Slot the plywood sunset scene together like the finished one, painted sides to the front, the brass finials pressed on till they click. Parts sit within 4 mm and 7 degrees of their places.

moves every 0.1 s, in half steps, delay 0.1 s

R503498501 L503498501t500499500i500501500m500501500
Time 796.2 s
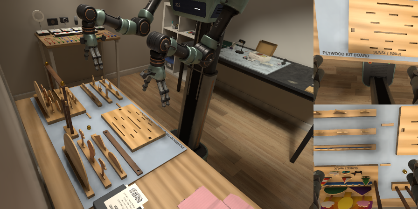C534 R424599492500600500565500424126t500425646i512574647m488574647e481562544 L506610437500600500435500576126t500575645i512426647m488426647e563578487

L503500501t500491500i500509500m500509500
Lt500488500i500512500m500512500
L501502502t500489500i500511500m500511500
Lt500492500i500511500m500511500
Lt500493500i500511500m500511500
Lt500494500i500511500m500511500
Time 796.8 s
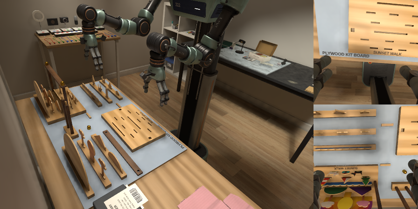C534 R424599492500600500565500424126t500425646i512574647m488574647e481562544 L506611437500600500435500576105t500562646i512440647m488440647e564578487

Lt500494500i500511500m500511500
Lt500494500i500511500m500511500
Lt500493500i500511500m500511500
L503496503t500492500i500511500m500511500
Lt500491500i500512500m500512500
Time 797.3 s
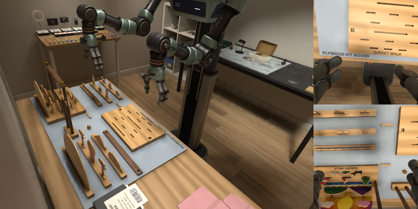C534 R424599492500600500565500424126t500425646i512574647m488574647e481562544 L506611437500600500435500576078t500552646i512457647m488457647e564578487

Lt500491500i500512500m500512500
Lt500491500i500512500m500512500
Lt500491500i500513500m500513500
Lt500489500i500513500m500513500
Lt500488500i500506500m500506500 B500496497
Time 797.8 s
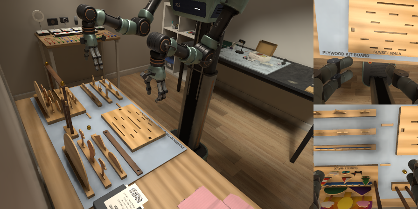C534 R424599492500600500565500424126t500425646i512574647m488574647e481562544 L507611438500600500435500576051t500540646i512472647m488472647e564578487

Lt500487499i500506499m500506499 B500488490
L500496504t500487499 B499476481
R494500511 Lt500497499 B499466473
Lt500488496i500512497m500512497 B498455466
Lt500496500i500501500m500501500 B497448460
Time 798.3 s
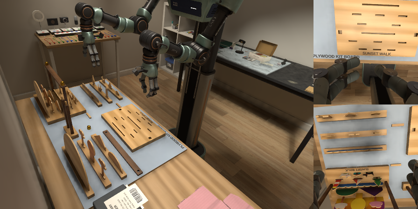C534 R416599506500600501561501420126t500425646i512574647m488574647e474562556 L496611447500600501439499580022t500522645i512483646m488483646e554578495

B497441453
Lt500500501i500499500m500499500 B497438451
Lt500501501i500497501m500497501 B496435448
Lt500499501 B495436449
Li500498501m500498501 B495436448
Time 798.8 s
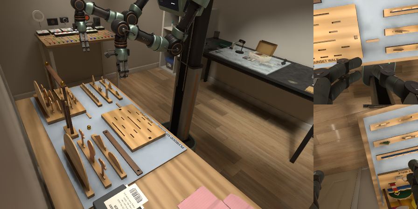C534 R391600560500600500546500411126t500425646i512574647m488574647e459563599 L459611489500600500454500589015t500518645i512486646m488486646e526578525

Lt500499500 B496440452
B497446457
B498452462
B499462470
B499472477
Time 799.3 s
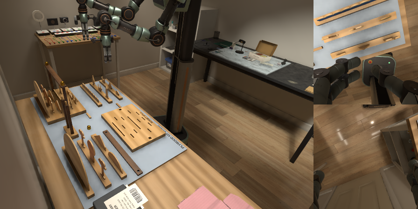C534 R378600619500600499529499404126t500425646i512574647m488574647e451563644 L432610537500600500471501596016t500517645i512484647m488484647e504578559

B499482485
hold
hold
hold
hold
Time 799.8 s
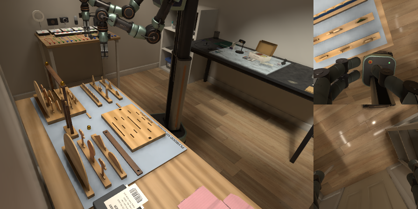C534 R376599634500600500525500403126t500425646i512574647m488574647e450562655 L427611549500600500475500597016t500517645i512484647m488484647e500578568

hold
hold
hold
hold
hold
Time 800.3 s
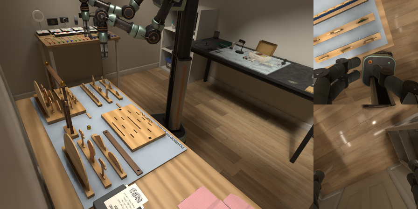C534 R376600633500600500525500403126t500425646i512574647m488574647e450562655 L426611548500600500475500597016t500517645i512484647m488484647e499578568

hold
L496510486498512501500
L486524473499526503500
L477536458498540505500
L473546444496552506500
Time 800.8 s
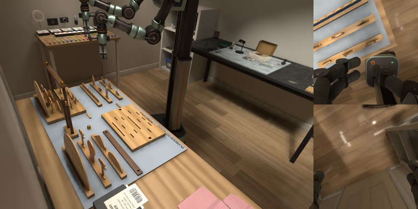C534 R376599633500600500525500403126t500425646i512574647m488574647e450562655 L425613546499600500485500599016t500517645i512484647m488484647e499578565

L468554435496558506500
L468556433496562506500
L469554437494564507500
L471552441495568509500
L475546450495570509500
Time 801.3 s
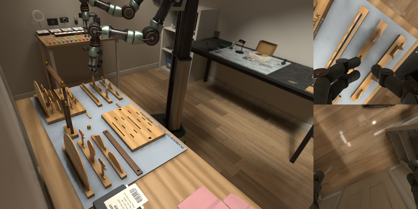C534 R376599633500600500525500403126t500425646i512574647m488574647e450562655 L416629528494600498539504592016t500517645i512484647m488484647e496576551

L479542459494566507500
L479550459496544506500
L478556457497520503500
L485556467
L493548484
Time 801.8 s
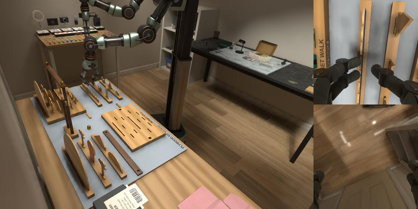C534 R376599633500600500525500403126t500425646i512574647m488574647e450562655 L408643515488599499577510564016t500517645i512484647m488484647e490570542

L500540496
L503528501
L504514505
hold
hold
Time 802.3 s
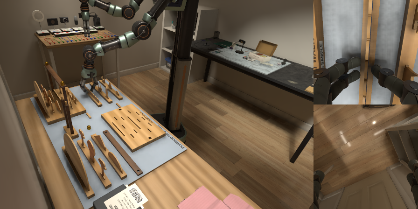C534 R376599633500600500525500403126t500425646i512574647m488574647e450563655 L407654513488599499577510563016t500517645i512484647m488484647e484566540

hold
hold
hold
L501496502
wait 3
L503498503501502502500t500495500i500505500m500505500
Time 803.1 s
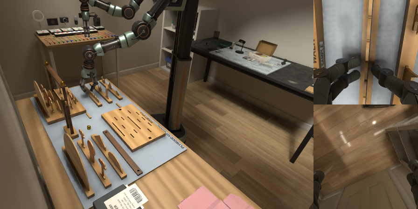C534 R376599633500600500525500403126t500425646i512574647m488574647e450562655 L407653513488599499577510563016t500517645i512484647m488484647e484566540

hold
L505498502t500495500i500505500m500505500
Lt500495500i500506500m500506500
Lt500495500i500505500m500505500
Lt500495500i500506500m500506500
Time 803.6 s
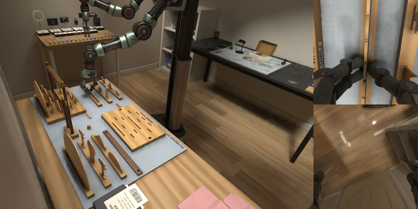C534 R376599633500600500525500403126t500425646i512574647m488574647e450562655 L407654513487599499577511563003t500511646i512490647m488490647e485567540

Lt500493497i500506497m500506497
Lt500478487i500517491m500517491
Lt500466475i500527483m500527483
Lt500464472i500530481m500530481
L503486501i500531481m500530481
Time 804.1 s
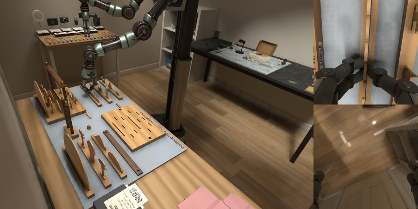C534 R376599633500600500525500403126t500425646i512574647m488574647e450562655 L407654513487599499577511563000t500507644i512493646m488493646e485567540

L503474501
L503468503
L505464502m500531481
L514456492
L526452480
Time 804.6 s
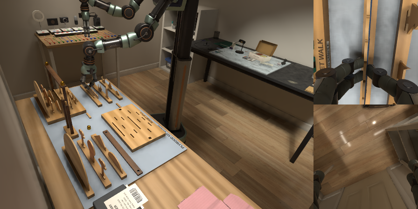C534 R376599633500600500525500403126t500425646i512574647m488574647e450562655 L408646513487599499577511563000t500507644i512493646m488493646e488569541

L548458461
L568464443
L580474433
L582482430501500497500
L584488429
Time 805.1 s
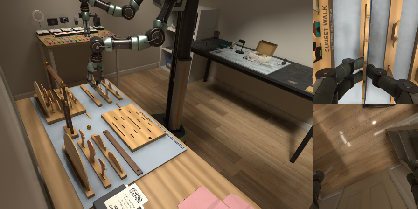C534 R376599633500600500525500403126t500425646i512574647m488574647e450562655 L424637499487599499577511563000t500507644i512493646m488493646e503573531

L582492430
L584496429
L581496431499500498500
L582498430
L583500432
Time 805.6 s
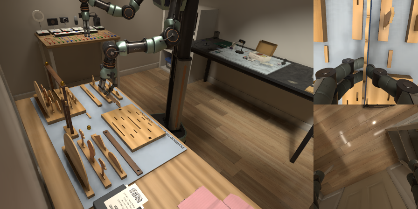C534 R376599633500600500525500403126t500425646i512574647m488574647e450562655 L446636479489599499577509563000t500507644i512493646m488493646e522568515

L581504432
L582506430499500498500
L581510432
L580514433
L575524438
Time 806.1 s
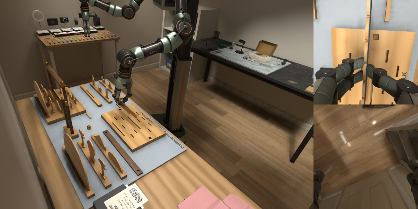C534 R376599633500600500525500403126t500425646i512574647m488574647e450562655 L468639459490599499578509563000t500507644i512493646m488493646e537557503

L565534449
L544538467
L520536486
L506522499
L502504504
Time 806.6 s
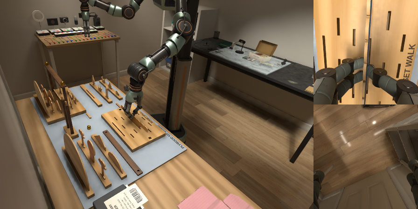C534 R376599633500600500525500403126t500425646i512574647m488574647e450562655 L480648448490599499577509563000t500507644i512493646m488493646e536556502

hold
Lt500466474m500531480
hold
L503502503499500498500
L502506505498498496500
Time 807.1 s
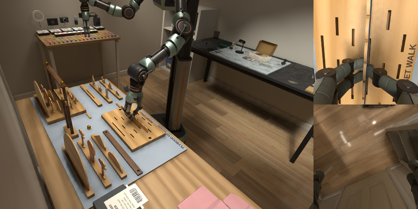C534 R376599633500600500525500403126t500425646i512574647m488574647e450562655 L480649449490599499578509563000t500507644i512493646m488493646e536556502

L502506505
L502506504500500500500
L503508503501500502500
L503510503
L503514503503500501500
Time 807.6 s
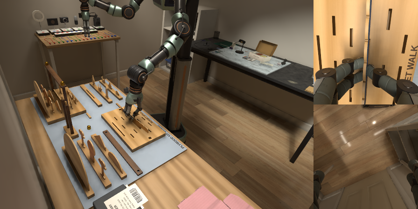C534 R376599633500600500525500403126t500425646i512574647m488574647e450562655 L481651449491600498577508563000t500507644i512493646m488493646e534557503

L503514503
L503514503
L503516503
L502500499500500500500
L503500501t500465474m500530482
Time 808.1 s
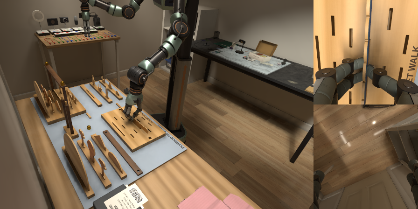C534 R376599634500600500525500403126t500425646i512574647m488574647e450562655 L480652449490600499577508563000t500507644i512493646m488493646e531558504

hold
hold
hold
hold
L503494503
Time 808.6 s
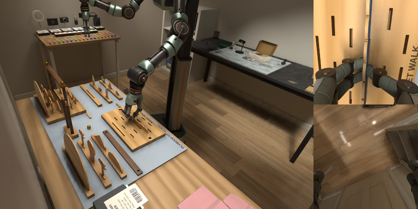C534 R376599633500600500525500403126t500425646i512574647m488574647e450562655 L480652449490600499577508563000t500507644i512493646m488493646e533558503

L502486504
L502482504502500504500
L502482504504500505500
L503486503
L502492504501500502500
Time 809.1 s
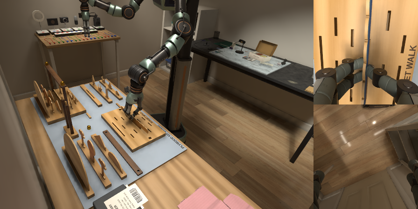C534 R376599633500600500525500403126t500425646i512574647m488574647e450562655 L481649449489599501577508563000t500507644i512493646m488493646e535556502

hold
L501498502
hold
L502502504496500502500
L502506505494502505500
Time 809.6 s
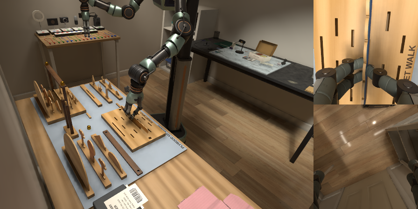C534 R376599633500600500525500403126t500425646i512574647m488574647e450562655 L480649449488599501577509563000t500507644i512493646m488493646e535556502

L504508505494502505500
L503508503497500503500
L501510502501500502500
L503512501
L503512503501500502500
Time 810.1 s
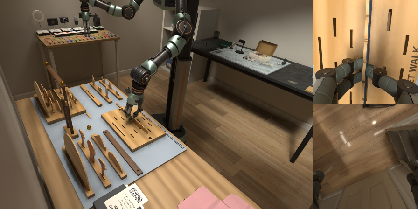C534 R376599633500600500525500403126t500425646i512574647m488574647e450562655 L481652449485599498577513562000t500507644i512493646m488493646e536557503

L503514503
L503512503
L502508504
hold
hold
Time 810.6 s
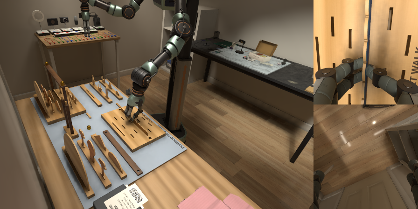C534 R376599633500600500525500403126t500425646i512574647m488574647e450562655 L481653449484599498577514562000t500507644i512493646m488493646e535558504

L502504504t500469478i500528483m500528483
L503502503t500484492i500514494m500514494
L503500503t500501500i500500501m500500501
L503496503t500502500i500498500m500498500
L503484503t500502500i500497500m500497500
L502468504t500503499i500497499m500497499
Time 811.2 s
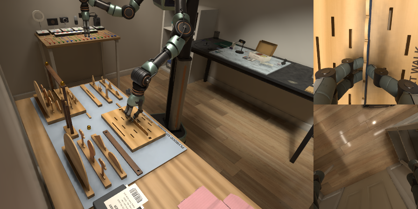C534 R376599633500600500525500403126t500425646i512574647m488574647e450562655 L481653449484599498577514562001t500509644i512491647m488491647e536558504

L498454510t500506500i500494499m500494499
L494448520t500508501m500494500
L481450546t500505501i500496500
L468456574t500502501
L461466592499500498500
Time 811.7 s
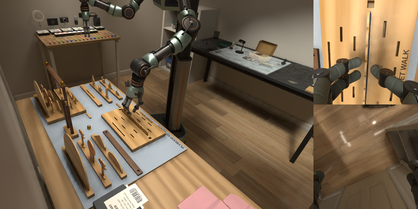C534 R376599633500600500525500403126t500425646i512574647m488574647e450562655 L478642454484599498577514562015t500517645i512485646m488485646e545552500

L457476599498500495500
L453486600498498495500
L453490600498498496500
L457496599498500496500
L457500599498500495500
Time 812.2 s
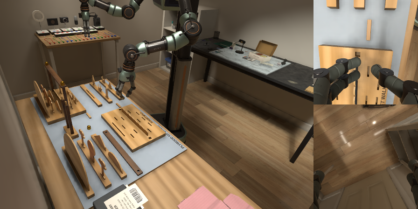C534 R376599633500600500525500403126t500425646i512574647m488574647e450562655 L466637480488599496577512563015t500517645i512484646m488484646e547558507

L455504599498500495500
L456510597498500495500
L458522591
L465534582
L478544554
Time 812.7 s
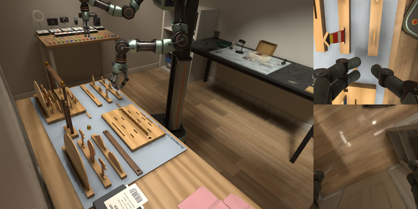C534 R376599633500600500525500403126t500425646i512574647m488574647e450562655 L454640506492599494577510563015t500517645i512484646m488484646e536576529

L490548526
L498546510
L503536501
L502520499
hold
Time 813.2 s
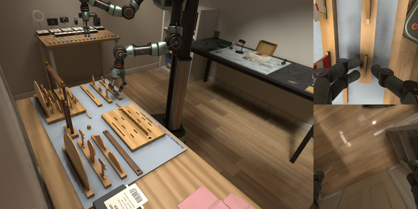C534 R376599633500600500525500403126t500425646i512574647m488574647e450562655 L451651514492600494577510562015t500517645i512484646m488484646e531580540

hold
hold
L503498501498500501500t500495500i500504500m500505500
L502500499496500502500
Li500504500m500505500
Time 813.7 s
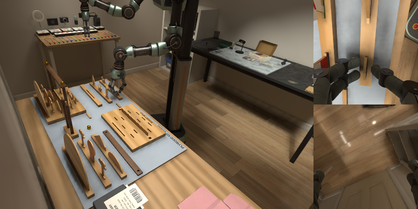C534 R376599633500600500525500403126t500425646i512574647m488574647e450562655 L451653513492599493577510562014t500516645i512485646m488485647e531580540

Lt500495500i500504500m500505500
Li500504500m500505500
Lt500495500i500504500m500505500
Lt500501500i500505500m500503500
Lt500493497i500505498m500506498
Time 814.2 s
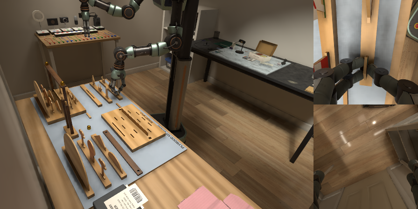C534 R376599633500600500525500403126t500425646i512574647m488574647e450562655 L451653513491599492577511562002t500510646i512490647m488491647e531580540

Lt500478487i500516492m500517491
L501498502t500465475i500525484m500527483
L501488502t500463472i500528482m500530481
L501476502
L503470501
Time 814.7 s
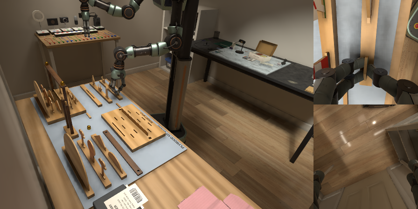C534 R376599633500600500525500403126t500425646i512574647m488574647e450562655 L451652513492599492577511562000t500507644i512493646m488493646e531580540

L504464500t500465474
L509456491m500530481
L518450477
L537452455
L554462434499500498500
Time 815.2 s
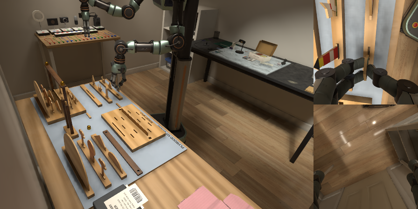C534 R376599633500600500525500403126t500425646i512574647m488574647e450562655 L453642511491599492577512562000t500507644i512493646m488493646e535578535

L563472421498500496500
L565482416496500495500
L569490414495500494500
L566496417496500495500
L567498415496498495500
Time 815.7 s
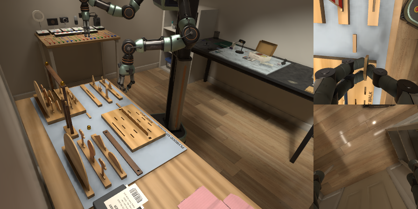C534 R376599633500600500525500403126t500425646i512574647m488574647e450562655 L469636489495599490578510562000t500507644i512493646m488493646e548563512

L568502417496498495500
L566508417495500494500
L566516417
L561526426500500500500
L552536439503500503500
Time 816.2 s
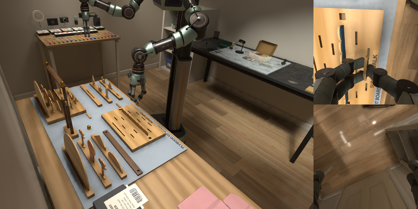C534 R376599633500600500525500403126t500425646i512574647m488574647e450562655 L487638465500599486578509562000t500507644i512493646m488493646e554546499

L531540462503500503500
L517538484503500503500
L505522498
hold
L502498504
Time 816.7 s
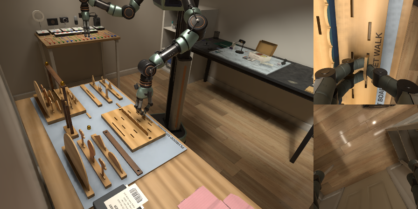C534 R376599633500600500525500403126t500425646i512574647m488574647e450562655 L494648456497599490578508562000t500507644i512493646m488493646e553550501

hold
hold
hold
L501500502
L502504504500502500500
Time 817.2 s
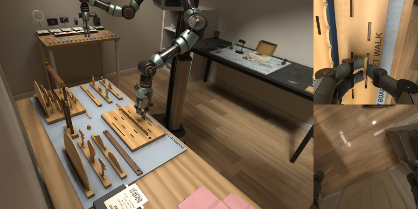C534 R376599633500600500525500403126t500425646i512574647m488574647e450562655 L494648456498599489578509562000t500507644i512493646m488493646e553550501

L502506504
L503508501503502503500
L504508498507502506500
L504508498505500506500
L503510501504500505500
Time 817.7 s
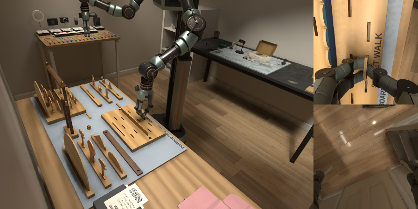C534 R376599633500600500525500403126t500425646i512574647m488574647e450562655 L494651455495600493578509561000t500507644i512493646m488493646e551551502

L503510501
L501510502
L502508504
hold
hold
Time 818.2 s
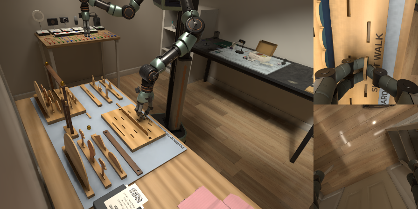C534 R376599633500600500525500403126t500425646i512574647m488574647e450562655 L495653455493600494578509561000t500507644i512493646m488493646e550553503

hold
L503502501t500474484i500521488m500522487
L503500501t500492496i500507497m500507497
L503496503t500501500i500499500m500499500
L503492501t500502500i500498500m500498500
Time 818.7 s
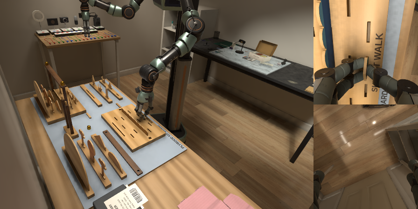C534 R376599633500600500525500403126t500425646i512574647m488574647e450562655 L495653455493600494578509562000t500508644i512492646m488492646e550553503

L501480502t500503500i500497500m500497500
L500466504t500504500i500496500m500495500
L498458510497500499500t500507500i500495500m500494500
L490454518494498496500t500505500i500495500m500495500
L472456541492498493500t500503500
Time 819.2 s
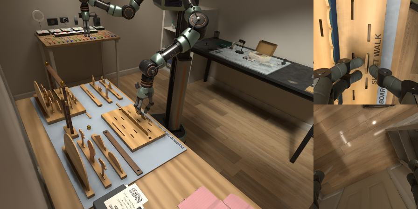C534 R376599633500600500525500403126t500425646i512574647m488574647e450562655 L494646456494600493578509562011t500515645i512487646m488487646e553547500

L454458563492500493500t500501501i500498501
L442466577494500496500m500499500
L439474583
L439480583503500503500
L437484584508500507500
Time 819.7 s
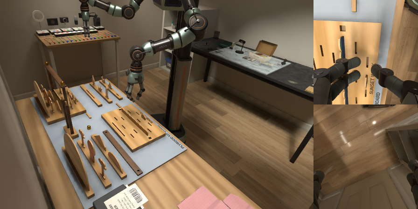C534 R376599633500600500525500403126t500425646i512574647m488574647e450562655 L480637475498599488578509562016t500517645i512484647m488484646e554550502

L437486584510500508500
L438488585510500508500
L438492585508500507500
L438494585505500506500
L437494584505500506500
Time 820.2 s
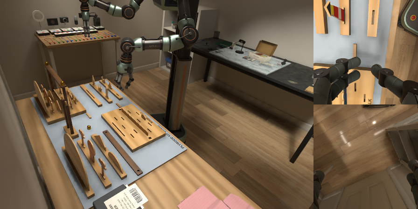C534 R376599633500600500525500403126t500425646i512574647m488574647e450562655 L462634498491600496577510563016t500517645i512484647m488484646e546565514

L436494586507500506500
L436496586507500506500
L437498584508500507500
L438500585509502509500
L439502585509502509500
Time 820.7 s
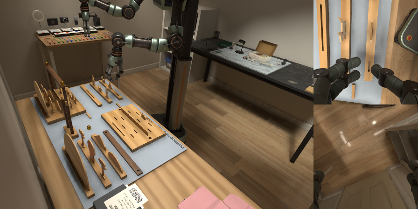C534 R376599633500600500525500403126t500425646i512574647m488574647e450562655 L444634521485599503577510563016t500517645i512484647m488484646e532579535

L437504584508500507500
L437508584
L440516580
L444524576497500499500
L459534556497500497500
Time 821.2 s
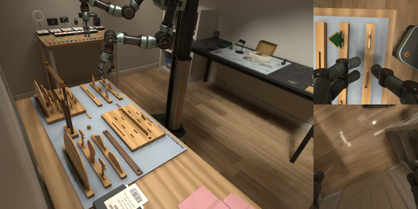C534 R376599633500600500525500403126t500425646i512574647m488574647e450562655 L428636542481598507577510563016t500517645i512484647m488484646e516582557

L478542534497500497500
L493544514497498499500
L501542502
L504540498
L502534499
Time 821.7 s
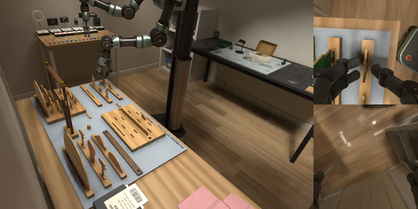C534 R376599633500600500525500403126t500425646i512574647m488574647e450562655 L422649550483599504576510564016t500517645i512484647m488484646e509581565

L500518500
hold
L503498501
hold
hold
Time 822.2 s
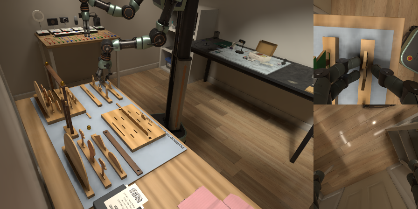C534 R376600633500600500525500403126t500425646i512574647m488574647e450562655 L421653550483598504576510564016t500517645i512484647m488484646e508581565

hold
L502498499
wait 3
L502500499t500495500i500506500m500504500
L501502497
Lt500495500i500506500m500504500
Lt500495500i500506499m500505500
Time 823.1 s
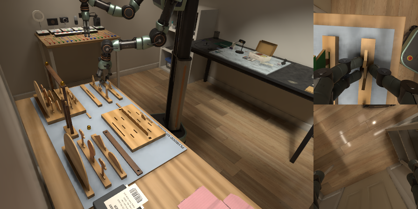C534 R376599633500600500525500403126t500425646i512574647m488574647e450562655 L421653549483598504576510564008t500513646i512489647m488487646e508581564

Lt500495500i500506500m500505500
Lt500495500i500505500m500505500
Lt500500499i500500499m500505500
Lt500492496i500507497m500505498
Lt500477486i500519490m500517491
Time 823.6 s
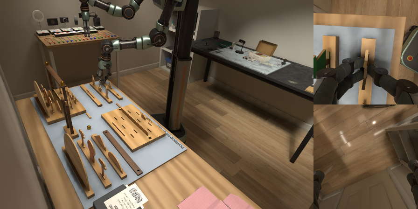C534 R376599633500600500525500403126t500425646i512574647m488574647e450562655 L421653549483598504576510564001t500510646i512492647m488492647e508581564

L502498499t500464475i500529483m500526484
L502488499t500462471i500531480m500529481
L503476501t500463472
L503468501t500464473
L502464499
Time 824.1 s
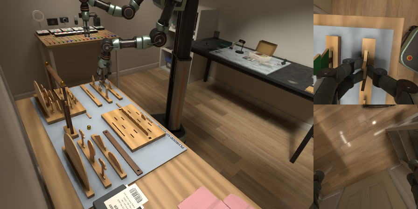C534 R376599633500600500525500403126t500425646i512574647m488574647e450562655 L421650549483598504576510564000t500507644i512493646m488493646e508581564

L507456492499500498500
L518448481
L535446460500500500500
L550452440
L559460427503500501500
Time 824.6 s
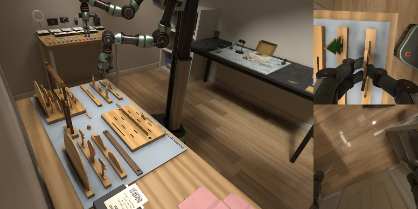C534 R376600633500600500525500403126t500425646i512574647m488574647e450562655 L426637543483598504576511564000t500507644i512493646m488493646e512582562

L563470421505500502500
L565478420505500502500
L564482423503500503500
L565484420503502503500
L565488420503502503500
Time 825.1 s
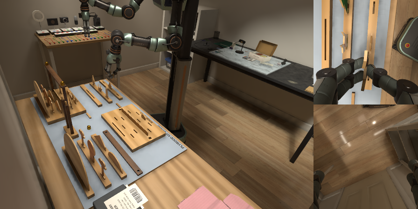C534 R376599633500600500525500403126t500425646i512574647m488574647e450562655 L443631521481598507576510564000t500507644i512493646m488493646e530579537

L567490419
L567492419503500503500
L565494420
L566496422503500501500
L566498422503500503500
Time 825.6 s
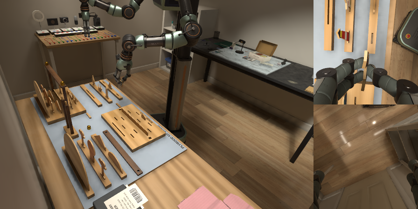C534 R376599633500600500525500403126t500425646i512574647m488574647e450562655 L461629499479597510577510564000t500507644i512493646m488493646e549559509

L565500420
L566502422503502501500
L565504425503502503500
L564506423
L565508420501500502500
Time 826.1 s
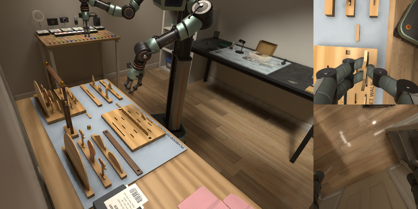C534 R376599633500600500525500403126t500425646i512574647m488574647e450562655 L478630476477596513577509563000t500507644i512493646m488493646e555533493

L564512423503500503500
L563514425
L565520425
L563528430497500499500t500465474i500532480m500529481
L552540441489498490500
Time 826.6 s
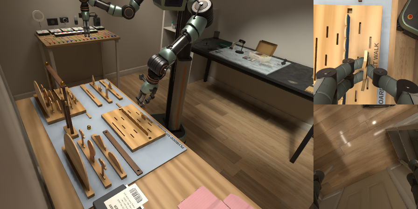C534 R376599633500600500525500403126t500425646i512574647m488574647e450562655 L496636454476596515577509563000t500507644i512493646m488493646e555532492

L540548453478498481500
L525546473478498481500
L511536491483498486500
L502518499
L501504502495500498500
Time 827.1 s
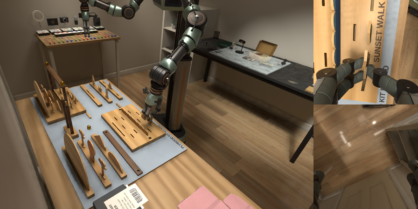C534 R376600633500600500525500403126t500425646i512574647m488574647e450562656 L503647444488599501577509564000t500507644i512494646m488493646e551545498

hold
hold
hold
L503502503
L503506503
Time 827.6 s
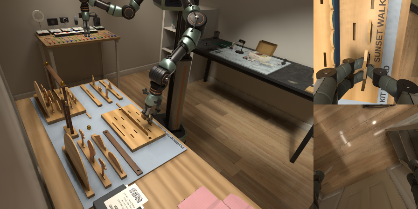C534 R376599633500600500525500403126t500425646i512574647m488574647e450562655 L503648444488599500577509563000t500507644i512493646m488493646e551546498

L503508503500498500500
L504508500503498501500
L504508500506500504500
L503508501507500506500
L504512500504500505500
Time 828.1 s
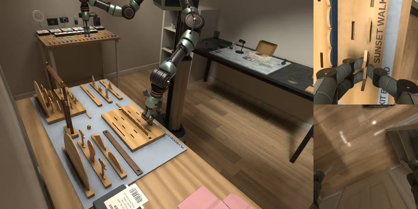C534 R376599633500600500525500403126t500425646i512574647m488574647e450562655 L504650444486599502576509564000t500507644i512493646m488493646e548549499

L504516500503500503500
L503514501
L503510503
hold
hold
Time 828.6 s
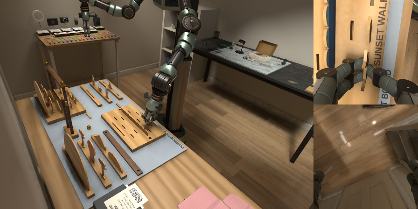C534 R376599633500600500525500403126t500425646i512574647m488574647e450562655 L504653444484599505576509564000t500507644i512493646m488493646e544551500

hold
L503502503t500473483i500525486m500523487
L503500503t500490495i500509496m500509496
L503496503t500501500i500499500m500499500
L503492503t500502500i500498500m500498500
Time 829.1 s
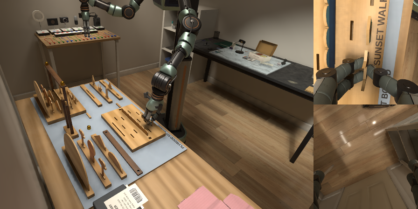C534 R376599633500600500525500403126t500425646i512574647m488574647e450562655 L504653444485599505576509564000t500508644i512493647m488493646e545551500

L503480501t500503500i500497500m500497500
L503468501t500503500i500497500m500497500
L502462504t500507500i500493500m500494500
L500462504501500502500t500505500
L500458504505502506500
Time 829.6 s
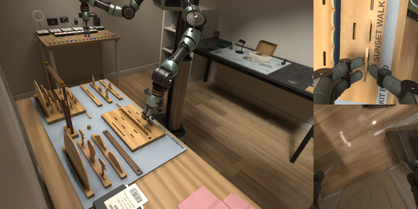C534 R376599633500600500525500403126t500425646i512574647m488574647e450562655 L504647444485599505576509564008t500513645i512488647m488488646e550546498

L495452509511502510500t500501501
L479446522520502515500
L461442540524502520500
L444450556522502521500
L434464567518502516500
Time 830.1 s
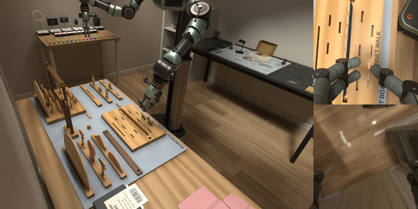C534 R376599633500600500525500403126t500425646i512574647m488574647e450562656 L497633450472594519576509564015t500517646i512484647m488485646e553535493

L427476572504502505500
L426484573490500493500
L426490575486500489500
L423492577486500489500
L424496574487498491500
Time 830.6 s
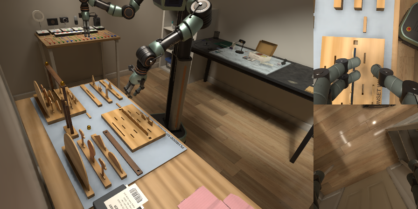C534 R376599633500600500525500403126t500425646i512574647m488574647e450562656 L477629470474595518577509563015t500517646i512484647m488485646e554533492

L424498574488498492500
L427500571489500494500
L426504573489500494500
L426506573490498492500
L426506573487498491500
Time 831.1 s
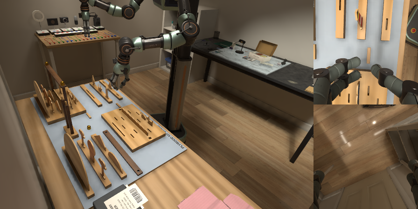C534 R376599633500600500525500403126t500425646i512574647m488574647e450562655 L456630489481598507577510563015t500517646i512484647m488485646e544557505

L424508574484500490500
L426510573484500490500
L426514573487500491500
L427518572490500492500
L430526569
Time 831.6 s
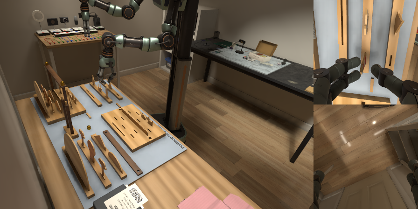C534 R376599633500600500525500403126t500425646i512574647m488574647e450562655 L434633509490599495577511562015t500517646i512484647m488485646e519577532

L437534564497500499500
L458540543
L478544523
L492544510
L499542503
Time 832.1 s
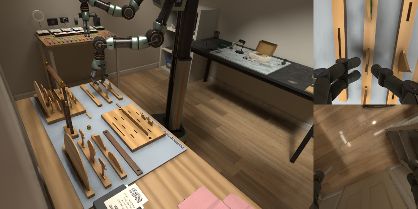C534 R376599633500600500525500403126t500425646i512574647m488574647e450562655 L422644521492599493578510562015t500517646i512484647m488485646e503578547

L503538501
L503532501
L503518501
hold
hold
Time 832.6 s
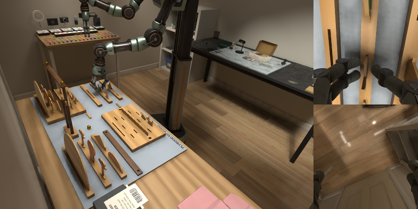C534 R376600633500600500525500403126t500425646i512574647m488574647e450562655 L422653522492599493578511562015t500517646i512484647m488485646e501577548

L504498498500498500500t500495500i500505500m500503501
L504500498t500494500m500504501
L502500499498498501500t500494500i500505500m500504500
Lt500494500i500506500m500506500
L503498501500500500500t500494500i500506500m500506500
Li500506500m500506500
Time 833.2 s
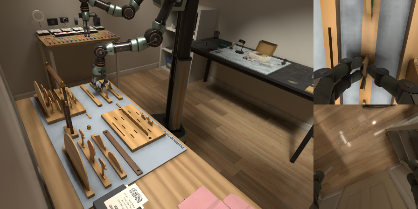C534 R376599633500600500525500403126t500425646i512574647m488574647e450562655 L422653521492599493577511563004t500510646i512489647m488489647e501577548

L503498501t500492496i500506497m500506497
Lt500477486i500518490m500517490
Lt500465474i500528483m500527483
L501496502t500463470i500531480m500530481
L501486502t500464472i500531481
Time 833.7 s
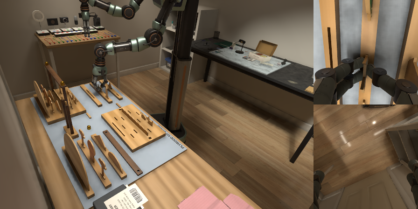C534 R376599633500600500525500403126t500425646i512574647m488574647e450562655 L422653521492599493577511563000t500507645i512492646m488492646e501577548

L501476502
L503468501
L504462500
L510456498
L518448492
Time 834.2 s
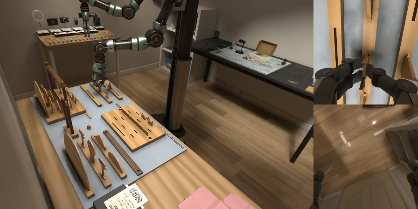C534 R376599633500600500525500403126t500425646i512574647m488574647e450562655 L422647521492599493577511563000t500506644i512492646m488492646e503578548

L542450481
L566458472499500498500
L583474465
L590484457499500498500
L591494454498500496500
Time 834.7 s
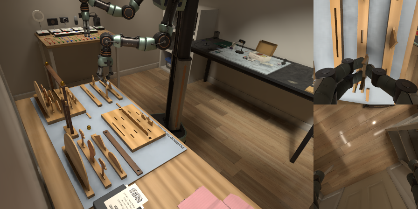C534 R376599633500600500525500403126t500425646i512574647m488574647e450562655 L435636515492599492577511563000t500506644i512492646m488492646e517580541

L588498451
L585500446499500498500
L583498441499500498500
L579498436498500496500
L573498429
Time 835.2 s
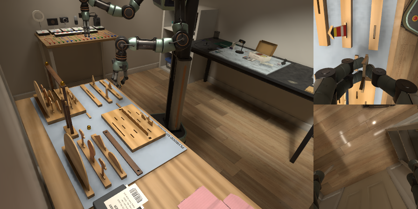C534 R376599633500600500525500403126t500425646i512574647m488574647e450562655 L459635500494599491577510563000t500506644i512492646m488492646e540572522

L567500426499500498500
L563500421
L559506421497500497500
L557514422497502497500
L548530436
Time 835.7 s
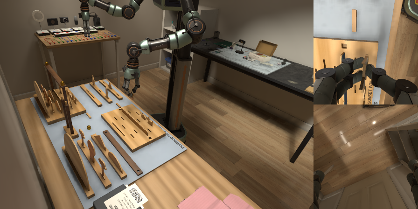C534 R376599633500600500525500403126t500425646i512574647m488574647e450562655 L477636478497599489578509562000t500506644i512492646m488492646e552553504

L536540453
L523544474
L509536491t500465474i500532480
L503520501
hold
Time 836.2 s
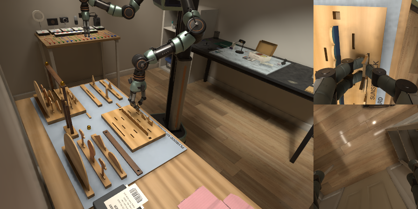C534 R376599633500600500525500403126t500425646i512574647m488574647e450562655 L485647467497599489578509562000t500506644i512492646m488492646e552554505

hold
hold
L501498502
L503502503498500501500
L504506505496498502500
L504508505497498503500
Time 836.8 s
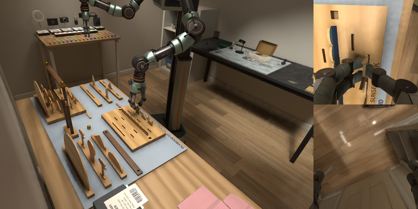C534 R376599633500600500525500403126t500425646i512574647m488574647e450562655 L485648467497599489578510562000t500506645i512492646m488492646e552555506

L503508503502500505500
L504508500507500506500
L504508498507500506500
L504510498504500505500
L503512501
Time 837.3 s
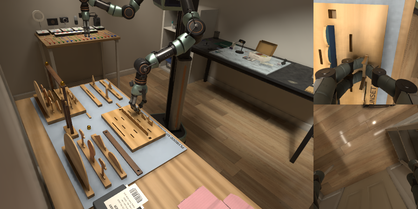C534 R376599633500600500525500403126t500425646i512574647m488574647e450562655 L486651467493599491577511563000t500506644i512492646m488492646e552555506

L503512503
L503508501
hold
hold
L503500501t500470479i500528483m500527485
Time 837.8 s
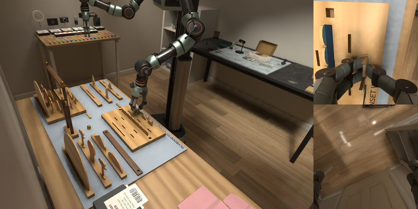C534 R376599633500600500525500403126t500425646i512574647m488574647e450562655 L486653467491599492577512563000t500506644i512492646m488492646e551557507

L503498501t500486493i500513495m500512495
L503496501t500501500i500499500m500499500
L503492501t500502500i500498500m500498500
L503480503t500502500i500497500m500497500
L502468504t500503499i500497499m500497499
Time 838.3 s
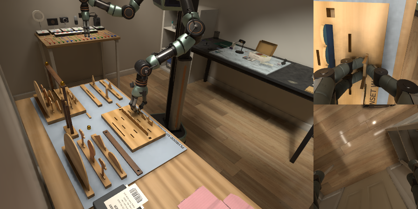C534 R376599633500600500525500403126t500425646i512574647m488574647e450562655 L486652467492599492577511563002t500509645i512490647m488490647e552556506

L502462504t500507500i500494500m500494500
L500460504t500507500
L497458508498500496500m500497500
L491454515495500494500m500499500
L474452536490498493500
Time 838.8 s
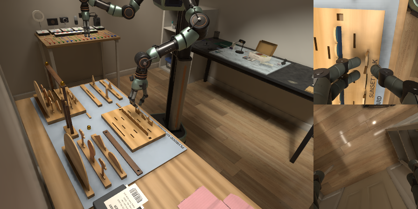C534 R376599633500600500525500403126t500425646i512574647m488574647e450562655 L485641468493599491577511563015t500516645i512484647m488484646e555548501

L457456559490498493500
L443464574
L440474580
L437482584503500501500
L438488585505502502500
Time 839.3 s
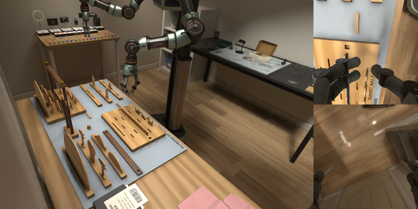C534 R376599633500600500525500403126t500425646i512574647m488574647e450562655 L472632485497599486577511563016t500517645i512484647m488484646e551556506

L438492585504502505500
L438494585504500505500
L436498586503500503500
L438500585503502503500
L436504586506502504500
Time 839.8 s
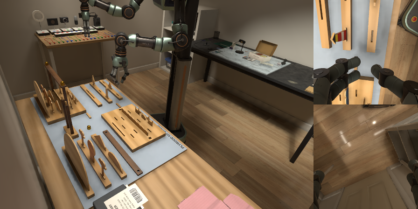C534 R376599633500600500525500403126t500425646i512574647m488574647e450562655 L454631508494599490577511563016t500517645i512484647m488484646e538575527

L437510584506500504500
L441520579
L449528571
L462538552
L478546530
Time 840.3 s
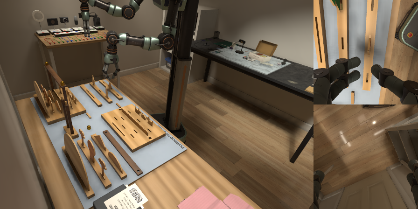C534 R376599633500600500525500403126t500425646i512574647m488574647e450562655 L438637529492599493577510563016t500517645i512484647m488484646e521582551

L492546512
L501542502
L503540501
L503534501
L503518501
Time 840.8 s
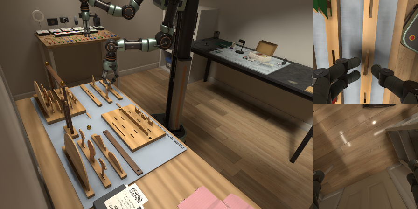C534 R376599633500600500525500403126t500425646i512574647m488574647e450562655 L436649532492599493577510563016t500517645i512484647m488484646e517582556

hold
hold
hold
L502500499t500497501i500505500m500503501
L501502497498502501500t500496501m500504501
Lt500496500i500506500m500505500
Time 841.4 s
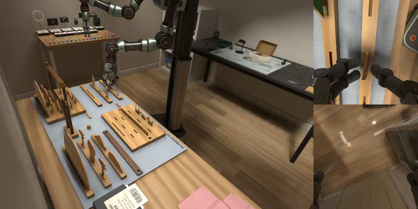C534 R376599633500600500525500403126t500425646i512574647m488574647e450562655 L436651532492599493577511563013t500516646i512486647m488485647e517582556

L503500501t500494500i500506500m500506500
Lt500494500i500506500m500506500
Lt500495500i500506500m500506500
Lt500499499i500502499m500502499
L503498501t500484491i500513493m500512493
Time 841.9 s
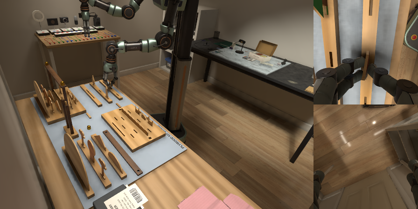C534 R376599633500600500525500403126t500425646i512574647m488574647e450562655 L436651531492599493578511562001t500510646i512492648m488492648e517582556

Lt500470480i500523486m500523486
L503496501t500462471i500530480m500530481
L503486501t500464472i500529481m500529482
L503476501t500465473
L503470501t500465474
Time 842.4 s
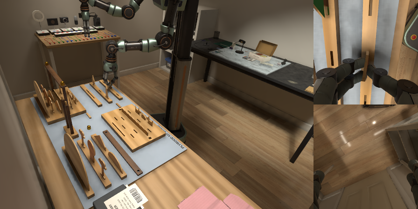C534 R376599633500600500525500403126t500425646i512574647m488574647e450562655 L436650532492599493578511562000t500507644i512494646m488493646e517582556

L502466499
L508456488
L519452474
L535458451
L550464427
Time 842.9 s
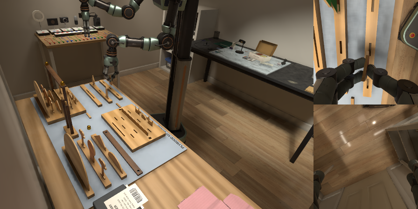C534 R376600633500600500525500403126t500425646i512574647m488574647e450562655 L439639527491599493578511562000t500507644i512494646m488493646e520582553

L557474417
L561480411499500498500
L561488411498498496500
L560492414
L560494414498500496500
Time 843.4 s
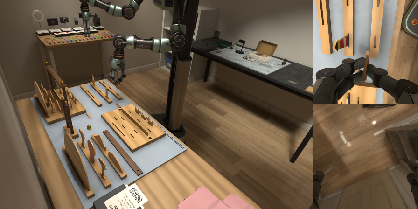C534 R376599633500600500525500403126t500425646i512574647m488574647e450562655 L454634504493599492577510562000t500507644i512494646m488493646e534576529

L561496411
L560498414497500499500
L561500411497500499500
L560502414498500496500
L560504414498500496500
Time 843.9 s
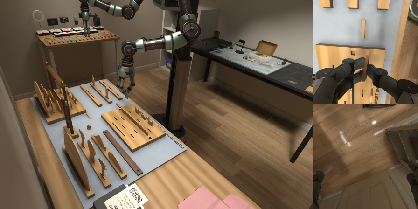C534 R376599633500600500525500403126t500425646i512574647m488574647e450562655 L470634479495599490578510562000t500507644i512494646m488493646e547559507

L561510415497500497500
L559516416
L555524422
L548534432
L531538457
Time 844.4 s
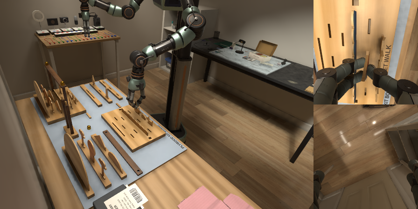C534 R376599633500600500525500403126t500425646i512574647m488574647e450562655 L486639455497599489578509562000t500507644i512494646m488493646e550548499

L514536483
L505520498
hold
hold
hold
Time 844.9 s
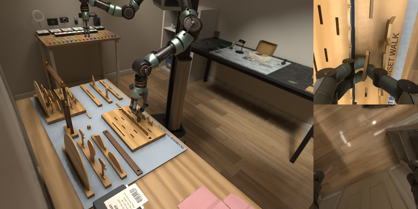C534 R376599633500600500525500403126t500425646i512574647m488574647e450562655 L488646451497599489578509562000t500507644i512494646m488493646e547552501

L501498502
hold
L499500503
L500504504500498500500
L502506504500496500500
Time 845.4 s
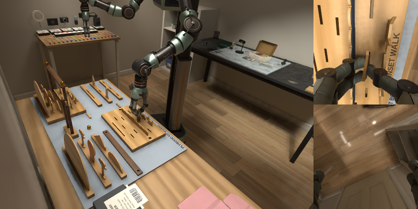C534 R376599633500600500525500403126t500425646i512574647m488574647e450562655 L488646451497599489578509562000t500507644i512494646m488493646e546553502

L503508503501496502500
L504508500504498505500
L504508498507498506500
L504508498506500504500
L503510501503500503500
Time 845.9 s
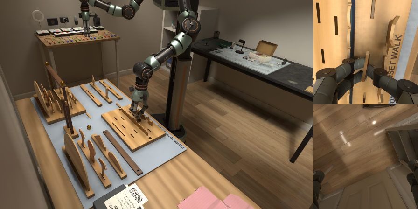C534 R376599633500600500525500403126t500425646i512574647m488574647e450562655 L489649451495600493576509565000t500507644i512494646m488493646e545554502

L503512501
L502512504501500502500
L502508504
hold
hold
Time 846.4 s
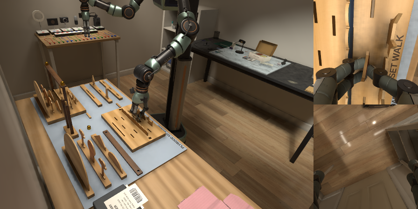C534 R376599633500600500525500403126t500425646i512574647m488574647e450562655 L489651450493600494576509564000t500507644i512494646m488493646e543555503

L502500504t500481490i500516492m500516493
L501496502t500501500i500501500m500501500
L501494502t500501500i500499500m500499500
L502492504t500502500i500498500m500497500
L502480504t500502499i500497499m500496499
L502466504t500505500i500493500m500494500
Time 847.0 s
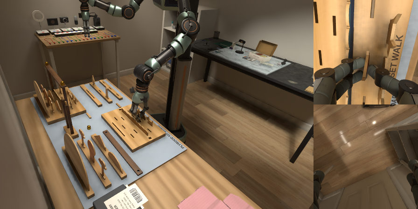C534 R376599633500600500525500403126t500425646i512574647m488574647e450562655 L489650451493600494576509565003t500511645i512491646m488490646e544555503

L503462503t500507500i500493500m500494500
L502462504t500505501
L497460503498500496500
L493456510495500494500
L476450529490498493500
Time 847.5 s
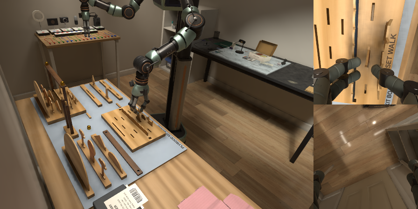C534 R376599633500600500525500403126t500425646i512574647m488574647e450562655 L488640451495600493576508564016t500517645i512484646m488484646e549548498

L458448548490498493500
L443454563494500496500
L433464570
L429474572503502503500
L430482573504502505500
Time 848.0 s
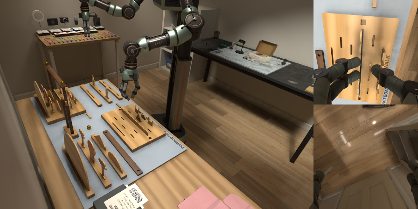C534 R376599633500600500525500403126t500425646i512574647m488574647e450562655 L474629465498599487576509564016t500517645i512484646m488484646e548548499

L432486573504502505500
L430488573
L430492573502502504500
L427494577504502505500
L430500573504502505500
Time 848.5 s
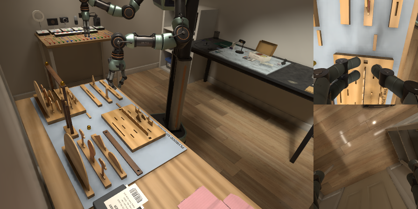C534 R376599633500600500525500403126t500425646i512574647m488574647e450562655 L454627485495599491577510563016t500517645i512484646m488484646e536564511

L433508570504502505500
L439522565
L454534549
L475540531
L491544513
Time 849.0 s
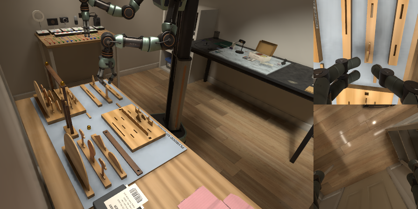C534 R376599633500600500525500403126t500425646i512574647m488574647e450562655 L438633502492600494577510563016t500517645i512484646m488484646e519575528

L500544504
L503540501
L503540501
L503540501
L503536501
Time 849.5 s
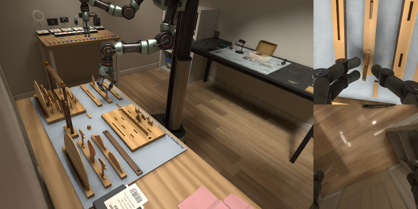C534 R376599633500600500525500403126t500425646i512574647m488574647e450562655 L437645502492600494577510563016t500517645i512484646m488484646e516577533

L503532501
L501518502
hold
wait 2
L504498500498502501500t500496500i500504500m500504500
L504500498
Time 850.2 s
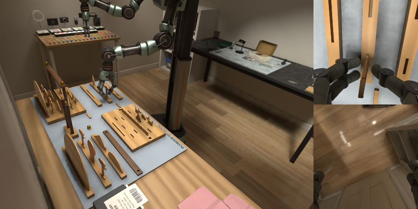C534 R376599633500600500525500403126t500425646i512574647m488574647e450562655 L437651502492599494577510563016t500517645i512484646m488484646e515577534

L504500498499502503500t500496500i500504500
L503498501t500496500i500504500m500504500
Lt500496500i500504500m500504500
Lt500496500i500504500m500504500
Lt500496500i500504500m500504500
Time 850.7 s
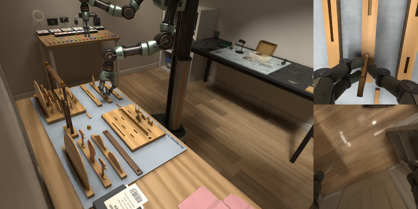C534 R376599633500600500525500403126t500425646i512574647m488574647e450562655 L437651502491599493578512561005t500511645i512490646m488490646e516577534

Lt500500501i500504500m500504500
Lt500493497i500505498m500505498
L501496502t500478487i500516491m500516491
L501488502t500466475i500526484m500526484
L501476502t500464472i500529482m500528482
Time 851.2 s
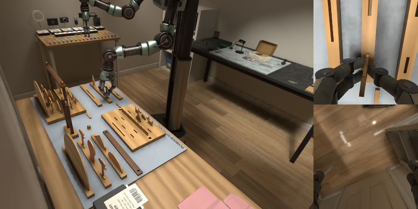C534 R376599633500600500525500403126t500425646i512574647m488574647e450562655 L437651502491599493578512561000t500509645i512493646m488493646e516577534

L503468501
L504464500t500466474m500528483
L515462493
L526462480
L547470459499500498500
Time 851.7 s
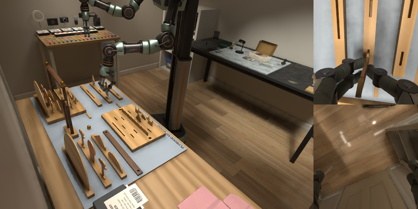C534 R376599633500600500525500403126t500425646i512574647m488574647e450562655 L438643501491599493578512561000t500507644i512493646m488493645e519577532

L567478443498498496500
L576488435498498495500
L581494431498500495500
L582500430498500495500
L579504431496498495500
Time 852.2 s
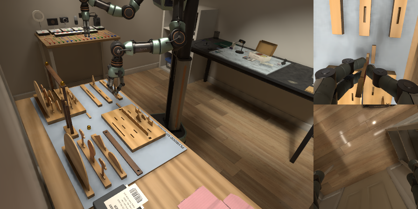C534 R376599633500600500525500403126t500425646i512574647m488574647e450562655 L456638486494599491578510562000t500507644i512493646m488493645e534569517

L573512438496498495500
L562518448
L543526465
L523528483
L508518499
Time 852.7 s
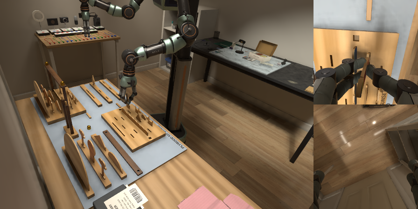C534 R376599633500600500525500403126t500425646i512574647m488574647e450562655 L473643469497599489578509562000t500507644i512493646m488493645e544560508

hold
hold
hold
hold
hold
L503500501
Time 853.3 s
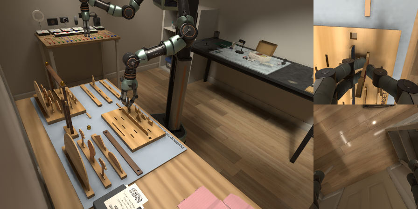C534 R376599633500600500525500403126t500425646i512574647m488574647e450562655 L474646469497599489578509562000t500507644i512493646m488493645e543561509

L503504501498496501500
L503506501499494503500
L503508501502494504500
L504508500507498506500
L504508498507500506500
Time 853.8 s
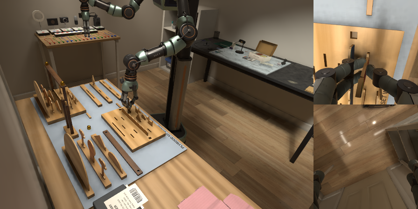C534 R376599633500600500525500403126t500425646i512574647m488574647e450562655 L474648469496599490575510565000t500507644i512493646m488493645e543562509

L505510498504500505500
L504510500503500503500
L503510501t500467476i500529482m500529482
L503510503
hold
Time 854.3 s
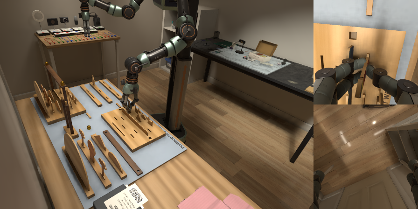C534 R376599633500600500525500403126t500425646i512574647m488574647e450562655 L475650468493600493575510565000t500507644i512493645m488493645e543561509

L503504503
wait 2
L503500501t500478487i500519490m500519490
L503498501t500496498i500504499m500504499
L503496501t500501500i500499500m500499500
L503492503t500502500i500497500m500498500
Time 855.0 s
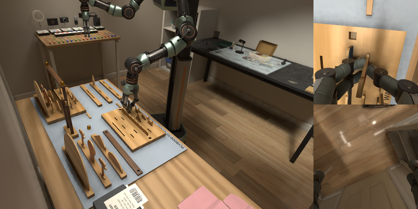C534 R376599633500600500525500403126t500425646i512574647m488574647e450562655 L475650468493600493575510565000t500509644i512493646m488492646e543562509

L503480503t500502500i500497500m500497500
L501466502t500505500i500495500m500495500
L501462502t500507500i500494500m500494500
L502464504t500505501
L502462504i500497501
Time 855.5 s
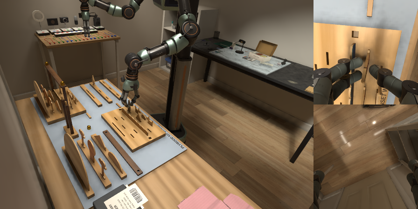C534 R376599633500600500525500403126t500425646i512574647m488574647e450562655 L475644468493600493575510565012t500515644i512486646m488486646e545558506

L501462502
L501460502
L500462504
L490456516m500499501
L477454528t500501500
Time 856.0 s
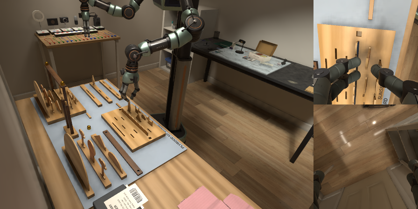C534 R376599633500600500525500403126t500425646i512574647m488574647e450562655 L474635468493600493575510565015t500517645i512484647m488485646e549551501

L459460549
L440466567
L429476576
L427484577497502499500
L428490579
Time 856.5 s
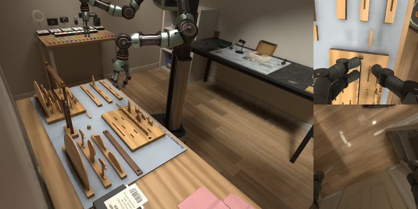C534 R376599633500600500525500403126t500425646i512574647m488574647e450562655 L459625484493600493575510565016t500517645i512484647m488484647e543558505

L429494581497502497500
L430496578
L430498578497502499500
L428500579497502499500
L428502579
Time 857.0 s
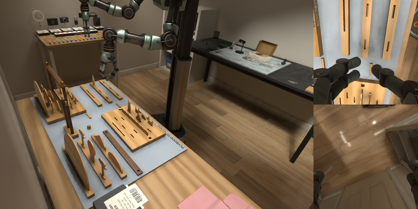C534 R376599633500600500525500403126t500425646i512574647m488574647e450562655 L439625506495599491577510563016t500517645i512484647m488484647e522575528

L430504578497500499500
L428506579496502500500
L430510578497502499500
L433514574497502499500
L434524572
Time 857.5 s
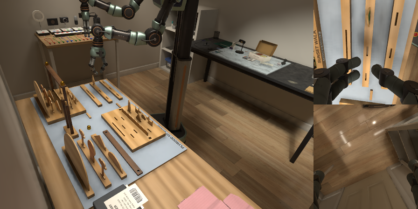C534 R376599633500600500525500403126t500425646i512574647m488574647e450562655 L419627527496599489578510562016t500517645i512484647m488484647e501577551

L439532565
L459540545
L478544525
L494546511
L501542502
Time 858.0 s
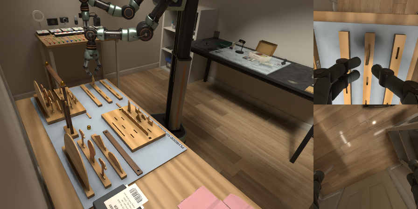C534 R376600633500600500525500403126t500425646i512574647m488574647e450562655 L407638540496599488578510562016t500517645i512484647m488484647e488572562

L502542499500500500500
L502542499
L503538501
L503532501
R503498501 L502518499
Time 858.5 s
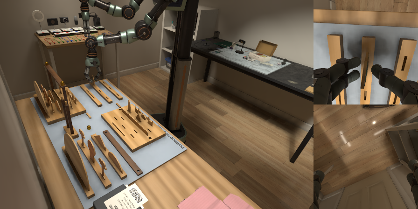C534 R376600633500600500525500403126t500425646i512574647m488574647e450562655 L407649540497599488578510562016t500517645i512484647m488484647e485571560

L504504500
hold
hold
L504498498t500496500i500505500m500505500
L503500497499502503500t500495500i500506500m500506500
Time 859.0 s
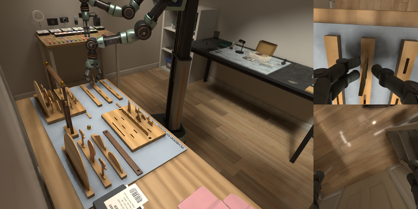C534 R376599633500600500525500403126t500425646i512574647m488574647e450563655 L407651540496599488578510562016t500517645i512484647m488484647e485570560

Lt500495500i500506500m500506500
Lt500495500i500506499m500506499
Lt500495500i500506499m500506499
L503498501t500495500i500505500m500506500
Lt500493497i500505498m500505498
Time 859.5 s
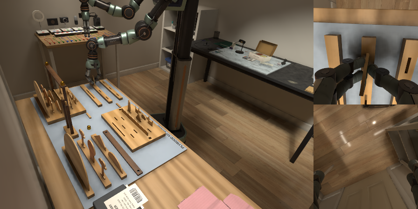C534 R376600633500600500525500403126t500425646i512574647m488574647e450563655 L407652539495599488578512561002t500511646i512492647m488492647e486571560

Lt500479487i500516491m500516491
Lt500467476i500527483m500526483
L503496501t500464472i500530481m500529481
L503486501t500465474m500529482
L503476501
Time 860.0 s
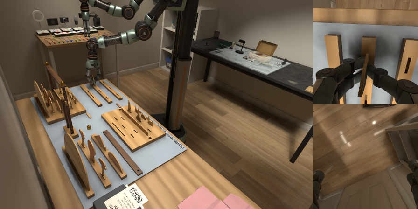C534 R376600633500600500525500403126t500425646i512574647m488574647e450562655 L407651539495599488578511561000t500508644i512494646m488493646e486571560

L503470501
L504464498
L508456490
L518448477
L535452451
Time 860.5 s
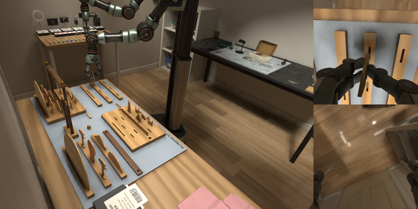C534 R376600633500600500525500403126t500425646i512574647m488574647e450562655 L408642538495599488578512561000t500508644i512494646m488493646e488572561

L551462429499500498500
L559474416
L561482411499500498500
L560490409
L559496412498500496500
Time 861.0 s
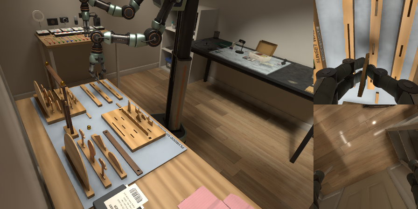C534 R376599633500600500525500403126t500425646i512574647m488574647e450562655 L422634517496599487578511561000t500508644i512494646m488493646e500577548

L563498410
L564498414
L565498416499498498500
L569496414
L571498419499500498500
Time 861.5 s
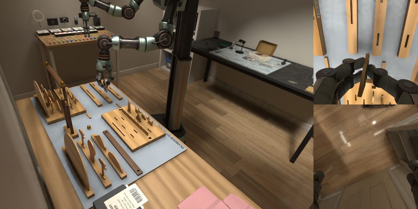C534 R376599633500600500525500403126t500425646i512574647m488574647e450562655 L439634492498599486578510561000t500508644i512494646m488493646e514575529

L572498421
L576498421
L577498423497500499500
L578498430
L582498428
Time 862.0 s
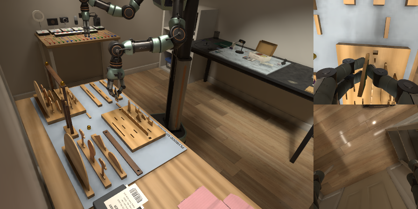C534 R376599633500600500525500403126t500425646i512574647m488574647e450562655 L459634470499599485579510561000t500508644i512494646m488493646e530565511

L583496432499500498500
L584496433
L583500436499498498500t500466475i500530480
L585502435
L585506435497500499500
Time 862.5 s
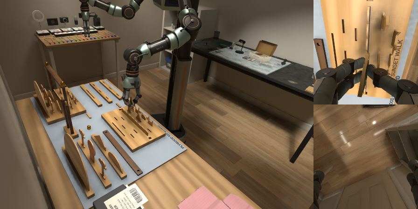C534 R376599633500600500525500403126t500425646i512574647m488574647e450562655 L482634450501599485578509562000t500508644i512494646m488493646e545550499

L584514438
L576528446499500498500
L564538453
L538540472
L517536490
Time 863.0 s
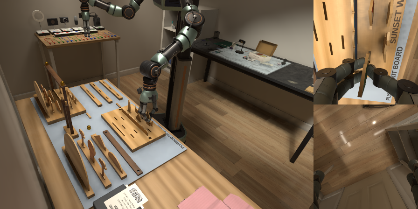C534 R376599633500600500525500403126t500425646i512574647m488574647e450562656 L502642434502599484578509562000t500508644i512494646m488493646e547546497

L506522499
hold
hold
hold
hold
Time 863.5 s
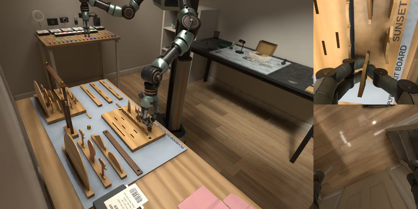C534 R376599633500600500525500403126t500425646i512574647m488574647e450562656 L503646433502599484578509561000t500508644i512494646m488493646e544550499

hold
L500496504
hold
hold
L502496504
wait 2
L503498503
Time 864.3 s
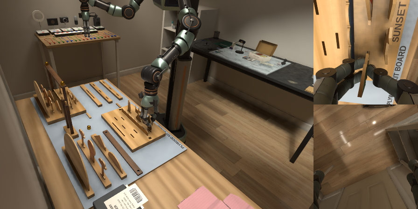C534 R376599633500600500525500403126t500425646i512574647m488574647e450562655 L503646433502599484578509561000t500508644i512494646m488493646e544550499

L503504503498498501500
L501508502498496501500
L501508502501496502500
L504508500506498504500
L506508499507500506500
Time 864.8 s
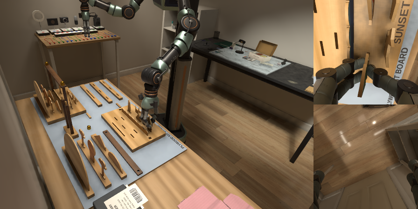C534 R376599633500600500525500403126t500425646i512574647m488574647e450562655 L503649433501599484577509563000t500508644i512494646m488493646e543551499

L504508500504500505500
L504510500503500503500t500467476m500530481
L503512503
L502510504
L503506503
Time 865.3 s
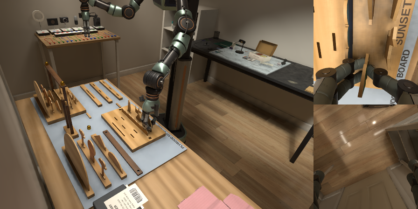C534 R376600633500600500525500403126t500425646i512574647m488574647e450562655 L503651433498599488577509564000t500508644i512494646m488494646e538553500

hold
hold
L503500503t500477486i500521488m500520489
L503498503t500494497i500505498m500505498
L503494503t500501500i500499500m500499500
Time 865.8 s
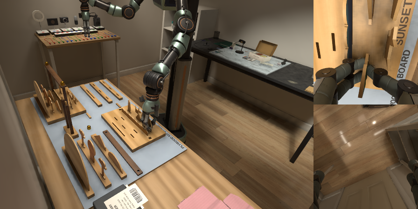C534 R376600633500600500525500403126t500425646i512574647m488574647e450562655 L503651433498599488577509564000t500508644i512494646m488493646e538553500

L503490503t500502500i500498500m500498500
L503480501t500503500i500497500m500497500
L501468502t500505500i500494500m500494500
L502462504t500506500i500494500m500494500
L502462504i500495500
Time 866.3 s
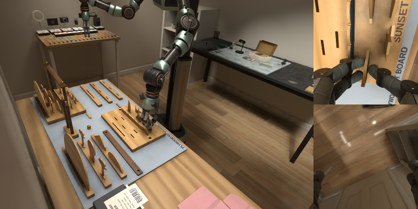C534 R376599633500600500525500403126t500425646i512574647m488574647e450562655 L503647432498599488577509564008t500513645i512488646m488488646e542550499

L502462504t500502501
L502464504
L501464502497500499500t500500501i500499501m500499501
L498466505494500496500
L486470517485498487500m500499500
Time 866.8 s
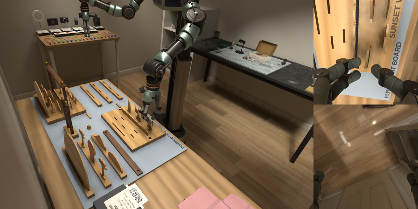C534 R376599633500600500525500403126t500425646i512574647m488574647e450562656 L503637432499599486577509563015t500517646i512484647m488484647e548542495

L469474529478496481500
L446480542486494489500
L431490551498490501500
L424500556506490508500
L422506560511490515500
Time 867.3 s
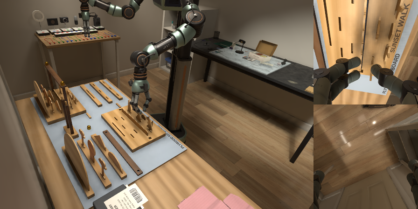C534 R376600633500600500525500403126t500425646i512574647m488574647e450562656 L490633442507597478574510567016t500517646i512484647m488484646e548545496

L422508561514492516500
L424510561512492512500
L427510557509492511500
L434510552509494511500
L448506541509496509500
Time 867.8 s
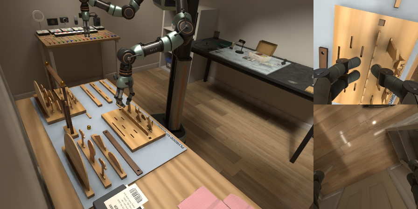C534 R376599633500600500525500403126t500425646i512574647m488574647e450562655 L469636458497599488567511574016t500517646i512484647m488484646e538557503

L467504528505496506500
L485500516
L496498506501500502500
hold
hold
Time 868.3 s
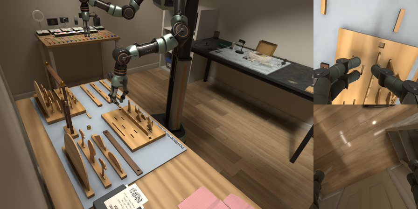C534 R376599633500600500525500403126t500425646i512574647m488574647e450562655 L462638463493599492565510575016t500517646i512484647m488484646e533561506

hold
B499505499
B497513497
B495523494
B494532492
B493540490
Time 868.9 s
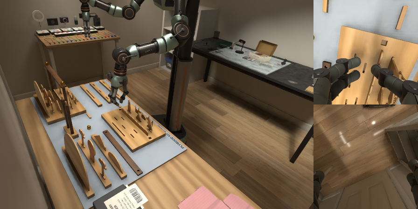C534 R378600631500600500524499403126t500425646i512574647m488574647e453562651 L462637460493599492566511575016t500517646i512484647m488484646e535561502

B491547488
B489553487
B488559486
B489561485
B488565484
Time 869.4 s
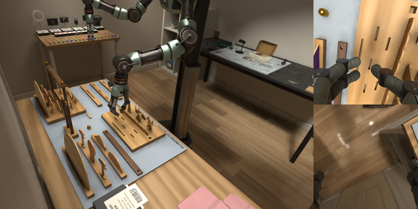C534 R391600612500600500519500402126t500425646i512574647m488574647e465562630 L466638438493599492569511572016t500517646i512484647m488484646e540561477

B487567483
B488566483
B488565484
B488561485
B489558485
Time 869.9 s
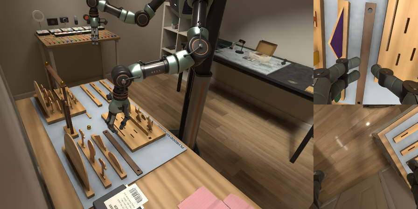C534 R405599586500600500513500401126t500425646i512574647m488574647e481562600 L470638408492599493573510567016t500517646i512484647m488484646e546561442

B490553486
B491547488
B492539491
B494531492
B496522494
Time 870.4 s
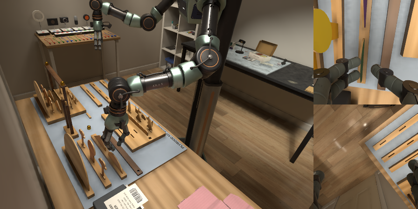C534 R416599567500600500508500400126t500425646i512574647m488574647e492562577 L471638385492599493577510564016t500517646i512484647m488484646e549561416

B497514497
hold
hold
hold
hold
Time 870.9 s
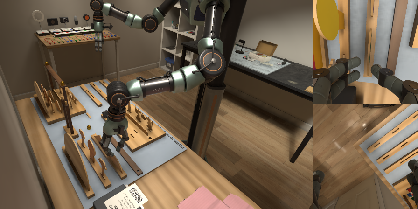C534 R418599562500600500507500400126t500425646i512574647m488574647e494562572 L471638380492599493577510563016t500517646i512484647m488484646e550561410

hold
L504502498
R503498501 L502514499
L499530503
L498534505
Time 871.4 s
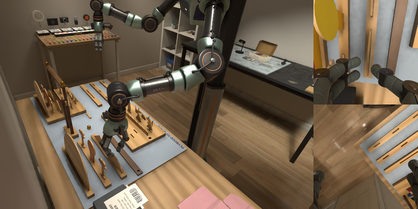C534 R418599562500600500507500400126t500425646i512574647m488574647e494562571 L472639380492599493577510563016t500517646i512484647m488484646e549561410

L500534504
L503532501
L503528501
L503516501
hold
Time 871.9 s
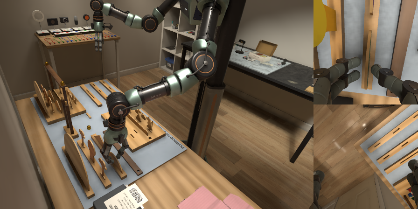C534 R418600563500600500507500400126t500425646i512574647m488574647e494562571 L471649380492599494577510563016t500517646i512484647m488484646e545565415

hold
hold
L502498505t500494500i500506500m500504501
Lm500504501
L502498504499500498500t500494500i500506500m500505500
Lt500494499i500506499m500507499
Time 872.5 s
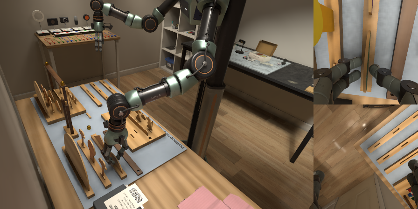C534 R418600562500600500507500400126t500425646i512574647m488574647e494562571 L471650380492599493577510563009t500513646i512488647m488486647e545565415

Lt500494500i500506500m500506500
Lt500499500i500503500m500506500
Lt500493496i500506497m500505497
L503498503t500478487i500518490m500517491
Lt500465475i500528483m500526484
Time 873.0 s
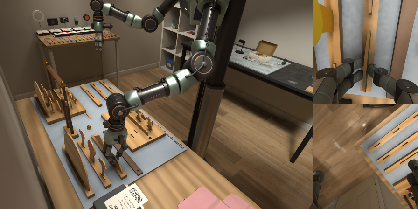C534 R418600562500600500507500400126t500425646i512574647m488574647e494562571 L471650380493599493577510563001t500510646i512492647m488492647e544565416

L501496502t500463472i500530481m500529482
L501486502i500530481
L502476504
L503468503
L503464503
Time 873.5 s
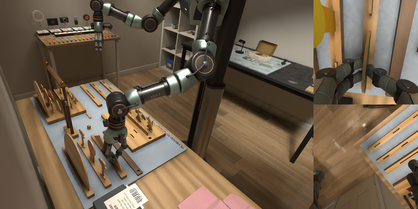C534 R418600562500600500507500400126t500425646i512574647m488574647e494562571 L471648381493599493577510563000t500507644i512493646m488492646e545565415

L500456511
L500452524
L500456548
L499462575
L496470592
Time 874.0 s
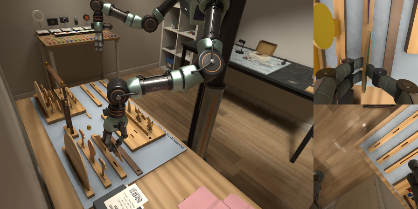C534 R418600562500600500507500400126t500425646i512574647m488574647e494562571 L471638384493599493577510563000t500507644i512493646m488492646e551562411

L495480596497500499500
L496488598497500497500
L497494600
L494496599499500498500
L496498598497500497500
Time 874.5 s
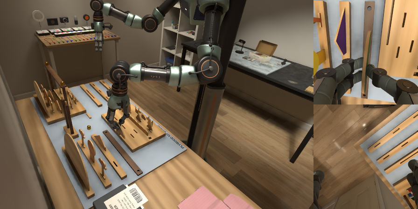C534 R418600563500600500507500400126t500425646i512574647m488574647e494562571 L470632412494599491577511562000t500507644i512493646m488492646e553571423

L496502598
L496506598497500499500
L496512598497500497500
L496518594
L497530585
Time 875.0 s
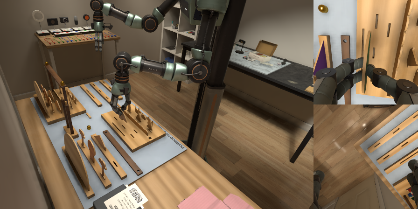C534 R418600563500600500507500400126t500425646i512574647m488574647e494562571 L468634438496599488578511562000t500507644i512493646m488492646e550582450

L499538566
L500538539t500465474i500531480m500530481
L501536517
L503520501
L502506499
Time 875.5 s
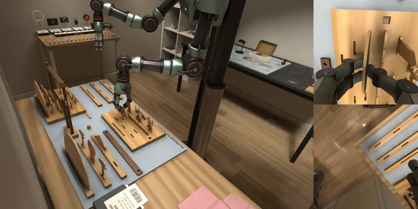C534 R418600563500600500507500400126t500425646i512574647m488574647e494562571 L467644454496599488578511562000t500507644i512493646m488493646e549583467

hold
hold
hold
L502502499
L504506498500498500500
L504508498501496502500
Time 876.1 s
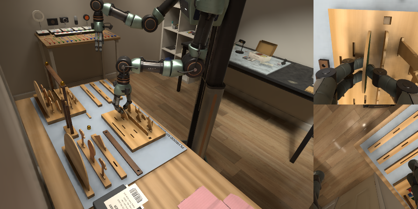C534 R418600563500600500507500400126t500425646i512574647m488574647e494562571 L467645454496599488578511562000t500507644i512493646m488493646e549583466

L504510498504498505500
L505510498507500506500
L505508496507500506500
L505510498
L504512498503500501500
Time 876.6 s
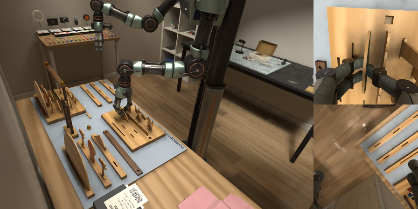C534 R418600563500600500507500400126t500425646i512574647m488574647e494562571 L468648453493599492576511564000t500507644i512493646m488493646e551583464

L503512501
L503508501
hold
hold
Lt500479488i500518491m500518491
L503498501t500498499i500502499m500502499
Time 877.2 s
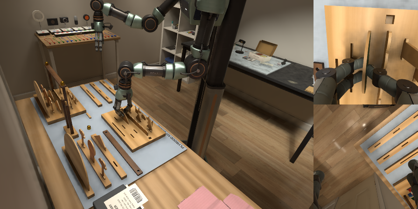C534 R418600563500600500507500400126t500425646i512574647m488574647e494562571 L468650453492599493576511564000t500507644i512493646m488493646e552583463

L503496501t500501500i500499500m500499500
L502492499t500502500i500498500m500498500
L502482499t500503500i500497500m500497500
L503470501t500506500i500493500m500494500
L503464501t500507500
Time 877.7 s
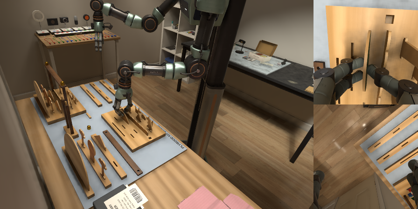C534 R418600563500600500507500400126t500425646i512574647m488574647e494562571 L468648453492599493576510564003t500510645i512490647m488490646e552583463

L500462496t500505500
L492462477i500498500
L485466456
L476470432
L470478415t500500501
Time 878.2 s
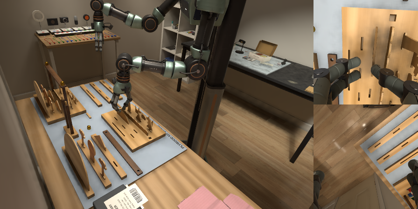C534 R418600563500600500507500400126t500425646i512574647m488574647e494562571 L466638448492599493576511564015t500517645i512484647m488484646e550583457

L466484406500502500500
L464488406
L465492408501502502500
L468498409
L472506418
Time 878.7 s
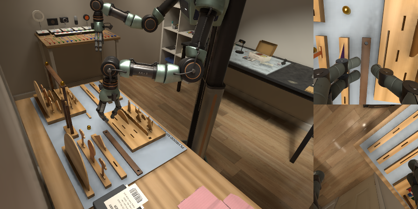C534 R418600562500600500507500400126t500425646i512574647m488574647e494562571 L456635423492599494577510563015t500517646i512484647m488484646e540576436

L475514430
L484524455
L493532479
L498536496
L503538501
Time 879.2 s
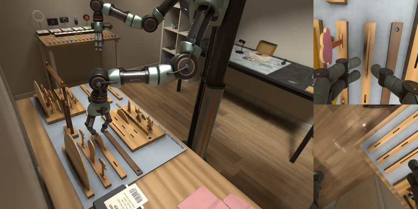C534 R418600562500600500507500400126t500425646i512574647m488574647e494562571 L450641407492600494577510563015t500517646i512484647m488484647e531571430

L503534501
L501530502
L502518504
hold
hold
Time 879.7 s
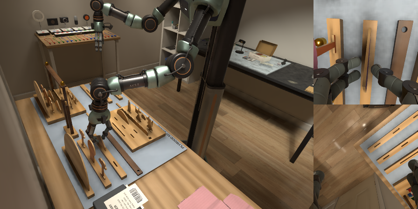C534 R418600562500600500507500400126t500425646i512574647m488574647e494562571 L450650407492599494577510563015t500517646i512484647m488484647e529572433

hold
L504498500498502501500t500494500i500505500m500505500
L504500500
L503500501498500501500t500494500i500505500m500505500
Lt500494500i500506500m500505500
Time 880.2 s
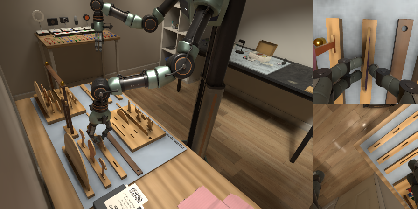C534 R418600562500600500507500400126t500425646i512574647m488574647e494562571 L450650406491599493578511562007t500512646i512488647m488488647e530572433

Lt500494500i500505500m500505500
Lt500497500i500506500m500505500
L503498501t500492496i500506497m500506497
Lt500477485i500518490m500517490
Lt500465473i500528482m500527483
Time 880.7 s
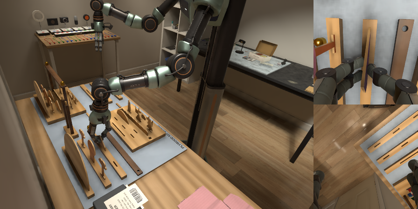C534 R418600563500600500507500400126t500425646i512574647m488574647e494562571 L450650407491599493578511562000t500508646i512492647m488492647e530572433

L501496502t500463471i500530481m500530482
L501486502
L503474501t500465473m500530482
L503468501
L503464503
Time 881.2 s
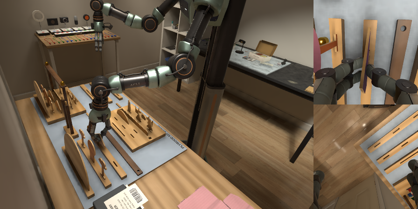C534 R418600563500600500507500400126t500425646i512574647m488574647e494562571 L450647406491599492577512562000t500506644i512492646m488492646e530572432

L512462508
L525464517
L546470530499500498500
L567478542498500496500
L580486550497500497500
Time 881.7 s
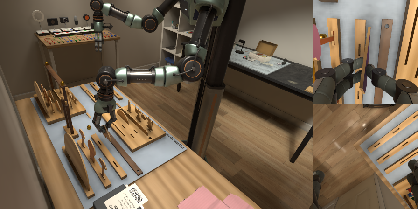C534 R418600562500600500507500400126t500425646i512574647m488574647e494562571 L458638411492599492578511562000t500506644i512492646m488492646e539573430

L582494551496500495500
L583500552496500495500
L581506553496500495500
L572514547
L561522538
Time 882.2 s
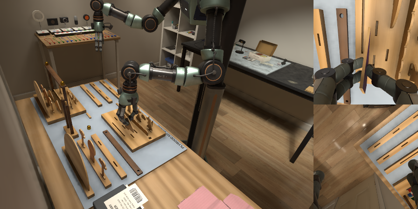C534 R418600562500600500507500400126t500425646i512574647m488574647e494562571 L480638425495599488578511561000t500506644i512492646m488492646e561576433

L540526526
L519528513
L506518504
hold
hold
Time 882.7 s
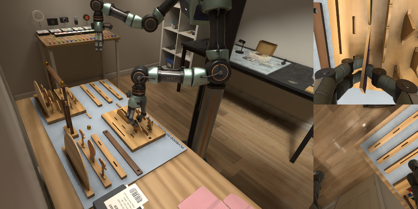C534 R418600563500600500507500400126t500425646i512574647m488574647e494562571 L487645429496599488578511561000t500506644i512492646m488492646e569577438

hold
L503498501
L503502501499498498500
R503498501 L503508501
L503510501498498501500
L504508500502498504500
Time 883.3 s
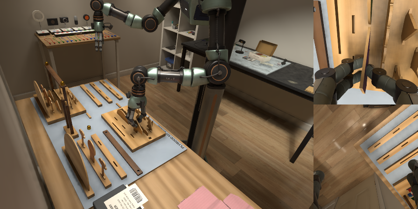C534 R418599563500600500507500400126t500425646i512574647m488574647e494562571 L487646429497599488578510562000t500506644i512492646m488492646e568578439

L505508498507498506500
L505508498507500506500
L505512498504500505500
L504514498503500503500
L504514500t500466474i500531480
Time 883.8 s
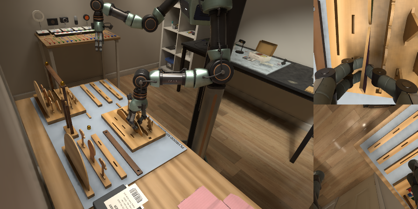C534 R418599562500600500507500400126t500425646i512574647m488574647e494562571 L488648429492599491577512563000t500506644i512492646m488492646e570576436

L503510501
L503506501
hold
hold
L503502501t500481489i500517492m500516492
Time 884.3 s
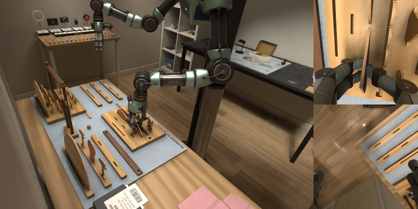C534 R418599563500600500507500400126t500425646i512574647m488574647e494562571 L488650429492599492577511563000t500506644i512492646m488492646e571576436

L503500501t500499500i500501500m500501500
L503496501t500501500i500499500m500499500
L503492501t500502500i500498500m500497500
L503482501t500503499i500497499m500497499
L503468501t500507500i500494500m500494500
L503462501t500507500
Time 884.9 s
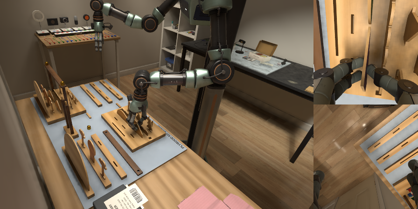C534 R418600562500600500507500400126t500425646i512574647m488574647e494562571 L488648429492599492577511563003t500510645i512489646m488489646e571576435

L501462502m500497501
L496460495
L490458487
L471458465
L451460445
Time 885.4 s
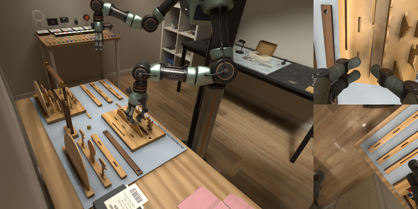C534 R418599563500600500507500400126t500425646i512574647m488574647e494562571 L487637427492599492577511563015t500517645i512484647m488484647e571573429

L440466431499500503500m500499500
L434470422497502503500
L434474422497502503500
L432476423497500503500
L431480421498500505500
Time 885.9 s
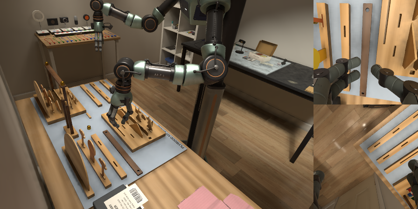C534 R418599562500600500507500400126t500425646i512574647m488574647e494562571 L470629408490599491577513563016t500517645i512484647m488484647e555568418

L432486423496502506500
L439494429
L446504439
L464518459
L481530482
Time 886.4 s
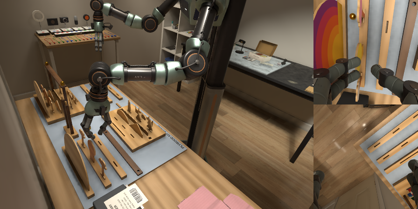C534 R418599562500600500507500400126t500425646i512574647m488574647e494562571 L452627387488599490577516562016t500517645i512484647m488484647e535564417

L496538495
L500540500
L503542501
L500542500
L499538503
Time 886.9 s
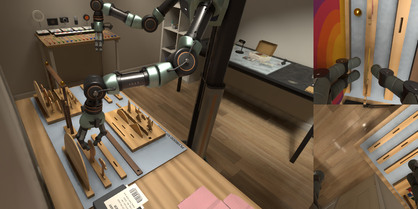C534 R418599562500600500507500400126t500425646i512574647m488574647e494563571 L449638384487599490577516562016t500517645i512484647m488484647e528564421

L501532502
L501518502
hold
hold
hold
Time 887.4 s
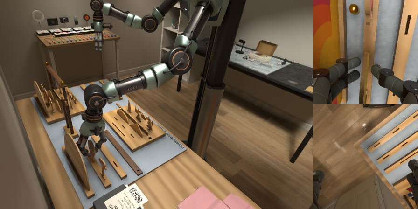C534 R418600562500600500507500400126t500425646i512574647m488574647e494562571 L448646384487599490577516562016t500517645i512484647m488484647e525564423

Lt500497501i500504500m500505500
L503498503499498503500t500496501i500505500
Lt500496500i500505500m500505500
L504498500t500495500i500505500m500506500
Lt500494500i500505500m500506500
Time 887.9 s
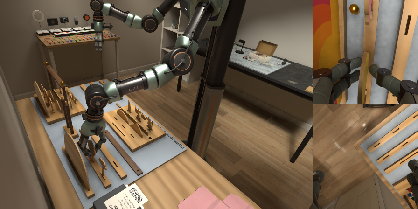C534 R418600562500600500507500400126t500425646i512574647m488574647e494562571 L448646384486598489576517562008t500513646i512488647m488488647e526565423

Li500505500m500506500
Lt500499500i500503500m500503500
Lt500485492i500512494m500512494
L502498504t500471481i500523487m500523486
L502496504t500462471i500530481m500531480
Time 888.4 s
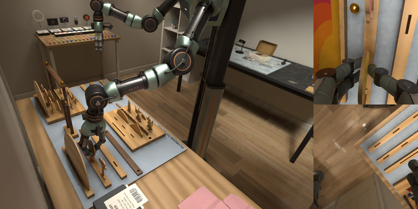C534 R418599562500600500507500400126t500425646i512574647m488574647e494562571 L448646384486598489576518562000t500510646i512493647m488493647e526565423

L503486503t500464472m500530481
L503476503i500530481
L503468503
L505464506
L510462517
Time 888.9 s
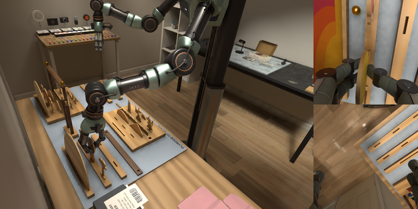C534 R418599562500600500507500400126t500425646i512574647m488574647e494562571 L448642384486598489576518562000t500507644i512493646m488493646e528565422

L514464531
L526470556499500498500
L534478579500500496500
L539486590500500496500
L538490595499500494500
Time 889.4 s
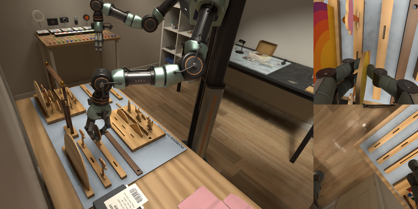C534 R418599562500600500507500400126t500425646i512574647m488574647e494562571 L454634396488599489576517562000t500507644i512493646m488493646e538568422

L539496596499500494500
L538500593499500494500
L538504593499500492500
L538506593499500492500
L534512585
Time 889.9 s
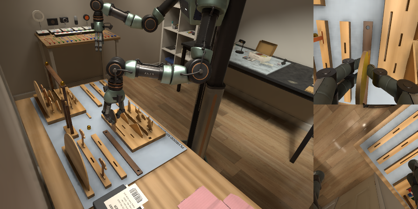C534 R418599562500600500507500400126t500425646i512574647m488574647e494562571 L464633422493599487577513562000t500507644i512493646m488493646e548577435

L530520572
L521526547
L511528524
L503518507
hold
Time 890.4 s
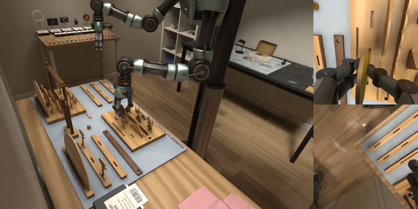C534 R418599563500600500507500400126t500425646i512574647m488574647e494562571 L471639438495599487578512562000t500507644i512493646m488493646e553582450

hold
L503498501
Lt500465474m500531480
hold
hold
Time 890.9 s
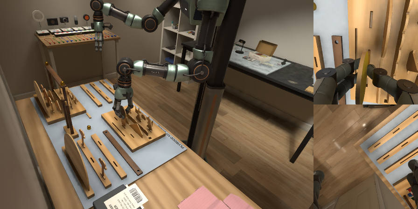C534 R418599563500600500507500400126t500425646i512574647m488574647e494562571 L471640438495599487578512562000t500507644i512493646m488493646e553582450

L503500501
hold
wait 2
L502500499500502500500
L504504498
L503506497498502501500
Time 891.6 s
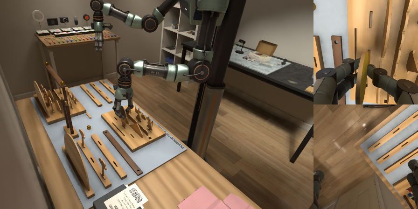C534 R418600563500600500507500400126t500425646i512574647m488574647e494562571 L471641438495599487578512562000t500507644i512493646m488493646e553582450

L505508496502500504500
L505508496505500506500
L505508496505500506500
L507510497506500504500
L507514497505500502500
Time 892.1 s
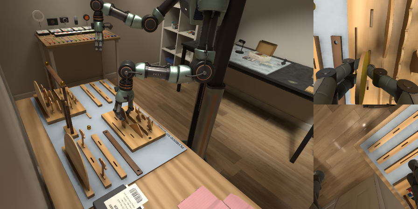C534 R418599563500600500507500400126t500425646i512574647m488574647e494562571 L471643437492599489578513561000t500507644i512493646m488493646e556581448

L505518498503500501500
L504514498
L504508500
hold
hold
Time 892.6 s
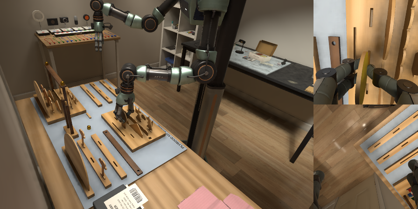C534 R418600563500600500507500400126t500425646i512574647m488574647e494562571 L472645436490599492578513562000t500507644i512493646m488493646e557581446

hold
L503502501t500477487i500520490m500520490
L503500501t500496499i500504499m500504499
L503496501t500501500i500499500m500499500
L503492501t500502500i500498500m500498500
L502482499t500503499i500497499m500497499
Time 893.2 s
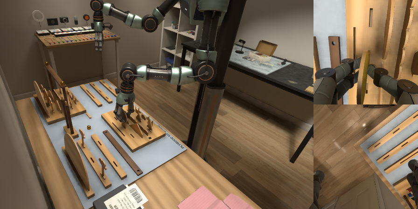C534 R418600563500600500507500400126t500425646i512574647m488574647e494562571 L472645436490599492578513562001t500510645i512491647m488492647e557581446

L502468499t500506499i500493499m500493499
L503462501t500507500m500493500
L503462501t500505501i500495501
L503462501t500502501
L501462502
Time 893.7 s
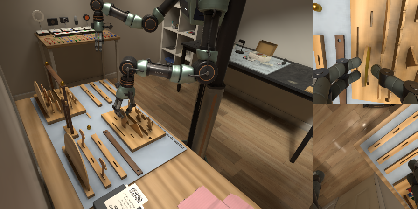C534 R418599563500600500507500400126t500425646i512574647m488574647e494562571 L472636436490599492578513562015t500517645i512485646m488485646e557581444

L500464500
L499462498
L485464487
L467468471
L447478451498500501500
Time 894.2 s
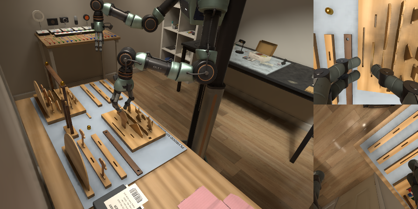C534 R418599563500600500507500400126t500425646i512574647m488574647e494562571 L469627434490599492578513562016t500517645i512484647m488484647e555579440

L431488439
L421496433499500503500
L420502431498498505500
L423508432
L426512435497500503500
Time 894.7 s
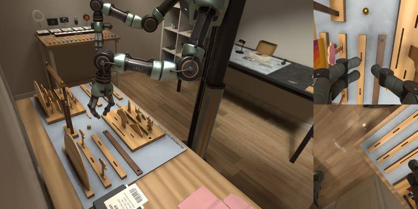C534 R418600562500600500507500400126t500425646i512574647m488574647e494562571 L449626416489599491577515562016t500517645i512484647m488484647e537574433

L433520440497500503500
L445530452
L467538471
L489540490
L499538498
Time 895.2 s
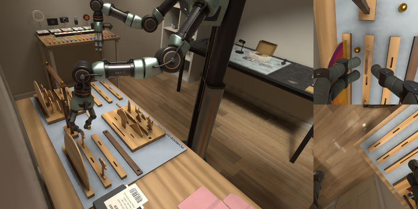C534 R418600562500600500507500400126t500425646i512574647m488574647e494562571 L434634403488599490577516562016t500517645i512484647m488484647e518566432

L501534502
L502518504
L501504502
hold
hold
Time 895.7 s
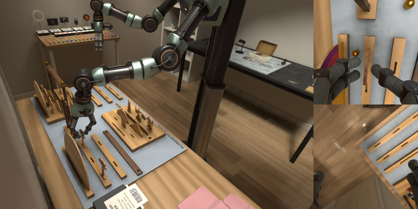C534 R418600562500600500507500400126t500425646i512574647m488574647e494563571 L434640403487599490577516562016t500517645i512484647m488484647e515565434

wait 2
L505498502498500501500t500495500i500506500m500505500
L505500502
Lt500495500i500506500m500505500
Lt500495500i500506500m500505500
Lt500495500i500506500m500505500
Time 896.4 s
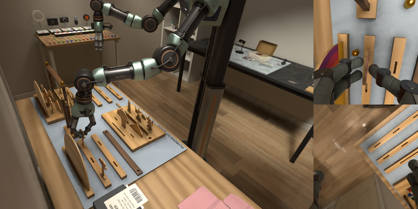C534 R418599562500600500507500400126t500425646i512574647m488574647e494562571 L434640403487599489577517562007t500512645i512489647m488488647e516566434

Lt500495500i500506499m500505500
Lt500499500i500502499m500503500
L503498501t500485492i500513493m500511494
Lt500471481i500525486m500522487
L501496502t500462470i500532479m500530480
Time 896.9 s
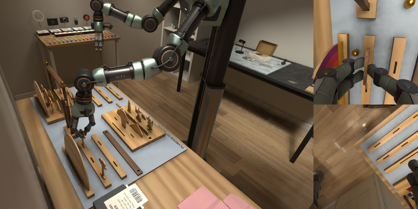C534 R418599562500600500507500400126t500425646i512574647m488574647e494562571 L434641403487599489577517562000t500509645i512493647m488493646e516566434

L503486503t500464472m500529482
L503476503
L505470502t500465473
L506464504
L515462509
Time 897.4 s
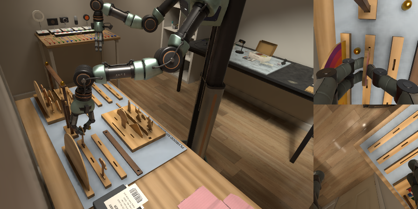C534 R418599562500600500507500400126t500425646i512574647m488574647e494562571 L434636403487599489577517562000t500507644i512493646m488493646e517566433

L528464514
L551472521
L570478530499500498500
L584484535499500494500
L588490535499500494500
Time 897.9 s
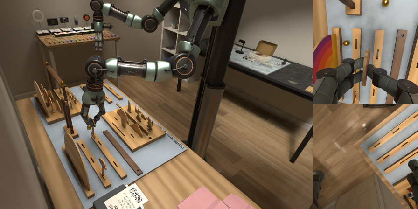C534 R418600562500600500507500400126t500425646i512574647m488574647e494563571 L447628409488599488577517562000t500507644i512493646m488493646e531571430

L586498536499500494500
L586500536499500494500
L587504537499500494500
L586508536500500491500
L578514533
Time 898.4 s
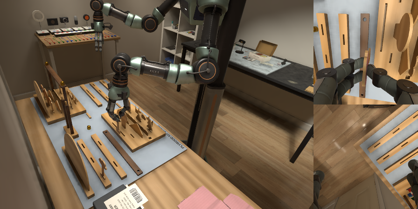C534 R418600562500600500507500400126t500425646i512574647m488574647e494562571 L471629418494599487578513561000t500507644i512493646m488493646e553574427

L564520526
L541526519
L519526509
L506516504
hold
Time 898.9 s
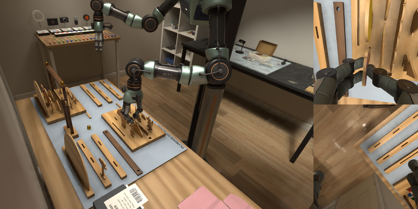C534 R418599562500600500507500400126t500425646i512574647m488574647e494562571 L483635423495599488578511562000t500507644i512493646m488493646e565574429

hold
hold
L503498501
L502502499500498500500
L502506499
L502508499
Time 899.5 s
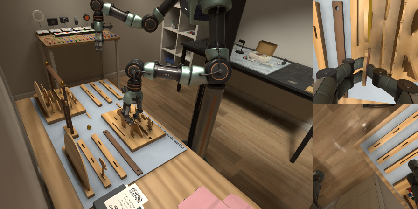C534 R418599562500600500507500400126t500425646i512574647m488574647e494562571 L483635423496599488578511562000t500507644i512493646m488493646e565574429

L504508498
L505508498504500505500
L508506494508500507500
L510508493507500506500
L506510495
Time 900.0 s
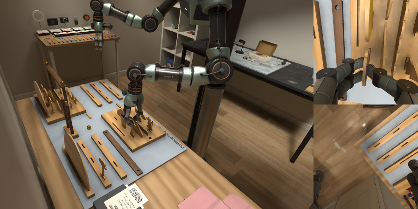C534 R418600563500600500507500400126t500425646i512574647m488574647e494562571 L483638422493599490577511563000t500507644i512493646m488493646e567572426

L504512498503498501500t500466474i500532480m500530481
L503512501
L503510503
hold
hold
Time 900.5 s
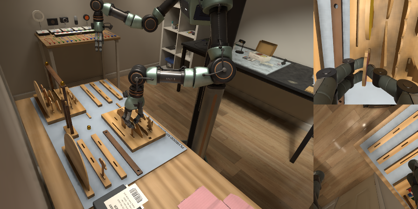C534 R418600563500600500507500400126t500425646i512574647m488574647e494562571 L484640421492599493577511563000t500507644i512493646m488493646e568572426

hold
L503502501t500474484i500523487m500522488
L503498501t500492496i500507497m500507497
L503496501t500501500i500499500m500499500
L503492501t500502500i500498500m500498500
L503482501t500503500i500497500m500497500
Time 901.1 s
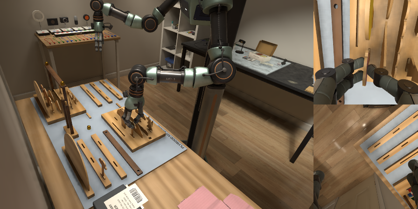C534 R418600562500600500507500400126t500425646i512574647m488574647e494562571 L484640421492599493577511563001t500509645i512492647m488491646e568572425

L503470501t500503500i500495500m500496500
L503462501t500507500i500493500m500494500
L500462496t500505500
L493464479
L485468456t500501501
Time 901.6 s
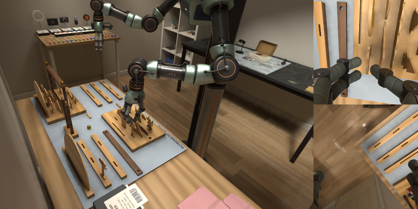C534 R418599563500600500507500400126t500425646i512574647m488574647e494562571 L484632420492599493577511563014t500516645i512485647m488485646e568569421

L478474431498500501500
L472482414499500503500
L469488407497500503500
L468494405497500503500
L469496407497500503500
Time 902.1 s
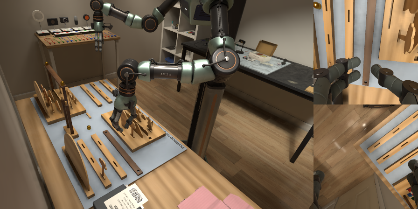C534 R418599562500600500507500400126t500425646i512574647m488574647e494562571 L476627398490599491576513563016t500517646i512484647m488484646e562559408

L469498408497500503500
L469504407497500503500
L469510413497500503500
L472516423497500503500
L478524442
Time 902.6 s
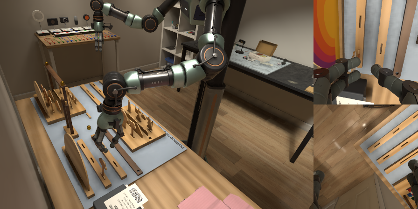C534 R418599562500600500507500400126t500425646i512574647m488574647e494562571 L466629373488599490576516563016t500517646i512484647m488484646e549556406

L489532470
L498536490
L500536500
L501530502
L501518502
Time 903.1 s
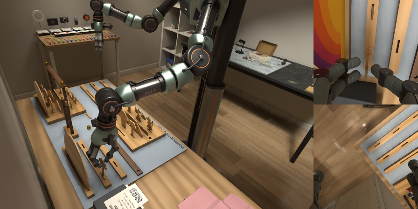C534 R418599562500600500507500400126t500425646i512574647m488574647e494562571 L463638366487599490576516563016t500517646i512484647m488484646e539559410

hold
hold
L503496503
Lt500495500i500505500m500504500
L503496503498502501500t500494500
L504498505t500494500i500506500m500504500
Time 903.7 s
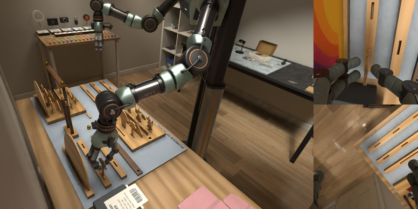C534 R418599562500600500507500400126t500425646i512574647m488574647e494562571 L463640366487599490576517563014t500516646i512484647m488485646e537559411

L503498503498500501500t500494500i500506500m500505500
Lt500494500i500506500
Li500506499m500505500
Lt500492496i500506497m500505498
L503498503t500478486i500518490m500517491
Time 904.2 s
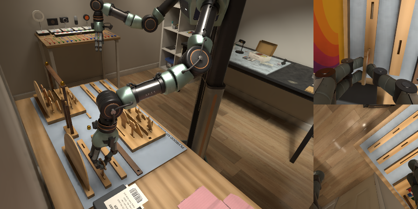C534 R418599562500600500507500400126t500425646i512574647m488574647e494562571 L464640366487598488576518562001t500509647i512491648m488490647e538560411

Lt500466474i500528483m500527484
Lt500463471i500531481m500530482
L502494504i500531481
L503486503t500465473
L503476503
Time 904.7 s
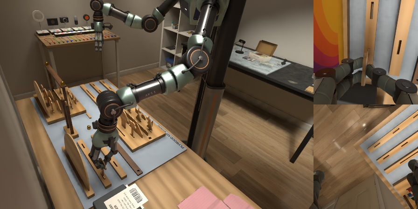C534 R418599562500600500507500400126t500425646i512574647m488574647e494562571 L464640366487598488576518562000t500506644i512492646m488492646e538560411

L503468503
L504462505
L505456515
L502454530
L501456555
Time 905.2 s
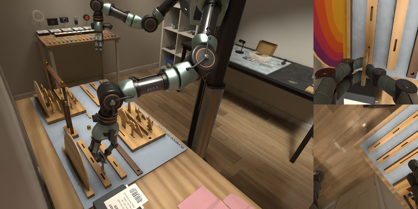C534 R418599562500600500507500400126t500425646i512574647m488574647e494562571 L464632368487598488576518562000t500506644i512492646m488492646e543558408

L499462580
L496472592499500498500
L494480599500502496500
L493488600500500496500
L493492600500500496500
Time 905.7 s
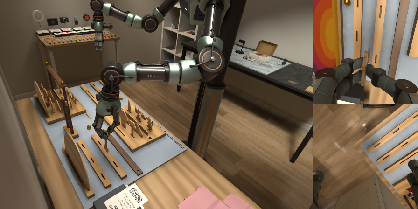C534 R418599562500600500507500400126t500425646i512574647m488574647e494562571 L463623389488599488577517562000t500506644i512492646m488492646e549561410

L493494600500500496500
L494496599
L493498602501500497500
L493500602500500496500
L493504600499500494500
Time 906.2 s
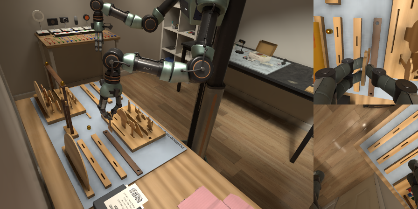C534 R418599562500600500507500400126t500425646i512574647m488574647e494562571 L461623416491599488577514562000t500506644i512492646m488492646e546573427

L493508602
L493510600498502496500
L495516595
L497528585501500497500
L498538569
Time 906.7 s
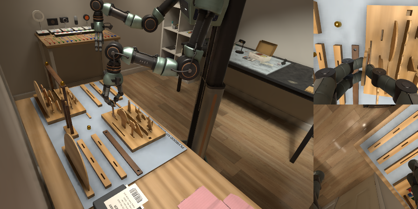C534 R418600563500600500507500400126t500425646i512574647m488574647e494562571 L459626443495599487578512561000t500506644i512492646m488492646e540581455

L500540544m500530481
L502534519
L502520504
hold
hold
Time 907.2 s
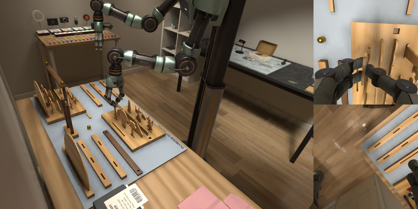C534 R418600563500600500507500400126t500425646i512574647m488574647e494562571 L458635453496599487578511562000t500506644i512492646m488492646e540582466

hold
hold
L502502499499498503500
L504506498
L505508498499498503500
L503508497501498502500
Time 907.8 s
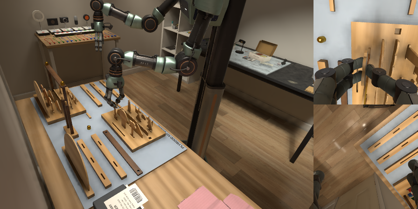C534 R418600563500600500507500400126t500425646i512574647m488574647e494562571 L458636453495599487577512562000t500506644i512492646m488492646e541582466

L505508496504500505500
L507506492508500507500t500466474i500532480
L508508494507500506500
L505510498
L504512498503500501500
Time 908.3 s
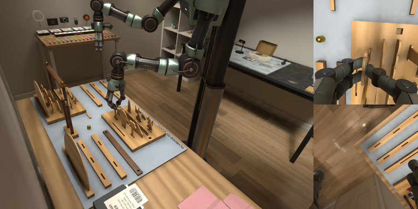C534 R418599563500600500507500400126t500425646i512574647m488574647e494562571 L459638452491599491576513563000t500506644i512492646m488492646e544583463

L503512501
L504510500
hold
hold
R502500499t500505500i500495500m500495500 L503502501t500474484i500523487m500522488
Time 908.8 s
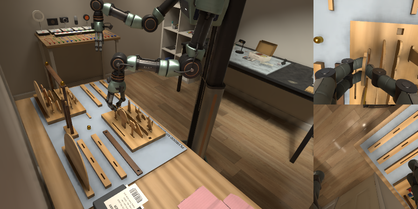C534 R418600563500600500507500400126t500425646i512574647m488574647e494562571 L459640452490599492576513564000t500506644i512492646m488492646e545583462

R502502499t500512500i500488500m500488500 L503500501t500492496i500507497m500507497
Ri500489500m500489500 L503498501t500501500i500499500m500499500
Rt500510499i500490499m500490499 L503494501t500502500i500498500m500498500
Rt500507500i500489500m500489500 L503484501t500503500i500497500m500497500
Rt500506500i500489500m500489500 L503474501t500504500i500496500m500496500
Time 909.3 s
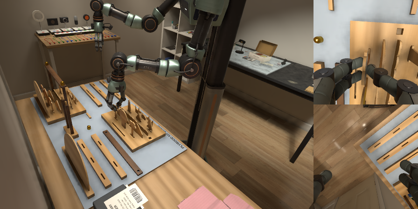C534 R418600563500600500507500400104t500439646i512559647m488559647e494562571 L459639452491599492576512564002t500509645i512490647m488489646e545583462

Rt500506500i500488500m500488500 L502468499t500508500i500495500m500494500
Rt500506500i500489500m500489500 L504468500m500496500
Rt500507500i500489500m500489500 L510474507
Rt500508500i500488500m500488500 L519480513
Rt500509500i500488500m500488500 L532486523
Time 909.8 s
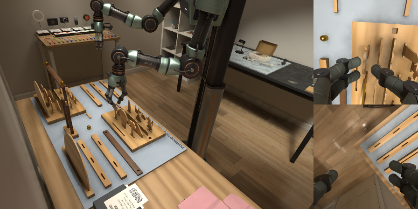C534 R418600562500600500507500400077t500448646i512543647m488543647e494562571 L461632453490599492576512564015t500517645i512485647m488484646e545583462

Rt500509500i500488500m500488500 L544494529
Rt500509500i500488500m500488500 L541500528
Rt500509500i500488500m500488500 L531500521
Rt500512500i500494500m500494500 L516500510
Rt500512500i500494500m500494500
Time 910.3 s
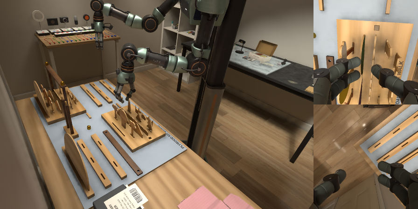C534 R418600563500600500507500400046t500462646i512525647m488525647e494562571 L470631459490599492576513564016t500517645i512484647m488484646e554583470

Rt500512500 L502500499
Rt500504499i500495499m500495499
Rt500517494i500486495m500486495
Rt500504499i500498499m500498499
R505496502t500515495i500491497m500491497
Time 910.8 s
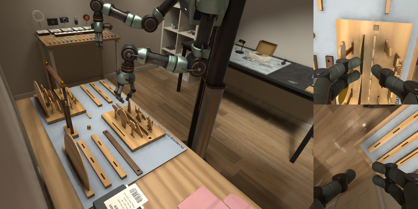C534 R418600563500600500507500400018t500480643i512515645m488515645e494562571 L470631459491599492576512564016t500517645i512484647m488484646e554583470

R506496504t500497503i500507503m500507503
R505498502i500506502m500506502
hold
Rt500497501
hold
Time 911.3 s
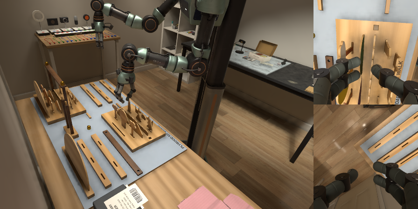C534 R418600563500600500507500400025t500479646i512520646m488520646e495563571 L470631459491599492576512564016t500517645i512484647m488484646e554583470

B500500501
B500499506
B499499514
B498500522
B497500531
B496500539
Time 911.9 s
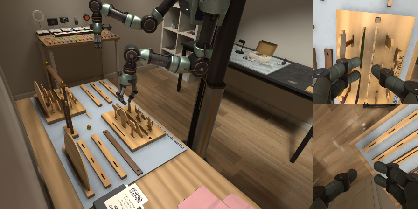C534 R417600556500600500512500401025t500478646i512520646m488520646e493563569 L474631454491599491573512567016t500517645i512484647m488484646e557583470

B496500546
B496500553
B495499561
B494499566
B494499569
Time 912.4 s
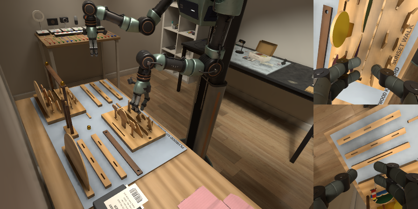C534 R417600525500600500532500405025t500478646i512520646m488520646e489563554 L493631437493599490558512581016t500517645i512484647m488484646e570583469

B494500573
B494500577
B494499579
B493499581
B493499581
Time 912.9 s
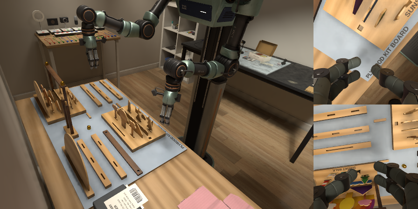C534 R427600482500600500558500418025t500478646i512520646m488520646e487563531 L525631420496599488532512594016t500517645i512484647m488484646e589583473

B493499581
B493499577
B493499575
B494499572
B495500569
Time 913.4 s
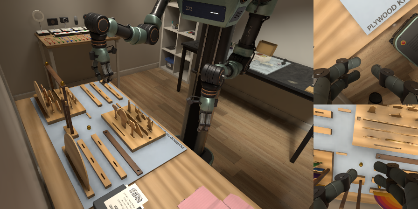C534 R450600443500600500580500439025t500478646i512520646m488520646e493563508 L562631413500599488503512599016t500517645i512484647m488484646e608583482

B495500561
B495499556
B496499550
B497500542
B497500534
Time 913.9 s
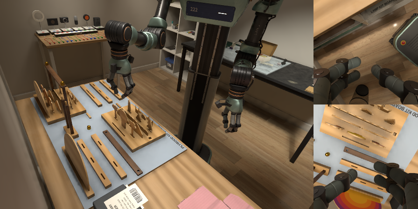C534 R474600420500600500591500458025t500478646i512520646m488520646e502563492 L590631415502599488481512597016t500517645i512484647m488484646e620583493

B498500526
B499500518
B499500509
hold
hold
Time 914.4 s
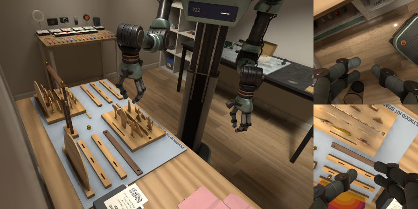C534 R483600413500600500594500465025t500478646i512520646m488520646e506563486 L599631417503599488474512596016t500517645i512484647m488484646e624583498

hold
hold
hold
R492500506494516505500
R482504513488534508500
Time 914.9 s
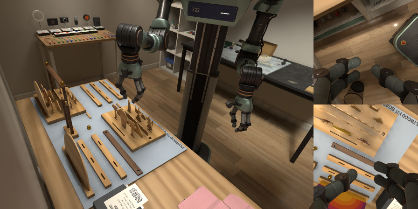C534 R482600413500600500593500463025t500478646i512520646m488520646e506563486 L598631417503599488474512596016t500517645i512484647m488484646e623583498

R475506518483548512500
R469506519481558515500
R465508520477566517500
R463510521475568518500
R463510521473572519500
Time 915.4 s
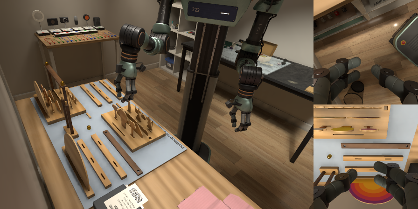C534 R473602418482597486562500421025t500478646i512520646m488520646e509570495 L598631417503599488474512596016t500517645i512484647m488484646e623583498

R464508518475570518500
R464510518475570518500
R461512520475572518500
R463510519475572518500
R462510517473574519500
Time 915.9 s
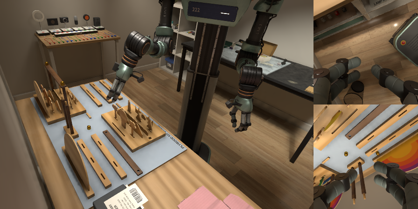C534 R462605422455588485500483401025t500478646i512520646m488520646e514575503 L599631417503599488474512596016t500517645i512484647m488484646e623583498

R462512517473572519500
R462510517473570517500
R460508518467564509500
R459508521455556498500
R458510523445548490500
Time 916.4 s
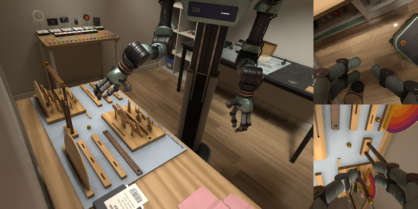C534 R451608427439579497446455429025t500478646i512520646m488520646e513575503 L599631417503599488474512596016t500517645i512484647m488484646e623583498

R458510523438542484500
R458508523433540484500
R458508523433540484500
R460510523433540484500
R462510522433540484500
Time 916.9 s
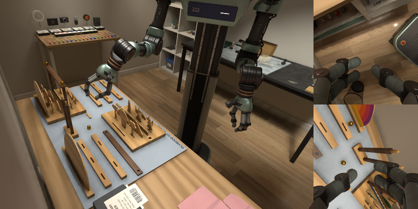C534 R439611432444578472421440490025t500478646i512520646m488520646e501579520 L598631417503599488474512596016t500517645i512484647m488484646e624583498

R464510518435538483500
R466510518435540483500
R470510516433540484500
R473510512434540486500
R475510509436538485500
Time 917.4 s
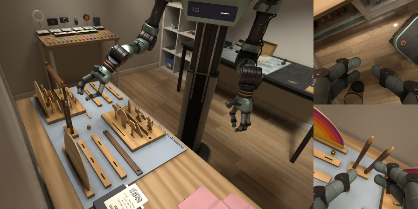C534 R429614436440562449421466552025t500478646i512520646m488520646e492579540 L598631417503599488474512596016t500517645i512484647m488484646e623583498

R476510506438538484500
R460516503456528489500
R438526495476514496500
R436528485490506498500
R449526479
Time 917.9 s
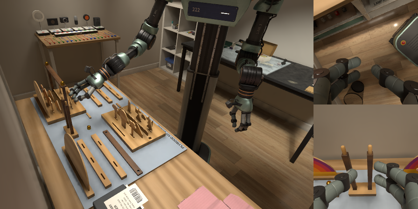C534 R417620436432546443436500577025t500478646i512520646m488520646e490579542 L599631417503599488474512596016t500517645i512484647m488484646e623583498

R464520479
R476514480
R488506488
R497500497
hold
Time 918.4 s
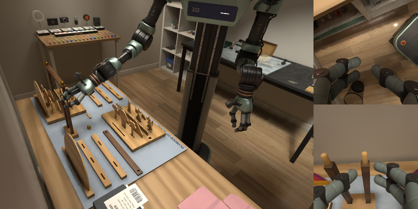C534 R408624431432546443436500577025t500478646i512520646m488520646e486577532 L598631417503599488474512596016t500517645i512484647m488484646e623583498

hold
hold
hold
R504498498
hold
hold
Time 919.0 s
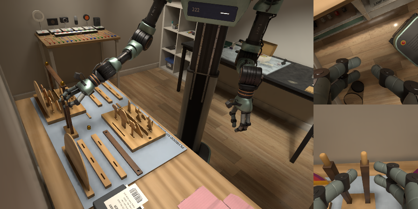C534 R408625431432546443436500577025t500478646i512520646m488520646e486577531 L598631417503599488474512596016t500517645i512484647m488484646e623583498

R503496501
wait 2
R500498500501500502500t500505500i500495500m500495500
R500500500
R502498499501502502500t500505500
Rt500505500i500495500m500495500
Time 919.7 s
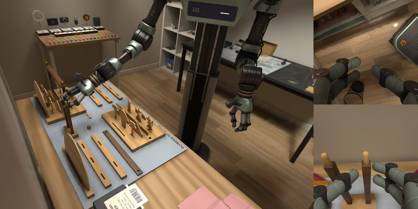C534 R408625430431545443436499577019t500481646i512517647m488517647e486577531 L598631417503599488474512596016t500517645i512484647m488484646e623583498

Rt500505500i500495500m500495500
R502498504t500505500i500495500m500495500
Rt500503500i500495500m500495500
Rt500508497i500494498m500494498
Rt500523488i500483492m500483492
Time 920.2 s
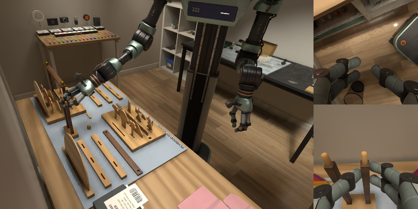C534 R409625430430545444437499578009t500486646i512513647m488513647e486577530 L598631417503599488474512596016t500517645i512484647m488484646e623583498

R501496502t500536475i500473484m500473484
R503486501t500538472i500470482m500470482
R503472501i500470482m500469482
R503464501t500537474
R503460503t500536474
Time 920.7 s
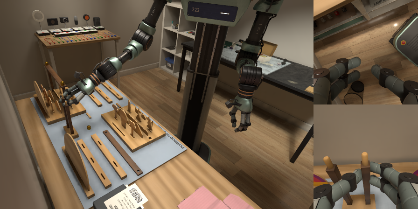C534 R409622430430545444437499578005t500489644i512511646m488511646e486577532 L598631417503599488474512596016t500517645i512484647m488484646e623583498

R512460508i500469482
R523462518
R542466534
R559472548
R569480556498502501500
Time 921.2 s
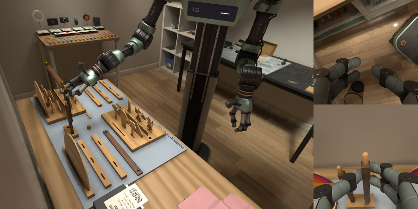C534 R414612434431545444437499578005t500489644i512511646m488511646e486577540 L598631417503599488474512596016t500517645i512484647m488484646e623583498

R573486559498504501500
R576490560
R575492558499502498500
R576496560499504498500
R576500560
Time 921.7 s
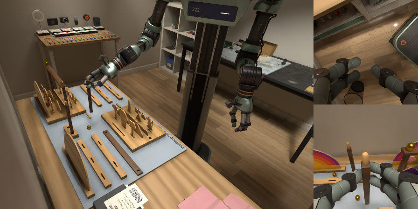C534 R433609450430545445438499579005t500489644i512511646m488511646e498579558 L598631417503599488474512596016t500517645i512484647m488484646e623583498

R576504560498502501500
R573508559498502501500
R569518555
R558524546
R542526536
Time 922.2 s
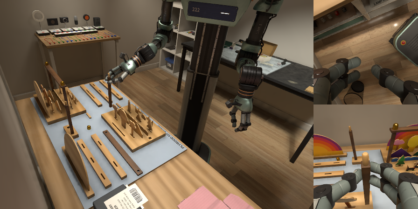C534 R453611466428545447440500580005t500489644i512511646m488511646e520576572 L599631417503599488474512596016t500517645i512484647m488484646e623583498

R528522523
R514514511
hold
hold
hold
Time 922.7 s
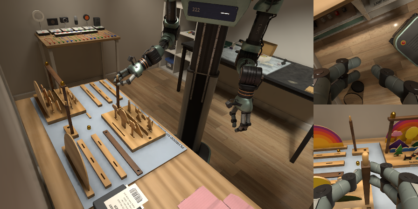C534 R460616471428545447440500580005t500489644i512511646m488511646e529574576 L598631417503599488474512596016t500517645i512484647m488484646e623583498

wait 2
R504500505502500499500
R508502507
R508502507503500501500
R508502507504500500500
R508504507
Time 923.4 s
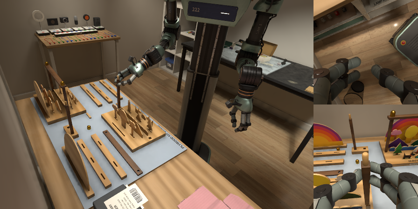C534 R461617472428546447440499580005t500489644i512511646m488511646e530573576 L598631417503599488474512596016t500517645i512484647m488484646e623583498

R507506506
R504508505
R502510504
R501510502t500536475m500469481
R500510500
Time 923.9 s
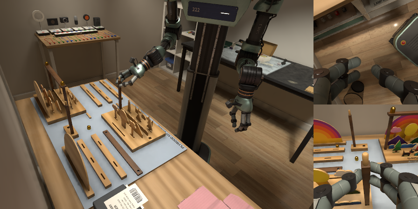C534 R463619473429547448440498580005t500489644i512511646m488511646e532573576 L599631417503599488474512596016t500517645i512484647m488484646e623583498

R501510502
R501508502
R501508502
R501510502
R501512502
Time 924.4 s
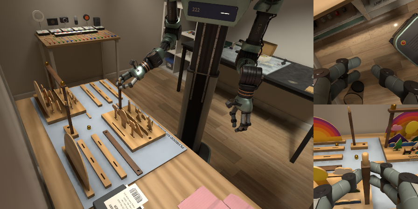C534 R463622473429547448440498580005t500489644i512511646m488511646e532573575 L598631417503599488474512596016t500517645i512484647m488484646e623583498

R499510503
R499506503
hold
R501502502
hold
Rt500525486i500478489m500478489
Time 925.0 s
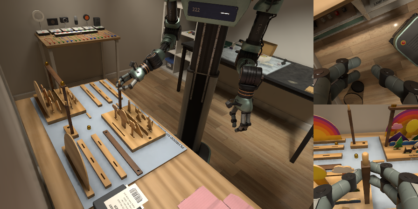C534 R462624473429547448440498580005t500489644i512511646m488511646e531574575 L599631417503599488474512596016t500517645i512484647m488484646e623583498

R501500502t500506497i500494498m500494498
R501498502t500499500i500501500m500501500
R501496502t500498500i500502500m500502500
Rt500498500i500503500m500503500
R501494502t500496500i500505500m500505500
R501490502t500492500i500508500m500507500
R501480502t500493500i500506500
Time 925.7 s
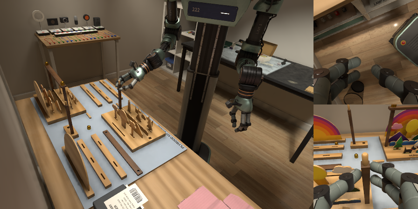C534 R462623473429547448440498580013t500485645i512515647m488515647e531573575 L598631417503599488474512596016t500517645i512484647m488484646e623583498

R501470502t500496500
R501466502
R501464502
R501464502
R500464500
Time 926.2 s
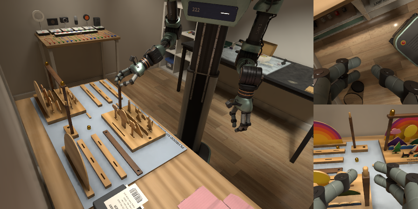C534 R462616473429547448440498580025t500478645i512521647m488520647e532572576 L598631417503599488474512596016t500517645i512484647m488484646e623583498

R497460497
R491460489
R476466471
R461478452
R446494434500498500500
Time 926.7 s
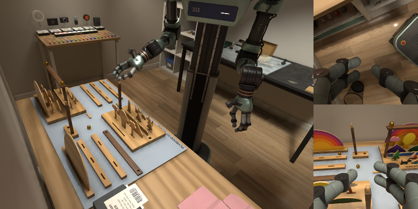C534 R460606470429547448440498580025t500478645i512521647m488521647e529574575 L599631417503599488474512596016t500517645i512484647m488484646e623583498

R440510426498496501500
R440518426498496501500
R440524426497496499500
R441526428497496499500
R442528430498496501500
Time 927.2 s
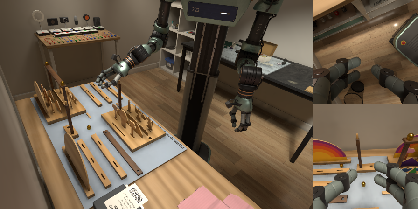C534 R443609450430546445438499578025t500478645i512521647m488521647e509581557 L598631417503599488474512596016t500517645i512484647m488484646e623583498

R439530429498496501500
R438530431497496499500
R442530436
R446530443
R458526460
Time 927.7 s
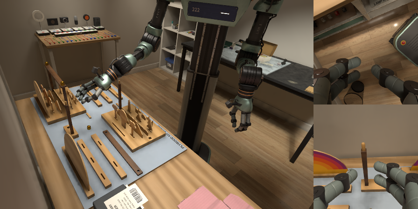C534 R426618430432545442436500577025t500478645i512521647m488521647e497581537 L598631417503599488474512596016t500517645i512484647m488484646e623583498

R468520473
R473514479
R480510485
R490506493
hold
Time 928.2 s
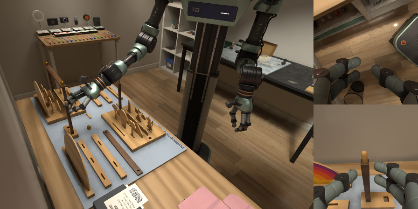C534 R417624422432545442436500576025t500478645i512521647m488521647e491578524 L598631417503599488474512596016t500517645i512484647m488484646e623583498

hold
hold
hold
R500498500501502502500t500504500i500495500m500495500
hold
Rt500504500i500495500m500495500
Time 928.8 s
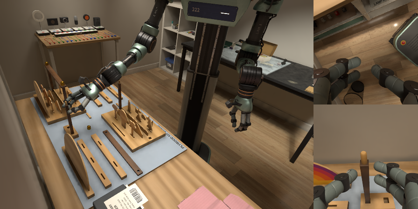C534 R416624421431545443436500577024t500479645i512520647m488520647e491578524 L598631417503599488474512596016t500517645i512484647m488484646e623583498

Rt500504500i500495500m500495500
Rt500504500i500495500m500495500
Rt500504500i500495500m500495500
Rt500504501i500495500m500495500
Rt500499500i500497500m500499500
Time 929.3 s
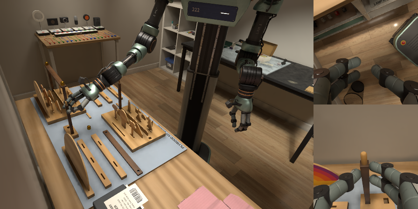C534 R416624421431545443436500577010t500485645i512513647m488513647e491578523 L598631417503599488474512596016t500517645i512484647m488484646e623583498

Rt500514493i500489495m500488495
R503496501t500529483i500478488m500477488
R503486501t500538473i500470481m500469481
R501474502t500536475i500471483m500470482
R501464502t500536475m500469482
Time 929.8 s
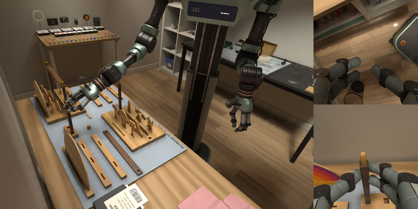C534 R416624421431545443436500577005t500488644i512510646m488510646e491578524 L598631417503599488474512596016t500517645i512484647m488484646e623583498

R505458502
R513450501t500535476i500470483
R527446497
R553448491
R575454486500492500500
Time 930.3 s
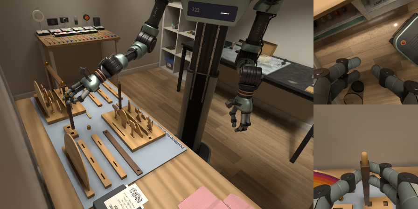C534 R419612421431545443436500577005t500488644i512510646m488510646e492578526 L598631417503599488474512596016t500517645i512484647m488484646e623583498

R572466489502470499500
R554478493500450500500
R547486496500442500500
R547488496500442500500
R551488492498444501500
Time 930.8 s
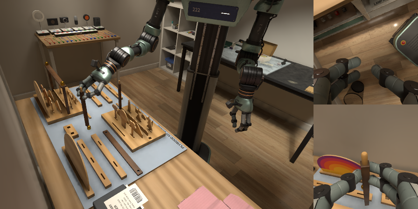C534 R437604417452546425416499553005t500488644i512510646m488510646e493580535 L599631417503599488474512596016t500517645i512484647m488484646e623583498

R565486488498444501500
R575486486500442500500
R582490487499438498500
R585492488499434498500
R576496489500432500500
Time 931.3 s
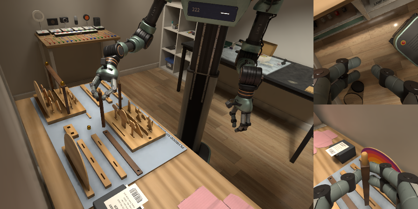C534 R453602414492546412400499508005t500488644i512510646m488510646e485577540 L598631417503599488474512596016t500517645i512484647m488484646e623583498

R571498492500432500500
R568502495499436498500
R572508498499442498500
R581518505500464500500
R592530513
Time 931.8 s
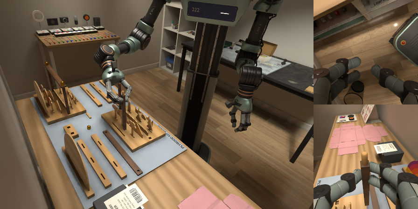C534 R477602411549545425416500445005t500488644i512510646m488510646e483575527 L598631417503599488474512596016t500517645i512484647m488484646e623583498

R590542525
R578548533
R555542530
R534532522
R516518510
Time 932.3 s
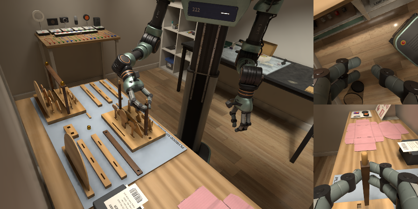C534 R499613417553545428419499441005t500488644i512510646m488510646e498581533 L599631417503599488474512596016t500517645i512484647m488484646e623583498

R503506503
hold
hold
hold
hold
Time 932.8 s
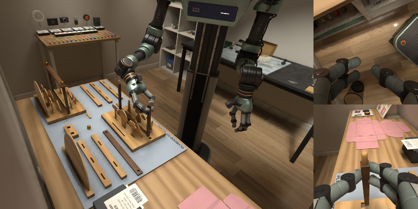C534 R501616418553546428419500441005t500488644i512510646m488510646e500581534 L598631417503599488474512596016t500517645i512484647m488484646e623583498

R503498503
R507500506
R508502507498502501500t500534477i500470482m500469481
R509502509498504501500
R510502508
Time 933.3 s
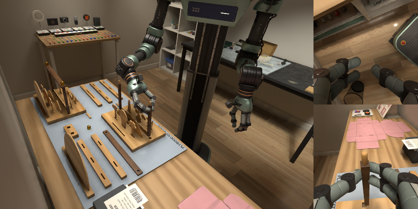C534 R502617419552545428419499441005t500488644i512510646m488510646e501582535 L598631417503599488474512596016t500517645i512484647m488484646e623583498

R510504507498502501500
R508506507499502503500
R508506507
R506508504
R503510501
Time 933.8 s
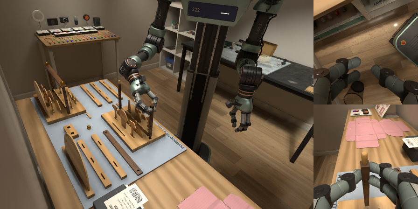C534 R504618421550546426418498443005t500488644i512510646m488510646e503582537 L598631417503599488474512596016t500517645i512484647m488484646e623583498

R501508502
R501508502
R501510502500502500500
R501512502
R500516504
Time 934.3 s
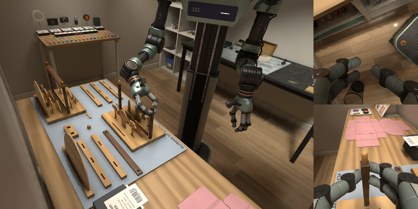C534 R504621420550545426418498443005t500488644i512510646m488510646e504582537 L598631417503599488474512596016t500517645i512484647m488484646e623583498

R500520504
R500500500500500500500
R501498502503500501500t500535476m500470482
hold
hold
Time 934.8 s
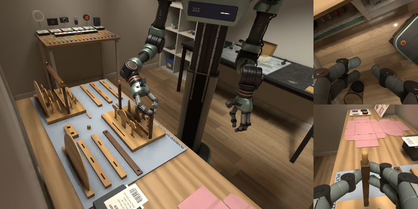C534 R504621420549545426417498444005t500488644i512510646m488510646e504582537 L598631417503599488474512596016t500517645i512484647m488484646e623583498

hold
hold
R502496504
R501490502
R500486500
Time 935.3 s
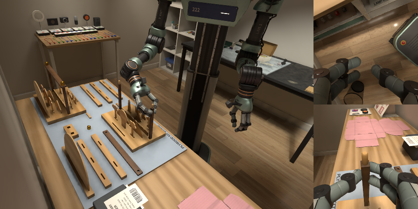C534 R504621421549545426417498444005t500488644i512510646m488510646e504582537 L599631417503599488474512596016t500517645i512484647m488484646e623583498

R500486500
R501490502
hold
hold
hold
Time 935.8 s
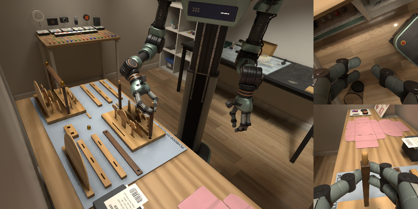C534 R504618420549545426417498444005t500488644i512510646m488510646e504582537 L598631417503599488474512596016t500517645i512484647m488484646e623583498

R501500502
R501504502
R501508502498500501500
R501510502
R502510504497500499500
R501510502
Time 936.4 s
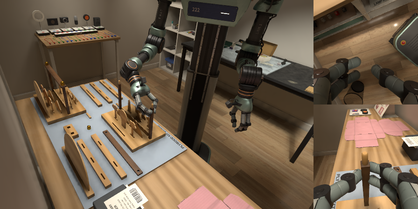C534 R504621420549545425417497444005t500488644i512510646m488510646e504582537 L598631417503599488474512596016t500517645i512484647m488484646e623583498

R501510502
R501510502
R501512502
R501510502
hold
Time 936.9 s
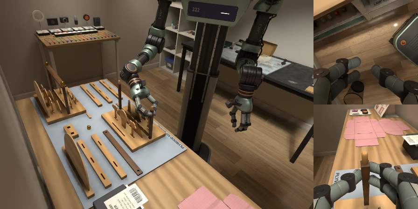C534 R504624420550544425417497444005t500488644i512510646m488510646e504582537 L598631417503599488474512596016t500517645i512484647m488484646e623583498

hold
R501500502t500521489i500482492m500482492
R501498502t500502499i500498499m500498499
R501496502t500499500i500501500m500501500
Rt500498500i500502500m500502500
R501494502t500497500i500503500m500503500
R501492502t500493500i500508499m500508499
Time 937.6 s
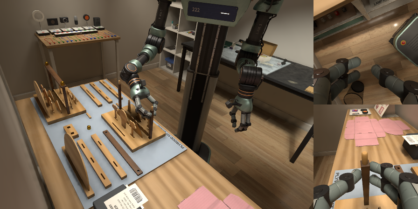C534 R504624420549544425417497444010t500486644i512512647m488513647e504582537 L598631417503599488474512596016t500517645i512484647m488484646e623583498

R501480502t500492501i500508500m500508500
R501470502t500495501m500506500
R501464502
R503462503
R503462503
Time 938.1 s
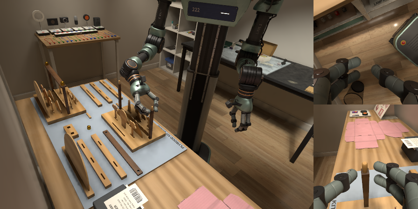C534 R503618420549544425417497444025t500478645i512520647m488521646e504582538 L598631417503599488474512596016t500517645i512484647m488484646e623583498

R501462502
R497456508
R491450515
R488454521
R489462520500500500500
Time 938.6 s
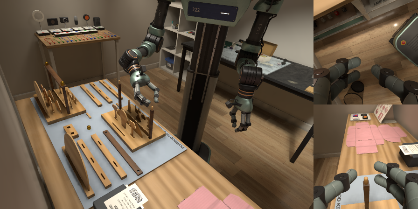C534 R503607422549544425417497444026t500478645i512521647m488521646e501582541 L598631417503599488474512596016t500517645i512484647m488484646e623583498

R493478514
hold
R503498501
hold
B500500501
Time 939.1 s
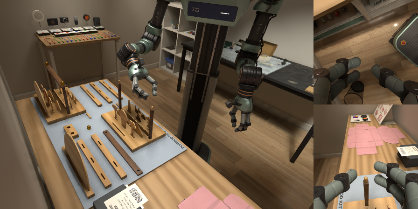C534 R501602425549544425417497444026t500478645i512521647m488521646e498581544 L598631417503599488474512596016t500517645i512484647m488484646e623583498

B501498508
B503494522
B506490539
B508487551
B510485560
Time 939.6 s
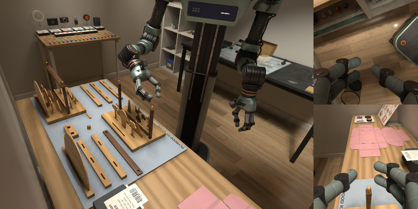C534 R506601420554544428421497438026t500478645i512521647m488521646e495581538 L604631418504599488468512594016t500517645i512484647m488484646e623583501

B511484567
B511484569
B510484567
B508486558
B507489548
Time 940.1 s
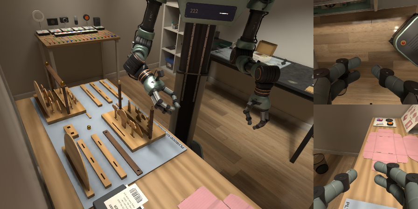C534 R526602402570544444439497421026t500478645i512521647m488521646e487581514 L621631424507599490446512583016t500517645i512484647m488484646e620583510

B505492536
B503495520
hold
hold
hold
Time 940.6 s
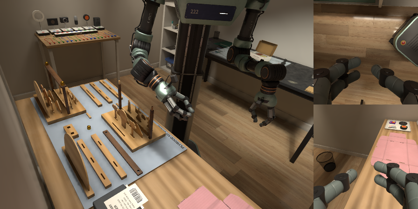C534 R537602396576544452448497414026t500478645i512521647m488521646e485581503 L629631429508599491437512576016t500517645i512484647m488484646e618583514

hold
hold
hold
R482506504505502506500t500504500i500495500m500495500
R463512506513506514500
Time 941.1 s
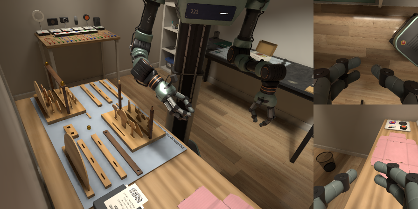C534 R537602396576544452448497415026t500478645i512521647m488521646e485581503 L629631429508599490437512577016t500517645i512484647m488484646e618583514

R442520507521508521500t500504500i500495500
R426528505526510528500t500503499i500497499m500497499
R417532505528512533500t500515494i500488495m500488496
R413534507529514535500t500504499i500496499m500497499
R415534506531514534500t500512495i500489496m500490496
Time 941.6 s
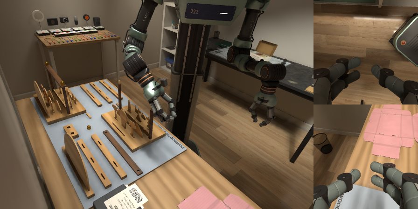C534 R520609398560569458441502419011t500486644i512513645m488514645e475578500 L629631429508599490437512576016t500517645i512484647m488484646e618583514

R415534506532514536500t500493504i500506503m500505503
R415536506533514540500m500505502
R419540506537516543500
R423544504543518546500i500503501m500503501
R430548501544518548500t500499500
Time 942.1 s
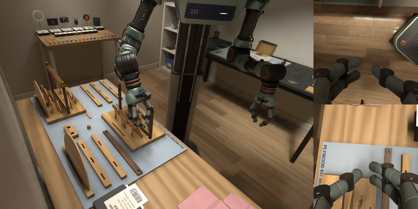C534 R497619399530592476431503428010t500486645i512513646m488513646e473576490 L629631429508599490437512576016t500517645i512484647m488484646e618583514

R435556503529512535500
R439564506514506516500
R444572508505502506500
R459572507
R480562505
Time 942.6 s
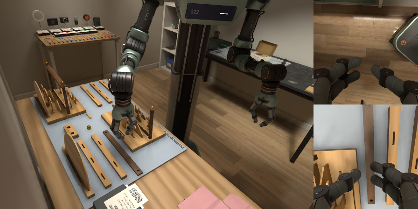C534 R476637400500600501422501437014t500484645i512515647m488515647e479574480 L629631429508599491437512577016t500517645i512484647m488484646e618583514

R495542502
R503520501
R503504501
hold
hold
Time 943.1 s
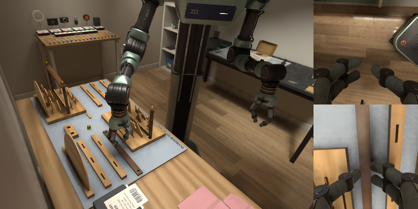C534 R474648401500600500423500437014t500484645i512515647m488515647e480574478 L629631429508599491437512577016t500517645i512484647m488484646e618583514

hold
hold
R500512504t500497500i500503500m500503500
R498524505
R499526507
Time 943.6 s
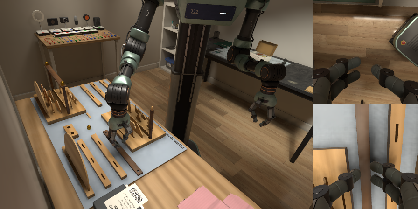C534 R473649401500600500423500437015t500484645i512515647m488515647e480574479 L629631429508599491437512577016t500517645i512484647m488484646e618583514

R498522505498500501500m500501500
R500518504
R502516504
R503514501
R501512502
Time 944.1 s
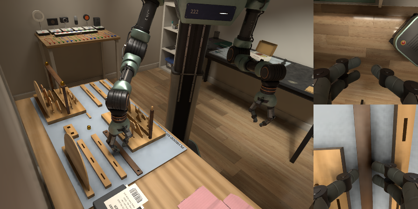C534 R473656402500600500423500437019t500481645i512517647m488518647e481574478 L629631429508599490437512577016t500517645i512484647m488484646e618583514

R500506500
hold
R501498502
hold
Rt500504500i500495500m500496500
Rt500505500m500495500
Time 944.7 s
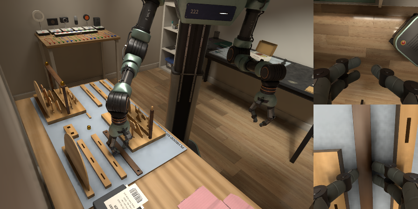C534 R473658401500600500423500437019t500481645i512517647m488518647e482574477 L629631429508599490437512577016t500517645i512484647m488484646e618583514

R502498504499502498500t500501500i500494500m500495500
Rt500501499i500498499m500499499
R500500504500500500500t500505498i500496498m500496498
Rt500508498i500494498m500495498
Rt500508498i500494498m500495499
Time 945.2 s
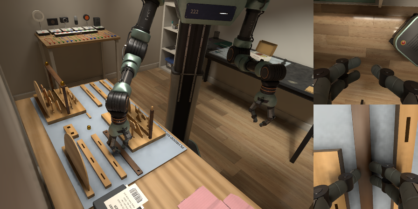C534 R473657402500600499422500437010t500485645i512513646m488513646e482574477 L629631429508599490437512577016t500517645i512484647m488484646e618583514

Rt500506498m500495499
R501498502t500506497i500494498
R501490502t500507497m500494498
R502476504t500508497i500493498
R502460505t500509496i500492497m500493497
R502450510
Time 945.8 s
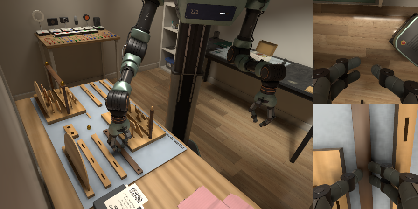C534 R473655402500600499422500437007t500487645i512512646m488512646e481575478 L629631429508599491437512577016t500517645i512484647m488484646e618583514

R503434525t500511495i500491496m500492496
R503418540
R505416555t500512494i500490496m500491496
R507416563
R507418569t500514493i500489495m500489496
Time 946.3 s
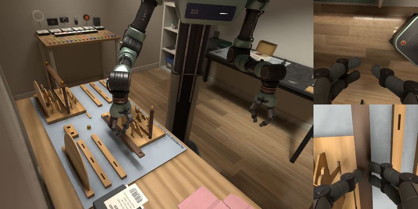C534 R474637410500600499422499437007t500487645i512511646m488511646e473575490 L629631429508599491437512577016t500517645i512484647m488484646e618583514

R507422574
R507428574t500516493i500488495m500488495
R508426575t500516492i500487494
R507428574
R506434567t500518491i500486494m500486494
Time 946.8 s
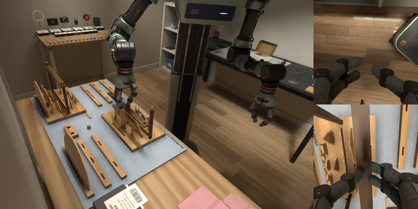C534 R476616429500600499422499437007t500487645i512511646m488511646e454566506 L629631429508599491437512577016t500517645i512484647m488484646e618583514

R506450552502500499500
R506464537t500519490i500484493m500485493
R504480518t500520490
Rt500521489i500483492m500484492
hold
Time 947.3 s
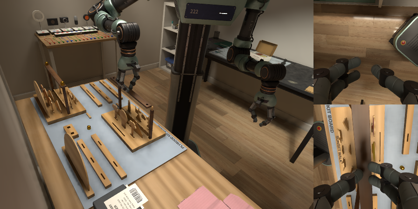C534 R477604441500600499422500437007t500487645i512511646m488511646e435545509 L629631429508599491437512577016t500517645i512484647m488484646e618583513

Rt500522488i500482491m500483492
R502498504t500523487m500482491
R505498506
R508500507t500525486i500480490m500481491
R510500508
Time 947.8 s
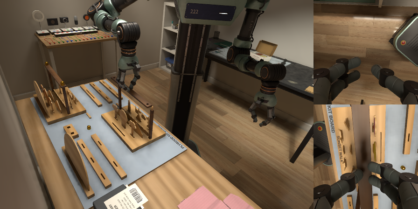C534 R478604442500600500422500437007t500487645i512511646m488511646e435545509 L629631429508599490437512577016t500517645i512484647m488484646e618583514

R510498508t500526485i500479489m500480490
R510498508
R511498510t500527484i500478489m500479489
R511498510
R509500509t500529482i500477487m500477488
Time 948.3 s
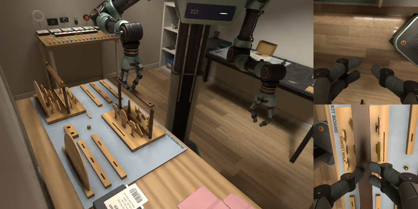C534 R480605444500600500422500437007t500487645i512511646m488511646e437548511 L629631429508599491437512577016t500517645i512484647m488484646e618583514

R510500508
R510502508t500530481i500476487m500476487
R510502507
R508504507t500531480i500475486m500475487
R505506506
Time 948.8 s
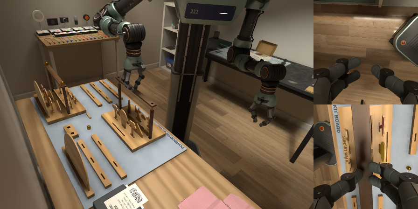C534 R482606445500600500422500437007t500487645i512511646m488511646e440552513 L629631429508599491437512577016t500517645i512484647m488484646e618583514

R502508504t500532478i500473485m500474485
R501510502
R503510501t500533477i500472484m500473485
R501508502
R502508504t500534476i500471483m500472484
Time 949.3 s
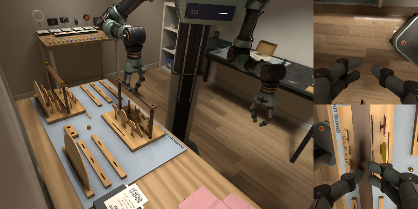C534 R483609445500600500422500437007t500488644i512511646m488511646e444555515 L629631429508599490437512577016t500517645i512484647m488484646e618583514

R502510504
R501510502t500535475i500470483m500471483
R501508502
R501508502
R501512502
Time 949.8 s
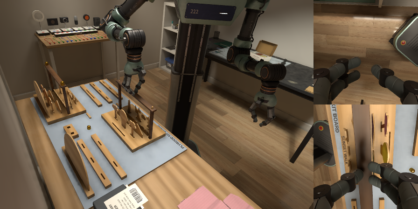C534 R483611446500600500422500437007t500488644i512512647m488512646e446558516 L629631429508599490437512577016t500517645i512484647m488484646e618583513

R502514504
R499496503
hold
hold
hold
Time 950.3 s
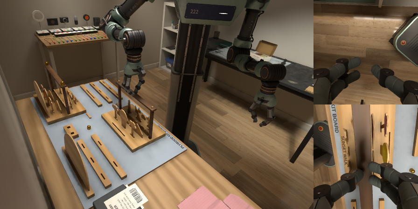C534 R482612445500600500422500437007t500488644i512512647m488512646e446558516 L629631429508599491437512577016t500517645i512484647m488484646e618583513

hold
hold
R502498504
R501502502
R501508502
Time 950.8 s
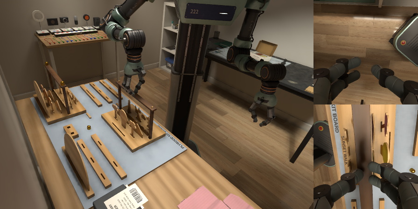C534 R483612446500600500422500437007t500488644i512512647m488512646e446558516 L629631429508599490437512577016t500517645i512484647m488484646e618583514

R503510501
R502510504
hold
hold
Ri500470482
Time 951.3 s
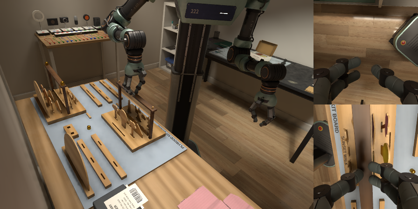C534 R483612446500600499422499437007t500488644i512512647m488512646e448559517 L629631430508599490437512576016t500517645i512484647m488484646e618583513

R498508501t500530481i500475486m500475487
R499506503t500512493i500490494m500491495
R499504503t500494500i500506499m500506499
R499502503t500488501i500511500m500510500
R499496503t500487502i500512501m500512501
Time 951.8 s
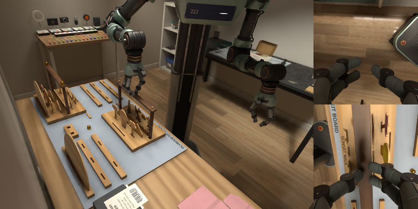C534 R483613445500600500422500437009t500487643i512513645m488513645e448560517 L629631429508599491437512577016t500517645i512484647m488484646e618583513

R501480502t500488502i500508501m500508501
R499466498i500503501m500503501
R488460483t500500501
R476458462
R461466439t500503500i500499500
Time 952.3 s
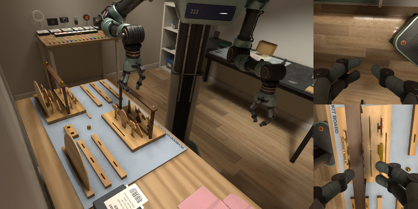C534 R481606443500600500422500437032t500474646i512523647m488523647e442554513 L629631429508599490437512576016t500517645i512484647m488484646e618583513

R451478421496500502500
R447490417493500503500
R447498417489500505500
R447502417490500507500
R447506417492500506500
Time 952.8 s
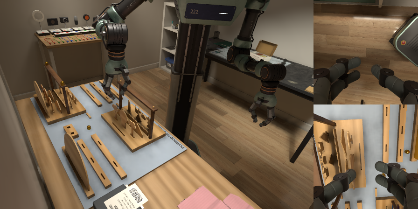C534 R466602420498600495422495437029t500476646i512522647m488523647e443554500 L629631429508599490437512577016t500517645i512484647m488484646e618583514

R447508417492500506500
R446510415492500506500
R446514415490500507500
R447518417490500507500
R448524418490500507500
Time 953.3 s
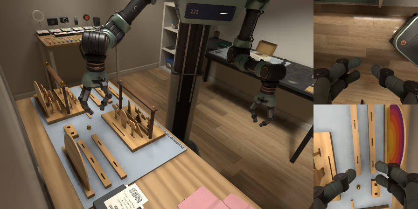C534 R451606396494599488423488438029t500476646i512522647m488523647e453560484 L629631429508599490437512577016t500517645i512484647m488484646e618583514

R448528420492500506500
R452538427
R461546439
R476550462497500503500
R489548485
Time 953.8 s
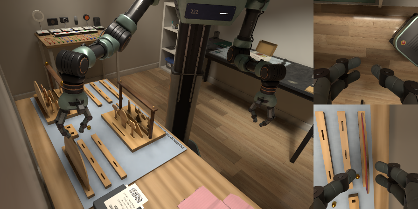C534 R438616376492598484423484438029t500476646i512522647m488523647e463557464 L629631429508599491437512577016t500517645i512484647m488484646e618583514

R497544497
R499540503
R499538503
R500532500
R502516499
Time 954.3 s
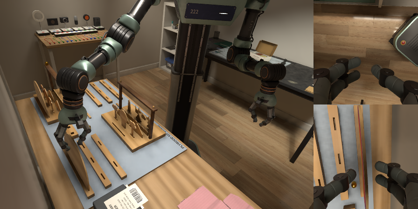C534 R437629375491598484423482438029t500476646i512522647m488523647e467556459 L629631429508599490437512576016t500517645i512484647m488484646e618583514

hold
hold
hold
hold
hold
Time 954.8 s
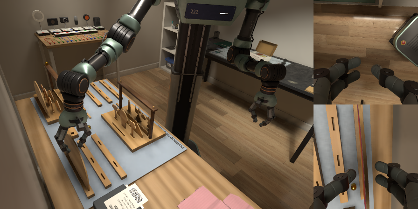C534 R437630375490598483423482439029t500476646i512522647m488523647e468556458 L629631429508599490437512576016t500517645i512484647m488484646e618583514

R502502504t500505500i500494500m500495500
R502504505
Rt500505500i500494500m500494500
Rt500505500i500494500m500494500
Rt500505500i500494500m500494500
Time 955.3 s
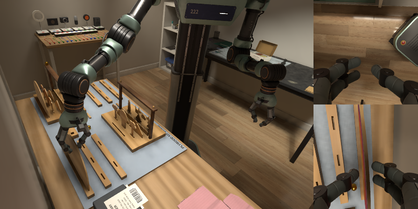C534 R437631375490598483423482439018t500481646i512517647m488517647e468556459 L629631429508599491437512577016t500517645i512484647m488484646e618583514

Rt500505500i500494500m500494500
Rt500505500i500494500m500494500
Rt500505500i500494500m500494500
Rt500505500i500494500m500494500
Rt500505500i500498500m500494500
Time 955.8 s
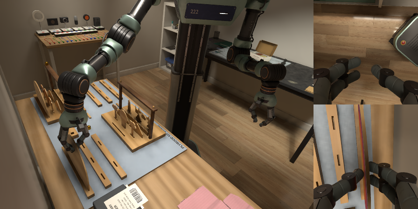C534 R437631375490598483423482439003t500489646i512509647m488509647e468556459 L629631429508599491437512577016t500517645i512484647m488484646e618583514

Rt500507497i500493497m500494497
Rt500522487i500481490m500483490
Rt500534475i500471482m500473482
R501494502t500536471i500468479m500470480
R502484504t500535473m500469481
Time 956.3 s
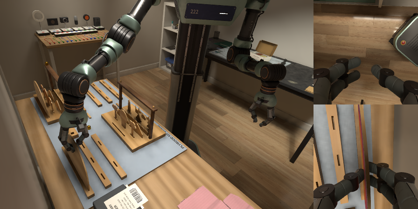C534 R437631375490598483423482439000t500492644i512507647m488507646e468556459 L629631429508599491437512577016t500517645i512484647m488484646e618583514

R502474505
R504468505
R505462506
R511460519
R520464535
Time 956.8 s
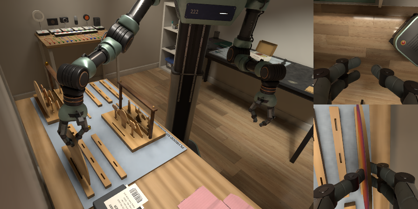C534 R437624376490598483423482439000t500493644i512507647m488507646e466557461 L629631429508599491437512577016t500517645i512484647m488484646e618583514

R531470558
R543474581502500499500
R549482594505500498500
R553490597507500497500
R552494595505500498500
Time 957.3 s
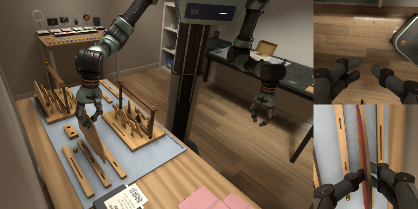C534 R448618396491599486423484438000t500493644i512507647m488507646e458564481 L629631429508599490437512577016t500517645i512484647m488484646e618583514

R552498595506502499500
R550500596508502499500
R550504596508500499500
R546512587
R542518578
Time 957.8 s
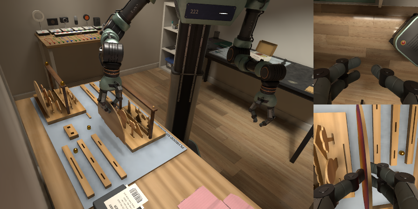C534 R461619421491599491423487438000t500493644i512507647m488507646e450562502 L629631429508599491437512576016t500517645i512484647m488484646e618583514

R528524553
R514526527
R507518510502500499500
hold
hold
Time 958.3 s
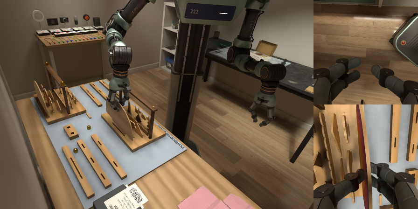C534 R467625431492599492423488438000t500493644i512507647m488507646e451563512 L629631429508599491437512577016t500517645i512484647m488484646e618583513

hold
hold
hold
R501500502
R501504502498500501500
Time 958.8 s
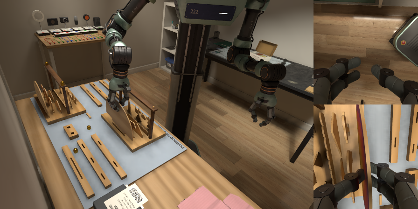C534 R466625431492599492423488438000t500493644i512507647m488507646e451563512 L629631429508599490437512577016t500517645i512484647m488484646e618583514

R501508502496502502500
R501508502
R503504501
R504502500
R504502500
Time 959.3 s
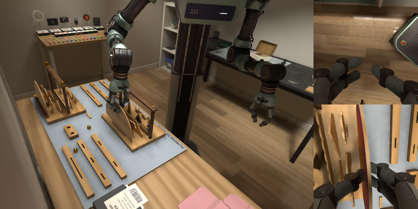C534 R466627430491599491422487438000t500493644i512507647m488507646e452564513 L629631429508599490437512577016t500517645i512484647m488484646e618583514

R503502501498500501500t500534475i500468479m500469480
R499506503497500499500
R498508505497498497500
R497508508496500495500
R497510508496500495500
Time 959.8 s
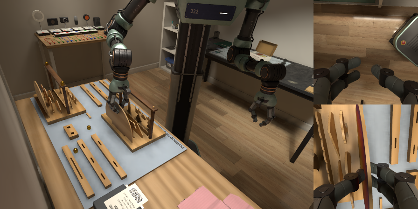C534 R466628431492599488423486438000t500493644i512506646m488507646e452564514 L629631430508599490437512577016t500517645i512484647m488484646e618583513

R498512505496500495500
R498508505
R500508504
hold
R501500502
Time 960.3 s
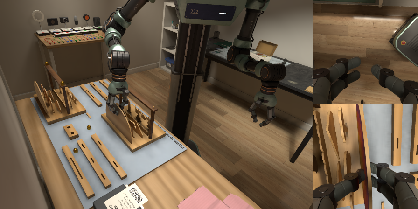C534 R465630432494599486422487439000t500493644i512506646m488507646e449561516 L629631429508599490437512576016t500517645i512484647m488484646e618583513

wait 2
Rt500528481i500473484m500474485
R501496502t500512494i500489495m500489495
R501494502t500499500i500501500m500501500
R501490502t500499500i500502500m500502500
R502480504t500498500i500503500m500503500
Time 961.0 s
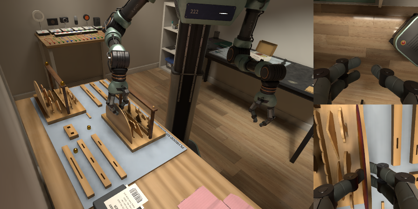C534 R465630432494599486422487439000t500491645i512507647m488507646e449561516 L629631429508599491437512577016t500517645i512484647m488484646e618583513

R502468504t500497499i500503499m500503499
R502464504t500488500i500512500m500511500
R501464502i500511500
R501464502t500493501i500508500
R500462500
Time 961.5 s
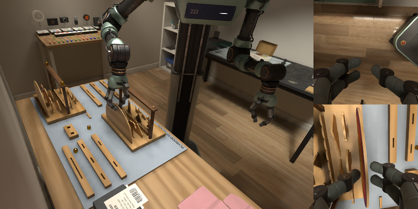C534 R465623432494599486422487439019t500481645i512517647m488517646e443555515 L629631429508599490437512576016t500517645i512484647m488484646e618583514

R488464499
R475466494500504500500
R458478486500528500500
R443492480502554499500
R425502475504566498500
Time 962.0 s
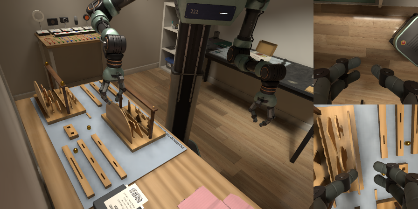C534 R460615430493599487417487446024t500479645i512520646m488520647e434542510 L629631429508599490437512577016t500517645i512484647m488484646e618583514

R411508474504568498500
R405506475501572497500
R407504479499572498500
R409500484499572498500
R412496489498572496500
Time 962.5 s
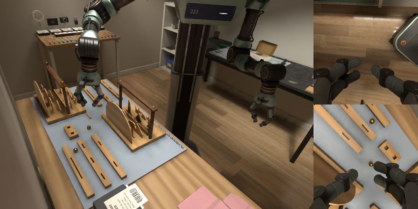C534 R435617423490599495401490509024t500479645i512520646m488520647e434542503 L629631429508599490437512577016t500517645i512484647m488484646e618583514

R414494495498572496500
R419492500498572495500
R422492502498574495500
R426490507498572495500
R436490509498566495500
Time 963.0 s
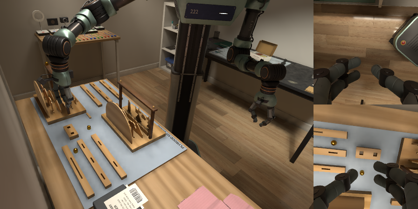C534 R411616421494600500430496571024t500479645i512520646m488520647e434540497 L629631429508599490437512577016t500517645i512484647m488484646e618583514

R442490509498562495500
R456492509498548495500
R471494509498534496500
R487496506500516500500
hold
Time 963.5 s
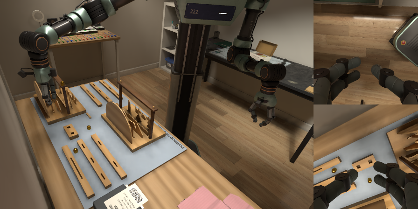C534 R398614423500600500472500596024t500479645i512520646m488520647e434539492 L629631429508599490437512577016t500517645i512484647m488484646e618583514

R503496501498500501500
hold
R502496504
hold
B500500501
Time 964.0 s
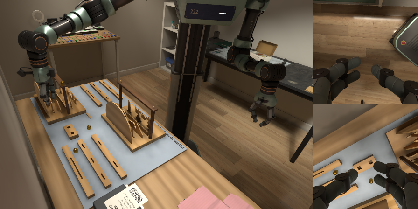C534 R396614423500600500476500597024t500479645i512520646m488520647e434539492 L629631429508599491437512577016t500517645i512484647m488484646e618583514

B501504511
B501509529
B502515544
R512492501501500502500 B502517549
B502516545
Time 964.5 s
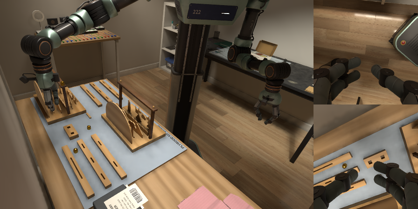C534 R408615410501600499469501595024t500479645i512520646m488520647e440539482 L639631435509599491431513571016t500517645i512484647m488484646e623583518

B501510532
B501504514
hold
hold
hold
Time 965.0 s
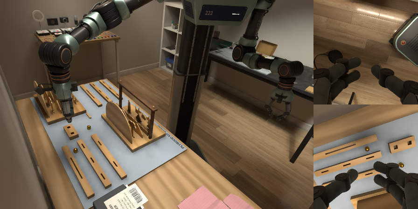C534 R427614396500600500460500591024t500479645i512520646m488520647e450539470 L654631443509599492424512564016t500517645i512484647m488484646e628583524

hold
hold
hold
hold
hold
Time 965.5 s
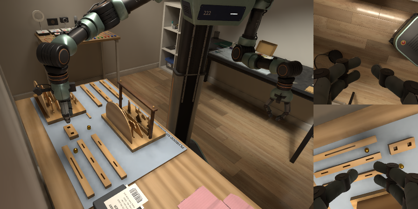C534 R426614396500600500460500591024t500479645i512520646m488520647e450539470 L654631442509599492424512564016t500517645i512484647m488484646e629583523

hold
L501500502
R503504503e502510499 L503508503e502508499
R503518503e502524499 L505522502e501524497
R503534503e502538499 L503536503e499538498
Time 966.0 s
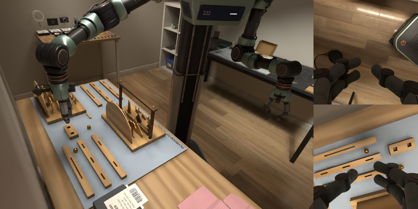C534 R425615396500600500460500592024t500479645i512520646m488520647e450539470 L653632442510599492424513564016t500517645i512484647m488484646e628584523

R501544502e504546498 L501544502e499542498
R499550503e506550495 L499550503e498542501
R501544502e504546498 L499546503e498542501
R502538504e502542499 L501542502e499542498
R502534504e500540500 L503538503e499540498
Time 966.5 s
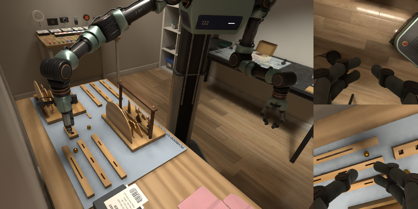C534 R426628396500600500460500592024t500479645i512520646m488520647e451552470 L653644442510599492424512564016t500517645i512484647m488484646e628595524

R502536504e502542499 L503540503e499540498
R501538502e501542497 L501538502e499540498
R501538502e501542497 L501538502e499540498
R501534502e500540500 L501536502e499540498
R503530503e498538501 L501534502e499542498
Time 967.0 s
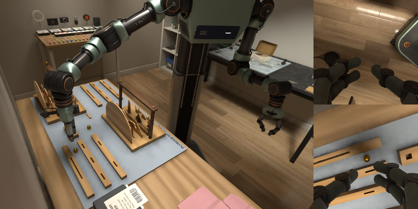C534 R425639396500600500460500592024t500479645i512520646m488520647e451563470 L653656442510599492424512564016t500517645i512484647m488484646e628606524

R502520504e495530502 L501522502e498536496
hold
R502498504
hold
hold
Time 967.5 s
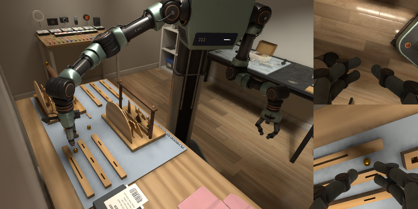C534 R425644396500600500460500592024t500479645i512520646m488520647e450568470 L653660442510599492424512564016t500517645i512484647m488484646e628613523

hold
R503504501
R503510501
R503512501
R501512502
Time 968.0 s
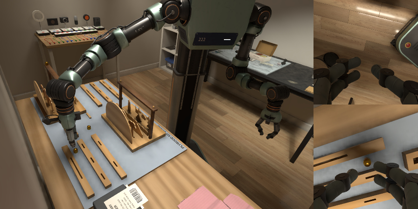C534 R426646396500600500460500591024t500479645i512520646m488520647e451569470 L653661442510599492424512564016t500517645i512484647m488484646e628613523

R501508502
hold
hold
R502496504
hold
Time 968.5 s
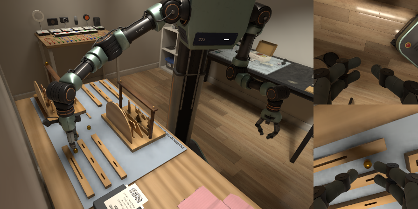C534 R426647396500600500460500592024t500479645i512520646m488520647e452571469 L653661442510599492424512564016t500517645i512484647m488484646e628613523

R502498504498498501500
R503506503498488501500t500506498i500495498m500495498
R504514505500476500500t500501500i500498500m500498500
R505518506500470500500t500509497i500493498m500493498
R505520506501470502500t500516494i500488496m500487496
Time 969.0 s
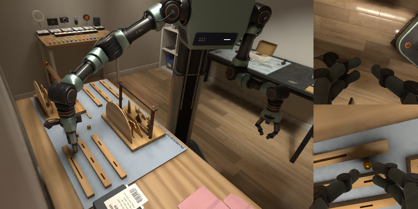C534 R426650396500600500449500586019t500482644i512517646m488518646e452572469 L653661442510599492424512564016t500517645i512484647m488484646e628613523

R505522506501478502500t500498501i500501501m500501501
R504522505500488500500i500505502
R501520502
R501520502
R501512502
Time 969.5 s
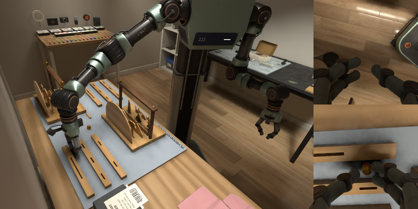C534 R427656397500600500437500578017t500482645i512517646m488517647e455575468 L653661442510599492424512564016t500517645i512484647m488484646e628613523

Rm500501500
R502496504
hold
Rt500504500i500497500m500495500
Ri500496500
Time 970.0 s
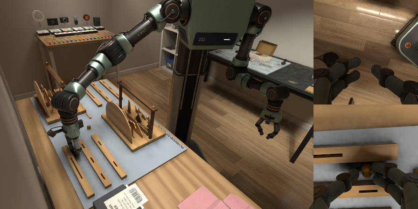C534 R427657397500600500437500578020t500481645i512518646m488518647e456576467 L653661442510599492424512564016t500517645i512484647m488484646e628613523

R502496504t500504500i500496500m500495500
Rt500504500i500496500m500494500
Rt500504500i500496500m500494500
Rt500505500i500496500m500494500
Rt500499500i500501500m500494500
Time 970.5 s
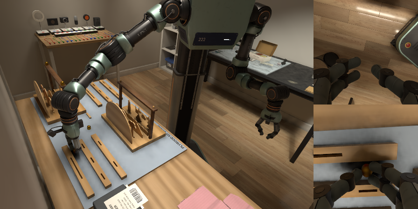C534 R427657397500600500437500578008t500486646i512513647m488510647e456576468 L653661442510599492424512564016t500517645i512484647m488484646e628613523

Rt500503499i500497499m500497499
Rt500509496i500493497m500494497
R501488502t500511495i500492497m500494496
R503474503i500492497m500495497
R505458502t500509496i500491496
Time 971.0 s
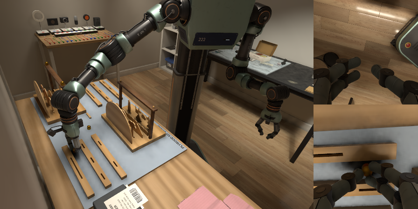C534 R427656397500600500437500578004t500489645i512513647m488506645e456576468 L653661442510599492424512564016t500517645i512484647m488484646e628613523

R511444500500498500500i500490496m500497499
R531432495499490498500t500509496
R550424488499482498500i500489496
R565428484500472496500t500510496
R577438481501464493500t500511496i500488496m500496499
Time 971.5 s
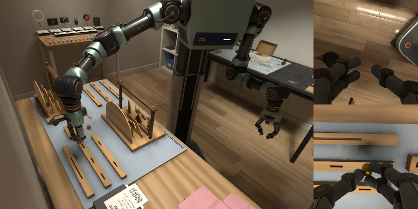C534 R435639394500600500430501571003t500489645i512513646m488505645e449567472 L653661442510599492424512564016t500517645i512484647m488484646e628613523

R584442482501462493500t500512495i500487495m500495498
R586444485500462496500
R589444493498462496500i500485494
R590444501497460497500t500512494m500497499
R587442509497460499500m500498500
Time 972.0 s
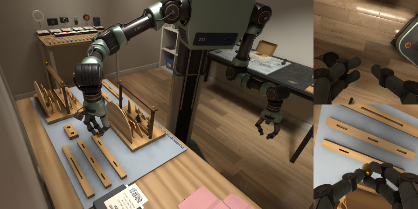C534 R456626390504600501411504545001t500490645i512513647m488503645e449566469 L653661442510599492424512564016t500517645i512484647m488484646e628613523

R584442515497460499500
R582444522496458500500
R581444529496458500500
R580444541497456499500
R576444547499454498500i500484493
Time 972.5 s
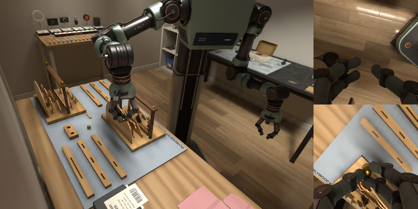C534 R479610394504600499400504506001t500490644i512513647m488503645e449565468 L653661442510599492424512564016t500517645i512484647m488484646e628613523

R572446553497452499500
R567450560496452502500
R561454571493450508500
R555460574490450511500
R544476563492454512500
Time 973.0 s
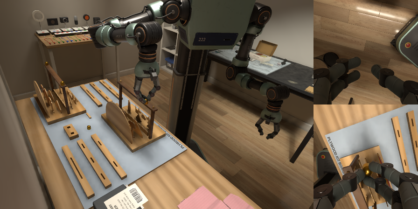C534 R500595411501600495410498456001t500490644i512513647m488503645e446557469 L653661442510599492424512564016t500517645i512484647m488484646e628613523

R530498548497464508500
R520524530507480501500
R513544518514494496500
R507546510511500495500t500511495m500499500
R501536506505500498500
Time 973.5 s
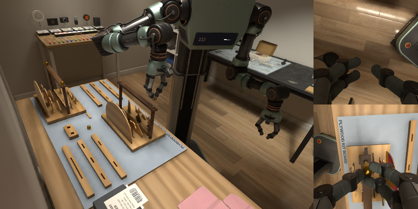C534 R506600420499600498422498437001t500490644i512513647m488503645e449566470 L653661442510599492424512564016t500517645i512484647m488484646e628613523

R500518504502500499500
hold
Ri500483492
hold
R501498502
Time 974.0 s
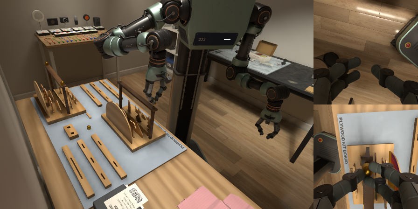C534 R506604421500600500422500437001t500490644i512513647m488503646e450569472 L653661442510599492424512564016t500517645i512484647m488484646e628613523

R503502501t500507497i500487494m500503501
R503506501
R502508499
R503510501m500501500
R503510501
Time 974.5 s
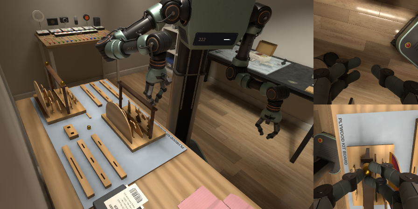C534 R507606420500600500422500437001t500490645i512512646m488504646e452573472 L653661442510599492424512564016t500517645i512484647m488484646e628613523

R501508502
R501508502
R502510504t500509496i500486494
R501498502t500511495i500485494m500501501
Rt500512495i500486494
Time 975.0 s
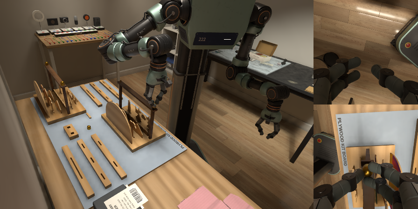C534 R507608420500600499422499437001t500489645i512512646m488503645e454576473 L654661442509599492424512564016t500517645i512484647m488484646e628613523

Ri500485493
hold
hold
hold
R502492504m500499500
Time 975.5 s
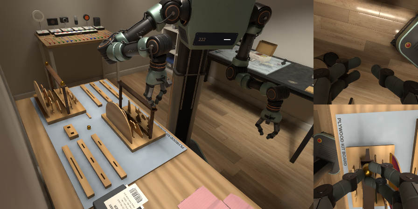C534 R507608420500600500422500437001t500490645i512512646m488504645e454575472 L653661442510599492424512564016t500517645i512484647m488484646e628613523

R502486504
R502482504
R502482504
hold
Ri500484493
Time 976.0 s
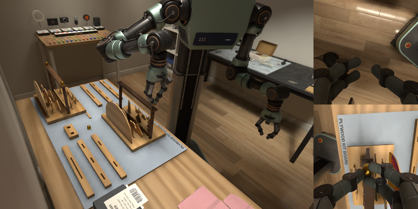C534 R507605420500600500422500437001t500490645i512512646m488504646e453573471 L653661442510599492424512564016t500517645i512484647m488484646e628613523

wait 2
R499500503
R499504503
R499508503
R499510503502502499500
R499508503
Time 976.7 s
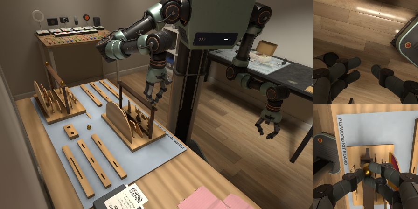C534 R507606420500600500422500437001t500490645i512512646m488504646e452573472 L653661442510599492424512564016t500517645i512484647m488484646e628613523

R500508504
R502510504
R502508504
R499496503i500485493m500501501
R498496501
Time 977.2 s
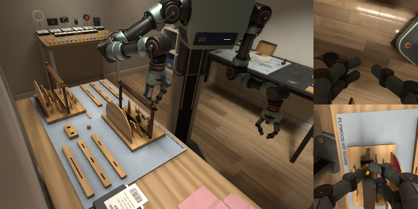C534 R507608420500600500422500438001t500490645i512512646m488503645e453575473 L653661442509599492424512564016t500517645i512484647m488484646e628613523

Ri500483492
hold
hold
hold
R502492504
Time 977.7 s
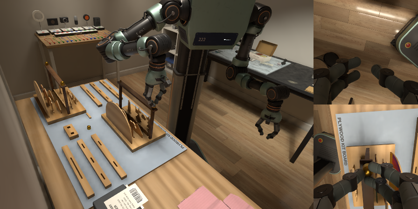C534 R506608420500600500422501438001t500490645i512512646m488504646e452574472 L653661442510599492424512564016t500517645i512484647m488484646e628613523

R501486502
R501484502
R501484502
hold
hold
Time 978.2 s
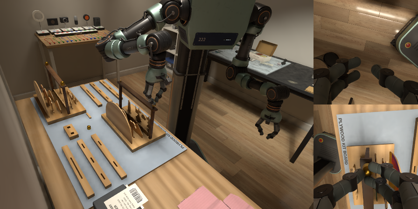C534 R506605420500600500422501438001t500490645i512512646m488504646e452572471 L653661442510599492424512564016t500517645i512484647m488484646e628613523

hold
R500500504
R501504506498498501500
R501506506
R501508506
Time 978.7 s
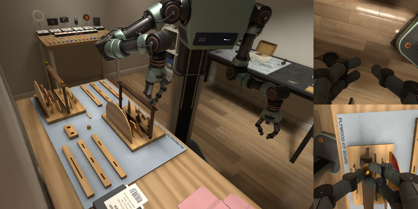C534 R506605420500600500422500437001t500490645i512512646m488504646e451572472 L653661442510599492424512564016t500517645i512484647m488484646e628613523

R502510505
R502510504
R501508502
R501510502i500484493
R501498502
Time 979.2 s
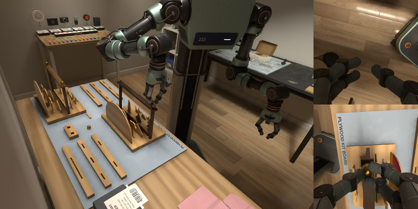C534 R507608421500600500422500437001t500490645i512512646m488504646e452573473 L653661442509599492424512564016t500517645i512484647m488484646e628613523

hold
Ri500483492
hold
hold
hold
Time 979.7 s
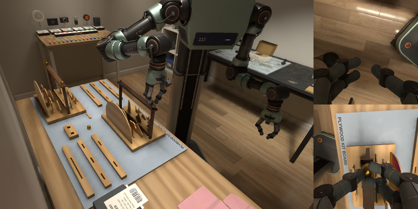C534 R506608420500600500422500437001t500490645i512512646m488504646e452573473 L653661442510599492424512564016t500517645i512484647m488484646e628613523

R502492504
R499486503
R499484503
R501484502
R502488504
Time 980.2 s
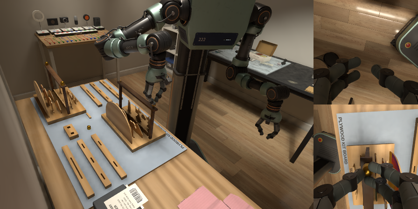C534 R506605421500600500422500437001t500490645i512512646m488504646e451571472 L653661442510599492424512564016t500517645i512484647m488484646e628613523

R502494504
hold
hold
R501498502
R503502501
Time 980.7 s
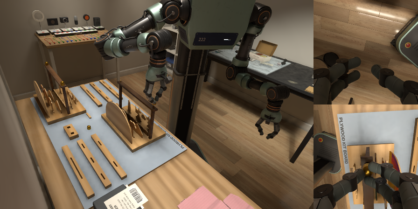C534 R506604421500600500422500437001t500490645i512512646m488504646e451570472 L653661442510599492424512564016t500517645i512484647m488484646e628613523

R504506498
R504508498
R503508501
R502508504
R502510504
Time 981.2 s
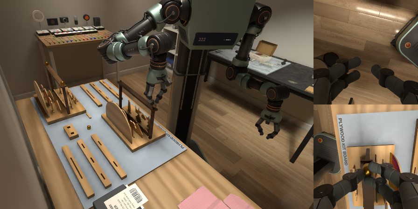C534 R507607420500600500422500437001t500490645i512512646m488504646e454575472 L653661442510599492424512564016t500517645i512484647m488484646e628613523

R501510502
R501498502i500484493
hold
hold
hold
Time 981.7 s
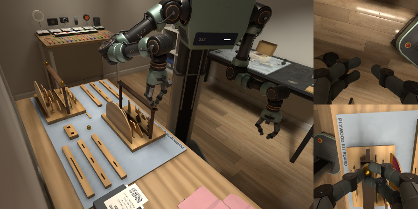C534 R507608420500600500422500437001t500490645i512512646m488504646e455577472 L653661442509599492424512564016t500517645i512484647m488484646e628613523

hold
hold
R502498504
R502492504
R501486502
R499482503i500483492
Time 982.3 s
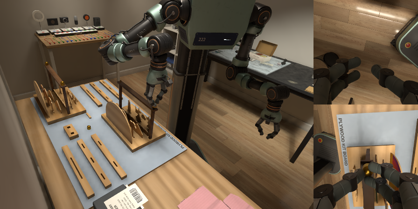C534 R507607420500600500422500437001t500490645i512512646m488504646e454577472 L653661442510599492424512564016t500517645i512484647m488484646e628613523

R499482503
hold
hold
hold
R501500502
R499504503
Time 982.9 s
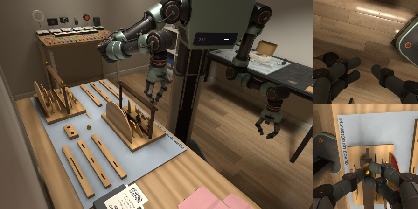C534 R507604420500600500422500437001t500490645i512512646m488504646e453574471 L653661442510599492424512564016t500517645i512484647m488484646e628613523

R500508504
R500508504
R499508503
R501510502
R502510504
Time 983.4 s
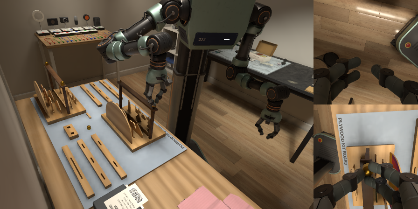C534 R507607420500600500422500437001t500490645i512512646m488504646e453574472 L653661442510599492424512564016t500517645i512484647m488484646e628613523

R502508504
R501498502i500484493
hold
hold
hold
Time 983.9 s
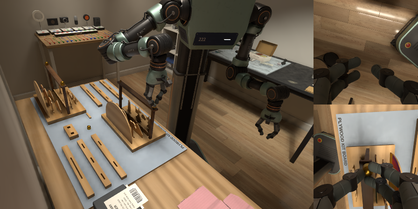C534 R507608420500600500422500437001t500490645i512512646m488504646e454576472 L653661442509599492424512564016t500517645i512484647m488484646e628613523

hold
hold
R500492504
R499486503
R501482502i500483492
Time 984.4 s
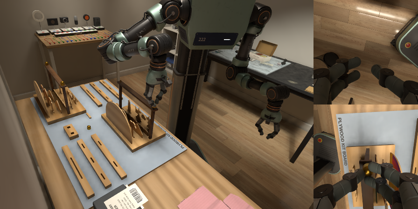C534 R507607420500600500422500437001t500490645i512512646m488504646e453575472 L653661442510599492424512564016t500517645i512484647m488484646e628613523

R502482504
R502488504
hold
hold
hold
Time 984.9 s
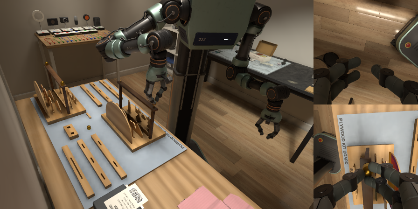C534 R507604420500600500422500437001t500490645i512512646m488504646e452573471 L653661442510599492424512564016t500517645i512484647m488484646e628613523

R501500502
R504504505
R505506506
R503508507
R502508505
R502510504
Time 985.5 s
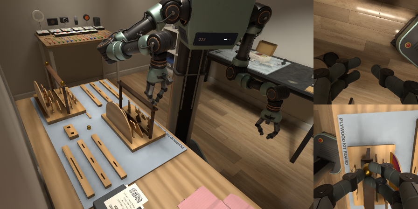C534 R507606420500600500422500437001t500490645i512512646m488504646e453575472 L653661442510599492424512564016t500517645i512484647m488484646e628613523

R501510502
R501508502
R501498502i500484493
hold
hold
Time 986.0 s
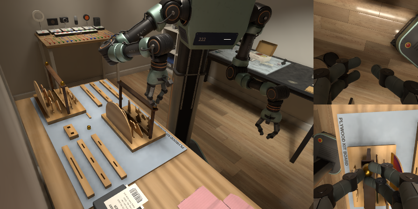C534 R508608421500600500422500437001t500490645i512512646m488504646e455577473 L653661442509599492424512564016t500517645i512484647m488484646e628613523

hold
hold
hold
R500492504
R500486504
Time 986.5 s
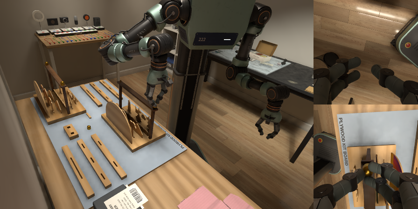C534 R508607421500600500422500437001t500490645i512512646m488504646e454577472 L653661442510599492424512564016t500517645i512484647m488484646e628613523

R501482502i500483492
R501482502
hold
R502494504
hold
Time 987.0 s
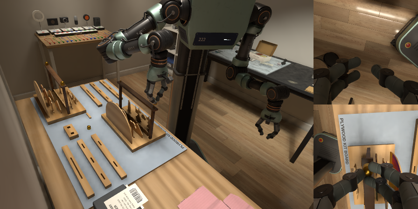C534 R508604421500600500422500437001t500490645i512512646m488504646e453574471 L653661442510599492424512564016t500517645i512484647m488484646e628613523

hold
R499498503
R497502503
R496506506501502502500
R497506508
R497508508500500500500
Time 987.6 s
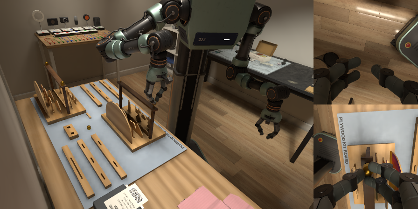C534 R507605421499600500422500438001t500490645i512512646m488504646e452573472 L653661442510599492424512564016t500517645i512484647m488484646e628613523

R498508505
R500508504
R502508504
R501510502
R501510502
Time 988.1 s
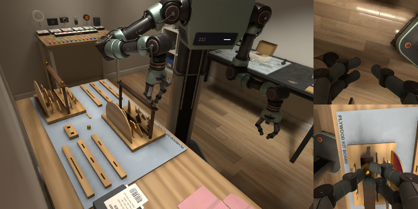C534 R506608422500600500422500437001t500490645i512512646m488504646e451572473 L653661442510599492424512564016t500517645i512484647m488484646e628613523

R501508502
R501504502
Ri500484493
hold
hold
R493506499t500514493i500480490m500498499
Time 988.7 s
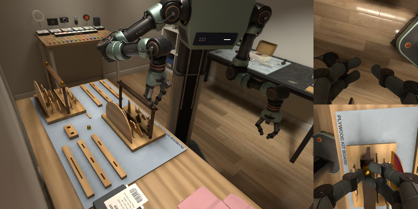C534 R506610422499600500422500437001t500490645i512512646m488504646e452574474 L653661442509599492424512564016t500517645i512484647m488484646e628613523

R489512494t500523486i500473485m500489495
R489514496t500528482i500470482m500486493
R493516499
R496518500t500526484i500468482m500489495
R498520501t500526484i500473488m500485491
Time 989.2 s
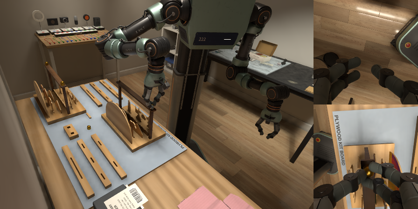C534 R505611420499600499422499437000t500493643i512513646m488498643e450572474 L654661442509599492424512564016t500517645i512484647m488484646e628613523

R496520502
hold
R496518502
hold
hold
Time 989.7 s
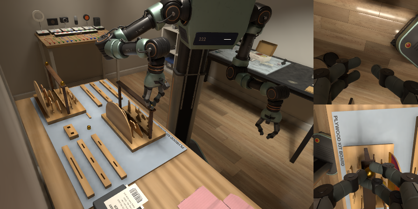C534 R505611420499600499422498437000t500493643i512514646m488497643e450572475 L654661443509599492424512564016t500517645i512484647m488484646e628613523

R497512503
R497506503
R499502503
R502498504
R502496505
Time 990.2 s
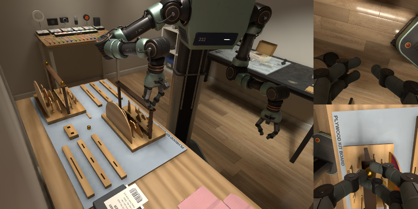C534 R505610420499600499422499437000t500494642i512514646m488497643e450571474 L654661442509599492424512564016t500517645i512484647m488484646e628613523

hold
Ri500471485m500486491
Rt500519488i500483491m500485491
Rt500519487
hold
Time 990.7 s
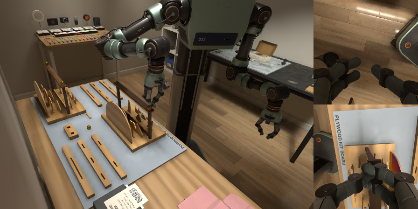C534 R505610420499600500422500437000t500500640i512502643m488497642e450572474 L653661442510599492424512564016t500517645i512484647m488484646e628613523

Rt500520487i500483490
hold
R502494504m500484491
R502484504t500517489i500485492m500486492
R502484504t500511493i500490495m500491496
Rt500506496i500494497m500495498
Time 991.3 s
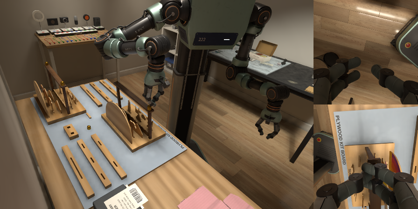C534 R505609420500600500422500438000t500501641i512502644m488497643e450571474 L653661442510599492424512564016t500517645i512484647m488484646e628613523

Rt500500499i500499499m500500501
Rt500497501i500502501m500503502
R501490502t500493501i500505501m500507502
R502482504t500485503i500512502m500517503
R502474504t500479503i500517502m500524503
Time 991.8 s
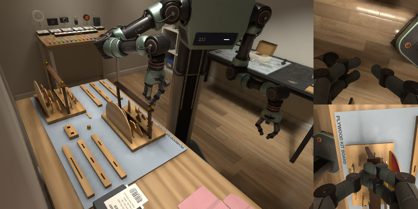C534 R505607420499600500422500437000t500497641i512506645m488499644e450570473 L653661442510599492424512564016t500517645i512484647m488484646e628613523

R501470502t500480503i500515501m500523503
R496468495t500489501i500509501m500512501
R490470487t500496500
R479492472t500500501i500501500m500501500
R469518455
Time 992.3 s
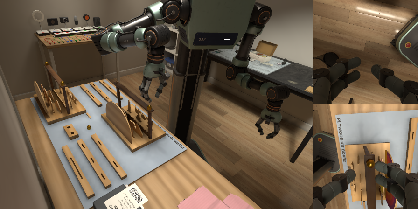C534 R503600418499600500422500437029t500476644i512522647m488523647e448564470 L653661442510599492424512564016t500517645i512484647m488484646e628613523

R461540443500498500500m500499500
R459554438500494500500t500501500
R459564438498494501500i500499500
R457570438498494501500t500501500
R458570440t500501500m500499499
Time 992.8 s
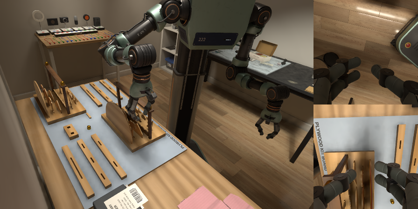C534 R493612403500600501424501435028t500477645i512522647m488522647e455576469 L653661442510599492424512564016t500517645i512484647m488484646e628613523

R459570439498496501500
R459568439496496502500
R459570439496496502500
R460568441
R464562446498496501500
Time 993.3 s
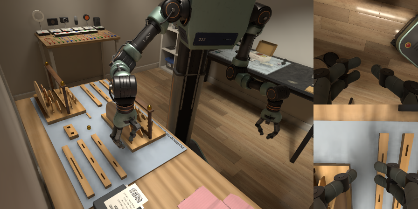C534 R481634384501600501427501432026t500478645i512521647m488521646e468587463 L653661442510599492424512564016t500517645i512484647m488484646e628613523

R472548458
R482530471
R491516484
hold
hold
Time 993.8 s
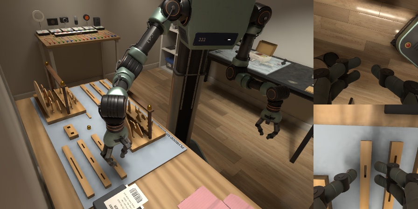C534 R475644375501600501428501431026t500478645i512521647m488521646e476588455 L653661442510599492424512564016t500517645i512484647m488484646e628613523

hold
hold
B498499499
B490496498
B477492496
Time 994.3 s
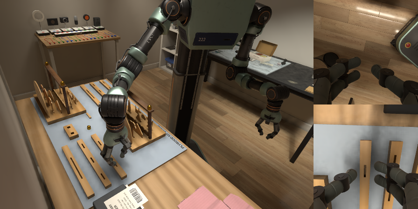C534 R474644376500600500427500431026t500478645i512521647m488521646e476588455 L653661442509599492425512565016t500517645i512484647m488484646e628613524

B465487493
B455483490
B448480489
B443479488
R502500499 B442479487
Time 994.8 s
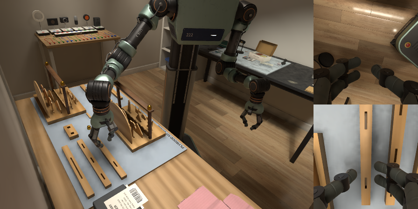C534 R458643397500600500426500433026t500478645i512521647m488521646e461588477 L639661458509599492426512567016t500517645i512484647m488484646e616613540

B443479488
B447480489
B454483490
B463486491
B475491494
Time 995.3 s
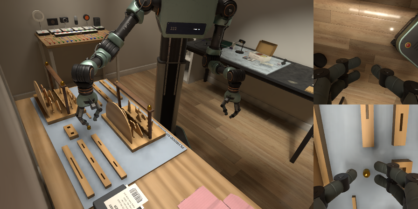C534 R433644431501600500422500437026t500478645i512521647m488521646e442588507 L616660483509599491430513570016t500517645i512484647m488484646e599613564

B487495497
hold
hold
hold
hold
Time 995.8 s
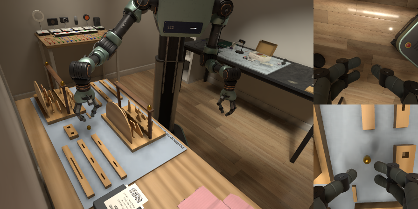C534 R430644435500600500422500437026t500478645i512521647m488521646e438588515 L613661486509599491430512571016t500517645i512484647m488484646e595613570

hold
hold
hold
hold
hold
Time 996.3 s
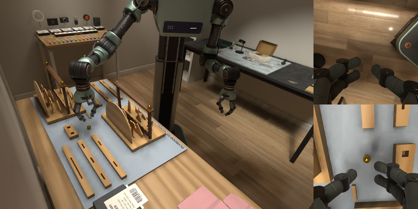C534 R429644436500600500422500437026t500478645i512521647m488521646e438588515 L613661487509599491430512571016t500517645i512484647m488484646e595613570

hold
R503500501t500502500i500497500m500499500
R502504499t500508498i500493498m500494499
R502512499t500503499i500497499m500497499
R503514501t500499500i500502500m500501500
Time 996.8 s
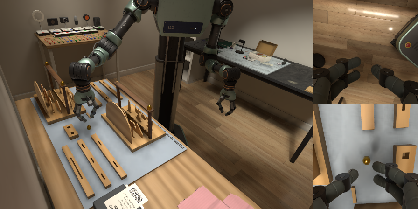C534 R429645435500600500422500437019t500482644i512517646m488518646e438588515 L613661487509599491430512571016t500517645i512484647m488484646e595613570

R503508501t500496501
hold
hold
hold
R502514504t500503500i500498500m500498500
R502530504500498500500t500513496i500490497m500491497
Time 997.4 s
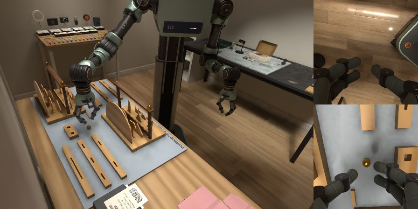C534 R429647435500600500422500437024t500479645i512520646m488520646e439589514 L613661487509599491430512571016t500517645i512484647m488484646e595613570

R502534504t500504499i500496499m500497499
R501528502499500503500t500514494i500488496m500489496
R503526501t500494503i500504502m500503502
R502522504t500493503m500504502
R501510502
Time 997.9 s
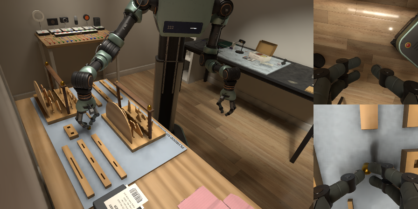C534 R429656435500600500422500437004t500490642i512511644m488512644e442591514 L613661487509599491430512571016t500517645i512484647m488484646e595613570

hold
hold
hold
R503498503499500498500t500505500i500495500m500496501
hold
Rt500505500i500494500m500495500
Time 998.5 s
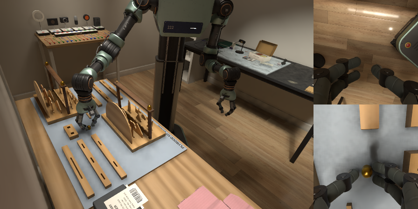C534 R430658435500600500422500437019t500482646i512517647m488517646e443591514 L613661487509599491430512571016t500517645i512484647m488484646e595613570

R501496502t500505500i500494500m500494500
Rt500505500i500494500m500494500
Rt500501499i500499499m500499499
Rt500506497i500495498m500496498
R501496502t500511494i500492496m500492496
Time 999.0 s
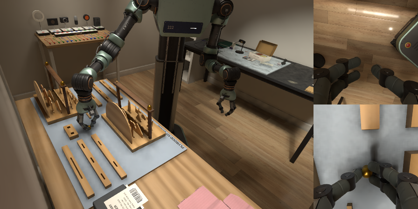C534 R430657435500600500422500437009t500486646i512511648m488512648e442591514 L613661487509599491430512571016t500517645i512484647m488484646e595613570

R501486502t500515493i500489495m500490495
R502472504t500513494
R505458506m500489496
R509444511
R518426525
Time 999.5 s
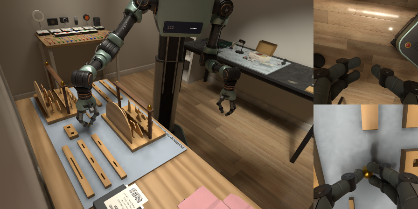C534 R430654436500600500422500437005t500489644i512510646m488511646e441590515 L613661487509599491430512571016t500517645i512484647m488484646e595613570

R527418536502496499500
R528426538500476496500
R527438536499454494500
R526446534499440494500
R526448534501434493500
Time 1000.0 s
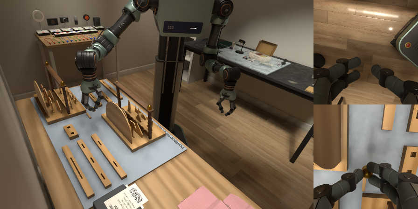C534 R435635443502600499431501428005t500489644i512510646m488511646e431587523 L613661487509599491430512571016t500517645i512484647m488484646e595613570

R528446538501434493500
R532442541500436491500
R536436545500436491500
R535436548499436494500
R533444544499436494500
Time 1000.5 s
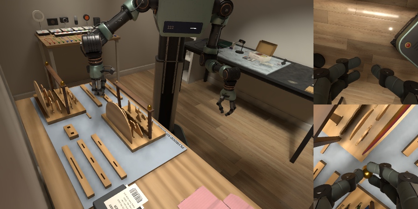C534 R445618454509600502492503400005t500489644i512509646m488511646e421579528 L613661487509599491430512571016t500517645i512484647m488484646e595613570

R531452539500436491500
R526458534500436491500
R526462532499438494500
R529462535497454499500
R532460541494470505500
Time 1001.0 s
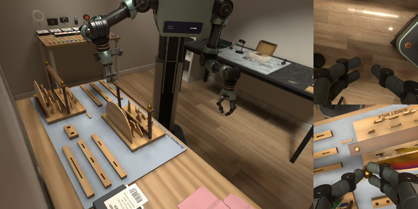C534 R453606464512599508551501414005t500489644i512509646m488511646e415570529 L613661487509599491430512571016t500517645i512484647m488484646e595613570

R528472538490484511500
R522490529489496514500
R515510518492500510500
R505522506494500507500
R501518502
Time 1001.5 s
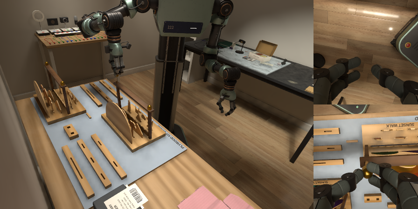C534 R459601471502600501563500422005t500489644i512509646m488511646e412566532 L613661487509599491430512571016t500517645i512484647m488484646e595613570

hold
hold
hold
hold
Rt500512495i500492497m500489495
R501502502
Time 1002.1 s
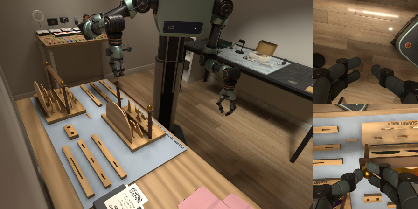C534 R459604472500600500563500422005t500489644i512509646m488511646e413568532 L613661487509599491430512571016t500517645i512484647m488484646e595613570

R502506504500502500500
R502510504
R501510502
R501508502
R502508504
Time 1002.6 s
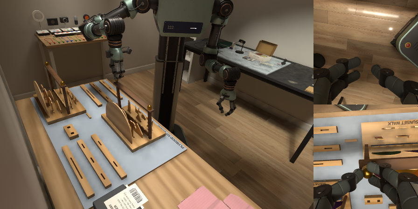C534 R459607471500600500563500422005t500489645i512510646m488511646e413570533 L613661487509599491430512571016t500517645i512484647m488484646e595613570

R502508504
R501508502
R501508502
R502510504
hold
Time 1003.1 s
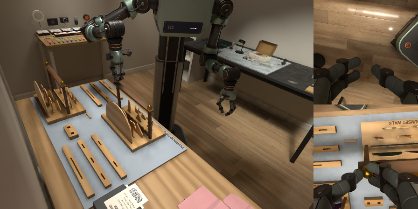C534 R459610471500600500562500422005t500489645i512510646m488511646e414572534 L613661487509599491430512571016t500517645i512484647m488484646e595613570

hold
R501500502
hold
Rm500488495
R502502504t500522489i500484493m500481491
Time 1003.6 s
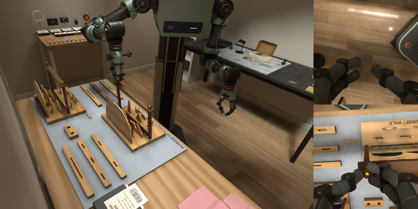C534 R459610472500600500563500422005t500488645i512509646m488511646e415573534 L613661487509599491430512571016t500517645i512484647m488484646e595613570

R504504505t500529482i500478489m500475486
R508504507
R510502508m500475486
R510502508
R508504507t500528483
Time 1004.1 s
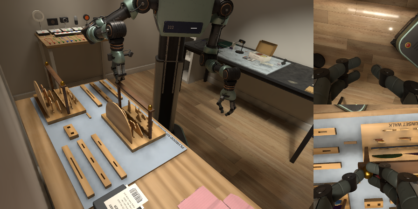C534 R460610473500600500563500422003t500490644i512509646m488511646e416574534 L613661487509599491430512571016t500517645i512484647m488484646e595613570

R505506506
R502510504
R499514503
R497516503
R496520502t500529482i500477488m500476488
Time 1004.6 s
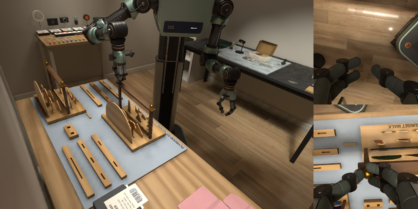C534 R461611473500600499563499422003t500490644i512508645m488511646e416575535 L613661487509599491430512571016t500517645i512484647m488484646e595613570

R496522502
R496522502
hold
hold
R496516502
R497510503
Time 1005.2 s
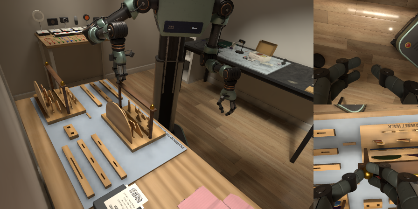C534 R461611473500600499563499422003t500490644i512508645m488511646e416575535 L613661487509599491430512571016t500517645i512484647m488484646e595613570

R499504503
R500498504
hold
hold
hold
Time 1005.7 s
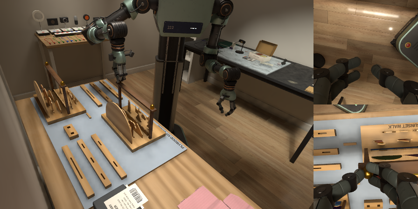C534 R461611473500600500563499422003t500490644i512509646m488511646e416575535 L613661487509599491430512571016t500517645i512484647m488484646e595613570

hold
R501498502t500522488i500482491m500481491
R501496502t500508497i500494498m500493498
R501494502t500499500i500501500m500501500
Rt500498500i500502500m500502500
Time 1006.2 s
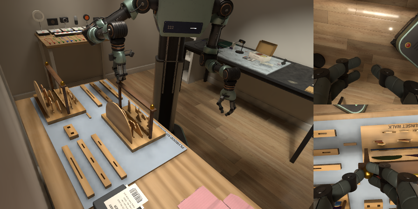C534 R461611473500600500563500422003t500490644i512509646m488511646e416575534 L613661487509599491430512571016t500517645i512484647m488484646e595613570

R502494504t500498500i500503500m500503500
R502490504t500497500i500504500m500504500
R501482502502500499500t500490500i500512500m500510500
R502474504503500497500i500510500m500508500
R503470507511500486500
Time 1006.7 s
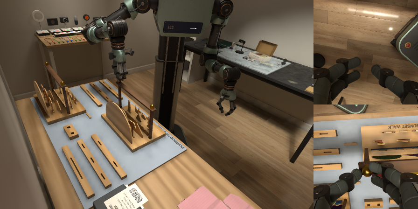C534 R461608473500600500562500422015t500484645i512515646m488517647e416574533 L613661487509599491430512571016t500517645i512484647m488484646e595613570

R507470515518500477500t500497501
R519478531514500483500
R534488551507500492500
R547498564498500501500
R548506568494500507500
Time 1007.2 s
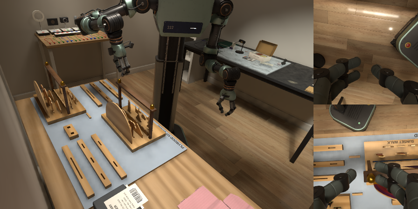C534 R466603480513599511563500422028t500477646i512522646m488522647e409561534 L613661487509599491430512571016t500517645i512484647m488484646e595613570

R541508556494500507500
R526506534495500504500
R513504518
hold
hold
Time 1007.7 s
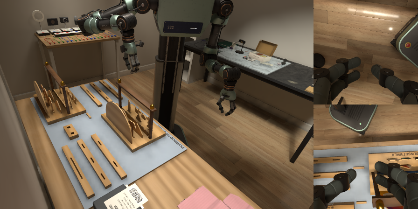C534 R475604491508599506563500422028t500477646i512522646m488522647e410564536 L613661487509599491430512571016t500517645i512484647m488484646e595613570

hold
hold
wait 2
R500500504
hold
hold
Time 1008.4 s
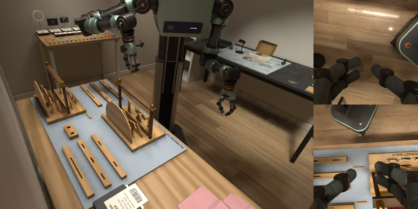C534 R474605491508599507563500422028t500477646i512522646m488522647e409563537 L613661487509599491430512571016t500517645i512484647m488484646e595613570

hold
hold
hold
hold
hold
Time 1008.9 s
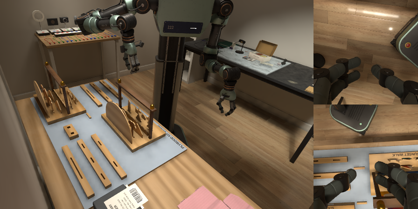C534 R474605492508599507563500422028t500477646i512522646m488522647e409562537 L613661487509599491430512571016t500517645i512484647m488484646e595613570

hold
hold
hold
hold
hold
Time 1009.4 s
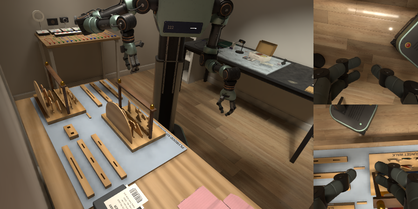C534 R474605492508599507563500422028t500477646i512522646m488522647e409563537 L613661487509599491430512571016t500517645i512484647m488484646e595613570

done
